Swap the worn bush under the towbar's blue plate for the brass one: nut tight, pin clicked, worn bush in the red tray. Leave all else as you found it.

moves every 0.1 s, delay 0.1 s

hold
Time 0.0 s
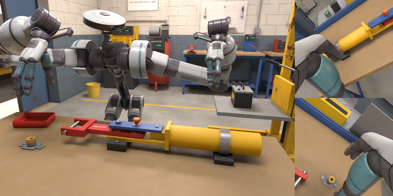C517 R401551443500600501481501402119t521486652i530630654m506630655e311531525 L568553485500600500519500598119t521514652i530370654m506370654e611575585

hold
Li501500500m501500500
Li503500500m502500500
Li503500500m503500500
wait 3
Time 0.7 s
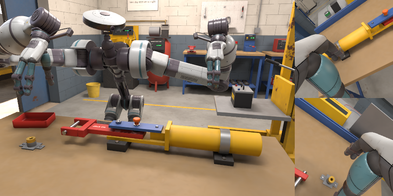C517 R401551443500600501481501402119t521486652i530630654m506630655e311531525 L568553485500600500519500598119t521514652i533371654m509370654e611575585

Li501500500
hold
Rt509505502i500504498m500501500
Rt546532501i502518492m500511498
Rt571569484i504529484m500528494
Rt561598459i506535476m500542485
Rt512604443i506531473m501543476
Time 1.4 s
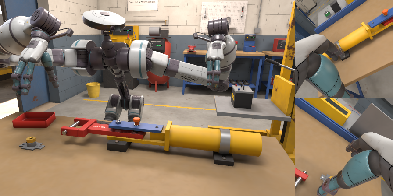C517 R401551443500600501481501402098t584534646i533652643m506652651e311531525 L568553485500600500519500598119t521514652i534371654m509370654e611575585

Rt478575455i504520481m501524484
Rt477536478i501505494m500512489
Rt488510494i498496504m500502497
Rt497491508i491470523m499471519
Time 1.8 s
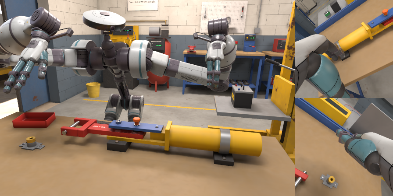C517 R401551443500600501481501402034t578624594i537672626m506686630e311531525 L568553485500600500519500598119t521514652i534371654m509370654e611575585

Rt491473515i488431531m499413522
Rt478457514i493406521m501380481
Rt463448500i498426506m503408446
Rt466457494i500461496
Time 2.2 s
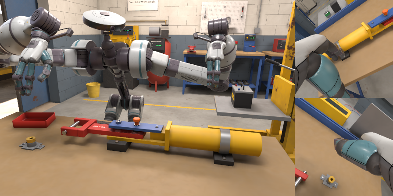C517 R401551443500600501481501402000t560591610i525588659m507573635e311531525 L568553485500600500519500598119t521514652i534371654m509370654e611575585

Rt478473492
Rt490493493m501498492
Rt496497496i501494499m500500494 Li500501500
R502500501500499500500t498498498 L497500498500501500500t500497501i500507501m500504500
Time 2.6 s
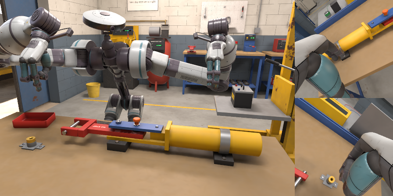C517 R401551443500600501481501402000t532557601i525565655m508554596e311531525 L568553485500600500519500598119t521514652i534371654m509370654e611575585

R504499502499497500500i501494499 L492501495500502500500t500493501i500510501m500507500
R509499504497494500500t499499499i500498499 L482502490500504500500t500490501i500511500m500510500
R514498507496490500500 L472503483500507500500t500490500i500510500m500510500
R519497509495486499500 L463504478500509500500t500490500i500509500m500511500
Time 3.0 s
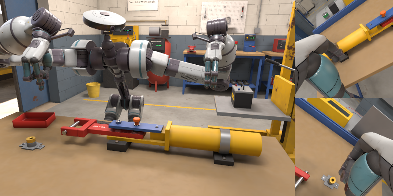C517 R403550444500600499486499401000t530555600i526560654m508555593e311532525 L565553482500600500522500598107t522506653i534382655m509377654e612573584

R522496510495484499500i500501500 L458505474500511500500t500490500i500510500m500511500
R523497511494483499500 L455505473500511500500t500489500i500510500m500511500
R524497512494483499500e496506503 L454505472499511501500t500489500i500511500m500511500
R522497511494484499500e495504504 L454505473499512501500t500489500i500511500m500511500
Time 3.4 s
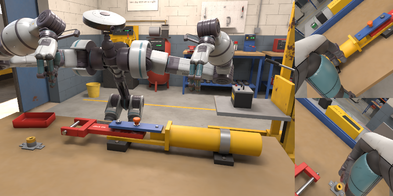C517 R412549448501600491508491401000t530554600i526559653m508555593e310534526 L548555472501600501536499593080t522494653i534395655m509391654e613560575

R520497510495485499500 L454504473499512501500t500489500i500505500m500511500
R515498508496488499500 L454504472499511501500t500490500i500505500m500505500
R510499504498492499500 L454505472499511501500t500498500m500505500
R505500502499496499500 L454506472499512501500t500498500i500503500
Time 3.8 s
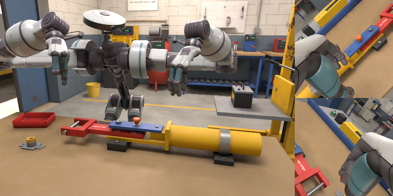C517 R421548452505599484530483406000t530554600i526559653m508555593e309536526 L526557459501600501553499585054t522479653i534405655m509404654e611537560

L454505472499512501500t500497500i500503500e484460465
L454505472499511501500t501483498i499509499m500508498
L454505472499511501500t500499500i500499500m501500500
L455504472499511501500i500497500m500498500
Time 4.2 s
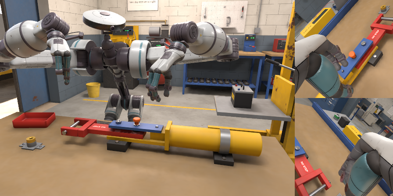C517 R422548452505598484531483407000t530554600i526559653m508555593e309536526 L507559448501600501566499575039t522470653i533412654m509410654e602520544

L456504473499511501500
L463508478499510501500
L474513484499507501500
L487515491
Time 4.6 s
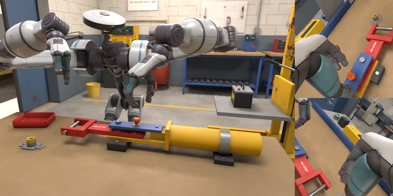C517 R422548452506598484531483407000t530554600i526559653m508555593e309536526 L490562438501600500577499564050t521477653i533407655m509407654e592510530

R501499500 L496514497500501501500
L499510500
hold
L500501500
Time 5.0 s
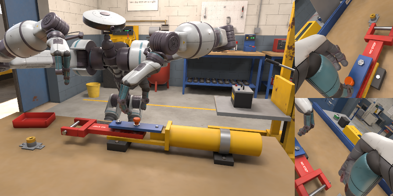C517 R422548452506598484531483407000t530554600i526559653m508555593e309536526 L488567436500600501578500563050t521477653i533407655m509407654e591511529

hold
Lt500499500
L500503500t500496500i500504500m500503500
L501507499t500494500i500505500m500504500
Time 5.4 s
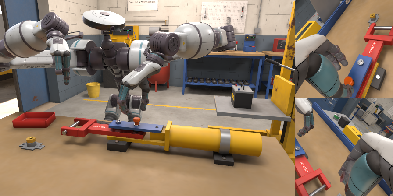C517 R422548452506598484531483407000t530554600i526559653m508555593e309536526 L488568436500600500578500563048t522476653i533408655m509407654e592511529

L501511499i500505500m500504500
L501514499t500496500i500505500m500504500
L501515499t500497500i500505500m500504500
L501515498t500496500i500505500m500504500e501508498
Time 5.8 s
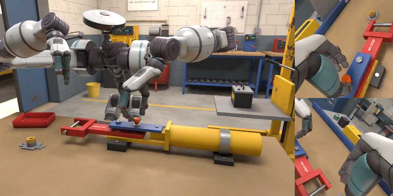C517 R422548452506598484531483407000t530554600i526559653m508555593e309536526 L488573436500600500578500563036t522470653i533415655m509413654e592513529

L501514498t500496500i500505500m500504500
L501512499t500496500i500505500m500504500
L501507500t500496500i500505500m500504500
Lt500496500i500505500m500504500
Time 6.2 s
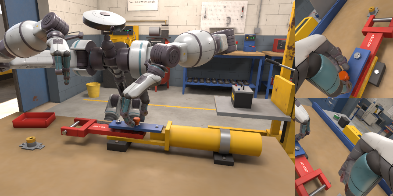C517 R422548452506598484531483407000t530554600i526559653m508555593e309537526 L488578435500600500578500563027t522466653i533420655m509417654e592515528

L500501500t500496500i500505500m500504500
Lt499496500i500505500m500504500
Lt499500500i500505500m500504500
Li500505500m500504501
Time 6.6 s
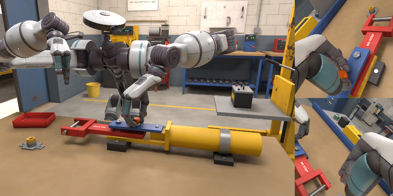C517 R422548452506598484531483407000t530554600i526559653m508555593e309537526 L488578435500600500578500563017t521463654i533427655m509423654e592515528

Li500505500m500504501
Li500501500m500505500
Lm500506500
Lt500497499i500502499m500501499
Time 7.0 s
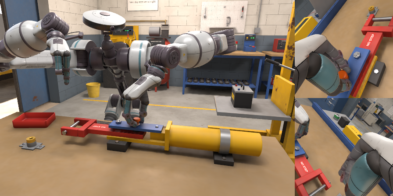C517 R422548452506598484531483407000t530554600i526559653m508555593e309537526 L488578435500600500578500563015t521464653i534429655m509428656e592515528

Lt501487497i499508498m500504497
Lt502480495i498511497m500507496
Lm500508496
Lt501482495i498510496m499509496
Lm499510496
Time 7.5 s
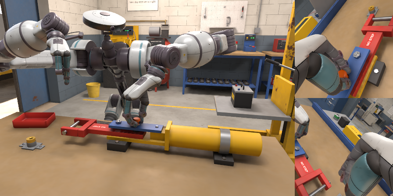C517 R422548452506598484531483407000t530554600i526559653m508555593e309537526 L488579435500600500578500563010t522460653i534432655m509428655e592515528

Lt502481494i497511496
hold
Lt502480494m500510495
hold
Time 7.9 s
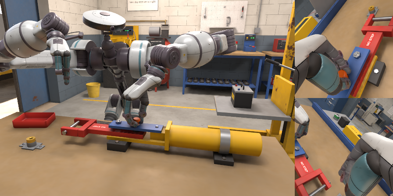C517 R422548452506598484531483407000t530554600i526559653m508555593e309537526 L488579435500600500578500563010t521460653i534432655m509428655e592515528

Lm499511495
L500498501t502479493i498511495
hold
Lt503478493i498511496
Lt503476492i497512496m500513494
hold
L500497500i497512495
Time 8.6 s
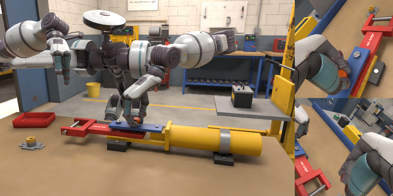C517 R422548452506598484531483407000t530554600i526559653m508555593e309537526 L488579435500600500578500563009t521459653i534433655m509428655e592515528

L500493501
L500488501
L499482501
L499478501
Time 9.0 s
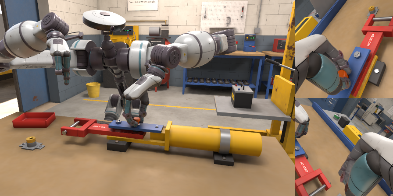C517 R422548452506599484531483407000t530554600i526559653m508555593e309537526 L489578435500600500578500563009t521459653i535433654m509427655e592515528

L499477501
L499474501
L500478501
L501484501t504478492i497510496m499514493
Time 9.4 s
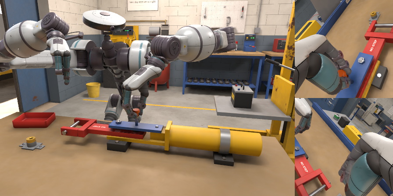C517 R422547452506598484531483407000t530554600i526559653m508555593e309537526 L488567435500600500578501563006t521458652i534434654m509428655e592511529

L501489500
L500491500
hold
L500502500
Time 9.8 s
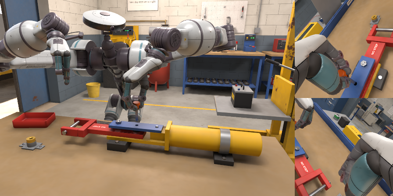C517 R422548452506598484531483407000t530554600i526559653m508555593e309537526 L488563435500600500578500563006t522457652i534434654m510428655e591510529

hold
hold
hold
hold
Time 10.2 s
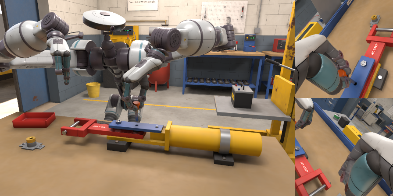C517 R422548452506598484531483407000t530554600i526559653m508555593e309537526 L489564435500600500578500563006t522457652i534434654m510428655e591510529

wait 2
R505502499 L506498498t503480493m498513493
R511505496499500500500 L514496496t502483494i497508497m498512494
R522510492498500500500 L527491493t502484495m499511495
R533514489497500499500 L539487491t502485495i498507497m500510495
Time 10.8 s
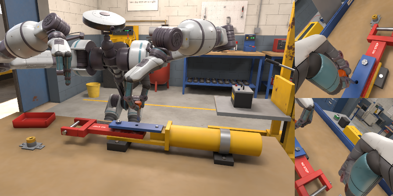C517 R424548451506598483531482407000t530554600i526559653m508555593e310537525 L491563434500600500578500563006t522457652i534434654m508428655e592511530

R541517486497500499500e527507477 L548484488t502486496
R544518484496500499500e531506476 L552484487t502487496
R545519483495500499500e533508476 L553483487500500499500e509510510
R545520484495500498500e534511477 L552482487i498506498e507509508
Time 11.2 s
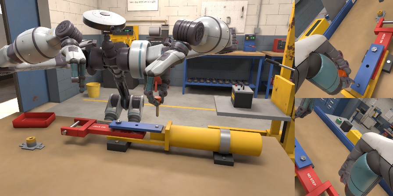C517 R440555446507598479531478408000t530554600i526559653m508555593e321540516 L510557430499600500578500563006t522458652i534434654m509428655e597515536

R546520484496500498500e535512478 L552482487
R546519484496500498500e537513479 L552483487m499509496
R545519484496499499500e537512481 L549483488t501488497
R541519485496499499500e532512485 L544485489
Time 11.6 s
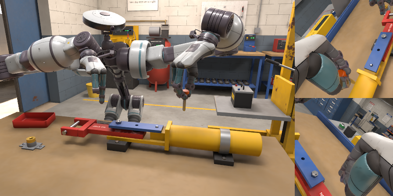C517 R459563439509596474531472409000t530554600i526559653m508555593e337544506 L532549424500600500578500562007t522458652i533433654m509428655e599518539

R530520489496500499500 L531489492
R518520494 L519493495
R507518497 L507496498
R501515499499500499500 L501498499
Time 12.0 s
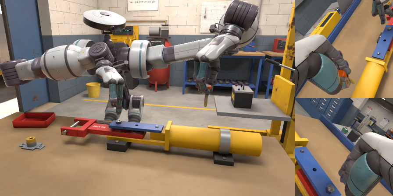C517 R473572434510595470531468410000t530554600i526559653m508555593e348551501 L547544421500600500578500562007t522458653i533433654m508428655e599517539

R500508500
hold
hold
hold
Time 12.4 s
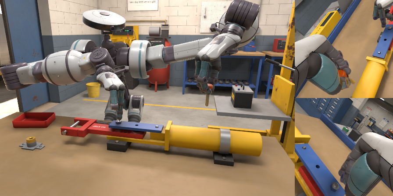C517 R473575434511595469530467410000t530554600i526559653m508555593e348553502 L546544421500600500578500562007t522458653i533433654m508428655e599517539

R500503500
R500507500
R501511499e500503500
R501512499
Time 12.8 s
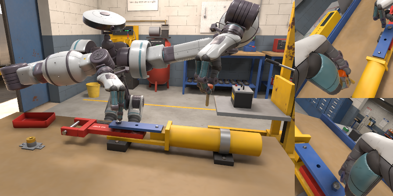C517 R473577434511595469530467410000t530554600i526559653m508555593e348554502 L547544421500600500578500562007t522458653i533433654m508428655e599517539

R500510499
R501508501
R505504508
R508502515
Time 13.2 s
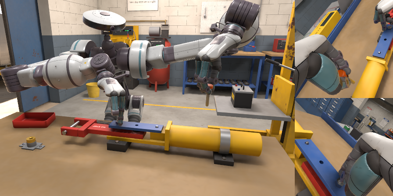C517 R474581433511595469530467410000t530554600i526559653m508555593e348555502 L547544421500600500578500563007t522458653i533433654m508428655e599517539

R504500518
R498500518e494498502 Lt500488496i499506498
R492500515
R489500511i500501500
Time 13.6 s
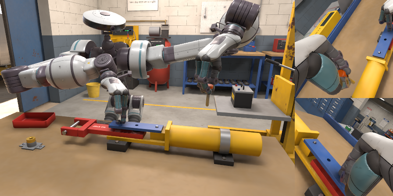C517 R475581441511594469531467411000t530554600i526561654m508555593e347556502 L547544421500600500578500563007t521458652i533433654m508428655e599517539

R485500505
R483500499
R483500493
R487500489i499503501
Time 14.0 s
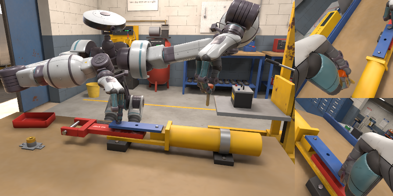C517 R471581444511594469531467411000t530554600i526558653m508555593e343556504 L547544421500600500578500563007t521458652i534434654m508428655e599517539

R493501485
R499501483e501497499
R505502485i499503501
R511500488i499503501
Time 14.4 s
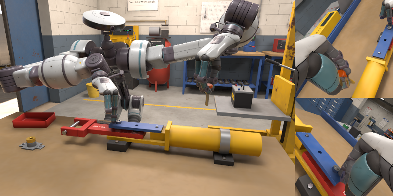C517 R467581439511595469530467410000t530554600i526559653m508555593e341556505 L546544421500600500578500562007t521458652i534434654m508428655e599517539

R514500493
R516500499
R514500505i500498499
R511500509i500498499
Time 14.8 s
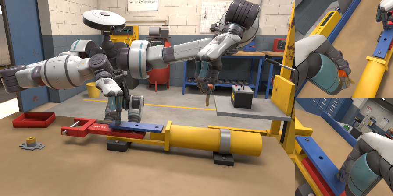C517 R472581435511595469530468410000t530555600i525563655m508555593e346556503 L547544421500600500578500563007t521458652i534434654m508428655e599517539

R505500512e502497499
R501500514
R495500514i500497499
R490500512
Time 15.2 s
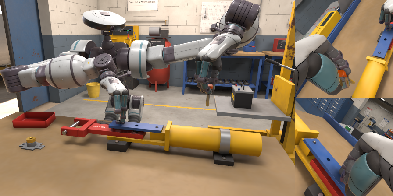C517 R475581440511594469530467411000t530555600i525565655m508555593e348556502 L547544421500600500578500563007t521458652i534434654m508428655e599517539

R485499506i501495499
R482500499i500495499
R482500493i500496499
R487501489i500499500 Lm500510495
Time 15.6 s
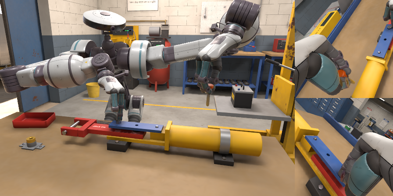C517 R470581443511594469531467411000t530554600i526558653m508555593e342557505 L547544421500600500578500562007t521458652i534434654m508428655e599517539

R493501486i500501500e496497502
R499501484i499503501
R505500484
R511500488i499502501
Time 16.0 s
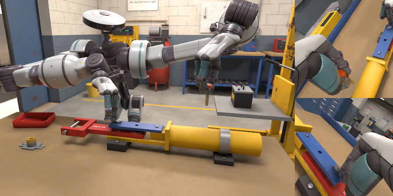C517 R467581438511595469530467410000t530553600i526557653m508555593e342556505 L546544421500600500578500562007t521458652i534434654m509428655e599517539

R515500493i499502501
R516500499
R514500505
R512500510e508498496
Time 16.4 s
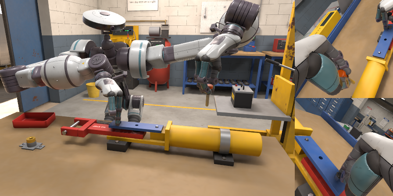C517 R472581435510595469530468410000t530555600i525561654m508555593e346556503 L547544420500600500578500563007t521458652i534434654m509428655e599517539

R507500514i500497499e503497498
R501499515
R494499514i500496499
R489500511
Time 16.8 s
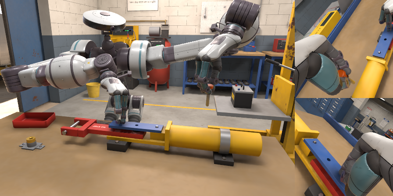C517 R475581440511594469530467411000t530555600i525562654m508555593e348556502 L547544421500600500578500563007t521458652i534434654m509428655e599517539

R485500505i500497499
R484500500
R488500498
Ri500501500
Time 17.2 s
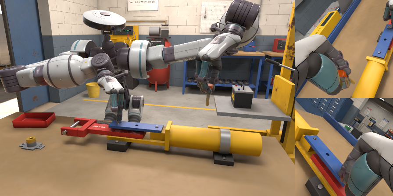C517 R470581443511594469530467411000t530554600i526558653m508555593e342557504 L546544421500600500578500562007t521458652i534434654m509428655e599517539

hold
hold
R496500495i499502501
R493500490
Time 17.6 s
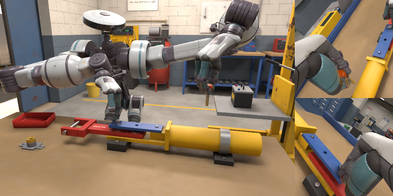C517 R469581443511595469530467411000t530553600i526558653m508555593e342557505 L547544421500600500578500562007t521458652i534434654m509428655e599517539

R493500486e495497502
R498501483
R505501484i499505501
R511501488
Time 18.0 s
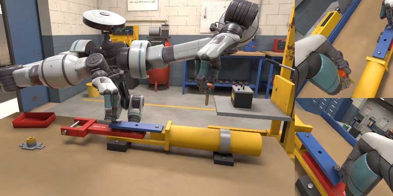C517 R467581438511595469530468410000t530554600i526558653m508555593e342556505 L546544421500600500578500562007t521458652i534434654m509428655e599517539

R515500494
R516500500i499503501
R515500505i499503501
R513499509i499501500e509497496
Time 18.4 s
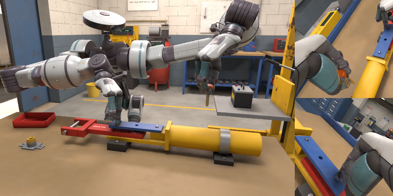C517 R472581435511595469530468410000t530554600i525562654m508555593e346556503 L547544420500600500578500563007t521458652i534434654m509428655e599517539

R511495510i500498499
R510490507i500497499
R511481503501502500500i500497499
R512475499503505500500
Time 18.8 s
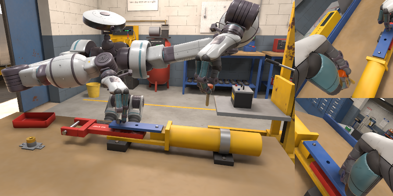C517 R477579439511594469530467411000t530555600i526561654m508555593e350555501 L547544421500600500578500563007t521458652i534434654m509428655e599517539

R514481496506510500500i500499500e530481489
R516493493509514501500e538484488
R518500492510516501500e542489489
R519502491510517501500e546492490
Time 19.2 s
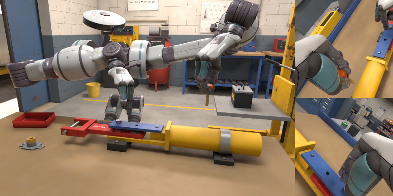C517 R483572437506597478516477404000t530555600i526560654m508555593e366547496 L547544421500600500578500563007t521458652i534434654m509428655e599517539

R518503492510518501500e545492492
R518503492510517501500e543484494
R517502492509516501500e539475496
R515502493508514501500e535473498
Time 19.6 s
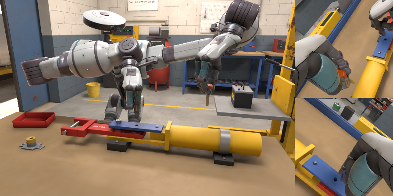C517 R491574434501600492491492401000t530555600i526560654m508555593e383541493 L547544421500600500578500562007t521458652i534434654m509428655e599517539

R511502495506510500500e524477500
R507500497504507500500e515484501
Re508493500
R501500500
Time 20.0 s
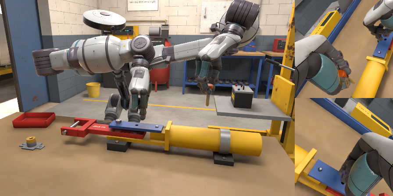C517 R495574433500600500477500403000t530555600i526560654m508555593e391534493 L547544421500600500578500563007t521458652i534434654m509428655e599517539

hold
hold
Ri500501500
Rt500500510i499510503
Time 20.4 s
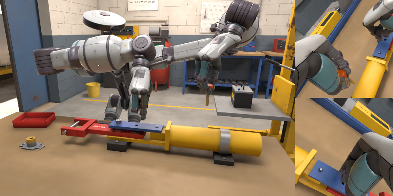C517 R495574433500600500477500403000t530555600i526560654m508555593e391534493 L547544421500600500578500562007t521458652i534434654m509428655e599517539

Rt497490535i496533505
Rt494461551i496554502
Rt493440540i497555496 Lt500489497i499505498m499511494
Rt495449518i499539494
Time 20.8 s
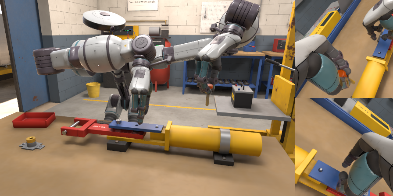C517 R495574433500600500477500403043t524520652i522611657m508555593e391534493 L547544421500600500578500562007t521458652i534434654m508428654e599517539

Rt498468500
Rt499486497
hold
R500501500t499503500i500499500
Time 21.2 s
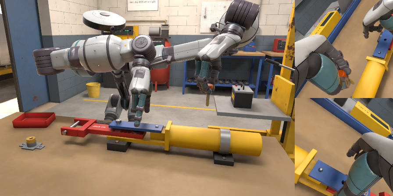C517 R495574433500600500477500403084t522487652i521630653m508555593e391534493 L547544421500600500578500562007t521458652i534434654m508428654e599517539

R500505500t500508501i500495502e500498500
R500510500t500508501i500495502e497494501
R499513500t500506500i500493501e497491501
R499515500t500505500i500493501e496496501
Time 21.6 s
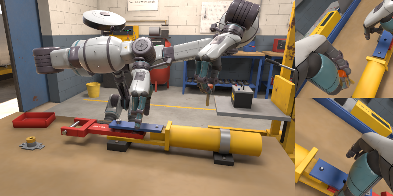C517 R495577433500600500477500403074t522496653i521625654m508555593e391533494 L547544421500600500578500563007t521458652i534434654m508428654e599517539

R500516500t500504500i500497500
R500517500t500505500i500502498
R500517500t500505500
R500516500t500505500i500503498
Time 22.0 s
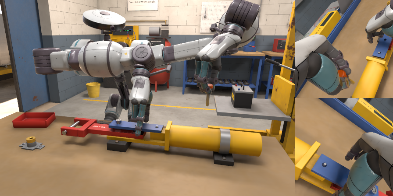C517 R494584433500600500477500403064t522502653i522617656m508555593e390534494 L547544421500600500578500563007t521458652i534434654m508428654e599517539

R500514501t500505500i500498499
R500512501t500505500i500495500
R500507500t500505500i500494500
Rt500504500i500494500
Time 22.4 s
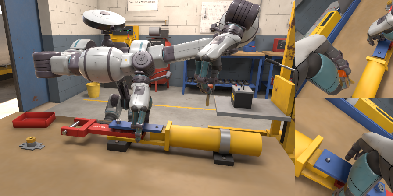C517 R494590433500600500477500403055t522508653i522614655m508555593e390538493 L547544421500600500578500563007t521458652i534434654m508428654e599517539

Rt500504499i500494500
Rt500504498i500494500
Rt500504495i500494500
Rt500504493i499494497
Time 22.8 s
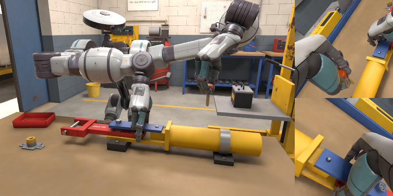C517 R494590433500600500477500403047t522513652i522607655m508555593e390538493 L547544421500600500578500563007t521458652i534434654m508428654e599517539

Ri500495494
Rt500501496i501495491
Rt501504493i501496492
Rt502506490i501496492
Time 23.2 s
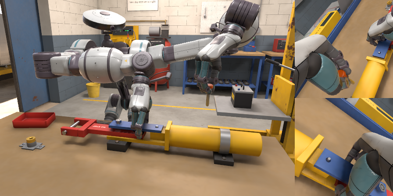C517 R494590433500600500477500403038t522518643i522598645m508555593e390538493 L547544421500600500578500562007t521458652i534434654m508428654e599517539

Rt502506490i502496492
Rt501504495i502496492
Rt499499502i501496495
Ri501496498
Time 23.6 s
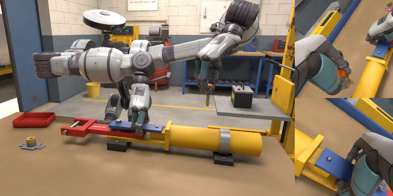C517 R495590433500600500477500403030t524523636i525592635m508555593e390538493 L547544421500600500578500563007t521458652i534434654m508428654e599517539

Ri500496500
Ri500495500
Rt501506498i500496499m500500499
Rt502517495i502488495m501500496
Rt503527491i504481491
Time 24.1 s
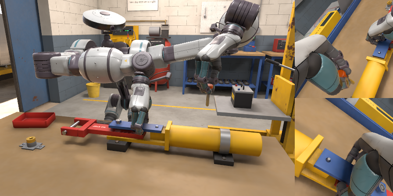C517 R494590433500600500477500403029t523522638i525588635m508555593e390538493 L547544421500600500578500562007t521458652i534434654m508428654e599517539

Rt503528491i504478490m500500496
Rt503527489i504477490m500500496
Rm500500496
Rm500500496
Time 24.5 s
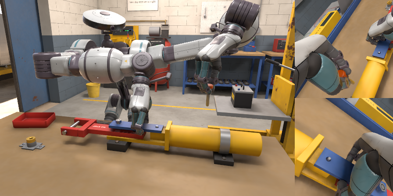C517 R495590433500600500477500403026t524525636i525588634m509555587e390538493 L547544421500600500578500563007t521458652i534434654m508428654e599517539

Rt502525490i504477491m500500496
R499497500
R499496500m500500496
hold
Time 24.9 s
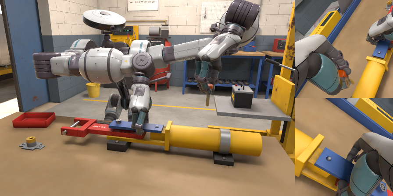C517 R494590433500600500477500403026t524525635i525588634m509555583e390538493 L547544421500600500578500563007t521458652i534434654m508428654e599517539

hold
Rm500501498
hold
R500496500
R500492500e501492500
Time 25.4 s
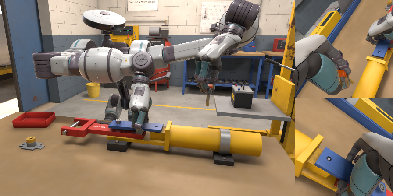C517 R494590433500600500477500403027t524524635i525588634m509556579e389538493 L547544421500600500578500562007t521458652i534434654m508428654e599517539

R500489499
R499488499500501500500
R499488497500503500500
R498492495500507500500
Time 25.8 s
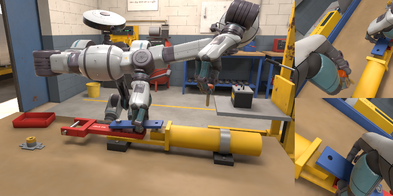C517 R494586432500600500476500403027t524524635i525588635m509556579e390535493 L547544421500600500578500562007t521458652i534434654m508428654e599517539

R497495492500512500500
R496496489500516500500
R494496488500517500500e517493501
R493498488500518500500t502525492i504477489e518485502
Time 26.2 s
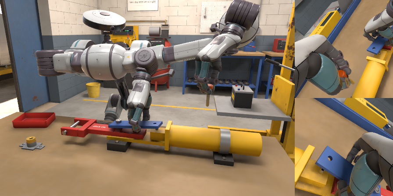C517 R493586429500600500461500408027t524525635i525588635m509556578e394536493 L547544420500600500578500563007t521458652i534434654m508428654e599517539

R491499488500518500500e517486502
R492500489500518500500e517493502
R490501489500518501500e516500502
R489501490499518501500e517503501
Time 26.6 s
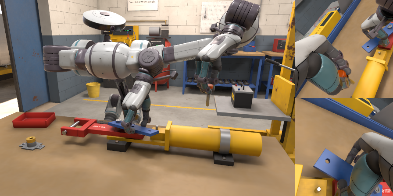C517 R490586424501600501438501421026t524525635i525587635m509556578e401532494 L547544421500600500578500563007t521458652i534434654m508428654e599517539

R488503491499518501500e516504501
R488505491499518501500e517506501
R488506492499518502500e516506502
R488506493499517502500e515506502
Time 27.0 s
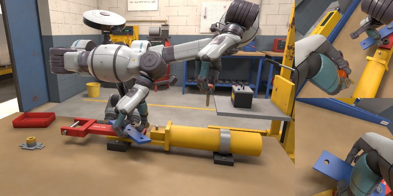C517 R485588420501600501418502443026t523525635i525587635m509556578e409535495 L547544421500600500578500563007t521458652i534434654m508428654e599517539

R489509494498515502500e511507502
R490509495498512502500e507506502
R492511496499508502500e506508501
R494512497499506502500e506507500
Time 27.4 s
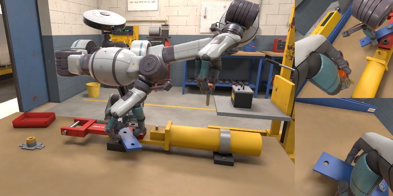C517 R481590418502600501408502462027t523525634i525587635m509556578e413537495 L547544421500600500578500563007t521458652i534434654m508428654e599517539

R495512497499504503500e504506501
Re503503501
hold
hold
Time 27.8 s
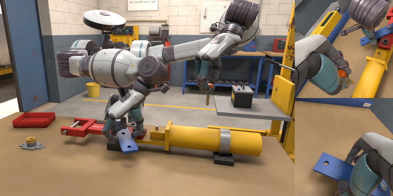C517 R480591417502600501406502466027t523525633i525588635m509556578e414538495 L547544421500600500578500563007t521458652i534434654m508428654e599517539

Rt502519496i503482493
R497509498t501507499i501493498
R497507498t500499500i500499500
R498506498i500500499
R499504499t499499501i500500499
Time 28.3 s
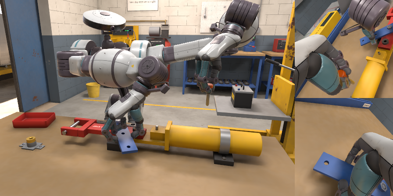C517 R480591417502600500406502466028t523525633i525589636m509556578e414538495 L547544421500600500578500563007t521458652i534434654m508428654e599517539

R499501499t499499502
R500494500t499497505i500502500
R500486501500499500500t499492511i498508508m500499504e499484501
R502480503500496500500t498490514i497509512m500498508e496474502
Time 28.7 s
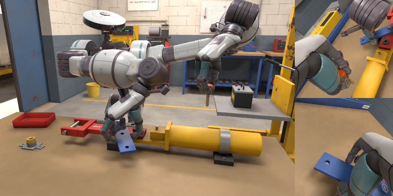C517 R479590417500600500406500466033t522521637i525591636m509556579e414535496 L546544420500600500578500562007t521458652i534434654m508428654e599517539

R502477505500493500500t499492513i498509514m500498509e492475501
R503484507500488500500t500499507i499505508m500500508 Lt499488497i499504499m500511494
R503492506500483500500t500501501m500501506
R503497506500480500500t498502498
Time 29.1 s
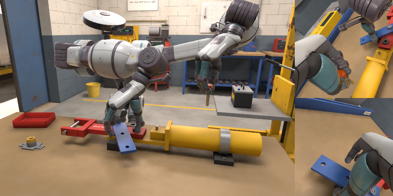C517 R480583419500600500411500454046t521512652i522603651m509554589e408528495 L547544421500600500578500562007t521458653i534434654m508428654e599517539

R503497506500480500500t500501498i500499500m500500502
R504498508500481500500t500500499m500500501
R505498508500481500500m500500501e477494500
R504499508500480500500e477493500
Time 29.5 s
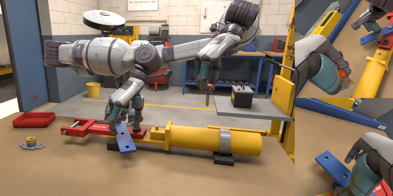C517 R482581422499600499428499430044t521514650i522602651m509554592e399526495 L546544421500600500578500562007t520459653i534434654m509428654e599517539

R504499508500480500500e476498500
R504499508500481499500e476506499
R504500507500481499500
R504500507500480500500
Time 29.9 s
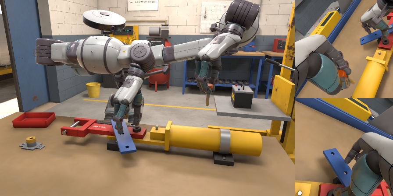C517 R483581425499600499448498415044t521514650i522602651m509555593e392525495 L547544421500600500578500562007t520459653i534434654m509428654e599517539

R504498508500480500500
R503498508500481500500
R503499508500481499500e479499502
R504499507500481499500
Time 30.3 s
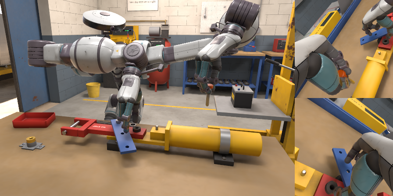C517 R485581428499600498478498402044t521514650i522602651m509555593e381526495 L547544421500600500578500563007t520459653i534434654m509428654e599517539

R504499508500480500500
R503500508500480500500
R504499507500481500500
R504499507500482499500
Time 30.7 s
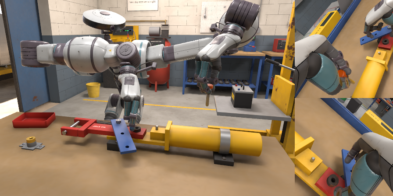C517 R487580432500600498507498400044t521514650i522602651m509555593e374528496 L547544421500600500578500563007t520459653i534434654m509428654e599517539

R504499507500484499500e486502502
R501499505500488499500
R501499503500493500500 Lt501488496
R501499501500497500500
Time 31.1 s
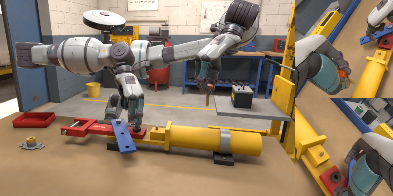C517 R488580434501600497528497404044t521514650i522602651m509555593e369528496 L547544421500600500578500562007t520459653i534434654m509428654e599517539

hold
hold
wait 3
R500501500
R500502500
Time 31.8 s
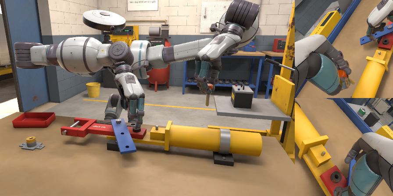C517 R488580434501600497529497404044t521514650i522602651m509555593e369529496 L547544421500600500578500562007t521458652i534434654m509428654e599517539

hold
hold
hold
R500503500t501502497i501496494
R500506500t502506490i502493489
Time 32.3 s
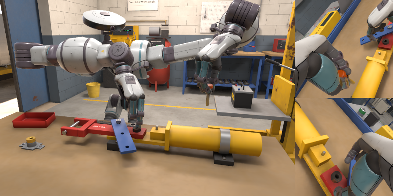C517 R488580434501600497529497404044t521514650i522602651m509555593e369529496 L547544421500600500578500562007t521458652i534434654m509428654e599517539

R500508500t503509485i503492486
R500507500t502510487i502492490
R500507500t501504493i501497495
R500507500t500503498i500497499
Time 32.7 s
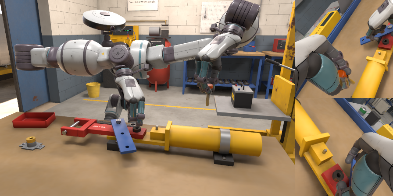C517 R488583434500600497529497404029t524524636i525592636m509555593e369531496 L547544421500600500578500562007t521458652i534434654m509428654e599517539

R500508500t500501499i500498500
R500508500
R500509500t500502500i500499500
R500510500t500501500i500499500
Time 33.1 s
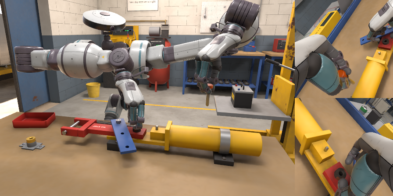C517 R488587434500600497529497404025t524527633i525588635m509555593e369533496 L547544421500600500578500563007t521458652i534434654m509428654e599517539

R500511500t501505499i501495499m500500498
R500511500t500501500i500499500m499500500e499504500
R500511500i500501500m500500501e499504500
R500509500m500500501e499504500
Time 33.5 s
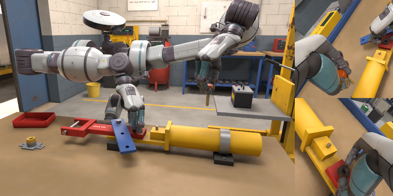C517 R488591434501600497529497404020t524530633i525585635m508555592e369535496 L547544421500600500578500563007t521458652i534434654m509428654e599517539

R500507500e499504500
Ri500502501e500502500
hold
Rt500498502
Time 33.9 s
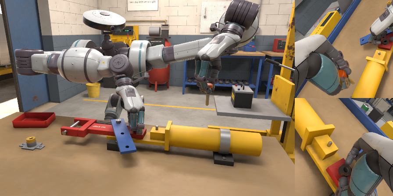C517 R488592434501600497529497404021t524530632i525587634m508555593e369535496 L546544421500600500578500563007t521458652i534434654m509428654e599517539

Rt500500501i499500501
Rt500503501i500496501 Lt502488497
Rt500504501
Ri500496501
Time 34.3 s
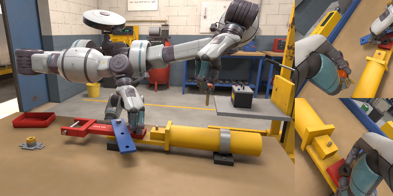C517 R488591434501600497529497404018t524531632i525584635m508555593e369535496 L546544421500600500578500563007t521459652i534434654m509428654e599517539

Ri500496501
Rt500502501i500496501
Rt500502501i500496501
Rt500499500i500500501
Rt501503499i501496498m500500498
Rt501508497i501491496m500499496
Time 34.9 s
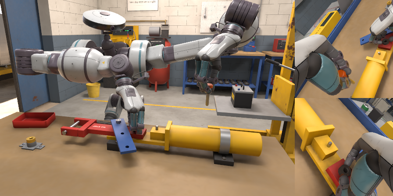C517 R488591434501600497529497404014t524533632i526581635m508555593e369535496 L546544421500600500578500563007t521459652i534434654m509428654e599517539

Rt501512496i502488495
Rt501511497m500500496
Rt501511497i502488496m500500496
Rm500500496
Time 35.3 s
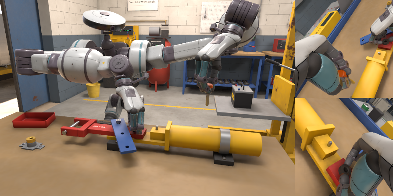C517 R488592434501600497529497404011t524536631i526580634m509554587e369535496 L546544421500600500578500563007t521459652i534434654m509428654e599517539

Rm500500496
hold
Rm500500496
hold
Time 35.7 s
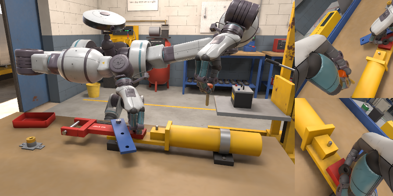C517 R488592434501600497529497404011t524536632i526580634m509554583e369535496 L546544421500600500578500562007t521459652i534434654m509428654e599517539

Rm500501497
Rt502513496i503485495
R500502500t502518494i503481492m500501498
R501499500t502519493
R501495500t502520492i504479491
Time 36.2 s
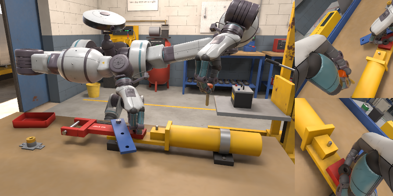C517 R488592434501600497529497404011t524536632i526580634m509555579e369535496 L546544421500600500578500563007t521459652i534434654m509428654e599517539

R500490500i504480490
R500483500t503521491
R500478501t503521490
R501479501t504523489i504479489e501487501
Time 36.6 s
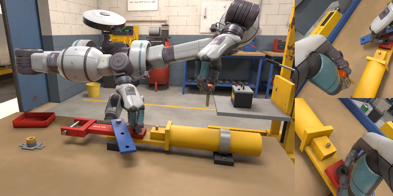C517 R488588434500600498529498404010t523536634i526578635m509555578e369533496 L546544420500600500578500562007t521459652i534434654m509428654e599517539

R502483501
R501494500t501511496i501490497
R500499499t498491505i497506506m500499514
Rt498494505i497503506
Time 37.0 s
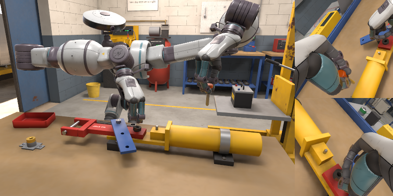C517 R489583434500600497529497404000t526550629i531564630m509555579e369530496 L547544421500600500578500563007t521459652i534434654m509428654e599517539

Rt499499503i497501504m500500511 Lt500488497i498505498
Rt500504501i499497501
Rt500499500i499505500
R500500500t500493500i499510500
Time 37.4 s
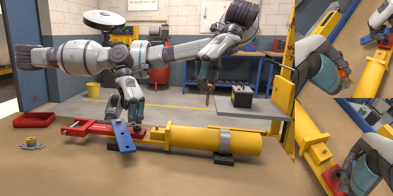C517 R488583434501600497529497404000t524547633i528566635m509554593e369530496 L547544421500600500578500562007t521459653i533434654m509428654e599517539

R500499500t500490500i499513500
Rt500489501i498512500
R500499500t500489501i498511500
R500501500t500491502i499508500
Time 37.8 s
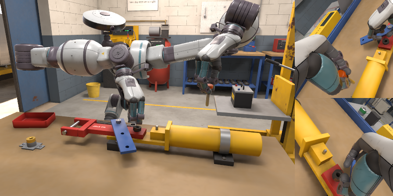C517 R488582434501600497529497404012t524536633i526582635m509554593e369530496 L547544421500600500578500562007t521459653i533434654m509428654e599517539

R500504500t500495500
R500505500
R499505500t500499499
hold
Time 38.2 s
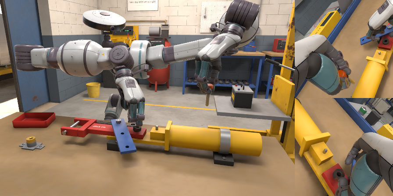C517 R488584434500600497529497404022t524529634i525588635m509554593e369531496 L547544421500600500578500563007t521459653i533434654m509428654e599517539

R500501500
hold
hold
R500505500501499499500
R500509500
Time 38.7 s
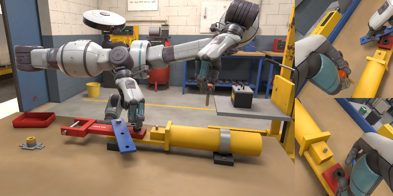C517 R488584434501600497529497404022t524529633i525588635m509554593e369532496 L547544421500600500578500563007t521459653i533434654m509428654e599517539

R500512500
R500511500
R500512500
R500511500
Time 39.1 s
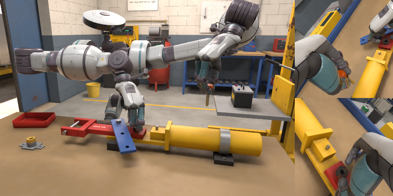C517 R488589434501600498530498405022t524529633i525588635m509554593e369535496 L547544421500600500578500562007t521459653i533434654m509428654e599517539

R500511500e500501500
R500510500e500501500
hold
hold
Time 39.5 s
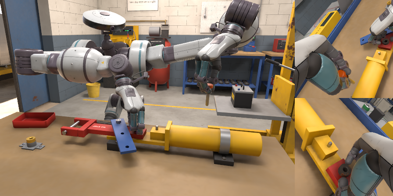C517 R488591434502600498530497405022t524529632i525588635m509554593e369536496 L546544421500600500578500562007t521459653i533434654m509428654e599517539

R500508499
hold
Rt500501501i500499501
Rt500504501i500496501
hold
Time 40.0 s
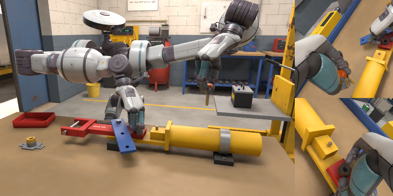C517 R488591434502600498530498405021t524529633i525587635m509554593e369536496 L546544421500600500578500563007t521459653i533434654m509428654e599517539

Ri500496501
Ri500496501
Rt500502501i500496501
Rt500502501i500496501
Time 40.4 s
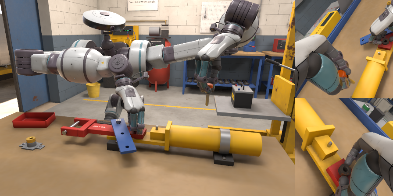C517 R488591434502600498530498405015t524533633i526582635m509554593e369536496 L546544421500600500578500563007t521459653i533434654m509428654e599517539

Rt500503501i500496501
Rt500503501i500501501
Rt500501500i500498500
Rt501507498i501492497m500500497
Rt502513495i503486494m500499496
Rt502514495i503485494m500500496
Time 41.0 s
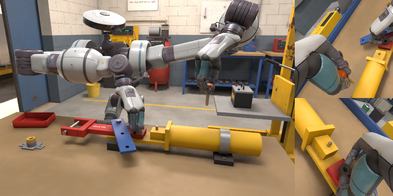C517 R488592434502600498530498405011t524535632i526579634m509554591e369536496 L546544421500600500578500562007t521459653i533434654m509428654e599517539

Rt502515495m500500496
Rt501514496i502486495m500500496
Rm500500496
hold
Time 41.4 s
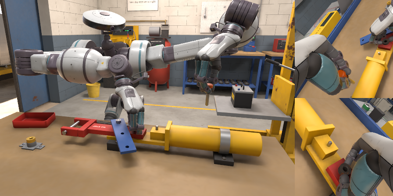C517 R488592434502600498529498404010t524536631i527579634m509554585e369536496 L546544421500600500578500562007t521459653i533434654m509428654e599517539

Rm500500496
hold
Rm500500496
hold
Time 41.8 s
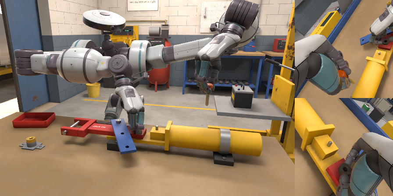C517 R488592434502600498529497404010t524536632i527579634m509554581e368536496 L546544421500600500578500562007t521459653i533434654m509428654e599517539

R500506500t502517494i503483492m500501498
R500503500t503523491i504477489m500502499
R501499500t503523490i504476488
R501495500t504524489i504476487 Li499504498
R502490501i502476487
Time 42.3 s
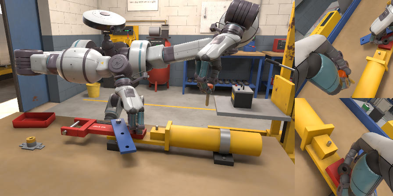C517 R488592434501600498529498404009t523537632i529577634m509556579e368536496 L546544420500600500578500562007t521459653i533434654m509428654e599517539

R502483501
R503477502t506524488
R503474502
R501481502
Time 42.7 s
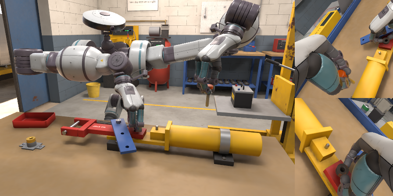C517 R488586434501600498530498405008t523538633i528576635m509556579e369532496 L547544420500600500578500563007t521459653i533434654m509428654e599517539

R500493500t504521490i503481490m500500499
Rt501512496i501490497
Rt499493505i498506506m500498514
Rt499496504i498503505m500498515
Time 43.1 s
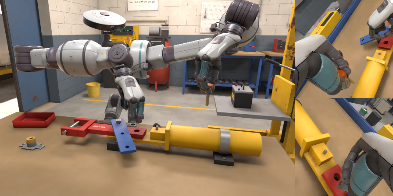C517 R488583434501600498530498405000t525549630i530564631m509556578e369532496 L547544420500600500578500563007t521459653i533434654m509428654e599517539

Rt499500503i498500504
Rt500504501
Rt500505500
Rt501504499i501496498
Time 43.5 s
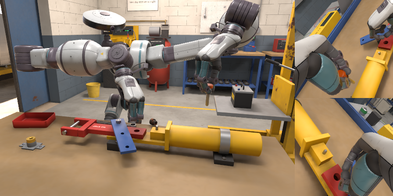C517 R488582434501600498530498405000t524548633i528566636m509554593e369532496 L547544421500600500578500563007t521459653i533434654m509428654e599517539

R500500500t501504498i501495497m500500497
Rt500500498i500499498
R500499500t500491502i499510500m500500499
R500499500t500482501i497520500m500500502
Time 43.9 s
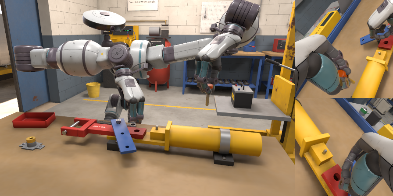C517 R488582434501600498530498405000t524548632i528566635m509554590e369532496 L547544421500600500578500562007t521459653i533434654m509428654e599517539

R500499500t500481502i497521500
R500500500m500500502
R500503500t500495499
R500505501i500501500
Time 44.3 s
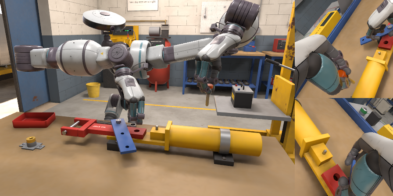C517 R488582434501600498530498405021t524530634i525587635m509554592e369531496 L547544421500600500578500562007t521459653i533434654m509428654e599517539

R500506501 Lt501488496i499503499
R500504500500501501500
hold
hold
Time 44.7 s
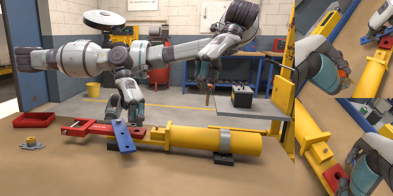C517 R488584434501600498529498404022t524529633i525588635m509554593e369532496 L546544421500600500578500563007t521458652i533434654m509428654e599517539

hold
R499504500499499500500
R499508500
R500510500
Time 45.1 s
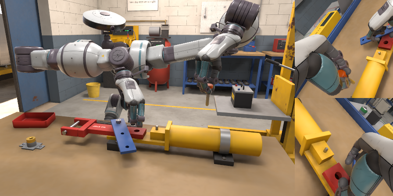C517 R488585434500600497530497405022t524529633i525588635m509554593e369533496 L547544421500600500578500562007t521458652i533434654m509428654e599517539

R500509499
R500509500
R500510500
R500510500
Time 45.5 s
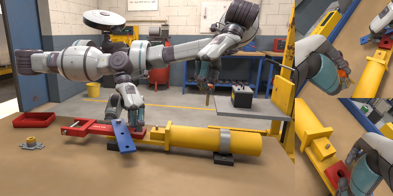C517 R488589434501600497530497405022t524529633i525588635m509554593e369535496 L547544421500600500578500563007t521458652i533434654m509428654e599517539

R500510500e499503500
R500509500e500501500
R500510500
Ri500500501
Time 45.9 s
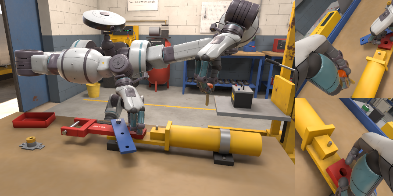C517 R488592434501600497530497405022t524529632i525588634m509554593e369536496 L546543421500600500578500562007t521458652i533434654m509428654e599517539

R500510499
R500510499500500500500t501499502
hold
Rt501500502i500499501
Rt500504502i500496501
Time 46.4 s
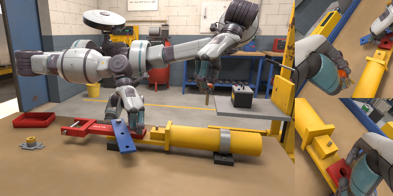C517 R488592434501600497530497405021t524529632i525588634m509554593e369537496 L546544421500600500578500562007t521458652i533434654m509428654e599517539

Rt500504501
Ri500496501
Ri500496501
Ri500496501
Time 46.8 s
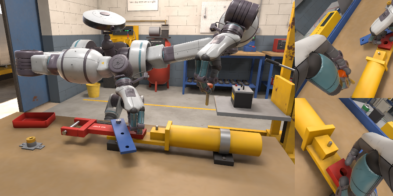C517 R488592434501600497530497405016t524532632i526583634m509554593e369537496 L546544421500600500578500563007t521458652i533434654m509428654e599517539

Rt500502501i500496501
Rt500503501i500496501
Ri500496501
Rt500503501i500496501
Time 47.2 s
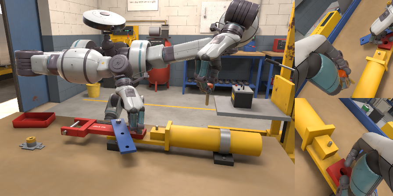C517 R488592434501600497530497405011t523535632i526578634m509554593e369537496 L546544421500600500578500563007t521458652i533434654m509428654e599517539

Rt500503501i500496501
Ri500497501
Rt501503502i500497502
Rt501503502i500497502
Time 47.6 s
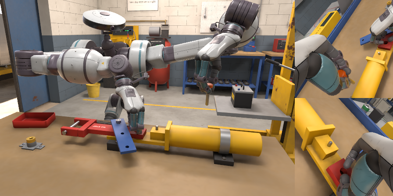C517 R488592434501600497530497405007t523537631i527574634m509554593e369537496 L546544421500600500578500562007t521458652i533434654m509428654e599517539

Ri500497502
Rt500503501i500496501
Rt500504501i500496501
Ri500496501
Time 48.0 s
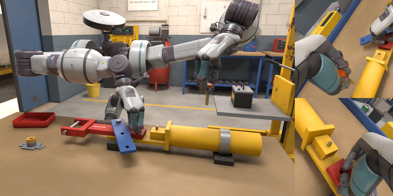C517 R488592434502600497530496405000t524541632i527569634m509554593e368537496 L546544421500600500578500562007t521458652i533434654m509428654e599517539

Rt500503501i500496501
Rt500503501
Rt500503501
Rt501503502
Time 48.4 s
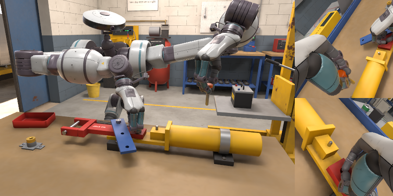C517 R488592434501600497530497405000t523545631i528565635m509554593e368537496 L546544421500600500578500563007t521458652i533434654m509428654e599517539

hold
Rt501502502
Rt501502502
Rt500502502
Rt500502502
Rt500502502
hold
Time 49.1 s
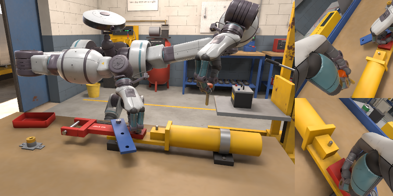C517 R488592435501600497530497405000t523550632i528565635m509554593e368537496 L546544421500600500578500563007t521458652i533434654m509428654e599517539

Rt501501500i500497499m500500499
Rt502507496i502490495m500500497
Rt503514492i503485490m500499496
Rt503516492i503484490m500500496
Rm500500496
Rm500500496
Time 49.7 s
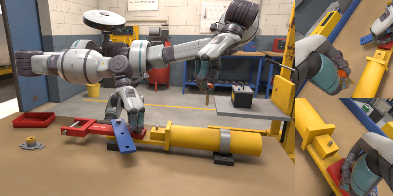C517 R488592434501600497530497405000t524550631i529563634m509554588e369537496 L546544421500600500578500563007t521458652i533434654m509428654e599517539

Rm500500496
Rm500500496
Rm500500496
Rm500500496
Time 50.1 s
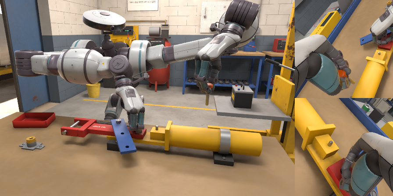C517 R488592434501600497530497405000t524550631i529563634m509554584e369537496 L546544421500600500578500563007t521458652i533434654m509428654e599517539

Rm500501497
Rm500501498 Lt500489497
Rm500501499
Rt502507496i501494495m500500502
R499507499t501492501i498511500m500500507
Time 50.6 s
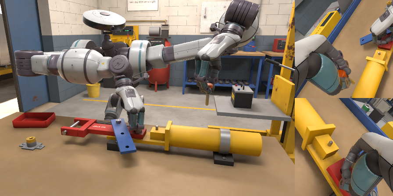C517 R488592434501600497530497405000t524550631i529563634m509555579e369537496 L546544421500600500578500563007t521458652i533434654m509428654e599517539

R499506499t501481503i497523502m500502510
R500504499t500479505i496523503m500500508
R501500499t500480506i496523504m500500506
R501498499t500484504i497515502m500499504
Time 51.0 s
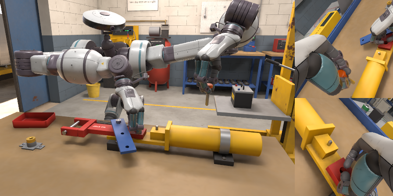C517 R488592434501600497530497405013t524536632i526583634m509555590e369537496 L546544421500600500578500562007t521458652i533434654m509428654e599517539

R500490500t500487502i498510501
R500483500t500491500i500499500
R499482500t500501499i501495500
R500487501t500506499i501494499e500490501
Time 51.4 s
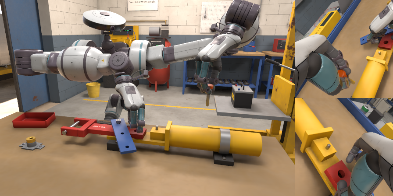C517 R488587434501600497530497405032t524522634i524593636m509555593e369534496 L547544421500600500578500563007t521458652i533434654m509428654e599517539

R500494500
hold
R500501500i500499500
Rt500501500
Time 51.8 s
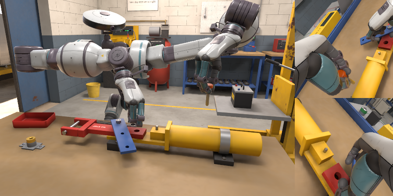C517 R488584434501600497530497405024t524528633i525588635m509555593e369532496 L547544421500600500578500563007t521458652i533434654m509428654e599517539

R500498500t500499500i500501500
R500493500t500499500
R498488500
R489481500
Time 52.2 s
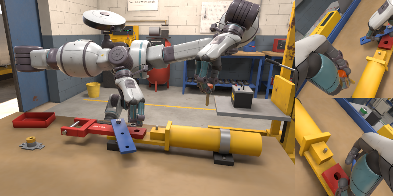C517 R488583434501600497530497405024t524528633i525589635m509555593e369532496 L547544421500600500578500563007t521458652i533434654m509428654e599517539

R477478500
R462484499e468492509
R450494498e456498513
R444500498e451502516
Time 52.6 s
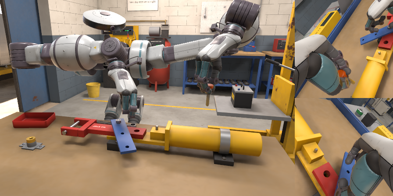C517 R477575434501600497530496405024t524527633i525589635m509555593e356528500 L547544421500600500578500562007t521458652i533434654m509428654e599517539

R444501498e454503517
R445500498e455504519
R445500499e456504521
R445500499e458505522
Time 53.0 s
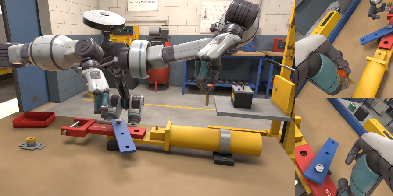C517 R456576433501600497530496405024t524527633i525589635m509555593e341530505 L546544421500600500578500562007t521458652i533434654m509428654e599517539

R445500498e459504524
R444501498e461506525
R445500498e463504526
R445500499e465504527
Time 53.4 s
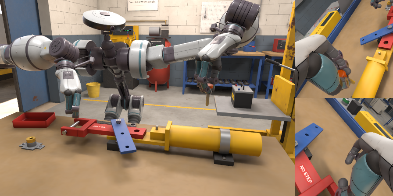C517 R430576432501600497530497405024t524527633i525589635m509555593e319532518 L547544421500600500578500562007t521458652i533434654m509428654e599517539

R445499498e468504527
R445500498e469504528
R446502498e471504528
R452505499
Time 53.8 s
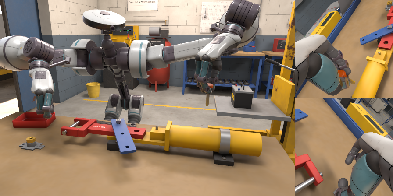C517 R409576431501600497530497405024t524527633i525589635m509555593e308534527 L547544421500600500578500562007t521458652i533434654m509428654e599517539

R460508499 Lt499489497i500502499
R474517499
R486522499
R496527499
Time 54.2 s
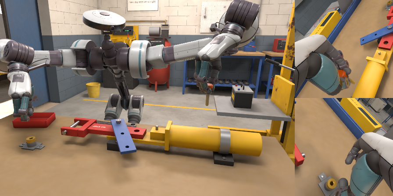C517 R392581431501600497530497405024t524527633i525589635m509555593e299539537 L546544421500600500578500562007t521458652i534434654m509428654e599517539

R499526499e499508501
R500523500
R500515500
R500509501
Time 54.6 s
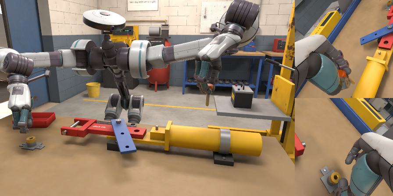C517 R391590431501600497530497405024t524527633i525589635m509555593e299542537 L547544421500600500578500563007t521458652i534434654m509428654e599517539

hold
hold
R500500500
R500501500
R500507500
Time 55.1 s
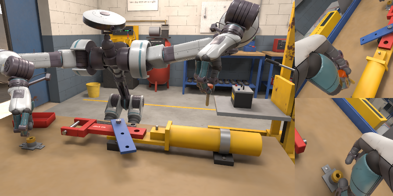C517 R391592431501600497530497405024t524527633i525589635m509555593e299543537 L547544421500600500578500562007t521458652i534434654m509428654e599517539

R500513501
R500516501
R500516500
R501514500
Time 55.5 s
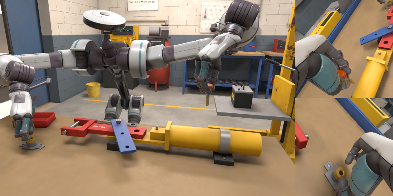C517 R391597431501600497530497405024t524527633i525589635m509555593e299545537 L547544421500600500578500562007t521458652i534434654m509428654e599517539

R501512500
R500506500
hold
hold
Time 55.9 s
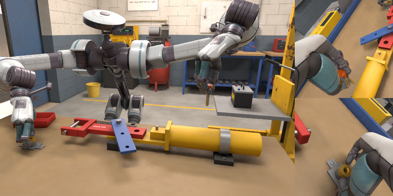C517 R391601431501600497530497405024t524527633i525589635m509555593e299548537 L547544421500600500578500563007t521458652i534434654m509428654e599517539

hold
Rt500504500i500497500
Rt500505500i500496500
Ri500496501
Ri500496501
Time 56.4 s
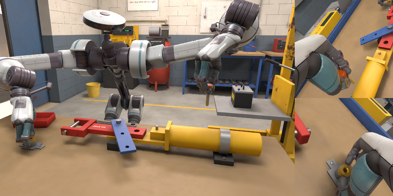C517 R391601431501600497530497405018t524532633i525585635m509555593e299548537 L547544421500600500578500563007t521458652i534434654m509428654e599517539

Rt500502500i500495500
Ri501495500 Lt500488497i499502500
Rt500503500i501495500
Rt500499500i500499500
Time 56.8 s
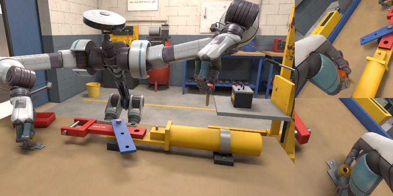C517 R391601431501600497530497405014t524533634i526580636m509555593e299548537 L547544421500600500578500563007t521458652i534433654m509428654e599517539

Rt500502499i500497498m500500498
Rt501506497i501494496m500499496
Rt501509497i502491496
Rt501508497m500500496
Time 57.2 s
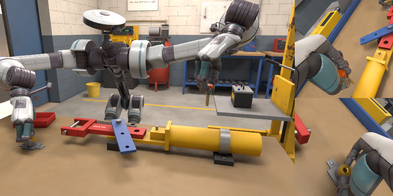C517 R391601431501600497530497405012t524534633i526579634m509554589e299548537 L547544421500600500578500562007t521458652i534433654m509428654e599517539

Rt501510497i502490497m500500496
Rt501511496m500500496
Ri501489496m500500496
Rm500500496
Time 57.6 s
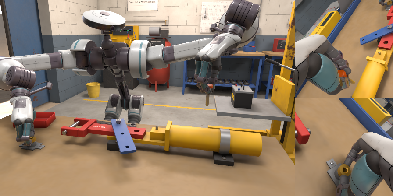C517 R391601431501600497530497405012t524534633i527579635m509554585e299548537 L546544421500600500578500562007t521458652i534433654m509428654e599517539

Rm500500496
Rm500500496
hold
Rm500501498
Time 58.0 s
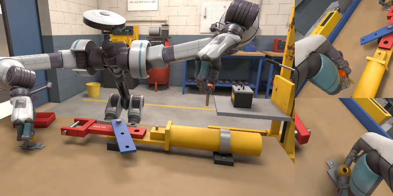C517 R391601431501600497530497405012t524534633i526579635m509555579e299548537 L547544421500600500578500563007t521458652i534433654m509428654e599517539

hold
R500497500
R500492500e500493499
R500483500e500489499
R500475500t501512495i502489495m500501500e500487500
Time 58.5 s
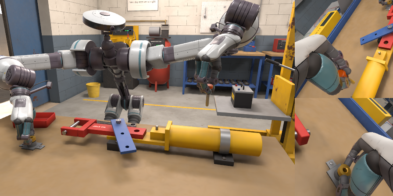C517 R391598431501600497530497405011t524535633i526578635m509555579e299546537 L546544420500600500578500562007t521458652i534433654m509428654e599518539

R501467501e501486499
R501458501e502480499
R508454501
R521453500
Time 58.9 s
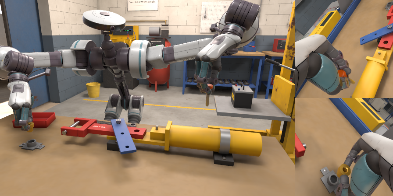C517 R392584431501600497530497405011t524536633i526578635m509556579e299541537 L547544421500600500578500563007t521458652i534433654m509428654e599517539

R536468501
R549482500e525486474
R556495501e531489470
R558499501e533492470
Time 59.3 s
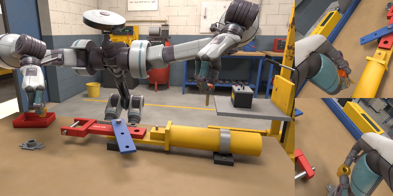C517 R411573432501600497530497405011t524536633i526578635m509556579e310532526 L547544421500600500578500563007t521458652i534433654m509428654e599517539

R558499502e536493470
R557500502e536494472
R557500502e538495473
R557500501e540495474
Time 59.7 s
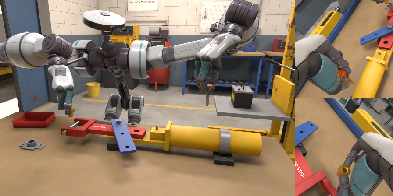C517 R435573432501600497530497405011t524536633i526578635m509556579e325530514 L546544421500600500578500562007t521458652i534433654m509428654e599517539

R558500502t502511497i502488495e543494475
R558500501e543496477
R557500502e546497478
R557500502e548496480
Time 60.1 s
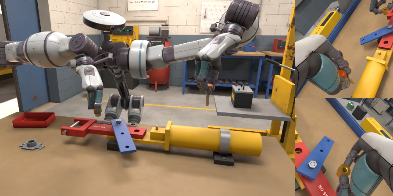C517 R460573433501600498530498404012t524535633i526578635m509556579e344528504 L547544421500600500578500563007t521458652i534433654m509428654e599517539

R557499502e547495483
R556499502e548495485
R547504502e542500488
R535509501e530504492
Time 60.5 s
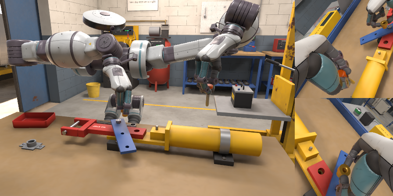C517 R483573434500600498530498405012t524535633i526578635m509556579e364526498 L547544421500600500578500563007t521458652i534433654m509428654e599517539

R521517500e517509495
R509522500e506513497
R502522500e501513498
R499520500e498511499
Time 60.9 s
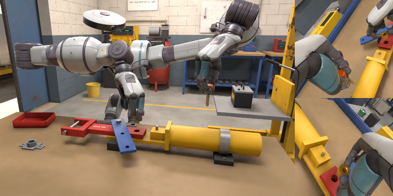C517 R488582434501600497530497405012t524535633i526578635m509556579e369531496 L546544421500600500578500562007t521458652i534433654m509428654e599517539

R500512500e498505500
R500506500
hold
hold
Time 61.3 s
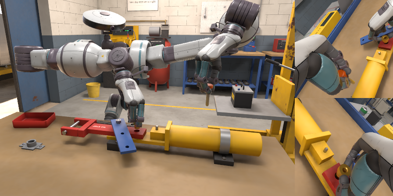C517 R488585434501600497530497405012t524535633i526578635m509556579e369532496 L547544421500600500578500563007t521458652i534433654m509428654e599517539

hold
R500500500
R499502500500500499500
R499504500500500498500
R498505499500500497500
R498504499 Lt501489497i499504499
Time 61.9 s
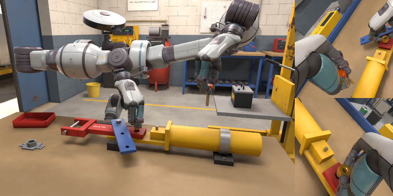C517 R488586434502600497530497405012t524535633i526578635m509556579e368533496 L547544421500600500578500563007t521458652i534433654m509428654e599517539

R499504499
R500505500
R501506500
R500506500
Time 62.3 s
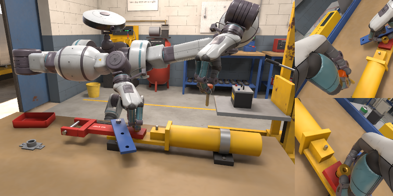C517 R488588434504600497530496405012t524535633i526578635m509556579e367535496 L547544421500600500578500562007t521458653i534434655m509428654e599517539

R500507500
R500508500
R501508500
R501508501
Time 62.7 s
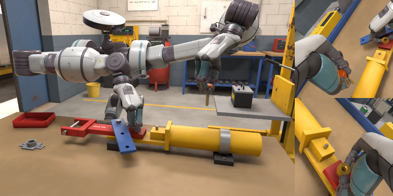C517 R488590433504600497530496405010t524536633i526577634m509556579e366537496 L546544421500600500578500562007t521458653i534434655m509428654e599517539

R500500500
hold
R501500500
hold
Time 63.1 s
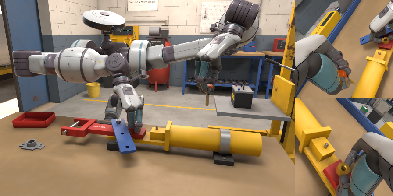C517 R487590433504600497530496405010t524536633i526577635m509556579e366537496 L546544421500600500578500563007t521458653i534434655m509428654e599517539

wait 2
Rt502510496i501492496
Rt501504498i501496498
Rt500499500i500499500
Ri500501500
Rt500499500
R501501500t500499500i500501500
Rt500498500i500501500
Rt501496500i500503500
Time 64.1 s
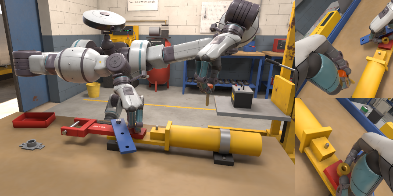C517 R488590434504600497530496405014t524534633i526579635m509556579e367537496 L547544421500600500578500563007t521458653i534434655m509428654e599517539

R500500500t501496500i500503500
Rt500498500m500500501
Rt500501500i499502500m500499506
R501498501t500502500m500498509
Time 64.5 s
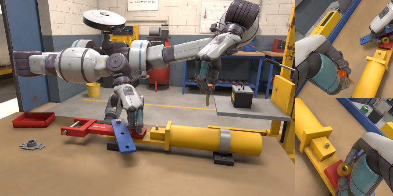C517 R488590434504600497530496405018t524531633i526582635m509556581e367537496 L547544421500600500578500563007t521458653i534434655m509428654e599517539

R502496501t500502500m500498509
R503494501499500501500m500500507
R503493501498500501500m500500505
R503493502498500501500
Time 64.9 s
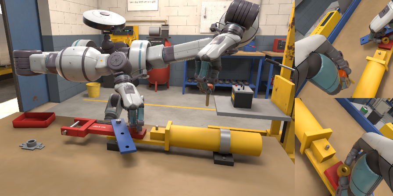C517 R489588434503600496530495405016t524532634i526583635m509554591e368535496 L547544421500600500578500563007t521458653i534434655m509428654e599517539

R502494502499500501500
R502496501
R501498500
hold
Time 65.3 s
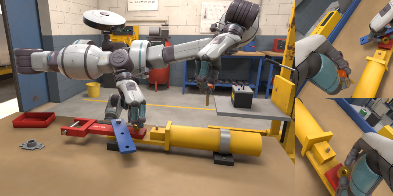C517 R490586434502600495530494405016t524532633i526583635m509554592e369534496 L547544421500600500578500563007t521458653i534434655m509428654e599517539

Rm500500501
Rt500501500i500499500
Rt500504500i500496500
Rt500505500i501495500
Ri501495500
Rt500498500i501495500
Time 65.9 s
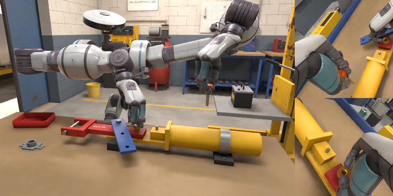C517 R490586435502600495530494405011t524535634i526579636m509554593e369534496 L547544421500600500578500562007t521458653i534434655m509428654e599517539

Rt500499499i500499499
Rt501503498i501496498m500500497
Rt501508497i501493496m500499496
Rt501509497i501491496m500499496
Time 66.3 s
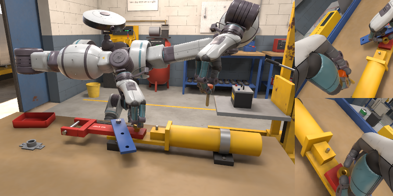C517 R489586434502600495530494405011t524535633i527578635m509554590e369534496 L547544421500600500578500562007t521458653i534434655m509428654e599517539

Rt501510497i502490496m500500496
Rm500500496
Rt501510496m500500496
Rm500500496
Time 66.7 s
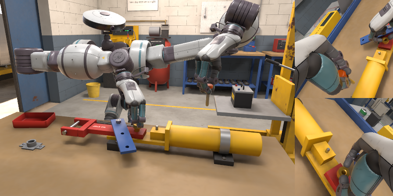C517 R489586434502600495530494405010t524535634i527578636m509553585e369534496 L546544421500600500578500562007t521458653i534434655m509428654e599517539

Ri501489495m500500496
R499501500t501513494i502486493m500500496
R497502499499500501500t501514494m500501497
R496503499
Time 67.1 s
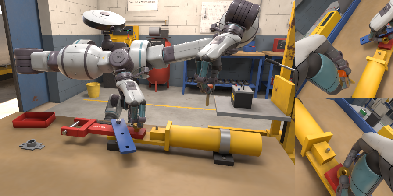C517 R489586434502600494530494405011t524535633i527578636m509554580e369534496 L547544421500600500578500563007t521458653i534434655m509428654e599517539

R496505499m500502498
R497507499500501500500
R498509499
R499511499
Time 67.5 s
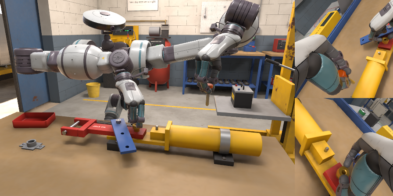C517 R488586434502600493529493404012t524535633i527578635m509556579e368535496 L546544421500600500578500562007t521458653i534434655m509428654e599517539

R500512500
R501514500
R501516499e500502500
R500517499e502504499
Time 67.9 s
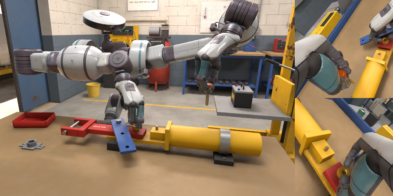C517 R488587434502600493529493404012t523535633i527579635m509556579e368535496 L546544421500600500578500562007t521458653i534434655m509428654e599517539

R500517499
R500519499
R500519499
R500518500
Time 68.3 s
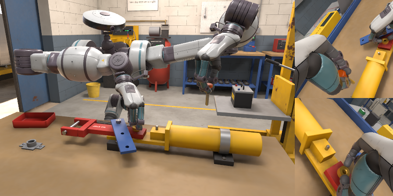C517 R488588434502600493529493405012t523536632i527579634m509556579e368535496 L546544421500600500578500562007t521458653i534434655m509428654e599517539

hold
hold
hold
R501518499t503515495i502483494
R501521500t503517494i502482493
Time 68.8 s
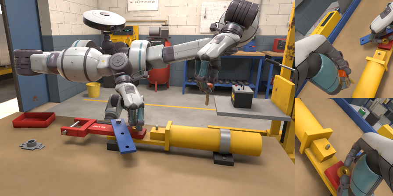C517 R488589434502600493529492405012t523536632i527579634m509556579e368536496 L546544421500600500578500562007t521458653i534434655m509428654e599517539

R501522500
R501523499i503481493
hold
R500522499
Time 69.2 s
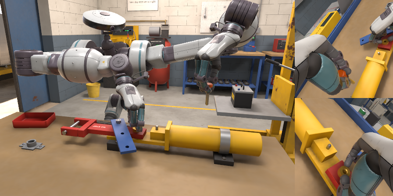C517 R489590434503600492529492405012t523536632i526580634m509556579e368537496 L546543421500600500578500562007t521458653i534434655m509428654e599517539

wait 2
R500518499t502509497i502490497
R500512499501500501500t500501500i500499500
R500506500500500501500t500499500i500500501
R500498499i500501500e499494501
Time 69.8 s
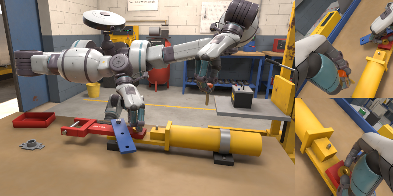C517 R489590434502600493529492405012t523536632i526580634m509556579e368537496 L546544421500600500578500563007t521458653i534434655m509428654e599517539

R499485498500500500500t500498500e500489501
R498473497500501500500t500498500i500502500e501485501
R497477496500508500500t500495500i499506500m500499503e507485500
R498488495500515499500t501491502i499509501m500499507e512488499
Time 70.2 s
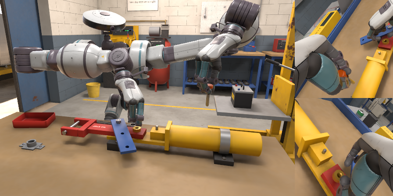C517 R488583433502600492527492404015t523533632i526582634m509556579e368533496 L547544421500600500578500563007t521458653i534434655m509428654e599517539

R498497494501518499500t501489506i498511504m500500507 Lt500489497i499505498
R497499494501519500500t498489510i497511509m500500508
R497499493501519500500t497490514i497509512m500500507
R496499492501520500500t498491514i498507515m500499506
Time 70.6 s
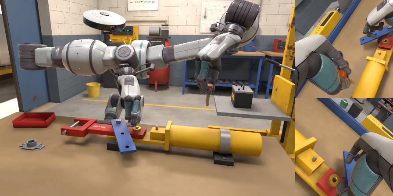C517 R487581431501600493501493400035t522520641i523596642m509555588e373530495 L547544421500600500578500563007t521458653i534434654m509428654e599517539

R497500493501519500500t502491510i499505510e521495498
R496500493501519500500t502495505i500506506
R496500492501519500500
R496500492501520500500t501499500
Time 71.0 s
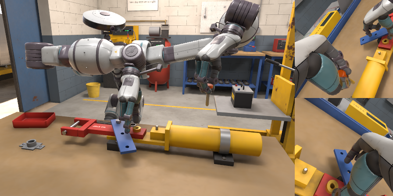C517 R485581427500600495469496405050t523510654i522606655m509554593e383529494 L547544421500600500578500563007t521458653i534434654m509428654e599517539

R497501492501520500500i500501500
R496501492501519500500t499499500e524498499
R496500493501519501500t498500500
R496499493500519501500
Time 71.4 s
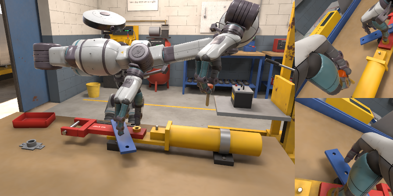C517 R483580424500600497444497417051t522509653i522607655m509554593e393529494 L547544421500600500578500563007t521458653i534434654m509428654e599517539

R496501493501519500500
R496501492501519500500e523495502
R496500492501519500500e525488503
R496499492500519500500e525491503
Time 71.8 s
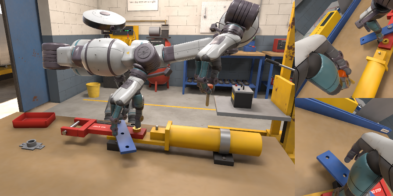C517 R481581421499600499423499436051t522509653i522607655m509554593e402527495 L546544420500600500578500562007t521458653i534434654m509428654e599517539

R496500492501519500500
R496501493501519500500
R496505493501517500500
R497509494500513500500
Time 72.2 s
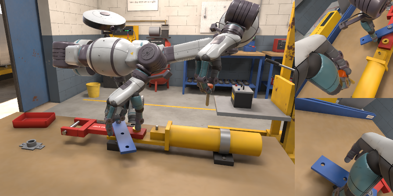C517 R480581418500600500410500457051t522509653i522607655m509554593e410528496 L547544421500600500578500563007t521458653i534434654m509428654e599517539

R498512496500508500500
R499514499
R500509500
hold
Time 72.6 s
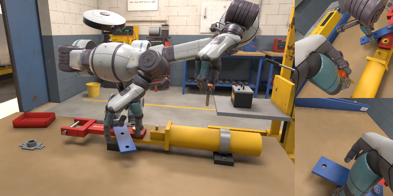C517 R479586417500600501406500466051t522509653i522607655m509554593e415532496 L547544421500600500578500562007t521458653i534434654m509428654e599517539

hold
R500504500t500502500
R499508500500501500500t500504498i500497499
R498512500t500505495
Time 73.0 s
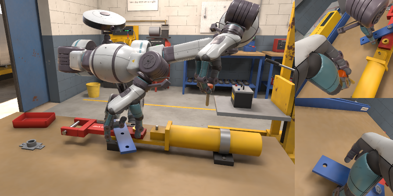C517 R479588417500600500406500467048t522511653i522606655m509554593e415533496 L547544421500600500578500563007t521458653i534434654m509428654e599517539

R498512499500501500500t500506492i500495495
R499511499500502500500t500503494i500495492e501502501
R499509500t500501496i500496492e502500500
R500505500t501504493i501496492e500503500
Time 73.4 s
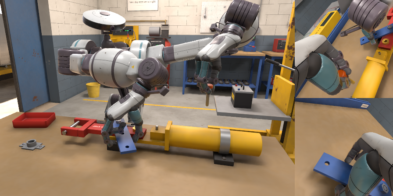C517 R479592417500600500405500469039t522517645i522599647m509554593e415535496 L547544421500600500578500562007t521458653i534434654m509428654e599517539

R500502500t502506490i502496492e499502500
Rt502505490i502496492
Rt500501499i501496493
Rt499498504i501496497
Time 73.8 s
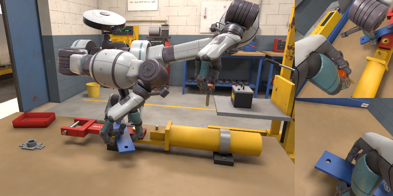C517 R479593417500600500405500469031t524522635i524593636m509554593e415535496 L547544421500600500578500563007t521458653i534434654m509428654e599517539

Ri501496499
Ri501495500
Rt500503498i500498499
Rt501513496i501492497m500500498
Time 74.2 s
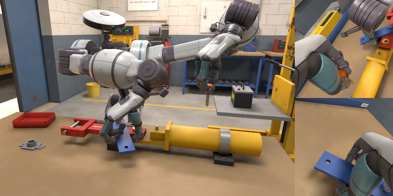C517 R478593417500600500405500469031t523520640i525589635m509554593e415535496 L546544421500600500578500562007t521458653i534434654m509428654e599517539

Rt502523492i502484493m500499496
Rt503528490i504478490
R501496500500498500500t503526491m500500496
R503493501500495500500t503526490i504477491m500500496
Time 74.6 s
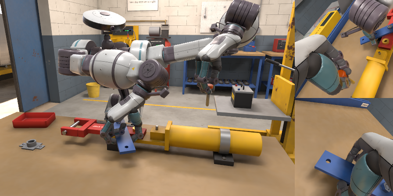C517 R479593417500600501405500468026t523524637i525588634m509553588e415535496 L547544421500600500578500563007t521458653i534434654m509428654e599517539

R506490503500492500500m500500496
R508489504500489500500m500500496
R510489506500486500500
R512489507500483500500m500500496
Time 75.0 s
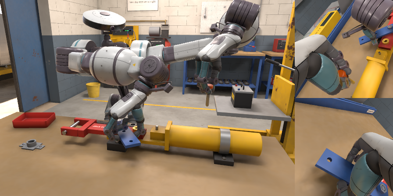C517 R481590418499600500410500456026t524524637i525588634m509553584e413533496 L547544420500600500578500562007t521458653i534434654m509428654e599517539

R513489509500481500500
R512490510500481500500
R511492510500481500500t501525490i504477490m500502498e484491499
R510493511500481499500e482490499
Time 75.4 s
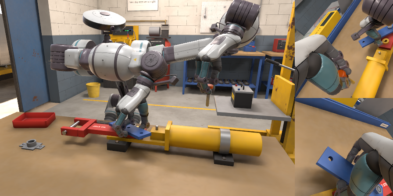C517 R488587421499600500428499431026t525524637i525588634m509554580e406530495 L547544420500600500578500563007t521458653i534434654m509428654e599517539

R509494512500481499500e480493499
R509495513500481500500e483495499
R508497513500481500500e483496499
R507497514500482499500e481498499
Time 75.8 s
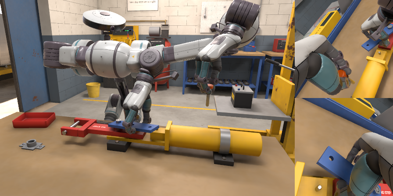C517 R492586426499600500449499414027t525524636i525588634m509555579e399527495 L547544420500600500578500562007t521458653i534434654m509428654e599517539

R505497513501484499500e481497500
R504497511501485500500
R502498510500487500500
R501498509500489499500
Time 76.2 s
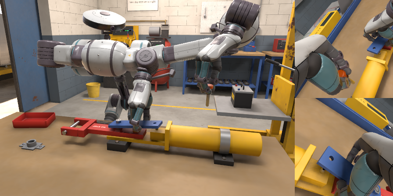C517 R494586431499600500470499405027t525524636i525588634m509555579e393527494 L547544420500600500578500563007t521458653i534434654m509428654e599517539

R500500506500492499500
R499502503
R499505502500499500500
R499506501t500525491
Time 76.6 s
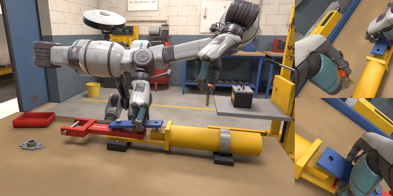C517 R495587433499600499477499403027t525524636i525588634m509555579e390528494 L547544420500600500578500563007t521458653i534434654m509428654e599517539

R498506500
R498506500
R498504500
hold
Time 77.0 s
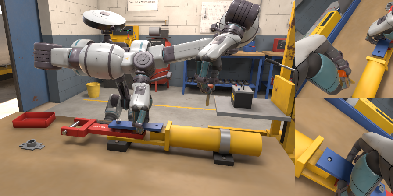C517 R495589433499600499478499403027t524524636i525587634m509555579e390529494 L547544421500600500578500563007t521458653i534434654m509428654e599517539

R498501499
hold
R498501500t500519495i503482493
R498501500t500507498i501493498
R498502500t500500501i500499500
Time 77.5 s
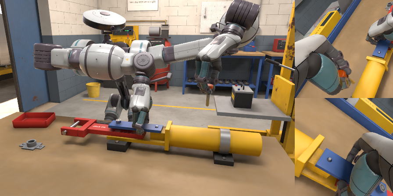C517 R495590433499600499478499403028t524523636i525588634m509555579e390530494 L547544421500600500578500563007t521458653i534434654m509428654e599517539

Rt500500502i500501500
Rt498500503
Rt499500503
R499502499t499497506i500502500
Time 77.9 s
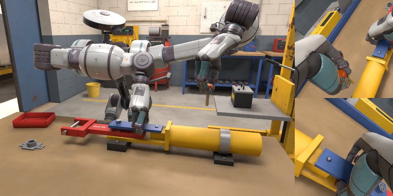C517 R494590433499600499477499403030t524522638i525590634m509555579e390530494 L546544421500600500578500562007t521458653i534434654m509428654e599517539

R499498499t498491512i497508510m500499504e498495501
R499492500t496490513i496515518m500499508
R497480500500500500500t500490509i497513517m500498509
R495471500499498500500t500493504m500500508
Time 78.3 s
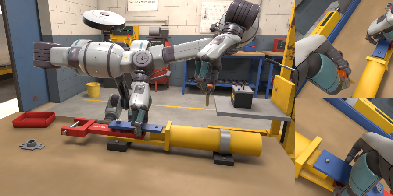C517 R494587433499600500477499403045t521513651i521603650m509554585e390528494 L546544420500600500578500562007t521458653i534434654m509428654e599517539

R490474501496493500500t500497501i500501503m500501506
R487483502493489499500t501500500e470488504
R483490502492486499500
R481492502491485500500t499500500
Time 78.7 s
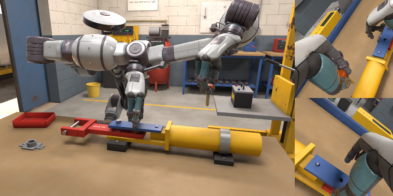C517 R490578433500600492489492401051t523509654i521606655m509555592e383523495 L547544421500600500578500562007t521458653i534434654m509428654e599517539

R479493502491485500500
R479493502491485499500
R479493502492485499500
R480494502492485499500e460501511
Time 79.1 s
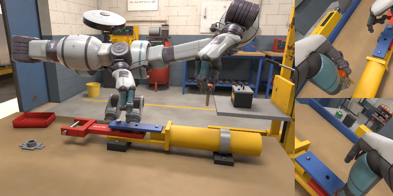C517 R480574433504597478513478403051t521509654i521606655m509555592e361523499 L547544421500600500578500563007t521458653i534434654m509428654e599517539

R482494502492487499500
R484494502493488499500
R489496501496492500500
R493498500498495500500
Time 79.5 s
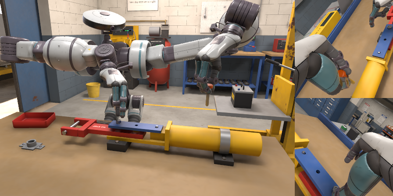C517 R474572434509595470529468410051t521509654i521606655m509555592e348523503 L546544421500600500578500563007t521458653i534434654m509428654e599517539

R498499500
hold
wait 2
Rt506503501i501505499m500500502
Rt538524499i503518497m499499519
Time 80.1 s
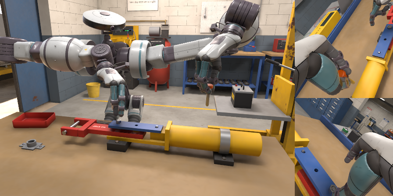C517 R473571434510595469531468410051t521509654i521606655m509555592e347524504 L547544421500600500578500563007t521458653i534434654m509428654e599517539

Rt564553483i507545486m497536555
Rt560579461i510555475m497600552
Rt522587445i511542476m499624514
Rt485570452i509522483m501590481
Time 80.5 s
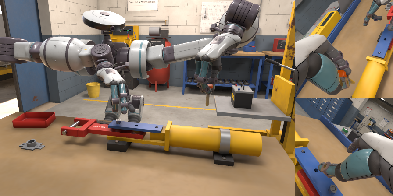C517 R473571433510595469530468410043t587559638i528651642m506594651e347524504 L547544421500600500578500563007t521458653i534434654m509428654e599517539

Rt484536473i505508492m501536479
Rt493509493i501499501m500506494
Rt500490508i493473521m499474515
Rt492474517i489433533m499416518
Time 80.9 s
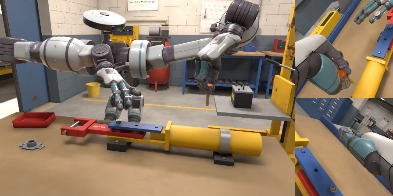C517 R473571433510595469530468410032t580625592i536672626m506682633e347524504 L547544421500600500578500562007t521458653i534434654m509428654e599517539

Rt477459515i491405524m501384478
Rt462450502i497419506m503409445
Rt462455492m502460447 Lt501489497
Rt476474492m501492475
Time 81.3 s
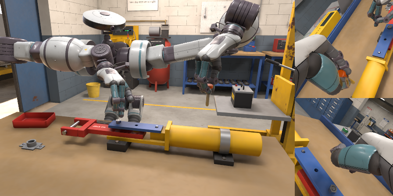C517 R473571434510595469531468410000t556584609i525576658m507562620e347524504 L547544421500600500578500562007t521458653i534434654m509428654e599517539

Rt487487496i500499499m501499491
Rt489494496i499503500
R500503499t489492497i499505500
R500508499t489494496i499506500
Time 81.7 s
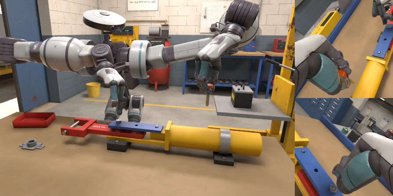C517 R473571433510595469531468410000t544562606i527552651m509554593e347524504 L547544421500600500578500563007t521458653i534434654m509428654e599517539

R500514499t489492498i498508500
R500518499t494496498i498507501e498509499
R500518499t496497498e499508499
R500515500499500500500t497499497i499504502e500507499
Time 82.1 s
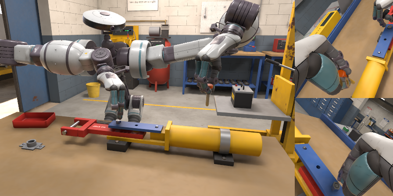C517 R473578433510595469531468410000t533554604i526560651m509554593e347527503 L547544421500600500578500562007t521458653i534434654m509428654e599517539

R500511500i500499501
Ri500500501
Rt500501499i500497500
hold
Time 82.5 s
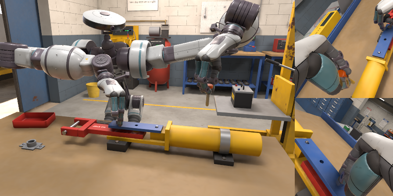C517 R473581433510594468530467411000t530554601i526561653m509554593e347529503 L547544421500600500578500563007t521458653i534434654m509428654e599517539

Ri500497499
Ri500497500
R500500501t499501499i500497500
R495500502
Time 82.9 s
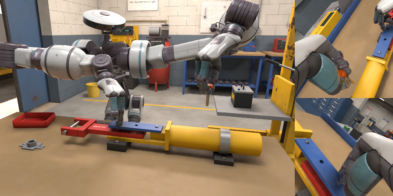C517 R473581433510594469530467411000t530554600i526559653m509554593e347529503 L547544421500600500578500563007t521458653i534434654m509428654e599517539

R487500504i500501500
R483500507
R485500511
R491500514i500501500e488496506
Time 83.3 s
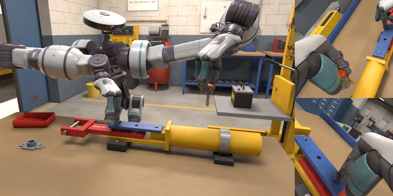C517 R469581435510594468530467411000t529554600i526559653m509554593e343530504 L547544421500600500578500563007t521458653i534434654m509428654e599517539

R497500515
R502500514i500502501
R507501513
R512500509i500501500
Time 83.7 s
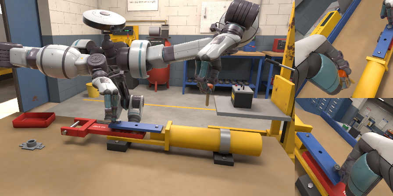C517 R467581440510594468530467411000t529554600i526560654m509554593e339529506 L547544421500600500578500562007t521458653i534434654m509428654e599517539

R517500506
R520500500i500501500
R517500493i499503501e514497494
R510501487i499503501
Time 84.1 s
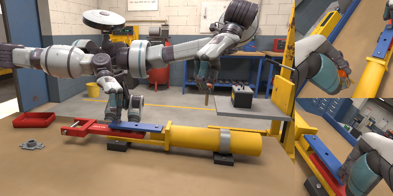C517 R473581443510594469531467411000t529553600i526556652m509554593e345529504 L547544421500600500578500563007t521458653i534434654m509428654e599517539

R504501483i499504501
R497501483i499504501
R491500484i499505501
R486500488i499504501
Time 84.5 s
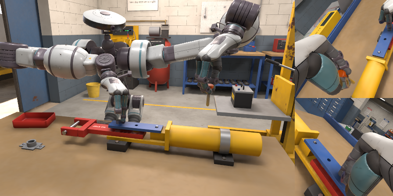C517 R475581438510594469531467411000t529554600i526559653m509554593e347529503 L547544421500600500578500563007t521458653i534434654m509428654e599517539

R483499494i499503501
R484499501e487498506
R487499507i499500500e488496506
R492500511i500498499
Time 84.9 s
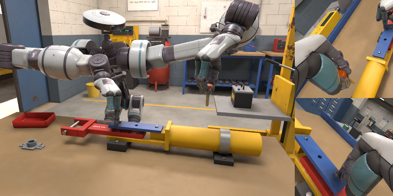C517 R468581436510594469530467411000t529555600i525563655m509554593e341529505 L546544421500600500578500562007t521458653i534434654m509428654e599517539

R496500513i501497499
R501500513
R507500513
R512500510i500497499
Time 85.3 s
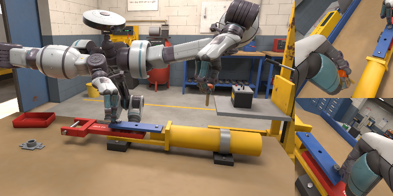C517 R467581441510594468530467411000t529555600i526560654m509554593e340529506 L546544421500600500578500562007t521458653i534434654m509428654e599517539

R516501505i500497499e514498494
R518501499i500498500e516497493
R516500493e514497494
R510500488i499503501
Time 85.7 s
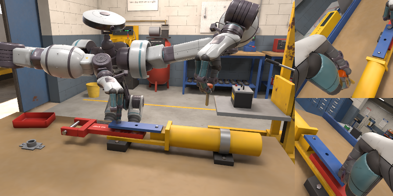C517 R473581443510594469531467411000t529554600i527555652m509554593e345529503 L547544421500600500578500563007t521458653i534434654m509428654e599517539

R504499484i499505502
R497501483i499505501
R491501484i499505501
R486501488i499503501
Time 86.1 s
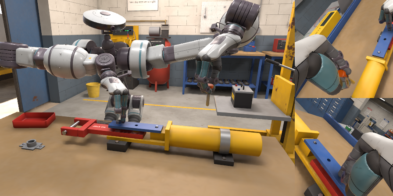C517 R475581438510594469531467411000t529555600i526558653m509554593e347529503 L547544421500600500578500563007t521458653i534434654m509428654e599517539

R483500494i500501501
R484499501e487499506
R487499506i500499500e488497506
R491500510i500498499e490498505
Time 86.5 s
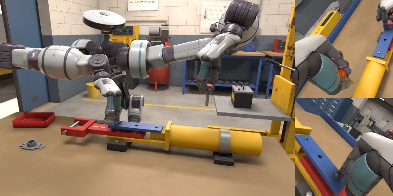C517 R468581436510594468530467411000t529555600i526562654m509554593e341529505 L546544421500600500578500562007t521458653i534434654m509428654e599517539

R496501513i500498499e494500503
R501500513i500498499e498499501
R507499513i500502501e505498498
R509500510e507498497
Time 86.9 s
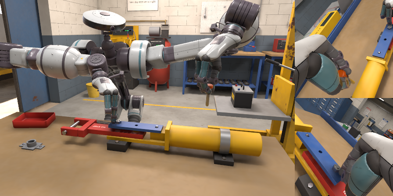C517 R467581440510594468530467411000t529555600i526561654m509554593e339529506 L546544421500600500578500562007t521458653i534434654m509428654e599517539

Ri500501500
Ri500498499
hold
Ri499503501
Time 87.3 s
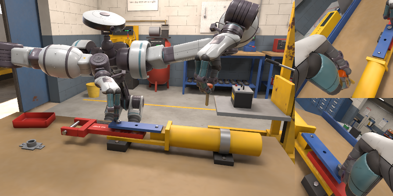C517 R469581443510594468530467411000t529555600i526557652m509554593e341529505 L547544421500600500578500563007t521458653i534434654m509428654e599517539

Ri499503501
hold
R504500499i499504501
R510500500
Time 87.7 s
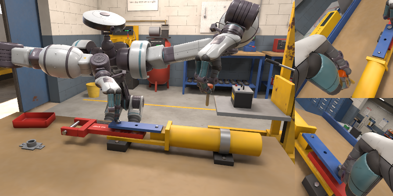C517 R469581443510594469530467411000t529555600i526556652m509554593e341529505 L547544421500600500578500563007t521458653i534434654m509428654e599517539

R514500498i499505502
R514500493i499507502
R509500488i499506502
R504501484i499506502e508500497
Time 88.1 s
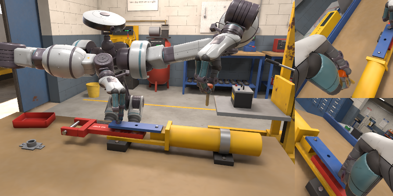C517 R474581442510594469531467411000t529555600i527554650m509554593e346529503 L547544421500600500578500563007t521458653i534434654m509428654e599517539

R498501483i499507503e501498500
R491501484
R486502488i499504502
R483503494i501495498
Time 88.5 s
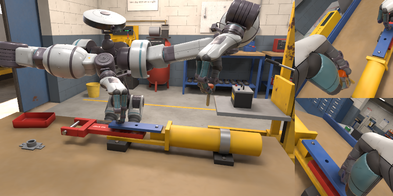C517 R474580437510594469531467411000t529555600i526560653m509554593e347529503 L547544421500600500578500563007t521458653i534434654m509428654e599517539

R485502501i501491497
R487500507i500496499
R491499511i500496498
R496500515i501492497e492496504
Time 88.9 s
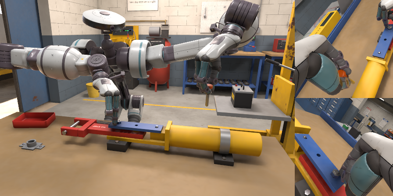C517 R467581437510594468530467411000t529555600i526558653m509554593e340530506 L546544420500600500578500562007t521458653i534434654m509428654e599517539

R501500514i501492497
R507500512i500500501
R511500508i499504502
R514501505i499504501
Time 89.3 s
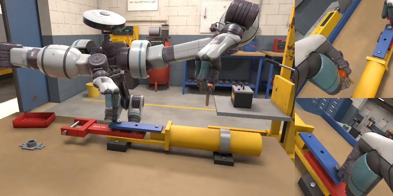C517 R468581442510594468530467411000t529554600i526556652m509554593e341529505 L546544421500600500578500562007t521458653i534434654m509428654e599517539

R515501499i499504501
R514501493e514498494
R509500488i499505502
R504501484i499507503
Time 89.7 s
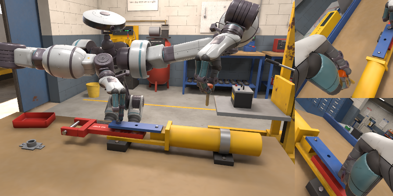C517 R474581442510594469531467411000t529555600i527555651m509554593e346529503 L547544421500600500578500563007t521458653i534434654m509428654e599517539

R497501483
R491501485
R486500489i499503501
R484500494i500499500e486498506
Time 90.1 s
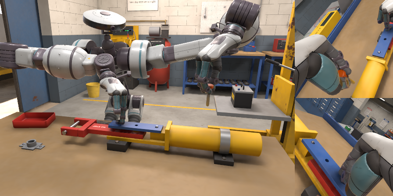C517 R473581436510594469531467411000t529555600i526563655m509554593e346530503 L547544421500600500578500563007t521458653i534434654m509428654e599517539

R485498498i500498499
R489495498i500497499
R492489497
R494481497i500499500
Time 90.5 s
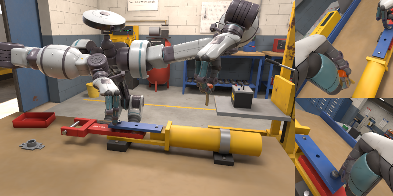C517 R468580435510594468530467411000t529555600i526561654m509554593e342529505 L546544421500600500578500562007t521458653i534434654m509428654e599517539

R495478498i500498500
R497482499i500499500e499486503
R499489499
hold
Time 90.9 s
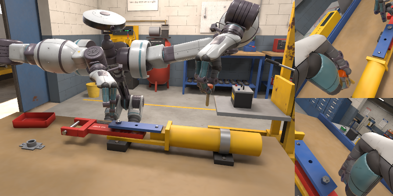C517 R466572434510594468530467411000t529555600i526559653m509554593e340523507 L546544421500600500578500562007t521458653i534434654m509428654e599517539

Ri500499500
hold
Ri500499500
Rt500500503i499503501
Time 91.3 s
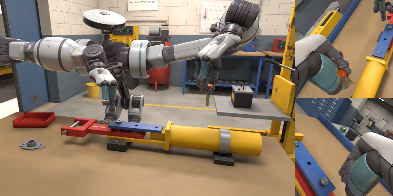C517 R466572434510594469530467411000t529555600i526560654m509554593e340523507 L547544421500600500578500562007t521458653i534434654m509428654e599517539

Rt499498520i497520504
Rt496478546i496545504
Rt493444549i497558499
Rt494439530i498551495
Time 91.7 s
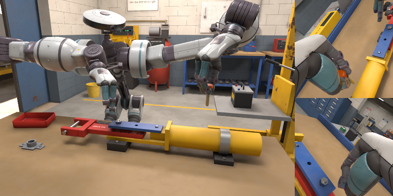C517 R466572434510594469530467411007t526544636i522589659m509554593e340523507 L547544421500600500578500563007t521458653i534434654m509428654e599517539

Rt497455505
Rt499480497i500511497
hold
hold
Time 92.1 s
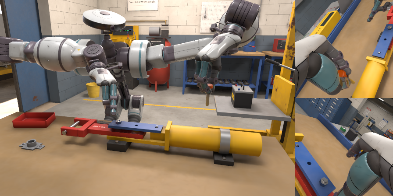C517 R466572434510594469530467411085t521487652i521629653m509554593e340523507 L547544421500600500578500563007t521458653i534434654m509428654e599517539

Rt500499500
R499497500t500507501i500497501
R499491500t500511501i500494502
R494486503501497501500t500514501i500491501 L497500501
R486485507502492502500t500510501i500490501 L491501503
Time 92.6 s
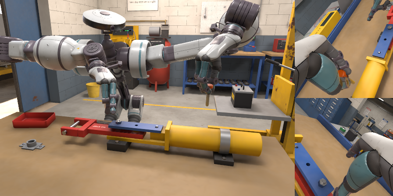C517 R465568434510595469532468411072t522496653i521623655m509554593e339522507 L546544421500600500578500563007t521458653i534434654m509428654e599517539

R477485510504488503500i500490500 L480502506499500500500
R470487513505485504500i500490500e468487522 L467503509498500500500t502488497i498505498m500510495
R467487514505483504500t500501498i500490500e466487525 L458504511497500500500
R467487515505482505500t500505499i500490496 L452505513497500501500
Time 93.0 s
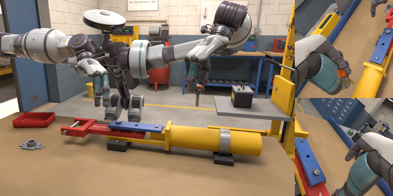C517 R454563439510597477551475418059t522502654i522609655m509554593e327517516 L534546424500600498578501563007t522459653i534434654m509428654e599517540

R467487514506482505500t500508500i501490491 L448506514497500501500
R468487514506482505500t500508498i502490486 L447506514496500501500
R467488514506483504500t500509493i502491485 L447506514496500501500
R467487514506483504500t502511486i502491490e481502516 L448506515497501501500
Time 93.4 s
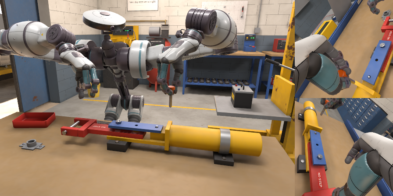C517 R440557446508599486572484432041t522513651i524594640m509554593e316516525 L512548429500600492578505563007t522459653i534434654m509428654e598515539

R467488515506482505500t502511482i501491495 L449507514497501501500e493493491
R468487515506482505500t501509487i500497499 L452508513497500501500e493495490
R470489514506483505500t500508494i500497500 L461512511498500502500e493495491
R472490512506485505500t500506499i500499500 L474517507e496498494
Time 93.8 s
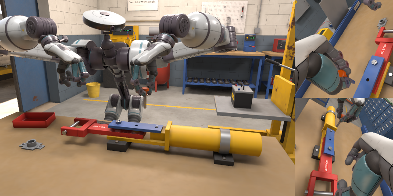C517 R427552452504600494587494452024t524526634i525587635m509554593e309518530 L492552435499599489578508562007t522458653i534434654m509428654e595512535

R478493510505488504500t500502502i501494498m500500499 L486522504499500501500
R486495507504491503500t500495499i500499500m499500500 L495526502
R493498504502495502500t500498499i500500501m500500501 L500524500
R497499501t501503499i500501501m500500501 L501519500
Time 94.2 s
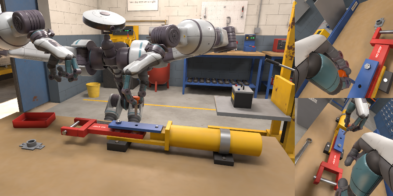C517 R420550456501600499593499464023t524526634i525584635m508554593e308520531 L488562436499599488578509562007t522459653i534434654m509428654e595513534

R499500500t500505500 L500512500
Rt500504499i500499499
Rt500508497i501491497m500500497
Rt500501500i499500500m499500500
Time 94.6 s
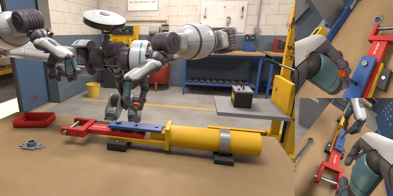C517 R419550456500600499593499464015t524532633i526582634m509554592e308519531 L488565436498599488578509562007t522459653i534434654m509428654e595514534

Rt500500501i500502501m500500501
Rt500498501 L500501500t502483495i498507497m499514493
L500503500501500499500t502482494i498508497
L499505499502500498500t502481494i498509497m498515492
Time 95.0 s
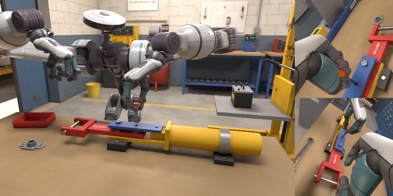C517 R420550456500600499593499464016t524532633i526583635m509554593e308519531 L488566436499599488578508562007t522458653i534434654m510428654e595514533

L499505499m498515493
L499506499501500499500
L500506500
L500505500
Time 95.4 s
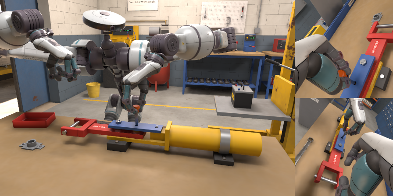C517 R419550456500600499593499464016t524532633i526584635m509554593e308519531 L488568435500599490578506562006t522458653i534435654m508429654e594513532

L500505501
L500506500
L500506500
L500506500
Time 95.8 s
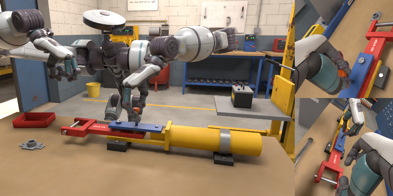C517 R420550456500600499593499464016t524532633i526584635m509554593e308519531 L488570436500599490578506562006t522458653i534435654m508429654e594514532

L500506500
L500506500
L500505500
L501506500
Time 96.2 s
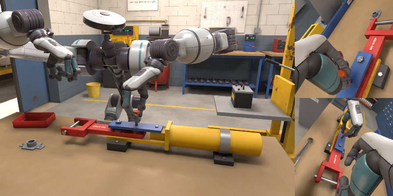C517 R420550456500600499593499464016t524532633i526584635m509554593e308519531 L488572436500599490578506562006t522458653i534435654m508429654e594514532

L501507500
L500509500
L500508500
L500506500t501481494m500515492
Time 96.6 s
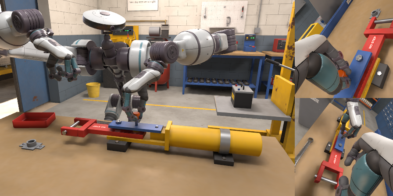C517 R419550456500600499593499464016t524532633i526584635m509554593e308519531 L488574436500599490578506562006t522458653i534435654m508429654e594515532

L500500500
Lm499514493
hold
hold
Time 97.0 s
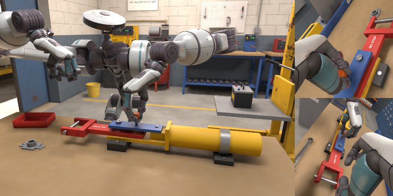C517 R420550456500600499593499464016t524532633i526584635m509554593e308519531 L488574436500599490578506562006t521458653i534435654m508429654e594515532

L500500500
hold
Lt501485496i498506498m500511495
Lt500495499i499502499m500504498
Lt500501500i500500499m500499500
Li500499500
Lm500499500
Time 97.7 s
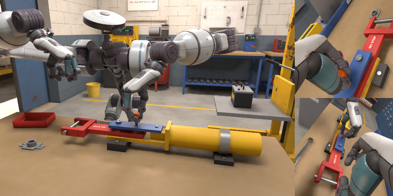C517 R420550456500600499593499464016t524532633i526584635m509554593e308519531 L488574436500599490578506562009t521460653i534434654m508428655e594515532

Lt500501500i500499500m500499500
Lt500503500i500497500m500497500
Lt500507500i500490500m500492500
Lt500510500i500482500m500489499
Lt500511500i500483500m501489499
Li500489500m501492500
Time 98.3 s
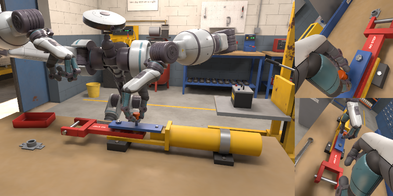C517 R419550456500600499593499464016t524532633i526584635m509554593e308519531 L488574436500599490578506562025t521467653i534423654m508420655e594515532

Lt500503500
hold
Lt500498500
L500499500
L500495500t500499500
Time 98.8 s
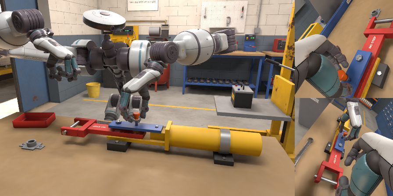C517 R420550456500600499593499464016t524532633i526584635m509554593e308519531 L488574436500599490578506562040t521473653i534412654m509412654e594515532

L500489500
L500483500
L499482499
L494485493503500500500
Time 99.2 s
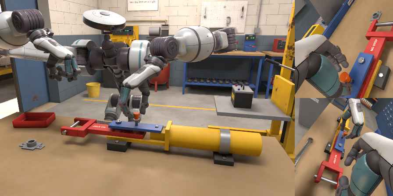C517 R420550456500600499593499464016t524532633i526584635m509554593e308519531 L488569436500599490578506562040t521472653i534412654m509412654e594513532

L488491486506500500500
L485498483507500500500
L487506485507500500500
L493511491
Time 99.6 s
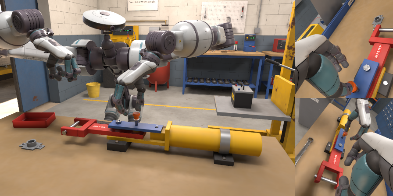C517 R419550456500600499593499464016t524532633i526584635m509554593e308519531 L483566431500600498578501563040t521472653i534412654m509412654e588508526

L498514498
L501520501
L502524500
L501524498
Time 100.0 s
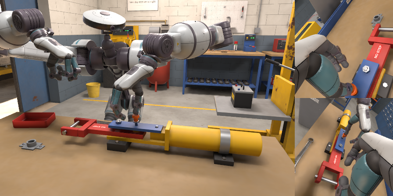C517 R420549456500600499593499464016t524532633i526584635m509554593e308519531 L482571430501600501578499563040t521473653i534412654m509412654e585508522

L501521498t500499501
hold
hold
L502516499t501497500
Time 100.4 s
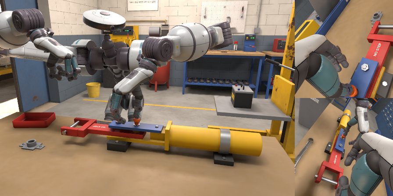C517 R419549457500600499593499464016t524532633i526584635m509554593e308519531 L482572430501600501578498562042t520474653i534412654m509412654e585508521

hold
L502515499t502496500
L501510499
L502503499
L505489498
L511475498t502496500e508502509
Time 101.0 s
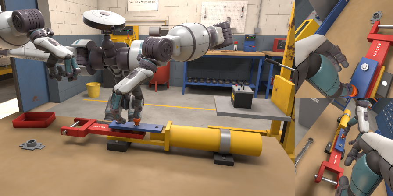C517 R419550456500600499593499464016t524532633i526584635m509554593e308520531 L482572430502600501578498562040t521472653i534412654m509412654e585508522

R502500502500498500500 L526470497t500499500e513506514
R504502505500495500500 L541476496t499501500e517510518
R509506506500490500500 L549482494t499502500e517512518
R513508507500485500500 L550484492
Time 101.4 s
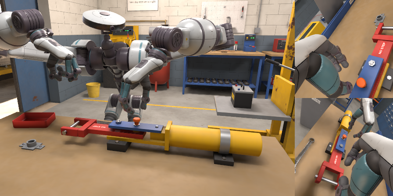C517 R420550457501600499594499467016t524532633i526584635m509554593e308520530 L492562428500600500578500562038t522470653i534412654m509412655e590510527

R515510509501482500500 L549485492
R515510511501481500500 L549484493
R515511512501480500500e514511485 L549484494
R516510511500480500500e514510486 L549484493e507506509
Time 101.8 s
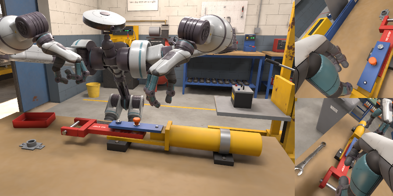C517 R426554460501600499600499491016t524532633i526584635m509554593e312525525 L513555425500600500578501562039t521472653i534412654m509412655e596514534

R516510511500480499500e516511485 L549484493e506507508
R516512511501481500500e517513484 L548486493e504505505
R516510510501481500500e519510484 L544485493e503501505
R516510511501480500500e520510484 L538488495e501500501
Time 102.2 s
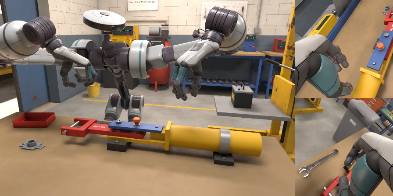C517 R433559466502600500597498523016t524532633i526584635m509554593e320531517 L536548422499600500578501562039t521472653i534412654m509412655e599517539

R516510512501480500500e521509484 L528491497
R515511511501480500500e522509484 L517494498
R515510511501480500500e522508485 L507497498
R516511511501481500500
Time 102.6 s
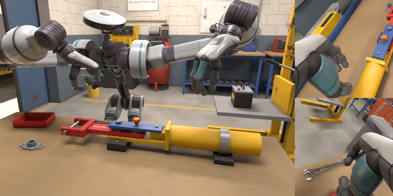C517 R440563471502600501586497551016t524532633i526584635m509554593e329535511 L547544421499600500578501562039t521472653i534412654m509412655e599517539

R516510511500481500500
R516510511500480500500
R516510511500480500500e526506486
R516511511501480500500e526504487
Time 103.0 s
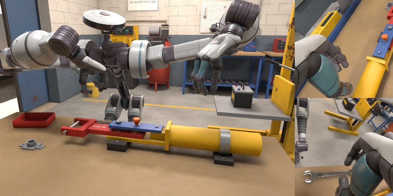C517 R447567476503600502568497574016t524532633i526584635m509554593e339539505 L547544421500600500578500562039t521472653i534412654m509412655e599517539

R515511511501481500500
R514512510500481500500
R512512508500481500500
R510513507500483501500
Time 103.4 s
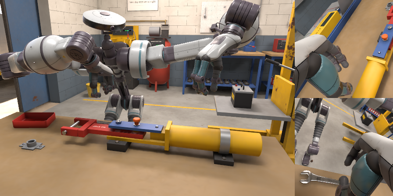C517 R453572480503600503544496590016t524532633i526584635m509554593e349542501 L547544421500600500578500562039t521472653i534412654m509412655e599517539

R509516506500488501500e515506495 L501500500
R507520505500494500500e508507497
R505524504500498500500e503511499
R502527503e500515500
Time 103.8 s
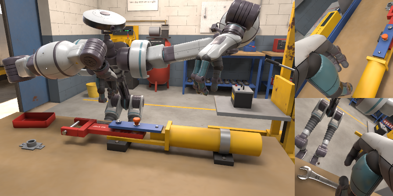C517 R456578482502600504530496595016t524532633i526584635m509554593e354544499 L547544420500600500578500562039t521472653i534412654m509412655e599517539

R501527501e499514501
R500528500e499515501
R500523500e499512501
R500517500e499509501
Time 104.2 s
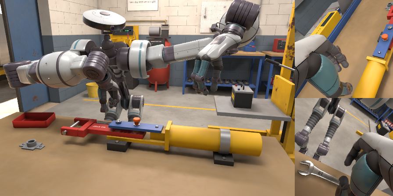C517 R457591483502600504530496595016t524532633i526584635m509554593e353552500 L547544421500600500578500562039t521472653i534412654m509412655e599517539

R500509500
hold
hold
hold
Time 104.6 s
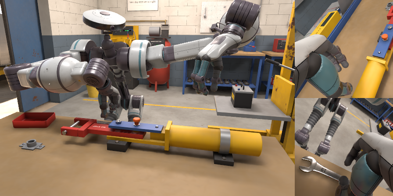C517 R457594483502600504530496595016t524532633i526584635m509554593e353553500 L547544421500600500578500562039t521472653i534412654m509412655e599517539

Re500491499
Re498476499
Re497464500
Re498459501
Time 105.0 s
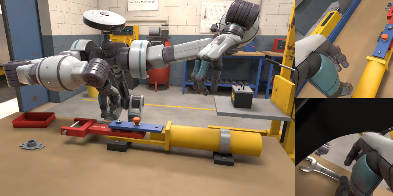C517 R457594483502600504530496595016t524532633i526584635m509554593e353549500 L547544420500600500578500562039t521472653i534412654m509412655e599517539

Re501461501
Re502463502
Re504461503
Re507461504 Le500499500
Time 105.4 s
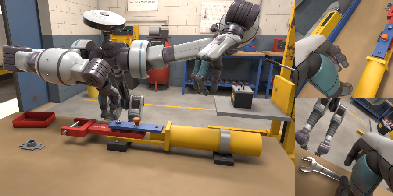C517 R457594483502600504530496595016t524532633i526584635m509554593e353532500 L547544421500600500578500562039t521472653i534412654m509412655e599517539

Re509462504 Le500500500
Re510463505
Re512465505
Re514465506
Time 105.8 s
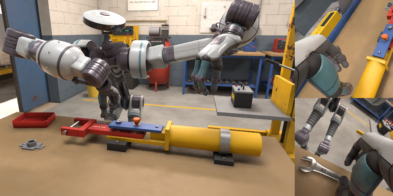C517 R457594483502600504530496595016t524532633i526584635m509554593e357512503 L547544421500600500578500562039t521472653i534412654m509412655e599517539

Re516464507
Re517467507
Re517470507
hold
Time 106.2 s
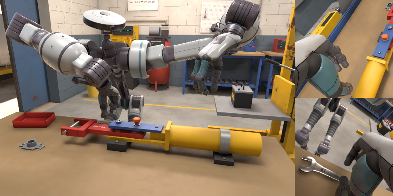C517 R457594483502600504530496595016t524532633i526584635m509554593e362501505 L547544421500600500578500562039t521472653i534412654m509412655e599517539

hold
hold
L499500500
R500500500
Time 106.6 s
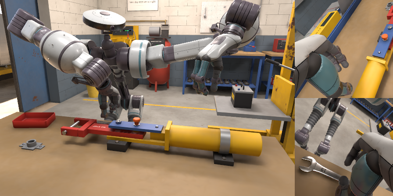C517 R457594483502600504531496595016t524532633i526584635m509554593e365497506 L547544420500600500578500562039t521472653i534412654m509412655e599517539

R500501500
R501505500
R501510500e498511496
R502516500e495521493
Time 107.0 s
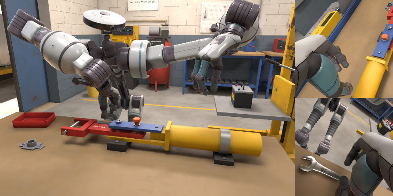C517 R457595483502600504530496595016t524532633i526584635m509554593e365498506 L547544421500600500578500562039t521472653i534412654m509412655e599517539

R503520500e493529491
R502518500e494527492
R501513500e495519495
R500509500e497515496
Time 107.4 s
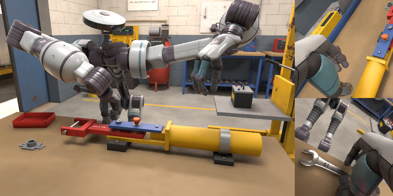C517 R458603483502600504530496595016t524532633i526584635m509554593e363508502 L547544420500600500578500562039t521472653i534412654m509412655e599517539

R500508501e496514497
R500508500e495516497
R500507500e497514497
R500505500e498510498
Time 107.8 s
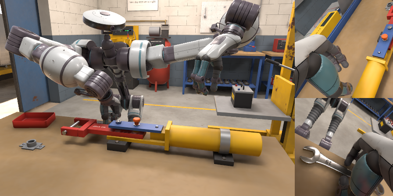C517 R458606483502600504530496595016t524533633i526584635m509554593e361514501 L547544421500600500578500562039t521472653i534412654m509412655e599517539

R500504500e499505499
Ri499501501e501502499
hold
Rt500501501i500499501
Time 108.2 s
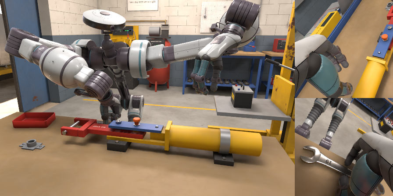C517 R458606483502600504530496595016t524533633i526584635m509554593e360516501 L547544421500600500578500562039t521472653i534412654m509412655e599517539

R500503500t500504501i500496501
hold
R500502500t500504500i500495500
Ri500495500
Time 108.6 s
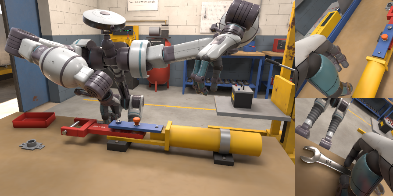C517 R458606483502600504530496595010t524536633i526579635m509554593e360516501 L547544421500600500578500562039t521472653i534412654m509412655e599517539

Ri500495500
R500501500t500502500i500496500
Rt500502500i500501500
Rt500498500i500500501
Rt500501499i500497499m500500499
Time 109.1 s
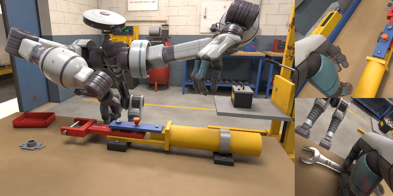C517 R458606483502600504530496595007t524538633i527575635m509554593e360516501 L547544421500600500578500562039t521472653i534412654m509412655e599517539

R500502500m500500496
Rt501503499i501497499
Ri500497500m500500496
R500501500m500500497
Rt500503500
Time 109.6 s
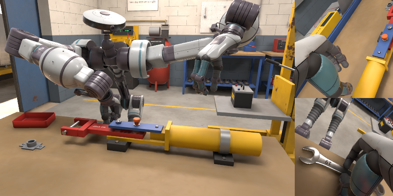C517 R458606483502600504530496595005t524538632i527574635m509555588e360516501 L547544421500600500578500562039t521472653i534412654m509412655e599517539

hold
R500501499
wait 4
R500501500
R500498500e497504500
R500495500e496505500
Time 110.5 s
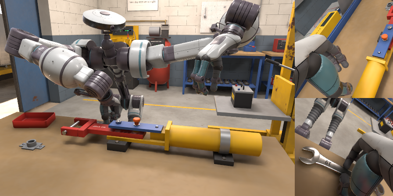C517 R458606483502600504530496595005t524539633i527574635m509555587e360517501 L547544421500600500578500562039t521472653i534412654m509412655e599517539

R500493500t501504499i501496499m500500499e494508500
R500491500i501496498e496505500
R500494501t501505498i501495498e498502500
Ri501495498m500500499e499501500
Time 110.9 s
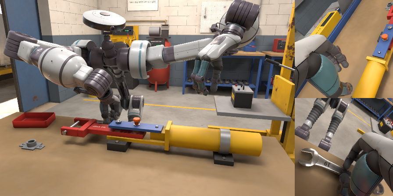C517 R458604483502600504530496595004t524539633i527573636m509555586e358519501 L547544421500600500578500562039t521472653i534412654m509412655e599517539

R500499500t501506498i501494498m500500498
Rt501507497i501494497m500500497
R500498499
R500495500500501500500t501508497i501493497m500500498
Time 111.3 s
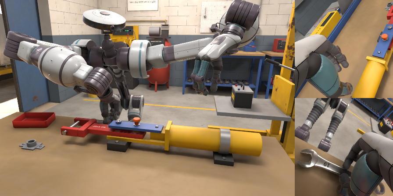C517 R458603483502600504530496595004t524539634i527572636m509555584e358519501 L547544421500600500578500562039t521472653i534412654m509412655e599517539

R500489501500502500500t501509496m500501498e494505500
R500480501500505500500e488510502
R500471500500508500500t501510495i501492496m500501498e484512503
R500461499500510500500
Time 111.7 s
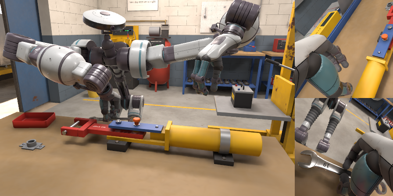C517 R458597483502600504535496593004t524539634i527572636m509556582e353522501 L547544421500600500578500562039t521472653i534412654m509412655e599517539

R499457500500511500500
R500455498500512500500t501511495m500500498e490477509
R500457494500514500500e490476510
R501464487500516500500e491484508
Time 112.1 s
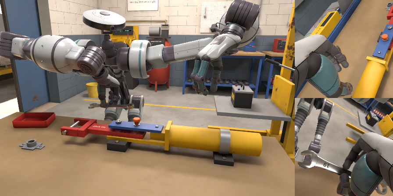C517 R458579482502600503551497586004t524539634i527572636m509556579e348514505 L547544421500600500578500562039t521472653i534412654m509412655e599517539

R501474481500517500500e493499503
R500484476500518500500
R500490474500519501500
R500494472499519502500
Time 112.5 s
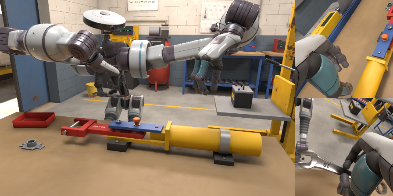C517 R458569474502600502571497571004t524539634i527572636m509556579e346513507 L547544421500600500578500562039t521472653i534412654m509412655e599517539

R501497469499519502500e501492502
R501499467499519501500e502491502
R501500467499519501500e504491501
R501500467498519502500e504492501
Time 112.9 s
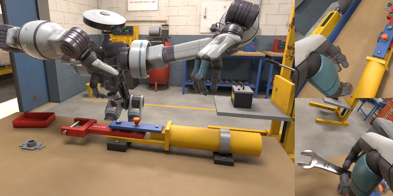C517 R458568461500600502588499548004t524539634i527572636m509556579e347510507 L547544421500600500578500562039t521472653i534412654m509412655e599517539

R501499466498519502500e506492500
R501499467498519501500e506492500
R501500467498519501500e507491500
R501500467498519502500e509490500
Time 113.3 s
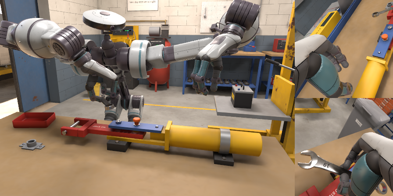C517 R459568448497600501597502525004t524539634i527572636m509556579e349508507 L547544421500600500578500562039t521472653i534412654m509412655e599517539

R501499466499519502500e511492499
R501500466499519502500e509501497
R501500466498519501500
R501500466498519502500
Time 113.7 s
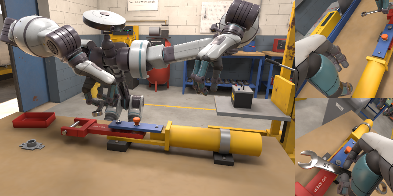C517 R459568432495600502600506494004t524539634i527572636m509556579e355506505 L547544421500600500578500562039t521472653i534412654m509412655e599517539

R500499466498519502500
R501499467498519502500
R502500468498518502500e520490498
R501501470498517502500e521489498
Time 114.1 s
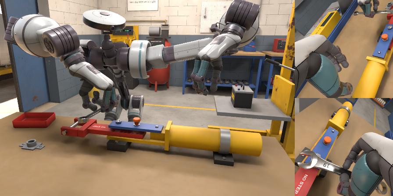C517 R459568420493600503595508470004t524539634i527572636m509556579e360504504 L547544421500600500578500562039t521472653i534412654m509412655e599517539

R501503474498516501500e518490499
R500510483499513501500
R500517490499510501500
R500518496499506501500
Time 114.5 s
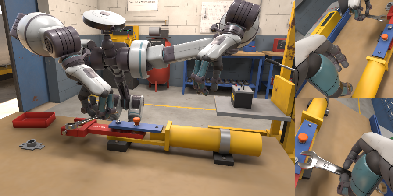C517 R459571409491600504585509448004t524539634i527572636m509556579e368502503 L547544421500600500578500562039t521472653i534412654m509412655e599517539

R500513499499504500500
R500506500
hold
hold
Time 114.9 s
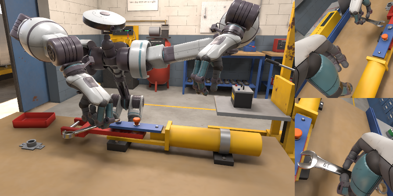C517 R459576408491600504582509443004t524539634i527572636m509556579e368502503 L547544421500600500578500562039t521472653i534412654m509412655e599517539

hold
R500503502501501502500
R500507504502502504500e504500500
R501511507503503505500e506502498
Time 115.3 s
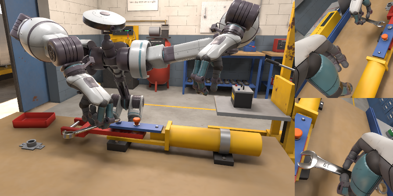C517 R459577409490599505581511443004t524539634i527572636m509556579e369502503 L547544421500600500578500562039t521472653i534412654m509412655e599517539

R500513507503504506500e508502497
R500513505502503505500e505502499
R500511503e503501499
R500511501
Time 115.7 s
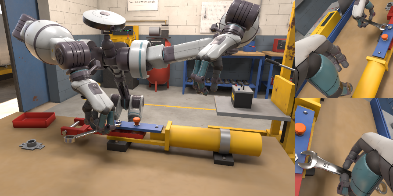C517 R459582411483598508578518440004t524539634i527572636m509556579e371503502 L547544421500600500578500562039t521472653i534412654m509412655e599517539

R500509500t502511494
R500506500
hold
hold
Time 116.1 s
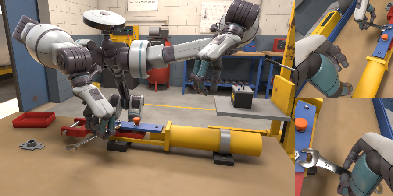C517 R459585411483598509578519440004t524539634i527572636m509556579e371504502 L547544421500600500578500562039t521472653i534412654m509412655e599517539

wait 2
R501500500
R502500501500499500500
R502500501500498500500
R502500501
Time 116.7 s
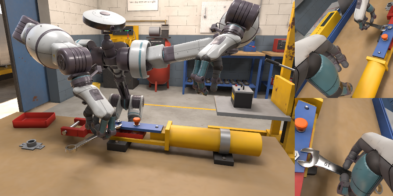C517 R460585412483598509578519440004t524540634i527572636m509556579e371504502 L547544421500600500578500562039t521472653i534412654m509412655e599517539

R501500502500499501500
R501500504
hold
R500499503
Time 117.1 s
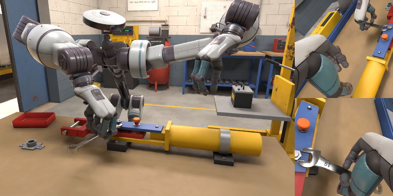C517 R460585412482598508579519441004t524540634i527572636m509556579e371504502 L547544421500600500578500562039t521472653i534412654m509412655e599517539

R500499502
R501499502500499500500
R502500503500498500500
R503500504500498500500
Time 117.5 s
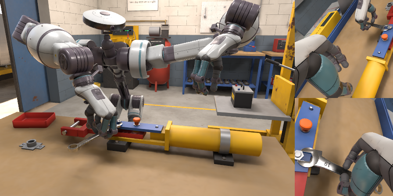C517 R460585413482598508579519442004t524540634i527572635m509556579e371504502 L547544421500600500578500562039t521472653i534412654m509412655e599517539

hold
R501499501
hold
hold
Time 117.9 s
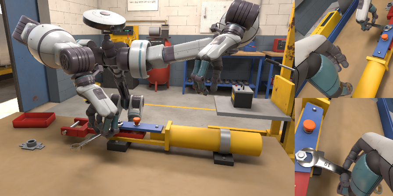C517 R461585414482598508580519443004t524540634i527572635m509556579e371504502 L547544421500600500578500562039t521472653i534412654m509412655e599517539

R501500502t503516492i502489495
R501500504t504518490i503486493
R502500506500499500500t504520490i503485493
R501500506500500500500
R495500507500508500500i502485492e491493505
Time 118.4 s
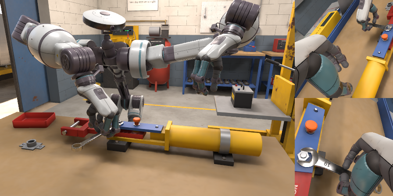C517 R461585416482598508580519444004t525540634i528572636m509556579e370504502 L547544421500600500578500562039t521472653i534412654m509412655e599517539

R488499507500516500500e484494506
R486499509500519500500e480497506
R486500511500520500500e479501505
R488500512499520500500e480501505
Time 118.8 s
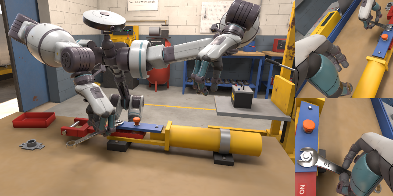C517 R457585419484598512566520428003t525540634i529572636m509556579e362502505 L547544421500600500578500562039t521472653i534412654m509412655e599517539

R489500512500520500500e484498506
R490499513500520500500e485498506
R490500514500520500500e488497505
R492500515500520500500e489501503
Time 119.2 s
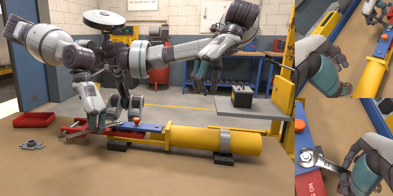C517 R452586425489598516542519411003t525540634i529572636m509556579e356502507 L547544421500600500578500562039t521472653i534412654m509412655e599517539

R493500514500519500500e492500503
R496500509500512500500e496499502
R499500504
R500500501500501501500
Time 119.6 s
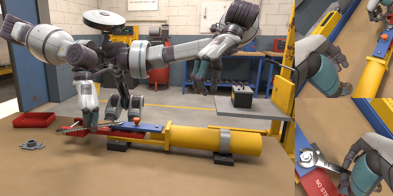C517 R450585429493598518523519405003t525541634i529572636m509556579e353502508 L547544421500600500578500562039t521472653i534412654m509412655e599517539

hold
hold
R498500507500508500500t504520488i502483491
R496500513500515500500
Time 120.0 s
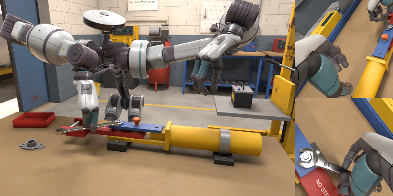C517 R450585429492598518521519404003t525541634i529572636m509556579e353501508 L547544421500600500578500562039t521472653i534412654m509412655e599517539

R497499517500519500500e499494503
R498500518500519500500t503521488i497483491e498502500
R500500519500519500500e501499500
R500500517500518501500
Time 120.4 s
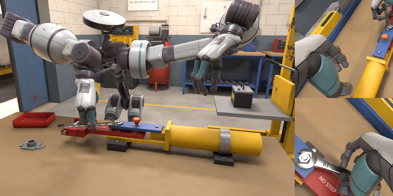C517 R448585434497598519498519402003t525540635i532572636m509556579e352500509 L547544420500600500578500562039t521472653i534412654m509412655e599517539

R499500511500512501500
hold
hold
hold
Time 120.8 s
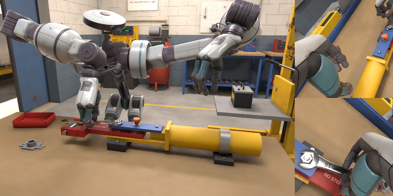C517 R448585439500598519482519403003t522541634i527572636m509556579e354498509 L547544420500600500578500562039t521472653i534412654m509412655e599517539

R500502500t505516491i502487493e501506497
R500504498t502506497i501495498e497512496
R500506498t500499500i501500500e497515495
R499508499i500501500e497513496
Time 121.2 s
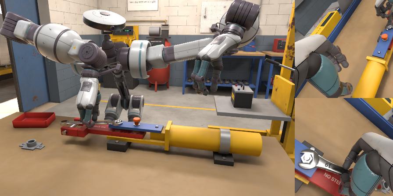C517 R448586438500598519482519403003t522540634i527572636m509556579e353501508 L547544421500600500578500562039t521472653i534412654m509412655e599517539

R500508500t500499500e498510497
R500505500501500500500t500499500i499502500e499504499
R500505500t501497501i500503500e500503499
R500504500500500500500t501494500i499508499m500499504
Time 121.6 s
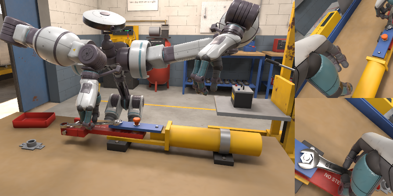C517 R448587438500598520482519404006t522539634i527574636m509556579e352504507 L547544421500600500578500562039t521472653i534412654m509412655e599517539

R500503501498499499500t502492500i499511499m500500507
R500501501495499498500t502494499i499506499m500500507
R500501501491498497500t501500500m500500507
R500502501487496495500i500498500m500499506
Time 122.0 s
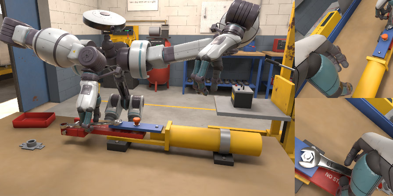C517 R449588438502599515483515403019t524531634i526584635m509555586e350505508 L547544421500600500578500562039t521472653i534412654m509412655e599517539

R501503501486496494500t500503500m500499505
R501503502486496493500m500500503e481504507
R501503502489497495500m500500502
R500502502493498497500
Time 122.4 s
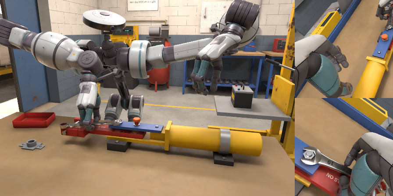C517 R449589438510599495489497401014t524534634i526582635m509554592e342506510 L547544421500600500578500562039t521472653i534412654m509412655e599517539

hold
hold
hold
R500499499500499501500t500503500i500497500
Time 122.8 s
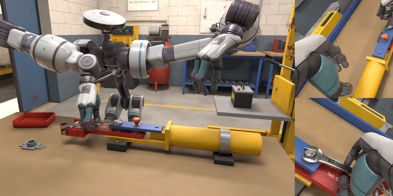C517 R449590438511599492490493401014t524534634i526582635m509554593e341507511 L547544421500600500578500562039t521472653i534412654m509412655e599517539

R500498498500498503500t500504500i500495500
R500497498500497504500i500495500
R501498498500498504500t500503500i501495500
Rt500497499i501495500
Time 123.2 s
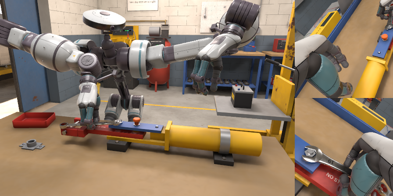C517 R449589437507599492494492400008t524538634i526577635m509554593e343506510 L547544421500600500578500562039t521472653i534412654m509412655e599517539

Ri500495500
Rt500500499i500499499
Rt501505499i501498498m500500497
Rt501507498i501496497m500499496
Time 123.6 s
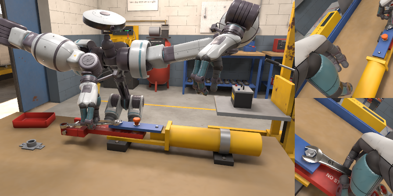C517 R449589437506599492494492400007t524536633i527574635m509554592e343505510 L547544421500600500578500562039t521472653i534412654m509412655e599517539

R500499500i501495497m500500496
Rt501507498i501493498m500500496
R500499500m500500496
Rm500500496
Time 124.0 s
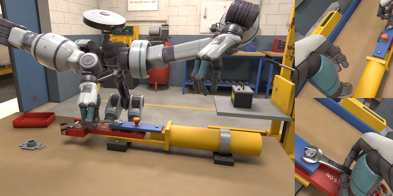C517 R449589437506599492494492400005t524538633i527573635m509554586e343505510 L547544421500600500578500562039t521472653i534412654m509412655e599517539

R500498500i501493497m500500496
Rm500500496
R500499500
Rm500501497
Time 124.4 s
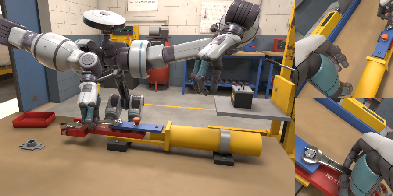C517 R449589437506599492494492400005t524538633i527573635m509554582e343505510 L547544421500600500578500562039t521472653i534412654m509412655e599517539

hold
R500499500500499501500t501512495i502489494m500501499
R500499500500500502500t502519491i503483490
R501497500500500504500t502520490i504482489
R501496500500500506500t502521490i504481489m500500499
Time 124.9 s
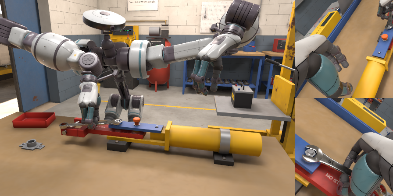C517 R449589437505600492494492400005t524539633i527573635m509555580e344505510 L547544421500600500578500562039t521472653i534412654m509412655e599517539

R500496499500500506500t503520491e513488499
R501497500500500505500e512490499
R500498504500505503500
R500499510500512502500
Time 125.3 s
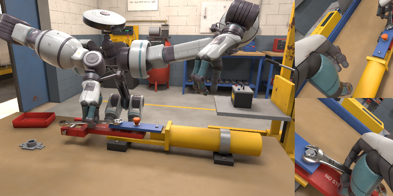C517 R449587437497600492495492400004t524540632i527573635m509555579e348501510 L547544421500600500578500562039t521472653i534412654m509412655e599517539

R501499514500518501500e515500494
R503499518500520500500e515511490
R504499520500521500500
R505499520500520500500
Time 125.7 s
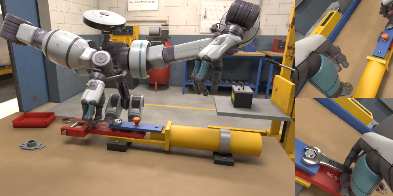C517 R449587441495600493473491404004t523540632i527574635m509555579e354502507 L547544420500600500578500562039t521472653i534412654m509412655e599517539

R507498519500520501500
R508498520501520501500
R508498517500516501500
R505498511500508501500
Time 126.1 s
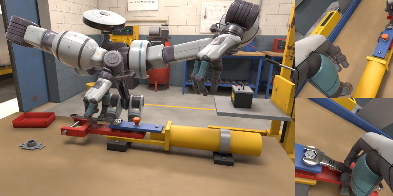C517 R451588448493600495443492418003t523542632i527575636m509555579e364504503 L547544420500600500578500562039t521472653i534412654m509412655e599517539

L500498502500500500500
hold
R503498506500500500500
R503498507500502500500t505518490i505476486e504495501
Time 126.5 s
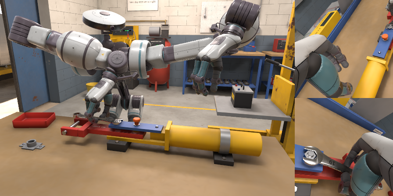C517 R451588449492600496440492420003t523542632i527575636m509555579e365504503 L547544420500600500578500562039t521472653i534412654m509412655e599517539

R505499509500504500500t505519490
R506499510499505500500
R506499510499505500500m500501500
R506499511500505500500t504520490
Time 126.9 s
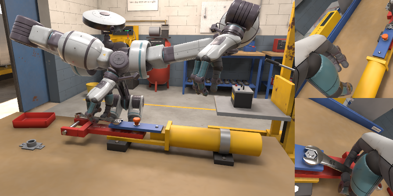C517 R452588450492600496436492423003t523542632i526575636m509555579e367503503 L547544420500600500578500562039t521472653i534412654m509412655e599517539

R507499511500506500500
R508499511500506500500
R508499511500506500500
R508499511500505500500
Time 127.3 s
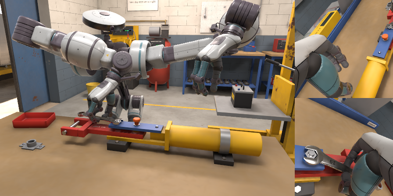C517 R453588452492600497429492430002t522543632i526576636m509556579e371504502 L546544420500600500578500562039t521472653i534412654m509412655e599517539

R508499511500505501500
R509499511500505501500
R509499511500506500500
R509499511499506500500
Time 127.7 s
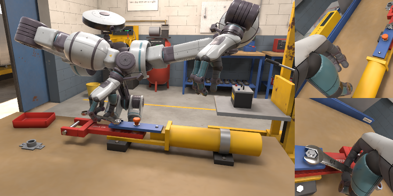C517 R455588454491600498424492436002t522544632i526577637m509556579e374505501 L546544420500600500578500562039t521472653i534412654m509412655e599517539

R510499511499505500500
R511499511500505500500e514497499
R511499511500505501500e516491501
R511499511500506501500e518491501
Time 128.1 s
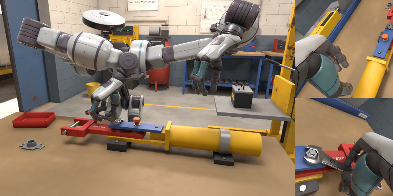C517 R456588455492600498419492442002t522545632i526578637m509556579e378504501 L546544420500600500578500562039t521472653i534412654m509412655e599517539

R512499512500505500500
R512499511500505500500
R512499510500505500500e511509496
R512499510500506501500e511515494
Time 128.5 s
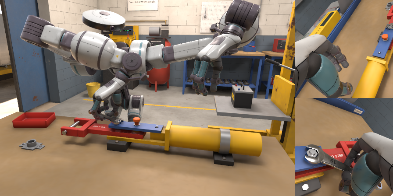C517 R458588456491600499414492449001t522546632i526579637m509556579e382505500 L546544420500600500578500562039t521472653i534412654m509412655e599517539

R513499510500506501500e510516494
R514499510500505500500e510513495
R514499510499505500500e510514495
R514499510499505501500e513514495
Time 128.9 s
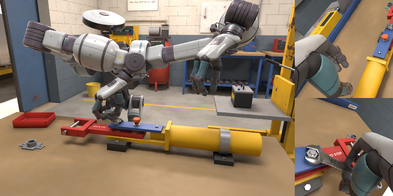C517 R460588458492600500410492457001t522546631i526579637m509556579e383511498 L546544420500600500578500562039t521472653i534412654m509412655e599517539

R515500510500505501500e514508497
R515500509500505500500e514501499
R515499509500505500500e516497500
R500499502500499501500i506470483e497501500
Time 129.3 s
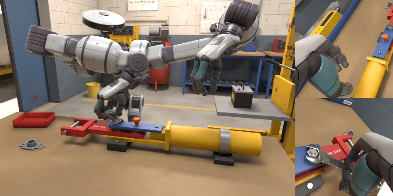C517 R461588459492600500407492465000t523547631i526580638m509556579e386512498 L546544420500600500578500562039t521472653i534412654m509412655e599517539

R499499501500496501500
R501499502
Ri505473484
hold
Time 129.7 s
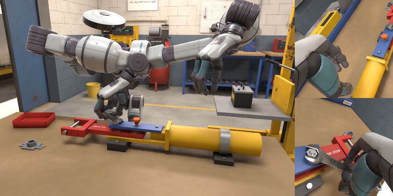C517 R461588459491600500408492463002t523545631i527578637m509556579e384513497 L547544421500600500578500563039t521472653i534412654m509412655e599517539

hold
R506499505500500500500 L501500501
R508499507
R511500507
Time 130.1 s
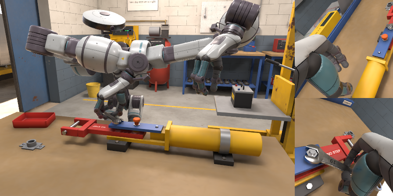C517 R461588459491600500407492463002t523545631i526578637m509556579e385513497 L547544420500600500578500562039t521472653i534412654m509412655e599517539

R513500508
R515499509e514497500
R517499510
hold
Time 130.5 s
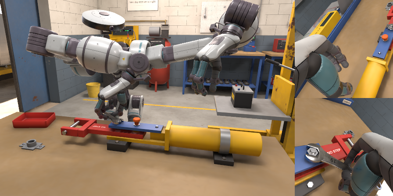C517 R462588459491600501407492464000t524549630i526581638m509556579e387513497 L546544420500600500578500562039t521472653i534412654m509412655e599517539

hold
hold
hold
R513500508500500501500i506467481
R515500508499502502500e516495501
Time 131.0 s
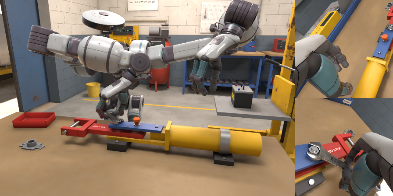C517 R463588460492600501407492464000t524550629i526582639m509556579e387513497 L546544420500600500578500562039t521472653i534412654m509412655e599517539

R517500509499503503500e523491502
R518500509499503503500e524489503
R519500509499503503500e524491503
R519500509499503503500i505465480e524492503
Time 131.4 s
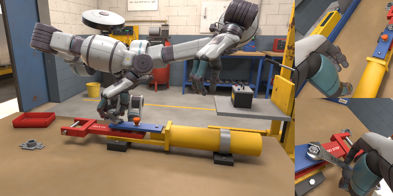C517 R464588460489599500405489470000t524552629i527585639m509556579e393509498 L546544420500600500578500562039t521472653i534412654m509412655e599517539

R521500509500503503500e527493503
R504499502500500500500e500500500
hold
hold
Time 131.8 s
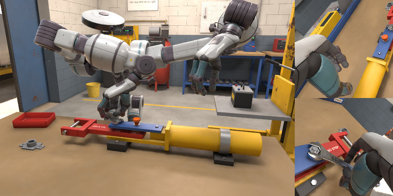C517 R464588460488599500404488473000t524553629i527585639m509556579e394508499 L546544420500600500578500562039t521472653i534412654m509412655e599517539

hold
hold
hold
hold
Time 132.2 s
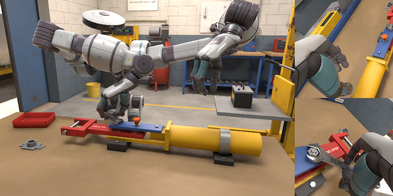C517 R464588460488599500404489473000t524550629i527583639m509556579e393508499 L546544420500600500578500562039t521472653i534412654m509412655e599517539

R506500503500498501500t503510495i505468483
R504500503500497501500t502508496i504470484
R502499502500496501500t502507496i504472485e497503499
R501499501500496501500t502507497i504474486e494507498
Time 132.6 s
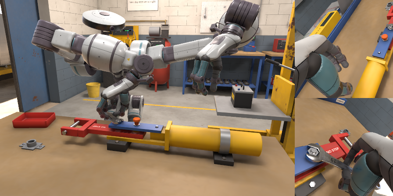C517 R463588460488599499405488470000t525548629i529581639m509556579e391509498 L547544421500600500578500562039t521472653i534412654m509412655e599517539

R500500500500496501500t501507497i501475487e495507498
R500501501500496501500i503477487e496504499
R498500505t502508497i505478489
R495500508i504479489
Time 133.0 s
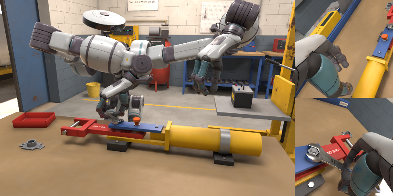C517 R462588459488599499407488466002t525546630i528579639m509556579e389510498 L547544420500600500578500562039t521472653i534412654m509412655e599517539

R492500511t500509497
R490499513i498481489
R490497513t499512494i500485492e490492503
R490492513t500512495i502483490e491486505
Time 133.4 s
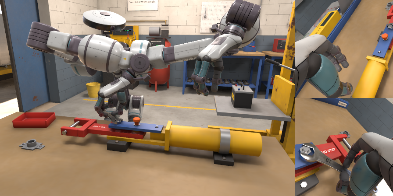C517 R459587463488599498407488465003t526542632i526575637m509556579e385509499 L547545420500600500578500562039t521472653i534412654m509412655e599517539

R492488512e494486505
R495487507e495489504
R498491501
R500497499
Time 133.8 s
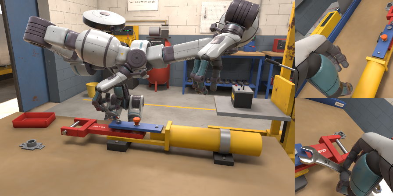C517 R456583466487599498407488465003t526542632i526575637m509556579e383505500 L546544421500600500578500562039t521472653i534412654m509412655e599517539

hold
hold
hold
hold
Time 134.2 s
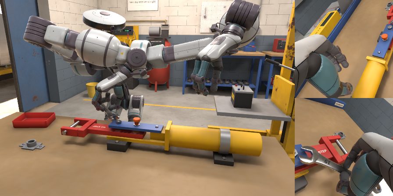C517 R456583466487599499407487465003t526542632i526575637m509556579e383504500 L547544421500600500578500562039t521472653i534412654m509412655e599517539

hold
R499500500
Rt499512494
hold
hold
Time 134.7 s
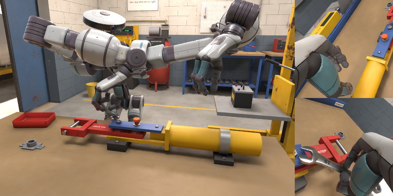C517 R456583466487599499407487465003t526542632i526575637m509556579e382504500 L547544421500600500578500562039t521472653i534412654m509412655e599517539

R501498501500498500500t499511495i503484491e501492503
R501496503500496500500t499510495i503485491e500484506
R501491506500491500500e500475510
R501487508500487500500t500510496i503485492e494477510
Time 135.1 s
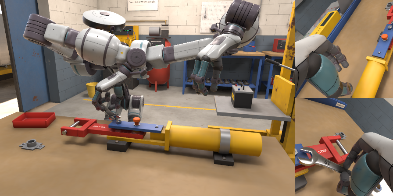C517 R456582467487599498408487463003t525542632i526575637m509556579e383501501 L547544420500600500578500562039t521472653i534412654m509412655e599517539

R501487510500484500500i503486492e488482509
R501489511500482500500t500509496
R501493509500480499500
R501496507500480499500
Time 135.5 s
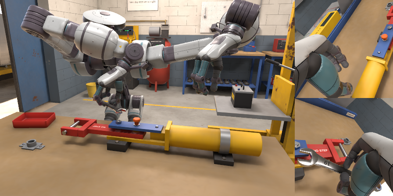C517 R457577471488599495421487440004t525541633i527574637m509556579e377492506 L547544421500600500578500562039t521472653i534412654m509412655e599517539

R500497505500481500500
R500497506500481500500
R500498506500480500500e477504503
R500499506500480500500
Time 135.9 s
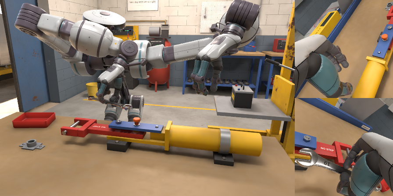C517 R457576473490599492438488422004t525541633i527574637m509556579e371491507 L547544421500600500578500562039t521472653i534412654m509412655e599517539

R500499505500481499500
R500499505500481499500
R500499506500480500500
R500499507500480500500e473509505
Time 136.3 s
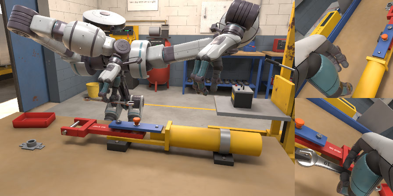C517 R458576475493599490463488408004t525541633i527574637m509556579e361493509 L547544421500600500578500562039t521472653i534412654m509412655e599517539

R500499506500481499500e472511505
R500499506500481499500
R500499505500480499500
R500499505501480500500
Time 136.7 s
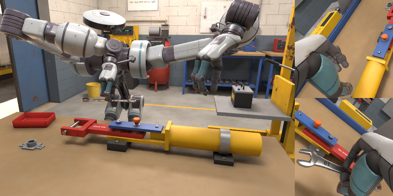C517 R458576477496599488491487401004t525541633i527574637m509556579e350496511 L547544421500600500578500562039t521472653i534412654m509412655e599517539

R500500505501480500500
R500500504500481499500e474508510
R500500503500481499500e474508510
R499499503500480499500
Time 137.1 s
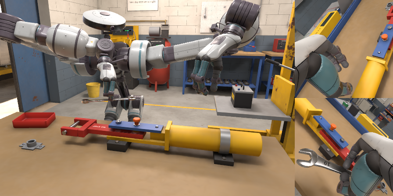C517 R458576480500599487523487403004t525541633i527574637m509556579e337501515 L547544421500600500578500562039t521472653i534412654m509412655e599517539

R499500502500480499500
R499501502500481499500e477509511
R500501501501481500500
R500500501501480500500
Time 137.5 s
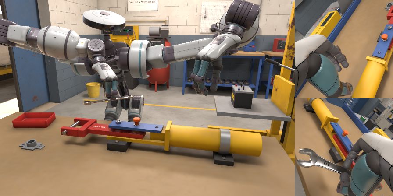C517 R458576481503599487549487414004t525541633i527574637m509556579e328505519 L547544421500600500578500562039t521472653i534412654m509412655e599517539

R500500501501480499500
R499500501500480499500
R499500501500481499500
R500501502501481500500e489504506
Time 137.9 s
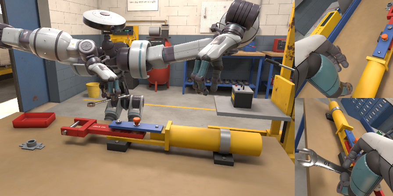C517 R458576481507599489572487432004t525541633i527574637m509556579e321509522 L547544421500600500578500562039t521472653i534412654m509412655e599517539

R500501501501481500500
R500500501501480500500t499510495i502487493
R500501501501480500500
R499500501500481499500
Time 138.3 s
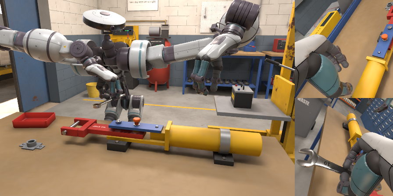C517 R459577482509599491589488456004t524541633i526574637m509556579e319512523 L547544421500600500578500562039t521472653i534412654m509412655e599517539

R499501501500483499500e497514498
R500500501501485500500
R501500500501489500500
R501501500500493500500
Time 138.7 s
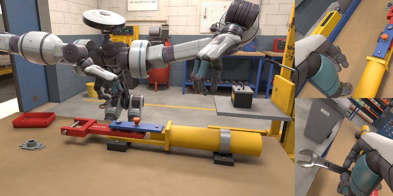C517 R458577483512599494596487476004t524541633i526574637m509556579e318516523 L547544421500600500578500562039t521472653i534412654m509412655e599517539

R500500500
hold
hold
hold
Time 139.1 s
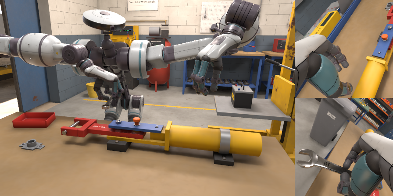C517 R459577483512599494597487482004t524541633i526574637m509556579e318519522 L547544421500600500578500562039t521472653i534412654m509412655e599517539

R499500500501498500500
R499502500501495500500
R500504499500491500500
R500505499500488500500
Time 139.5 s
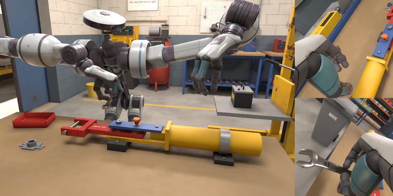C517 R458577483512599496598487485004t524541633i526574637m509556579e318521521 L547544421500600500578500562039t521472653i534412654m509412655e599517539

R500506499500484500500
R500508500500481500500e507526490
R500509500501480500500e512523488
R500509499501481500500
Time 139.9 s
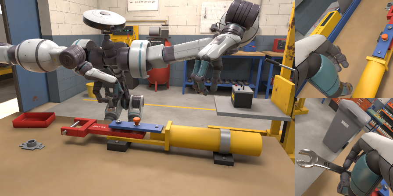C517 R458580483513599498599487507004t524541633i526574637m509556579e320531518 L547544421500600500578500562039t521472653i534412654m509412655e599517539

R500508499500481500500
R500508499500480500500
R501508499501480500500
R501508499501480501500e520513487
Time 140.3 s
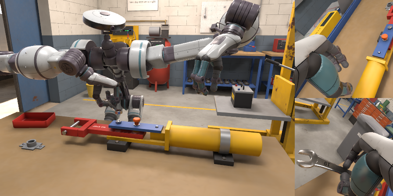C517 R458584483514599503591486538004t524541633i526574637m509556579e327543512 L547544421500600500578500562039t521472653i534412654m509412655e599517539

R500508500500480501500e520509488
R501508500500480500500e521508488
R501509500500481500500
R500509499500481501500
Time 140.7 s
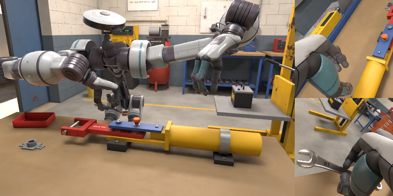C517 R458587483514599507578485560004t524541633i526574637m509556579e333546508 L547544421500600500578500562039t521472653i534412654m509412655e599517539

R500511499500480501500
R501514499500480501500e524507489
R501516500500481501500e525506489
R501515499500482501500e524504490
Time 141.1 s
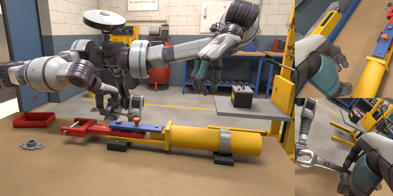C517 R458592483512599510558485580004t524541633i526574637m509556579e343551504 L547544421500600500578500562039t521472653i534412654m509412655e599517539

R500513500500484501500
R500510500500487501500
R501510500500492501500
R501510500
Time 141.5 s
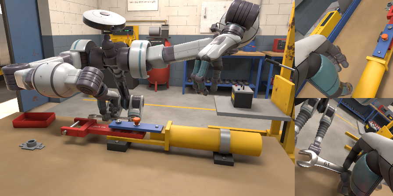C517 R458598483509599513537485591004t524541633i526574637m509556579e351553501 L547544421500600500578500562039t521472653i534412654m509412655e599517539

R500511500499499501500
R499512500
R500511500e500503500
R500509500e500501500
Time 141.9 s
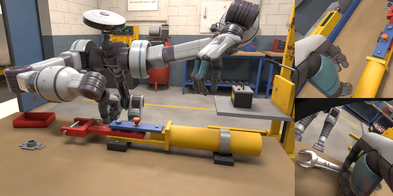C517 R458604483508599513534486593004t524541633i526574637m509556579e352556500 L547544421500600500578500562039t521472653i534412654m509412655e599517539

R500505500
hold
hold
hold
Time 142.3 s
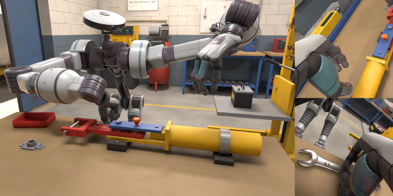C517 R458605483507599512534486593004t524541632i526574637m509556579e352556500 L547544421500600500578500562039t521472653i534412654m509412655e599517539

Rt500507497i502490495
Rt500503499i501497499
Rt500499500i500501500
hold
Rt500499500i500501500
Rt500498500i500501500
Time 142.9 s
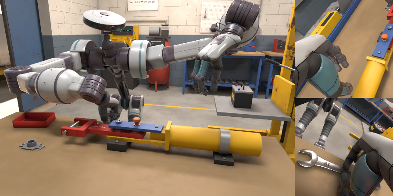C517 R458605483507599512534486593005t524540632i526575637m509556579e352556500 L547544421500600500578500562039t521472653i534412654m509412655e599517539

Rt500496500i499504500
Rt500491502i498509499m500499504
Rt501491501i499510499m500498508
Rt501491501i500506499m500498509
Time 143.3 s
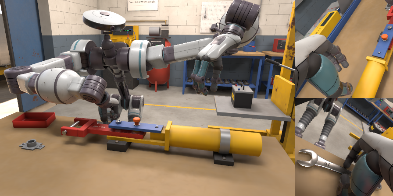C517 R458606483507599512534486593011t524536632i526580637m509556580e352556500 L547544421500600500578500562039t521472653i534412654m509412655e599517539

Rt501493501i500501499m500499508
Rm500500506
hold
hold
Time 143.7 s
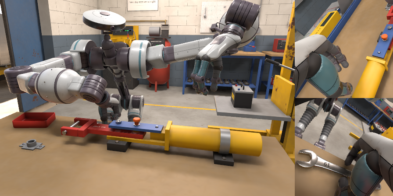C517 R459605483507599512534486593021t524528633i525585635m509554591e352556500 L547544421500600500578500562039t521472653i534412654m509412655e599517539

R500501499
R500496499m500500501
R500488500
R500476500t499501501
R500467501500501500500t499504500e499482499
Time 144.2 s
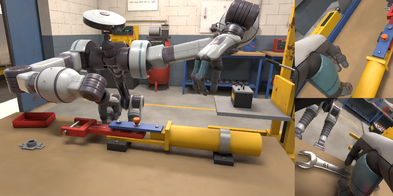C517 R458602483507599512535486593023t525527634i525585635m509554593e352554500 L547544420500600500578500562039t521472653i534412654m509412655e599517539

R501461502500505500500t500505500e494478501
R501461504500510500500t500503499e489479503
R500464505501513500500e483482506
R500471505501514499500e482485507
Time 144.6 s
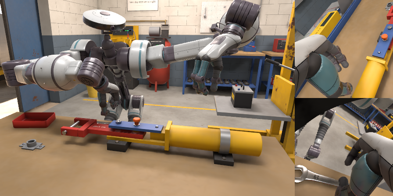C517 R459586484508599511543486589018t524531633i525585635m509554593e348545501 L547544421500600500578500562039t521472653i534412654m509412655e599517539

R500480505501511499500
R500488503500508499500
R501494501
hold
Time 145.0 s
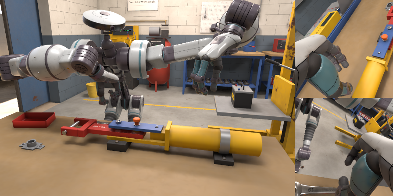C517 R459578485510599510556486582018t524531633i525585635m509554593e344542503 L547544421500600500578500562039t521472653i534412654m509412655e599517539

hold
R499501500
hold
hold
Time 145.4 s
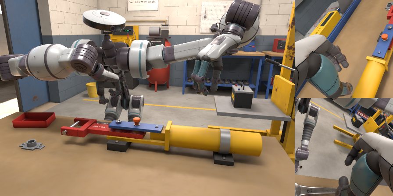C517 R459578485511599510556485582018t524531633i525585635m509554593e344542503 L547544421500600500578500562039t521472653i534412654m509412655e599517539

hold
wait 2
B498500499
B493499499
B484498500
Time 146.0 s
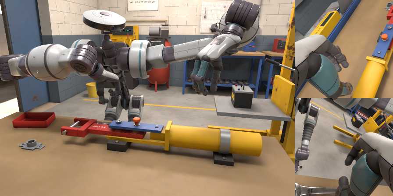C517 R459578485511599511556485581018t524531633i525585635m509554593e344542503 L546544421500600500578500562039t521472653i534412654m509412655e599517539

R500499502 B475497500
B466496500
B458495500
L500499502 B451494500
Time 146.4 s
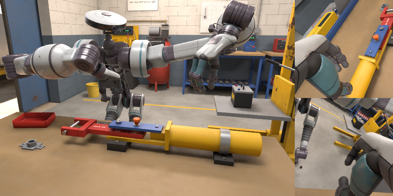C517 R460578497511599511556485582018t524531633i525585635m509554593e344543513 L547544432500600500578500562039t521472653i534412654m509412655e600517548

B445493499
B440492499
B436492500
B432492500
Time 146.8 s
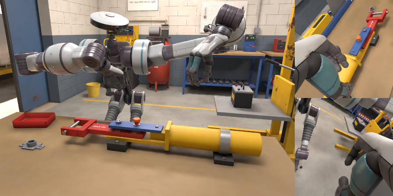C517 R461578524511599511556485581018t524531633i525585635m509554593e346543543 L549544460500600500578500562039t521472653i534412654m509412655e601517578

B430492500
B428492499
B428491500
B429491500
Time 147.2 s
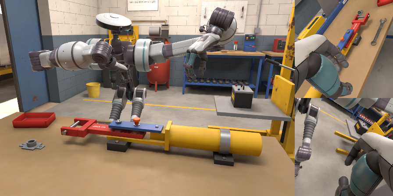C517 R463578551511599510556485581018t524531633i525585635m509554593e348543565 L551544486500600500578500562039t521472653i534412654m509412655e603517600

B431491500
B434492499
B438493499
B443494500
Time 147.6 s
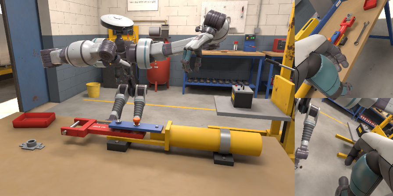C517 R465578583511599510556485581018t524531633i525585635m509554593e350543602 L553544518500600500578500562039t521472653i534412654m509412655e606517636

B449494500
B456494500
B463495499
B471497500
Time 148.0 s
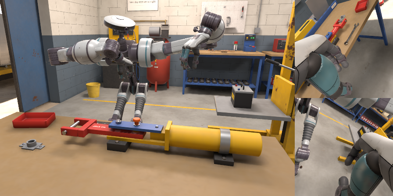C517 R466578603511599510556486581018t524531633i525585635m509554593e351542621 L554544538500600500578500562039t521472653i534412654m509412655e607517656

B479498500
B488499500
hold
hold
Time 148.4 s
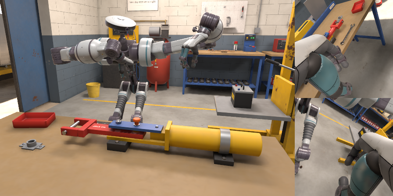C517 R467578609511599510556486581018t524531633i525585635m509554593e352543627 L555544544500600500579500562039t521472653i534412654m509412655e608517661

hold
hold
hold
hold
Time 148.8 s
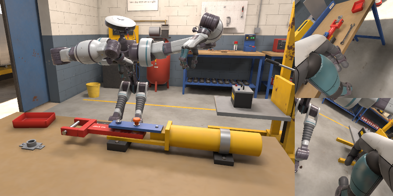C517 R467578608511599510556485581018t524531633i525585635m509554593e352543627 L554544543500600500579500562039t521472653i534412654m509412655e608517661

R500504500e504527498 L500504500e500500500
R500512499e510562496 L499513498e499504501
R500521499501500500500e516583495 L499522498e499511500
R500527499e519584496 L500527498501500500500e500517500
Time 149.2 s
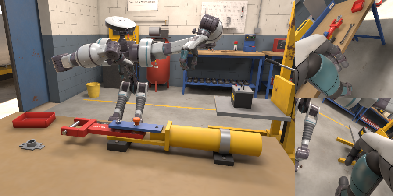C517 R467581609511599510556485581018t524531633i525585635m509554593e354554626 L554548543500600500579500562039t521472653i534412654m509412655e608517662

R500530499e520579498 L501530499e501520500
R501527500e518566498 L500527500e501522500
R501523500e516554497 L500524501e501523500
R501522500e515548497 L500522500e501523499
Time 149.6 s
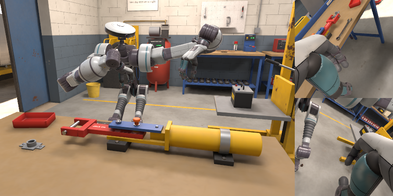C517 R467593608511599511556485581018t524531633i525585635m509554593e361587625 L554560543500600500579500562039t521472653i534412654m509412655e608526662

R500522500e514547498 L500522500e501522499
R500520501e515545498 L500519500e501521500
R500516501e516541496 L500514501e501520500
R501508501e517533495 L500507502e500515501
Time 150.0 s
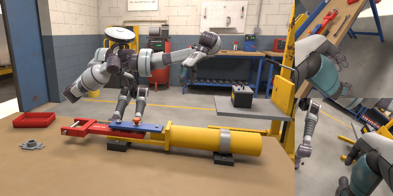C517 R467602608511599511556485581018t524531633i525585635m509554593e367607624 L554569543500600501578500562039t521472653i534412654m509412655e608535661

Re512518497 L500501502499500500500e500506501
L500498501
hold
hold
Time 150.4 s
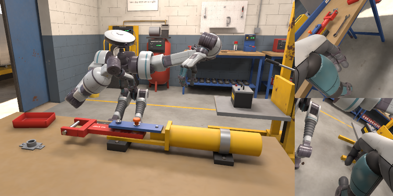C517 R467603609511599511556485581018t524531633i525585635m509554593e372616623 L554569544500600499578500562039t521472653i534412654m509412655e609539662

hold
R496500500500502500500e491497501 L500508504
R491498501499505501500e481492502 L499515511501499501500
R483494502499510501500e466486505 L498527521501497501500
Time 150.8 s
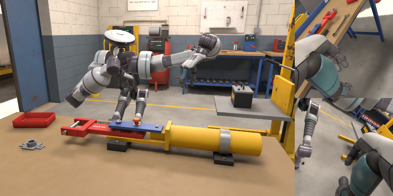C517 R466603608511599510558485580018t524531633i525585635m509554593e371616623 L554571545500600500578500562039t521472653i534412654m509412655e609540663

R477493502500514502500e454480509 L497537528501496501500
R471491502500517502500e447478513 L497544533500496502500
R469490502500519502500e451484516 L497544534500496502500
R468491502500519502500e457492519 L497545535501496502500
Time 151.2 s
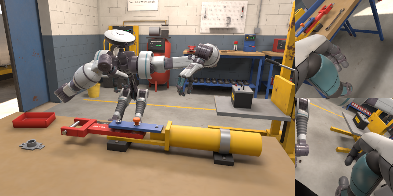C517 R454599609509599507576489563018t524531633i525585635m509554593e349606628 L553589558498600500574502567039t521472653i534412654m509412655e617561675

R468491501500519502500 L497545534501496502500
R468491501500519502500 L497546534501496502500
R468490502500520502500 L497545534502496501500
R468490502499520502500 L497545535502496501500
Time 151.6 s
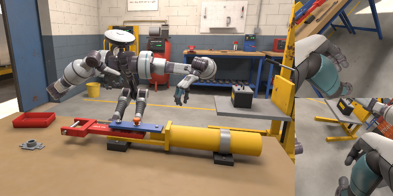C517 R441595610507600504592492539018t524531633i525585635m509554593e333604637 L552608573495600501570503572039t521472653i534412654m509412655e620586687

R468490502499519502500 L497545535501496501500e496551536
R468491502500519503500 L497545535501496502500
R468491503500519503500 L498544534501496502500
R468492502500519503500e468487527 L497544535501496501500
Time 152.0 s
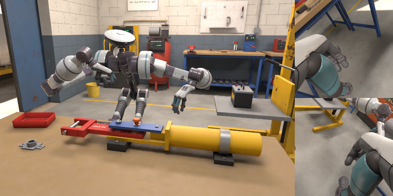C517 R427591610504600501599496512018t524531633i525585635m509554593e318600647 L551627587493600501565504576039t521472653i534412654m509412655e617608704

R468493503499519502500e470489528 L495544536502496501500
R468493503499519502500e475495527 L494543537502496501500
R468493503500519503500e477496526 L494543537501496502500
R467493502500519502500 L493542537501497502500
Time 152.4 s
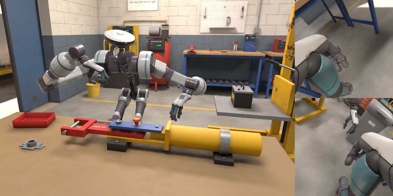C517 R415588611501600500599499487018t524531633i525585635m509554593e309597656 L549643601491600502561504579039t521472653i534412654m509412655e612620717

R466494503500519501500 L493541538501497502500
R465495503500519500500 L492540539502496502500
R466496504500519500500 L491540539502496502500
R466496504500519500500 L491540539502497502500
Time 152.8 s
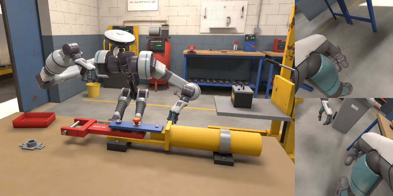C517 R400586612500600500592500460018t524531633i525585635m509554593e299594669 L545661617487599503556505583039t521472653i534412654m509412655e602631739

R466496504500519500500 L491539540501497503500
R465496504500520500500 L489538541502497503500
R465497504500520500500 L489537541502496502500
R465498504500519501500e483486540 L488537541502497502500
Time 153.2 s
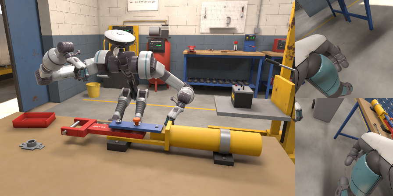C517 R386584614500600500576500435018t524531633i525585635m509554593e290591685 L541677634483599504552505585039t521472653i534412654m509412655e590635760

R465498504500519501500 L488537541501497503500
R465497504500519500500 L488537541501497503500
R466497504500519500500 L488537541502496502500
R465498504500520500500 L488537541502496502500e464493539
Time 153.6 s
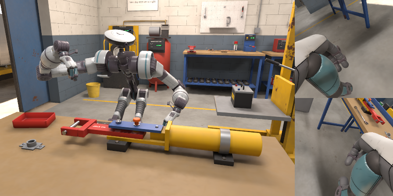C517 R371583616500600501555500417018t524531633i525585635m509554593e284585702 L536693651479598505547506588039t521472653i534412654m509412655e576635780

R466498505500520500500 L488537542502497503500e464492537
R465497505499519501500 L488537542502497503500
R466497504499519501500 L488536541501497503500
R468497503500518500500 L488537541501496502500
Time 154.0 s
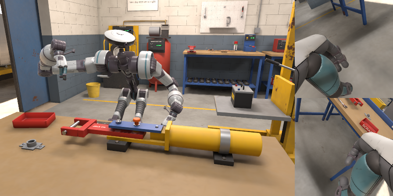C517 R354582618500600500526500403018t524531633i525585635m509554593e280578720 L529711671475597505542506591039t521472653i534412654m509412655e558630799

R471498503500516500500 L487537541502496502500e483482521
R479499503500512501500 L486537541502497503500e495479515
R487499502500507501500 L486537540502497503500e498481512
R495500500500503501500 L485538539501497502500e505482507
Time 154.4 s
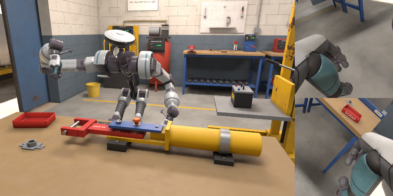C517 R345581619500600500508500400018t524531633i525585635m509554593e280575728 L524727688471595506537505593039t521472653i534412654m509412655e553622806

L484538538501498502500e502489505
R500500500500500500500 L483538538501498501500
L480539537501499501500e494500503
L479539536501499501500e501501499
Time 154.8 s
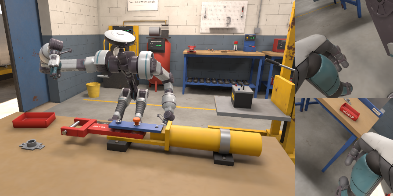C517 R345581619500600500507500400018t524531633i525585635m509554593e280575728 L517741702469595506534505594039t521472653i534412654m509412655e551619808

L480539535501499501500e495506499
L479538534501499501500e491510499
L479535531501499501500e493510498
L485527524e499508496
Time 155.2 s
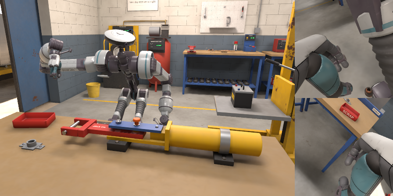C517 R345581619500600500507500400018t524531633i525585635m509554593e280575728 L507759718467594506532505595039t521472653i534412654m509412655e548623808

L491517516e502505496
L496508508e504502497
Le504501498
hold
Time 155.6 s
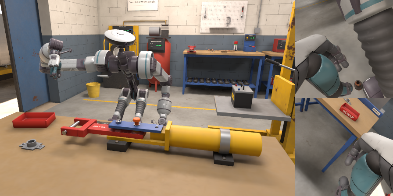C517 R345581619500600500507500400018t524531633i525585635m509554593e280575728 L504764722467594507532505595039t521472653i534412654m509412655e548624807

L501500500500500501500
hold
hold
hold
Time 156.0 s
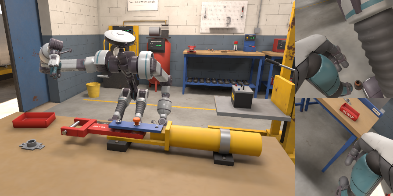C517 R345581619500600500507500400018t524531633i525585635m509554593e280575728 L505764722466594507532505595039t521472653i534412654m509412655e548624807

hold
R501500499 L500500499
hold
R501500499
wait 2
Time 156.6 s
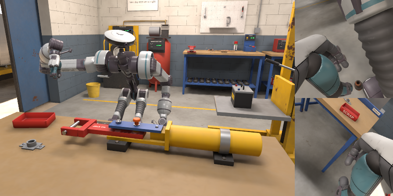C517 R345581618500600500507500400018t524531633i525585635m509554593e280575727 L505764722466594507532505595039t521472653i534412654m509412655e548624807

hold
L498505500500500499500
L494511500500499497500
L489520500500499495500e501512492
L485527500499499494500e499517490
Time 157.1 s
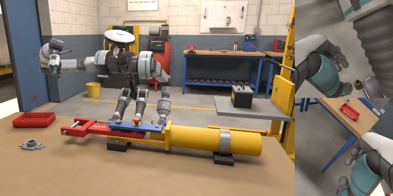C517 R345581618500600500507500400018t524531633i525585635m509554593e280575727 L503767722468595506531504595039t521472653i534412654m509412655e547627806

L485529500499498494500e488520493
L485527501500498494500e479519497
L489520501500499495500e481514498
L494514501e485510499
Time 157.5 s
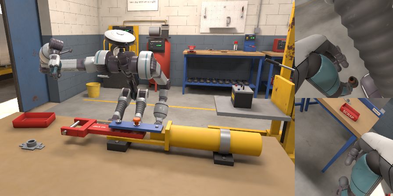C517 R345581618500600500507500400018t524531633i525585635m509554593e280575727 L497779722476597505529502596039t521472653i534412654m509412655e540635804

L497510500e489508499
L497510501e490507499
L497510501e490507498
L498510501
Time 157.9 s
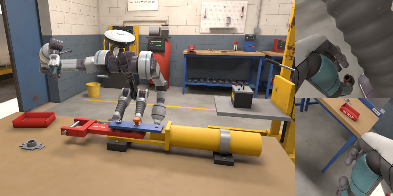C517 R345581618500600500507500400018t524531633i525585635m509554593e280575727 L496784722478597505529502596039t521472653i534412654m509412655e535638803

L499509500
L499508500
hold
L499501500
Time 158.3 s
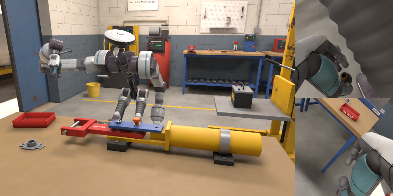C517 R345581618500600500507500400018t524531633i525585635m509554593e280575727 L495787722478597505529502596039t521472653i534412654m509412655e532640803

hold
hold
Lt500498500i500501500m500502500
L500499501t500494500i500504500m500505500
Lm500505500
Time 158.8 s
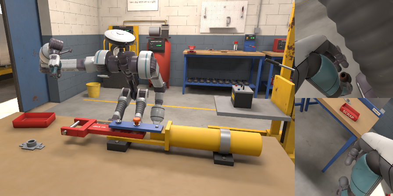C517 R345581618500600500507500400018t524531633i525585635m509554593e280575727 L495787722478597505529502596038t521471653i534413654m509413655e532640803

L500498501t500495500i500504500m500505500
Lt500496500i500504500m500505500
Lt500496500i500504500m500505500
Lt500496500i500504500m500505500
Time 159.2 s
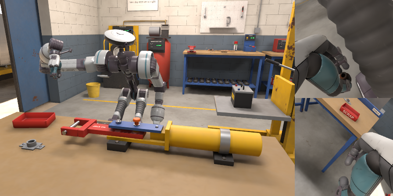C517 R345581618500600500507500400018t524531633i525585635m509554593e280575727 L495787723478597505529502596023t522464653i534419654m509420655e532640803

Lt500495500i500504500m500505500
Lt500495500i500504500m500505500
Lt500498500i500504500m500500499
Lt500500499i500504500m500500499
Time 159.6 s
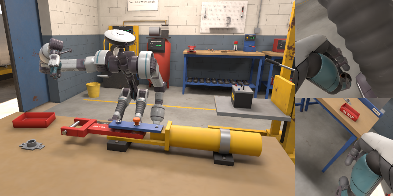C517 R345581618500600500507500400018t524531633i525585635m509554593e280575727 L495787723478597505529502596016t522460654i534424654m509423655e532640803

Li500505500
Li500505500
Li500505500
Lt500501500i500505500
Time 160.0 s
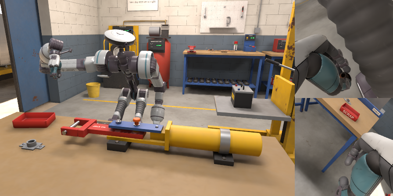C517 R345581618500600500507500400018t524531633i525585635m509554593e280575727 L495787723478597505529502596014t522461653i534429655m509423654e532640803

Lt500498500i499501500m500501500
Lt500494499i499502499m500503499
Lt500492498i499502498m500504499
Lt500491498i499504498
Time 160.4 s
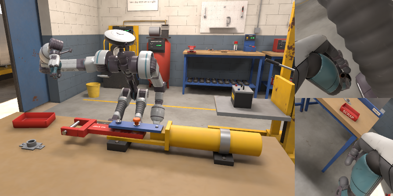C517 R345581618500600500507500400018t524531633i525585635m509554593e280575727 L495787723478597505529502596011t521459653i533431654m509425654e532640803

Lt501490497i499505498m500505498
Li499504499
hold
L501498500i499504499
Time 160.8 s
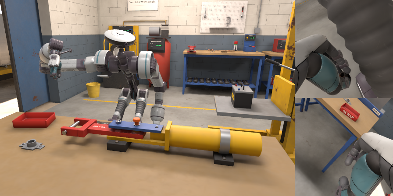C517 R345581618500600500507500400018t524531633i525585635m509554593e280575727 L495787723478597505529502596009t522458652i533431654m509425654e532640803

L501495500
L501492500
L502489500
L504484499
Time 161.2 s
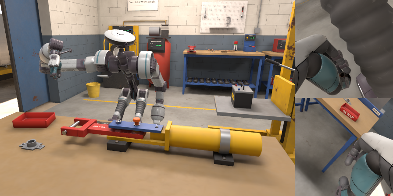C517 R345581618500600500507500400018t524531633i525585635m509554593e280575727 L496784723478597505529502596009t522458652i533431654m509425654e535637804

L505480498t501490497i499505498m499506498
L505482499t501488497i499506498m499507498e523487500
L504487499t501487496i499507497m499508497e518490499
L502493500i499506498e510495499
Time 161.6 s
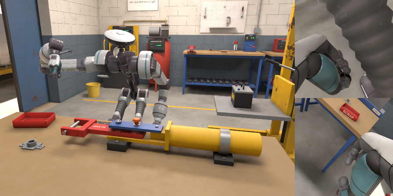C517 R345581618500600500507500400018t524531633i525585635m509554593e280575727 L498777722478597505529502596008t522457652i533432654m508425654e545632803

L501497499t501487496i499506498m500508497e503498500
L500499499e499500501
Le498500501
Le499500500
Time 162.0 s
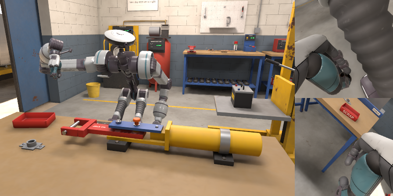C517 R345581618500600500507500400018t524531633i525585635m509554593e280575727 L498776722478597505529502596008t522457652i534433654m509425654e546632804

Le500500500
hold
hold
hold
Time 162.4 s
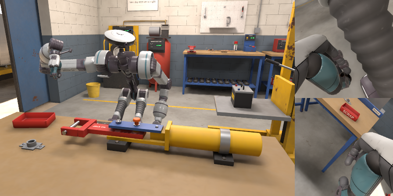C517 R345581618500600500507500400018t524531633i525585635m509554593e280575727 L498776722478597505529502596008t522457652i534433654m509425654e546632804

hold
Le486500506
Lm500509496e477501509
L500499500
L505495495e501498501
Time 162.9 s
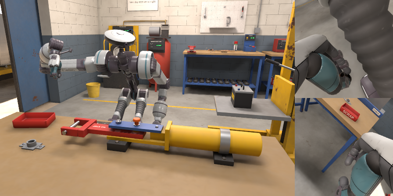C517 R345581618500600500507500400018t524531633i525585635m509554593e280575727 L498776722478597505529502596008t522457652i534433654m509425654e540632806

L510490489499501499500e518496495
L518481480499502499500e529492492
L524473471e523491495
L528468466500502499500e507493501
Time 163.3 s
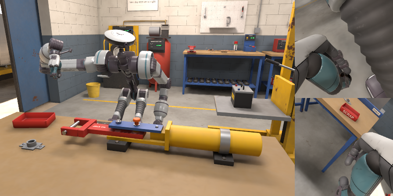C517 R345581618500600500507500400018t524531633i525585635m509554593e280575727 L502771718479598504530502595008t522457652i534433654m509425654e547630804

L529467464499503499500e500495503
L525465462499503499500e499499501
L520465459499503499500e504502497
L513466456499502499500e513505490
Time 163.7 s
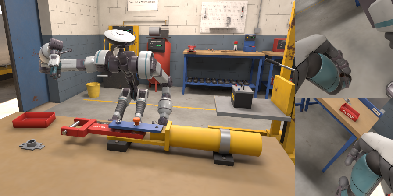C517 R345581619500600500507500400018t524531633i525585635m509554593e280575727 L514756701480598505535503594008t522457652i534433654m509425654e549628804

L506466454499502499500e511510488
L499466454499503499500e500518488
L493467453499503499500
L489467453499502499500
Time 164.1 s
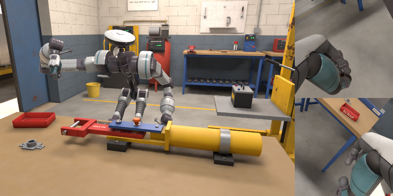C517 R345581618500600500507500400018t524531633i525585635m509554593e280575727 L516741681482598504539503592008t522457652i534433654m509425654e551635799

L488468453499502500500
L487469453499503500500e498531474
L487469452499503500500
L487468453499502499500
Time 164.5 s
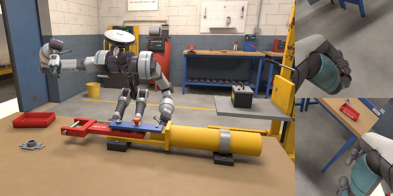C517 R345581618500600500507500400018t524531633i525585635m509554593e280575727 L511728662483598504542504591008t522457652i534433654m509425654e550648788

L487468453499502499500
L487468453499503500500e506533455
L488468453499503500500e506532451
L488468453499503500500e507530447
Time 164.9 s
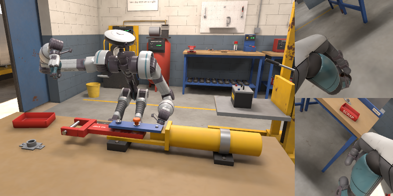C517 R345581619500600500507500400018t524531633i525585635m509554593e280575727 L507716644484599504545504589008t522457652i534433654m509425654e551658775

L487467454i499504498m499510495e507527443
L486466455500502500500e507524440
L485464456499503499500e506521438
L485462458499503499500e505518436
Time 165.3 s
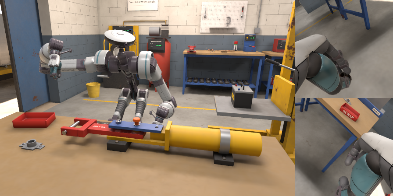C517 R345581618500600500507500400018t524531633i525585635m509554593e280575727 L501702625484599504548504588008t522457652i534433654m509426654e554670752

L485461460499503500500e504515436
L484459462499503500500e502511435
L483457464499503500500e500507434
L482455467499503500500e499504433
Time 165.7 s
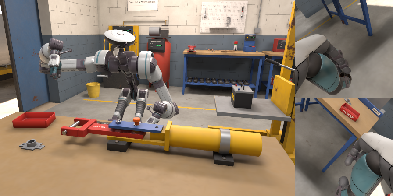C517 R345581618500600500507500400018t524531633i525585635m509554593e280575727 L494683606486599503552505585008t522457652i534433654m509426654e556677717

L482454469499504500500e498500433
L481453472499505500500e497497433
L481452474500506501500e495493433
L481450477500506501500e492490435
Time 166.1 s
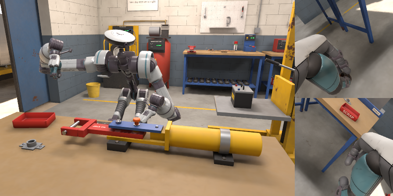C517 R345581618500600500507500400018t524531633i525585635m509554593e280575727 L486664593487599503558505582008t522457652i534433654m509426654e555676689

L480449480499506501500e490486436
L480448483499505500500e488484438
L480448485499505500500e500473438
L479446487499506501500e520458439
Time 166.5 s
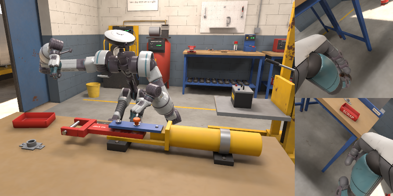C517 R345581618500600500507500400018t524531633i525585635m509554593e280575727 L479645586487599503563506577008t522457652i534433654m509426654e552672669

L480447489500506501500e524451441
L480447491500505501500e517450445
L479446491500505501500e512448449
L479446492499505502500e503451452
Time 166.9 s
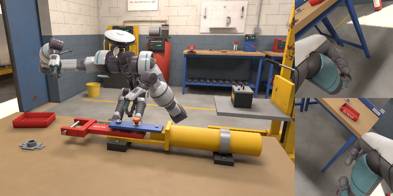C517 R345581618500600500507500400018t524531633i525585635m509554593e280575727 L471623581488599504569506572008t522457652i534432654m509426653e559652643

L479446492499506502500e499451455
L479447492500506501500e493453458
L479446491500505501500e494448461
L479449492499505502500e491452466
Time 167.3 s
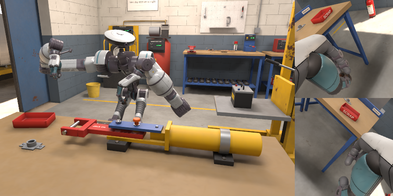C517 R345581618500600500507500400018t524531633i525585635m509554593e280575727 L461597577488599505576506565008t522457652i534432654m509426653e558626619

L482454492499505502500e485462471
L487466494e484475479
L492479497500502501500e494480488
L496490499e501487496
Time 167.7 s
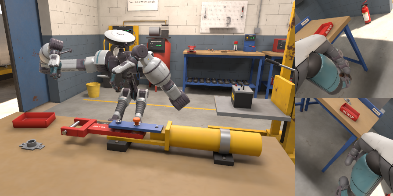C517 R345581618500600500507500400018t524531633i525585635m509554593e280575727 L454581575487599505579508561008t522457652i534432654m509426653e554613610

hold
L500500500
hold
hold
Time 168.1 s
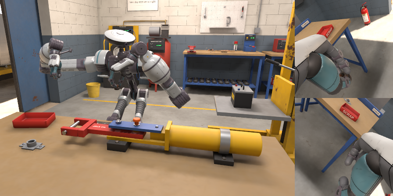C517 R345581619500600500507500400018t524531633i525585635m509554593e280575727 L454579575486599505579508560008t522457652i534432654m509426653e554612610

hold
B504499500
B513497500
B526495500
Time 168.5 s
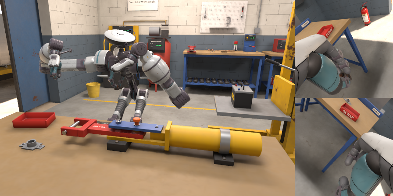C517 R345581618500600500507500400018t524531633i525585635m509554593e279575727 L454579574486599505579508560008t522457652i534432654m509426653e554612610

B539493500
L499503496501500499500 B550490500
B557488500
Lt499487496i499504499 B561487500
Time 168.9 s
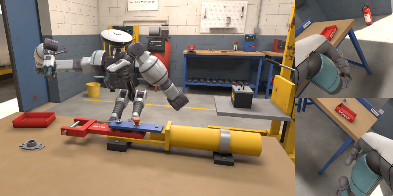C517 R339581604500600500507500400018t524531633i525585635m509554593e274575713 L448579560487599505579508561008t522457652i534432654m509426653e549612596

B563487500
B563488501
B559489501
B552490500
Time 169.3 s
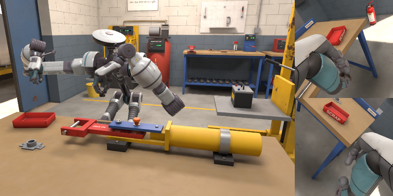C517 R329581579500600500507500400018t524531633i525585635m509554593e263575688 L438579535487599505579507561008t522457652i534432654m509426653e538611571

B543491500
B532493500
B519496500
hold
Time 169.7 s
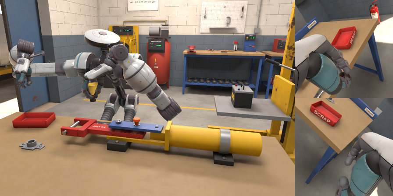C517 R321582561500600501507501400018t524531633i525585635m509554593e256575670 L430579517487599505579507561008t522457652i534432654m509426653e531611553

hold
hold
hold
hold
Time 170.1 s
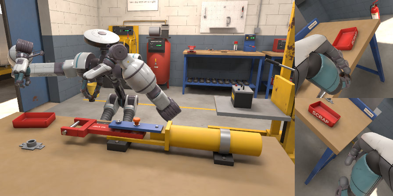C517 R321581560500600500507500400018t524531633i525585635m509554593e255575669 L430579516487599505579508561008t522457652i534432654m509426653e530611552

hold
hold
hold
hold
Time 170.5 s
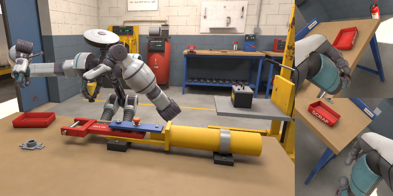C517 R321581560500600500507500400018t524531633i525585635m509554593e255575668 L430579516487599505579507561008t522457652i534432654m509426653e530611551

hold
L495500497
L488500494
L476500489500501500500
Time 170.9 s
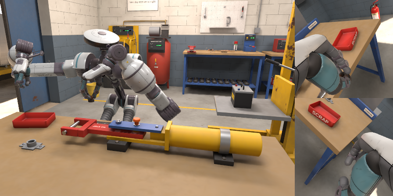C517 R321581560500600500507500400018t524531633i525585635m509554593e255575668 L428579515487599505579507561008t522457652i534432654m509426653e528611550

L466499483500502500500
L457499479499503500500
L453500477
L451500476499502500500
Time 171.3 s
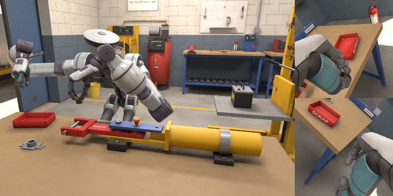C517 R321581560500600500507500400018t524531633i525585635m509554593e255575668 L411579506487599506581507558008t522457652i534432654m509426653e514609543

L451500476499502500500
L451499477499502501500
L452500476499502501500
L452500476499502501500
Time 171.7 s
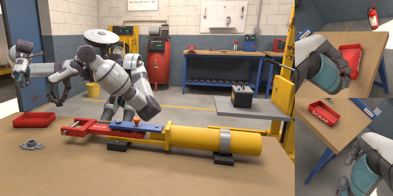C517 R321581560500600500507500400018t524531633i525585635m509554593e255575668 L393579497488599506583507555008t522457652i534432654m509426653e500605539

L452500476499502501500
L456503479499502501500
L463508482499502501500
L477517488
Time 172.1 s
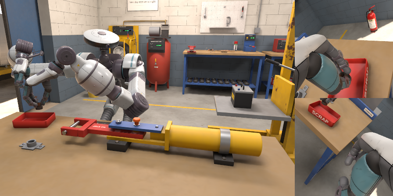C517 R321581560500600500507500400018t524531633i525585635m509554593e255575668 L374580488488599507585507552008t522457652i534432654m509426653e483600536

L490524494
L499523498
L500517500
L500508500499500500500
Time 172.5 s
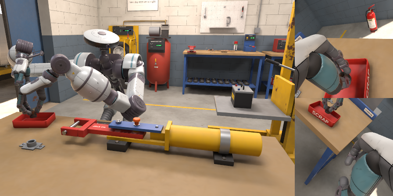C517 R321581560500600500507500400018t524531633i525585635m509554593e255575668 L370589485487599506585508552008t522457652i534432654m509426653e480605537

hold
hold
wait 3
L500499501
hold
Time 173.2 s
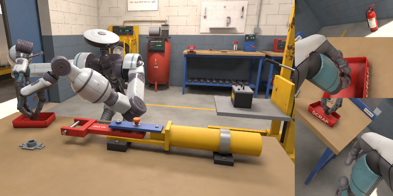C517 R321581560500600500507500400018t524531633i525585635m509554593e255575668 L370590485487599506585508552008t522457652i534432654m509426653e480605537

hold
hold
L500501500
L500504500
L500506500
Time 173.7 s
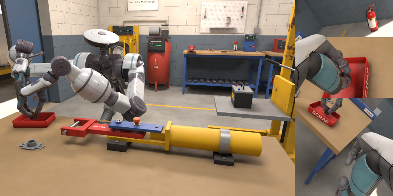C517 R321581560500600500507500400018t524531633i525585635m509554593e255575668 L370590485487599506585508552008t522457652i534432654m509426653e480606537

L500506500
L500505500
L500505501
L500505501
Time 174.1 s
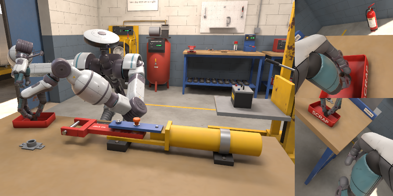C517 R321581560500600500507500400018t524531633i525585635m509554593e255575668 L370593485487599506585508552008t522457652i534432654m509426653e480607538

L500506500
L500506500
L500506500
L500505500
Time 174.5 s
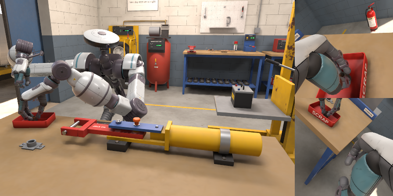C517 R321581560500600500507500400018t524531633i525585635m509554593e255575668 L370596485487599506585508552008t522457652i534432654m509426653e481609538

L500499500
hold
hold
hold
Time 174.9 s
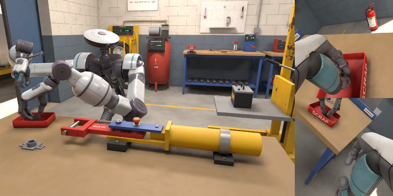C517 R321581560500600500507500400018t524531633i525585635m509554593e255575668 L370595485487599506585508552008t522457652i534432654m509426653e481609538

hold
hold
Lt499491497i499502499m500506497
Lt500498500i500501500m500502500
Lt500501500i500499500m500499500
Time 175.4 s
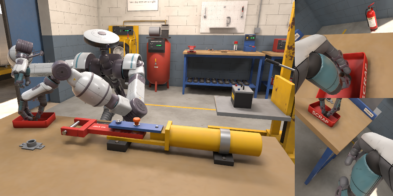C517 R321581560500600500507500400018t524531633i525585635m509554593e255575668 L370595485487599506585508552009t522458652i534432654m509425654e481609538

hold
Lt500501500i500499500
Li500499500m500499500
Lt500504500i500496500m500497500
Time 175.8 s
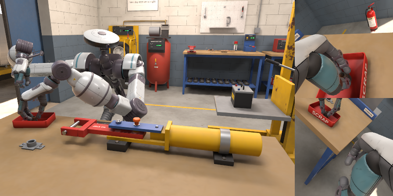C517 R321581560500600500507500400018t524531633i525585635m509554593e255575668 L370595485487599506585508552012t522459653i534431654m509423654e481609538

Lt500509500i500488500m500492500
Lt500511500i500484500m500489500
Lt500507500m500493500
hold
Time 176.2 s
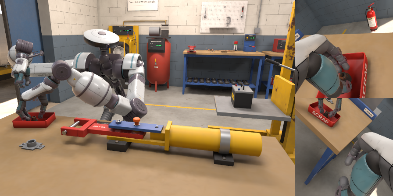C517 R321581560500600500507500400018t524531633i525585635m509554593e255575668 L370595485487599506585508552033t522469653i534417654m509414654e481609538

Lm500501500
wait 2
L500499500
L500494500
L500488500
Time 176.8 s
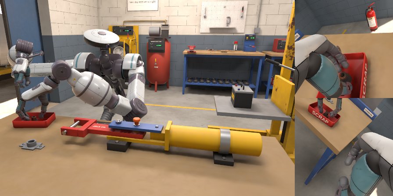C517 R321581560500600500507500400018t524531633i525585635m509554593e255575668 L370595485487599506585508552036t521470653i534414654m509414654e481608538

L499481501
L500474501
L501465500
L504458502
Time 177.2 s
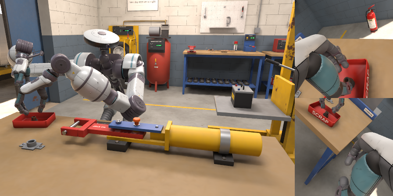C517 R321581560500600500507500400018t524531633i525585635m509554593e255575668 L370584486487599506585508552036t521470653i534414654m509414654e479602536

L511455508
L517457514
L523460518
L524462519
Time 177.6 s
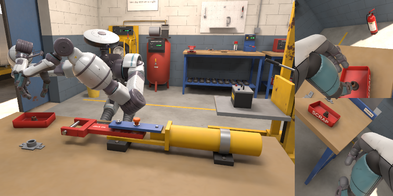C517 R321581560500600500507500400018t524531633i525585635m509554593e255575668 L375568490487599505585508552036t521470653i534414654m509414654e479594534

L522467517
L518473515
L513482510
L508489506
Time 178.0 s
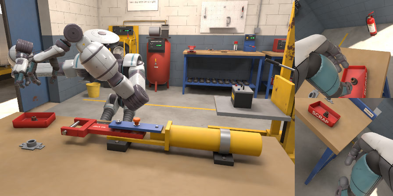C517 R321581560500600500507500400018t524531633i525585635m509554593e255575669 L384554497487599505585508552036t521470653i534414654m509414654e484587533

L503495502
hold
hold
hold
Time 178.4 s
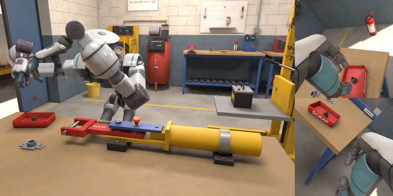C517 R321581560500600500507500400018t524531633i525585635m509554593e255575668 L385553498487599506585508552036t521470653i534414654m509414654e484586533

hold
hold
hold
hold
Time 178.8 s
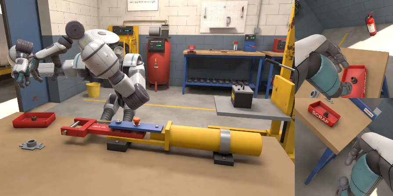C517 R321581560500600500507500400018t524531633i525585635m509554593e255575668 L385553498487599506585508552036t521470653i534414654m509414654e484586533

hold
hold
hold
hold
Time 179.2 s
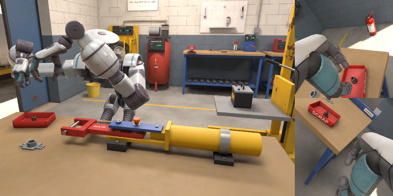C517 R321581560500600500507500400018t524531633i525585635m509554593e255575668 L385553498487599506585508552036t521470653i534414654m509414654e484586533

done
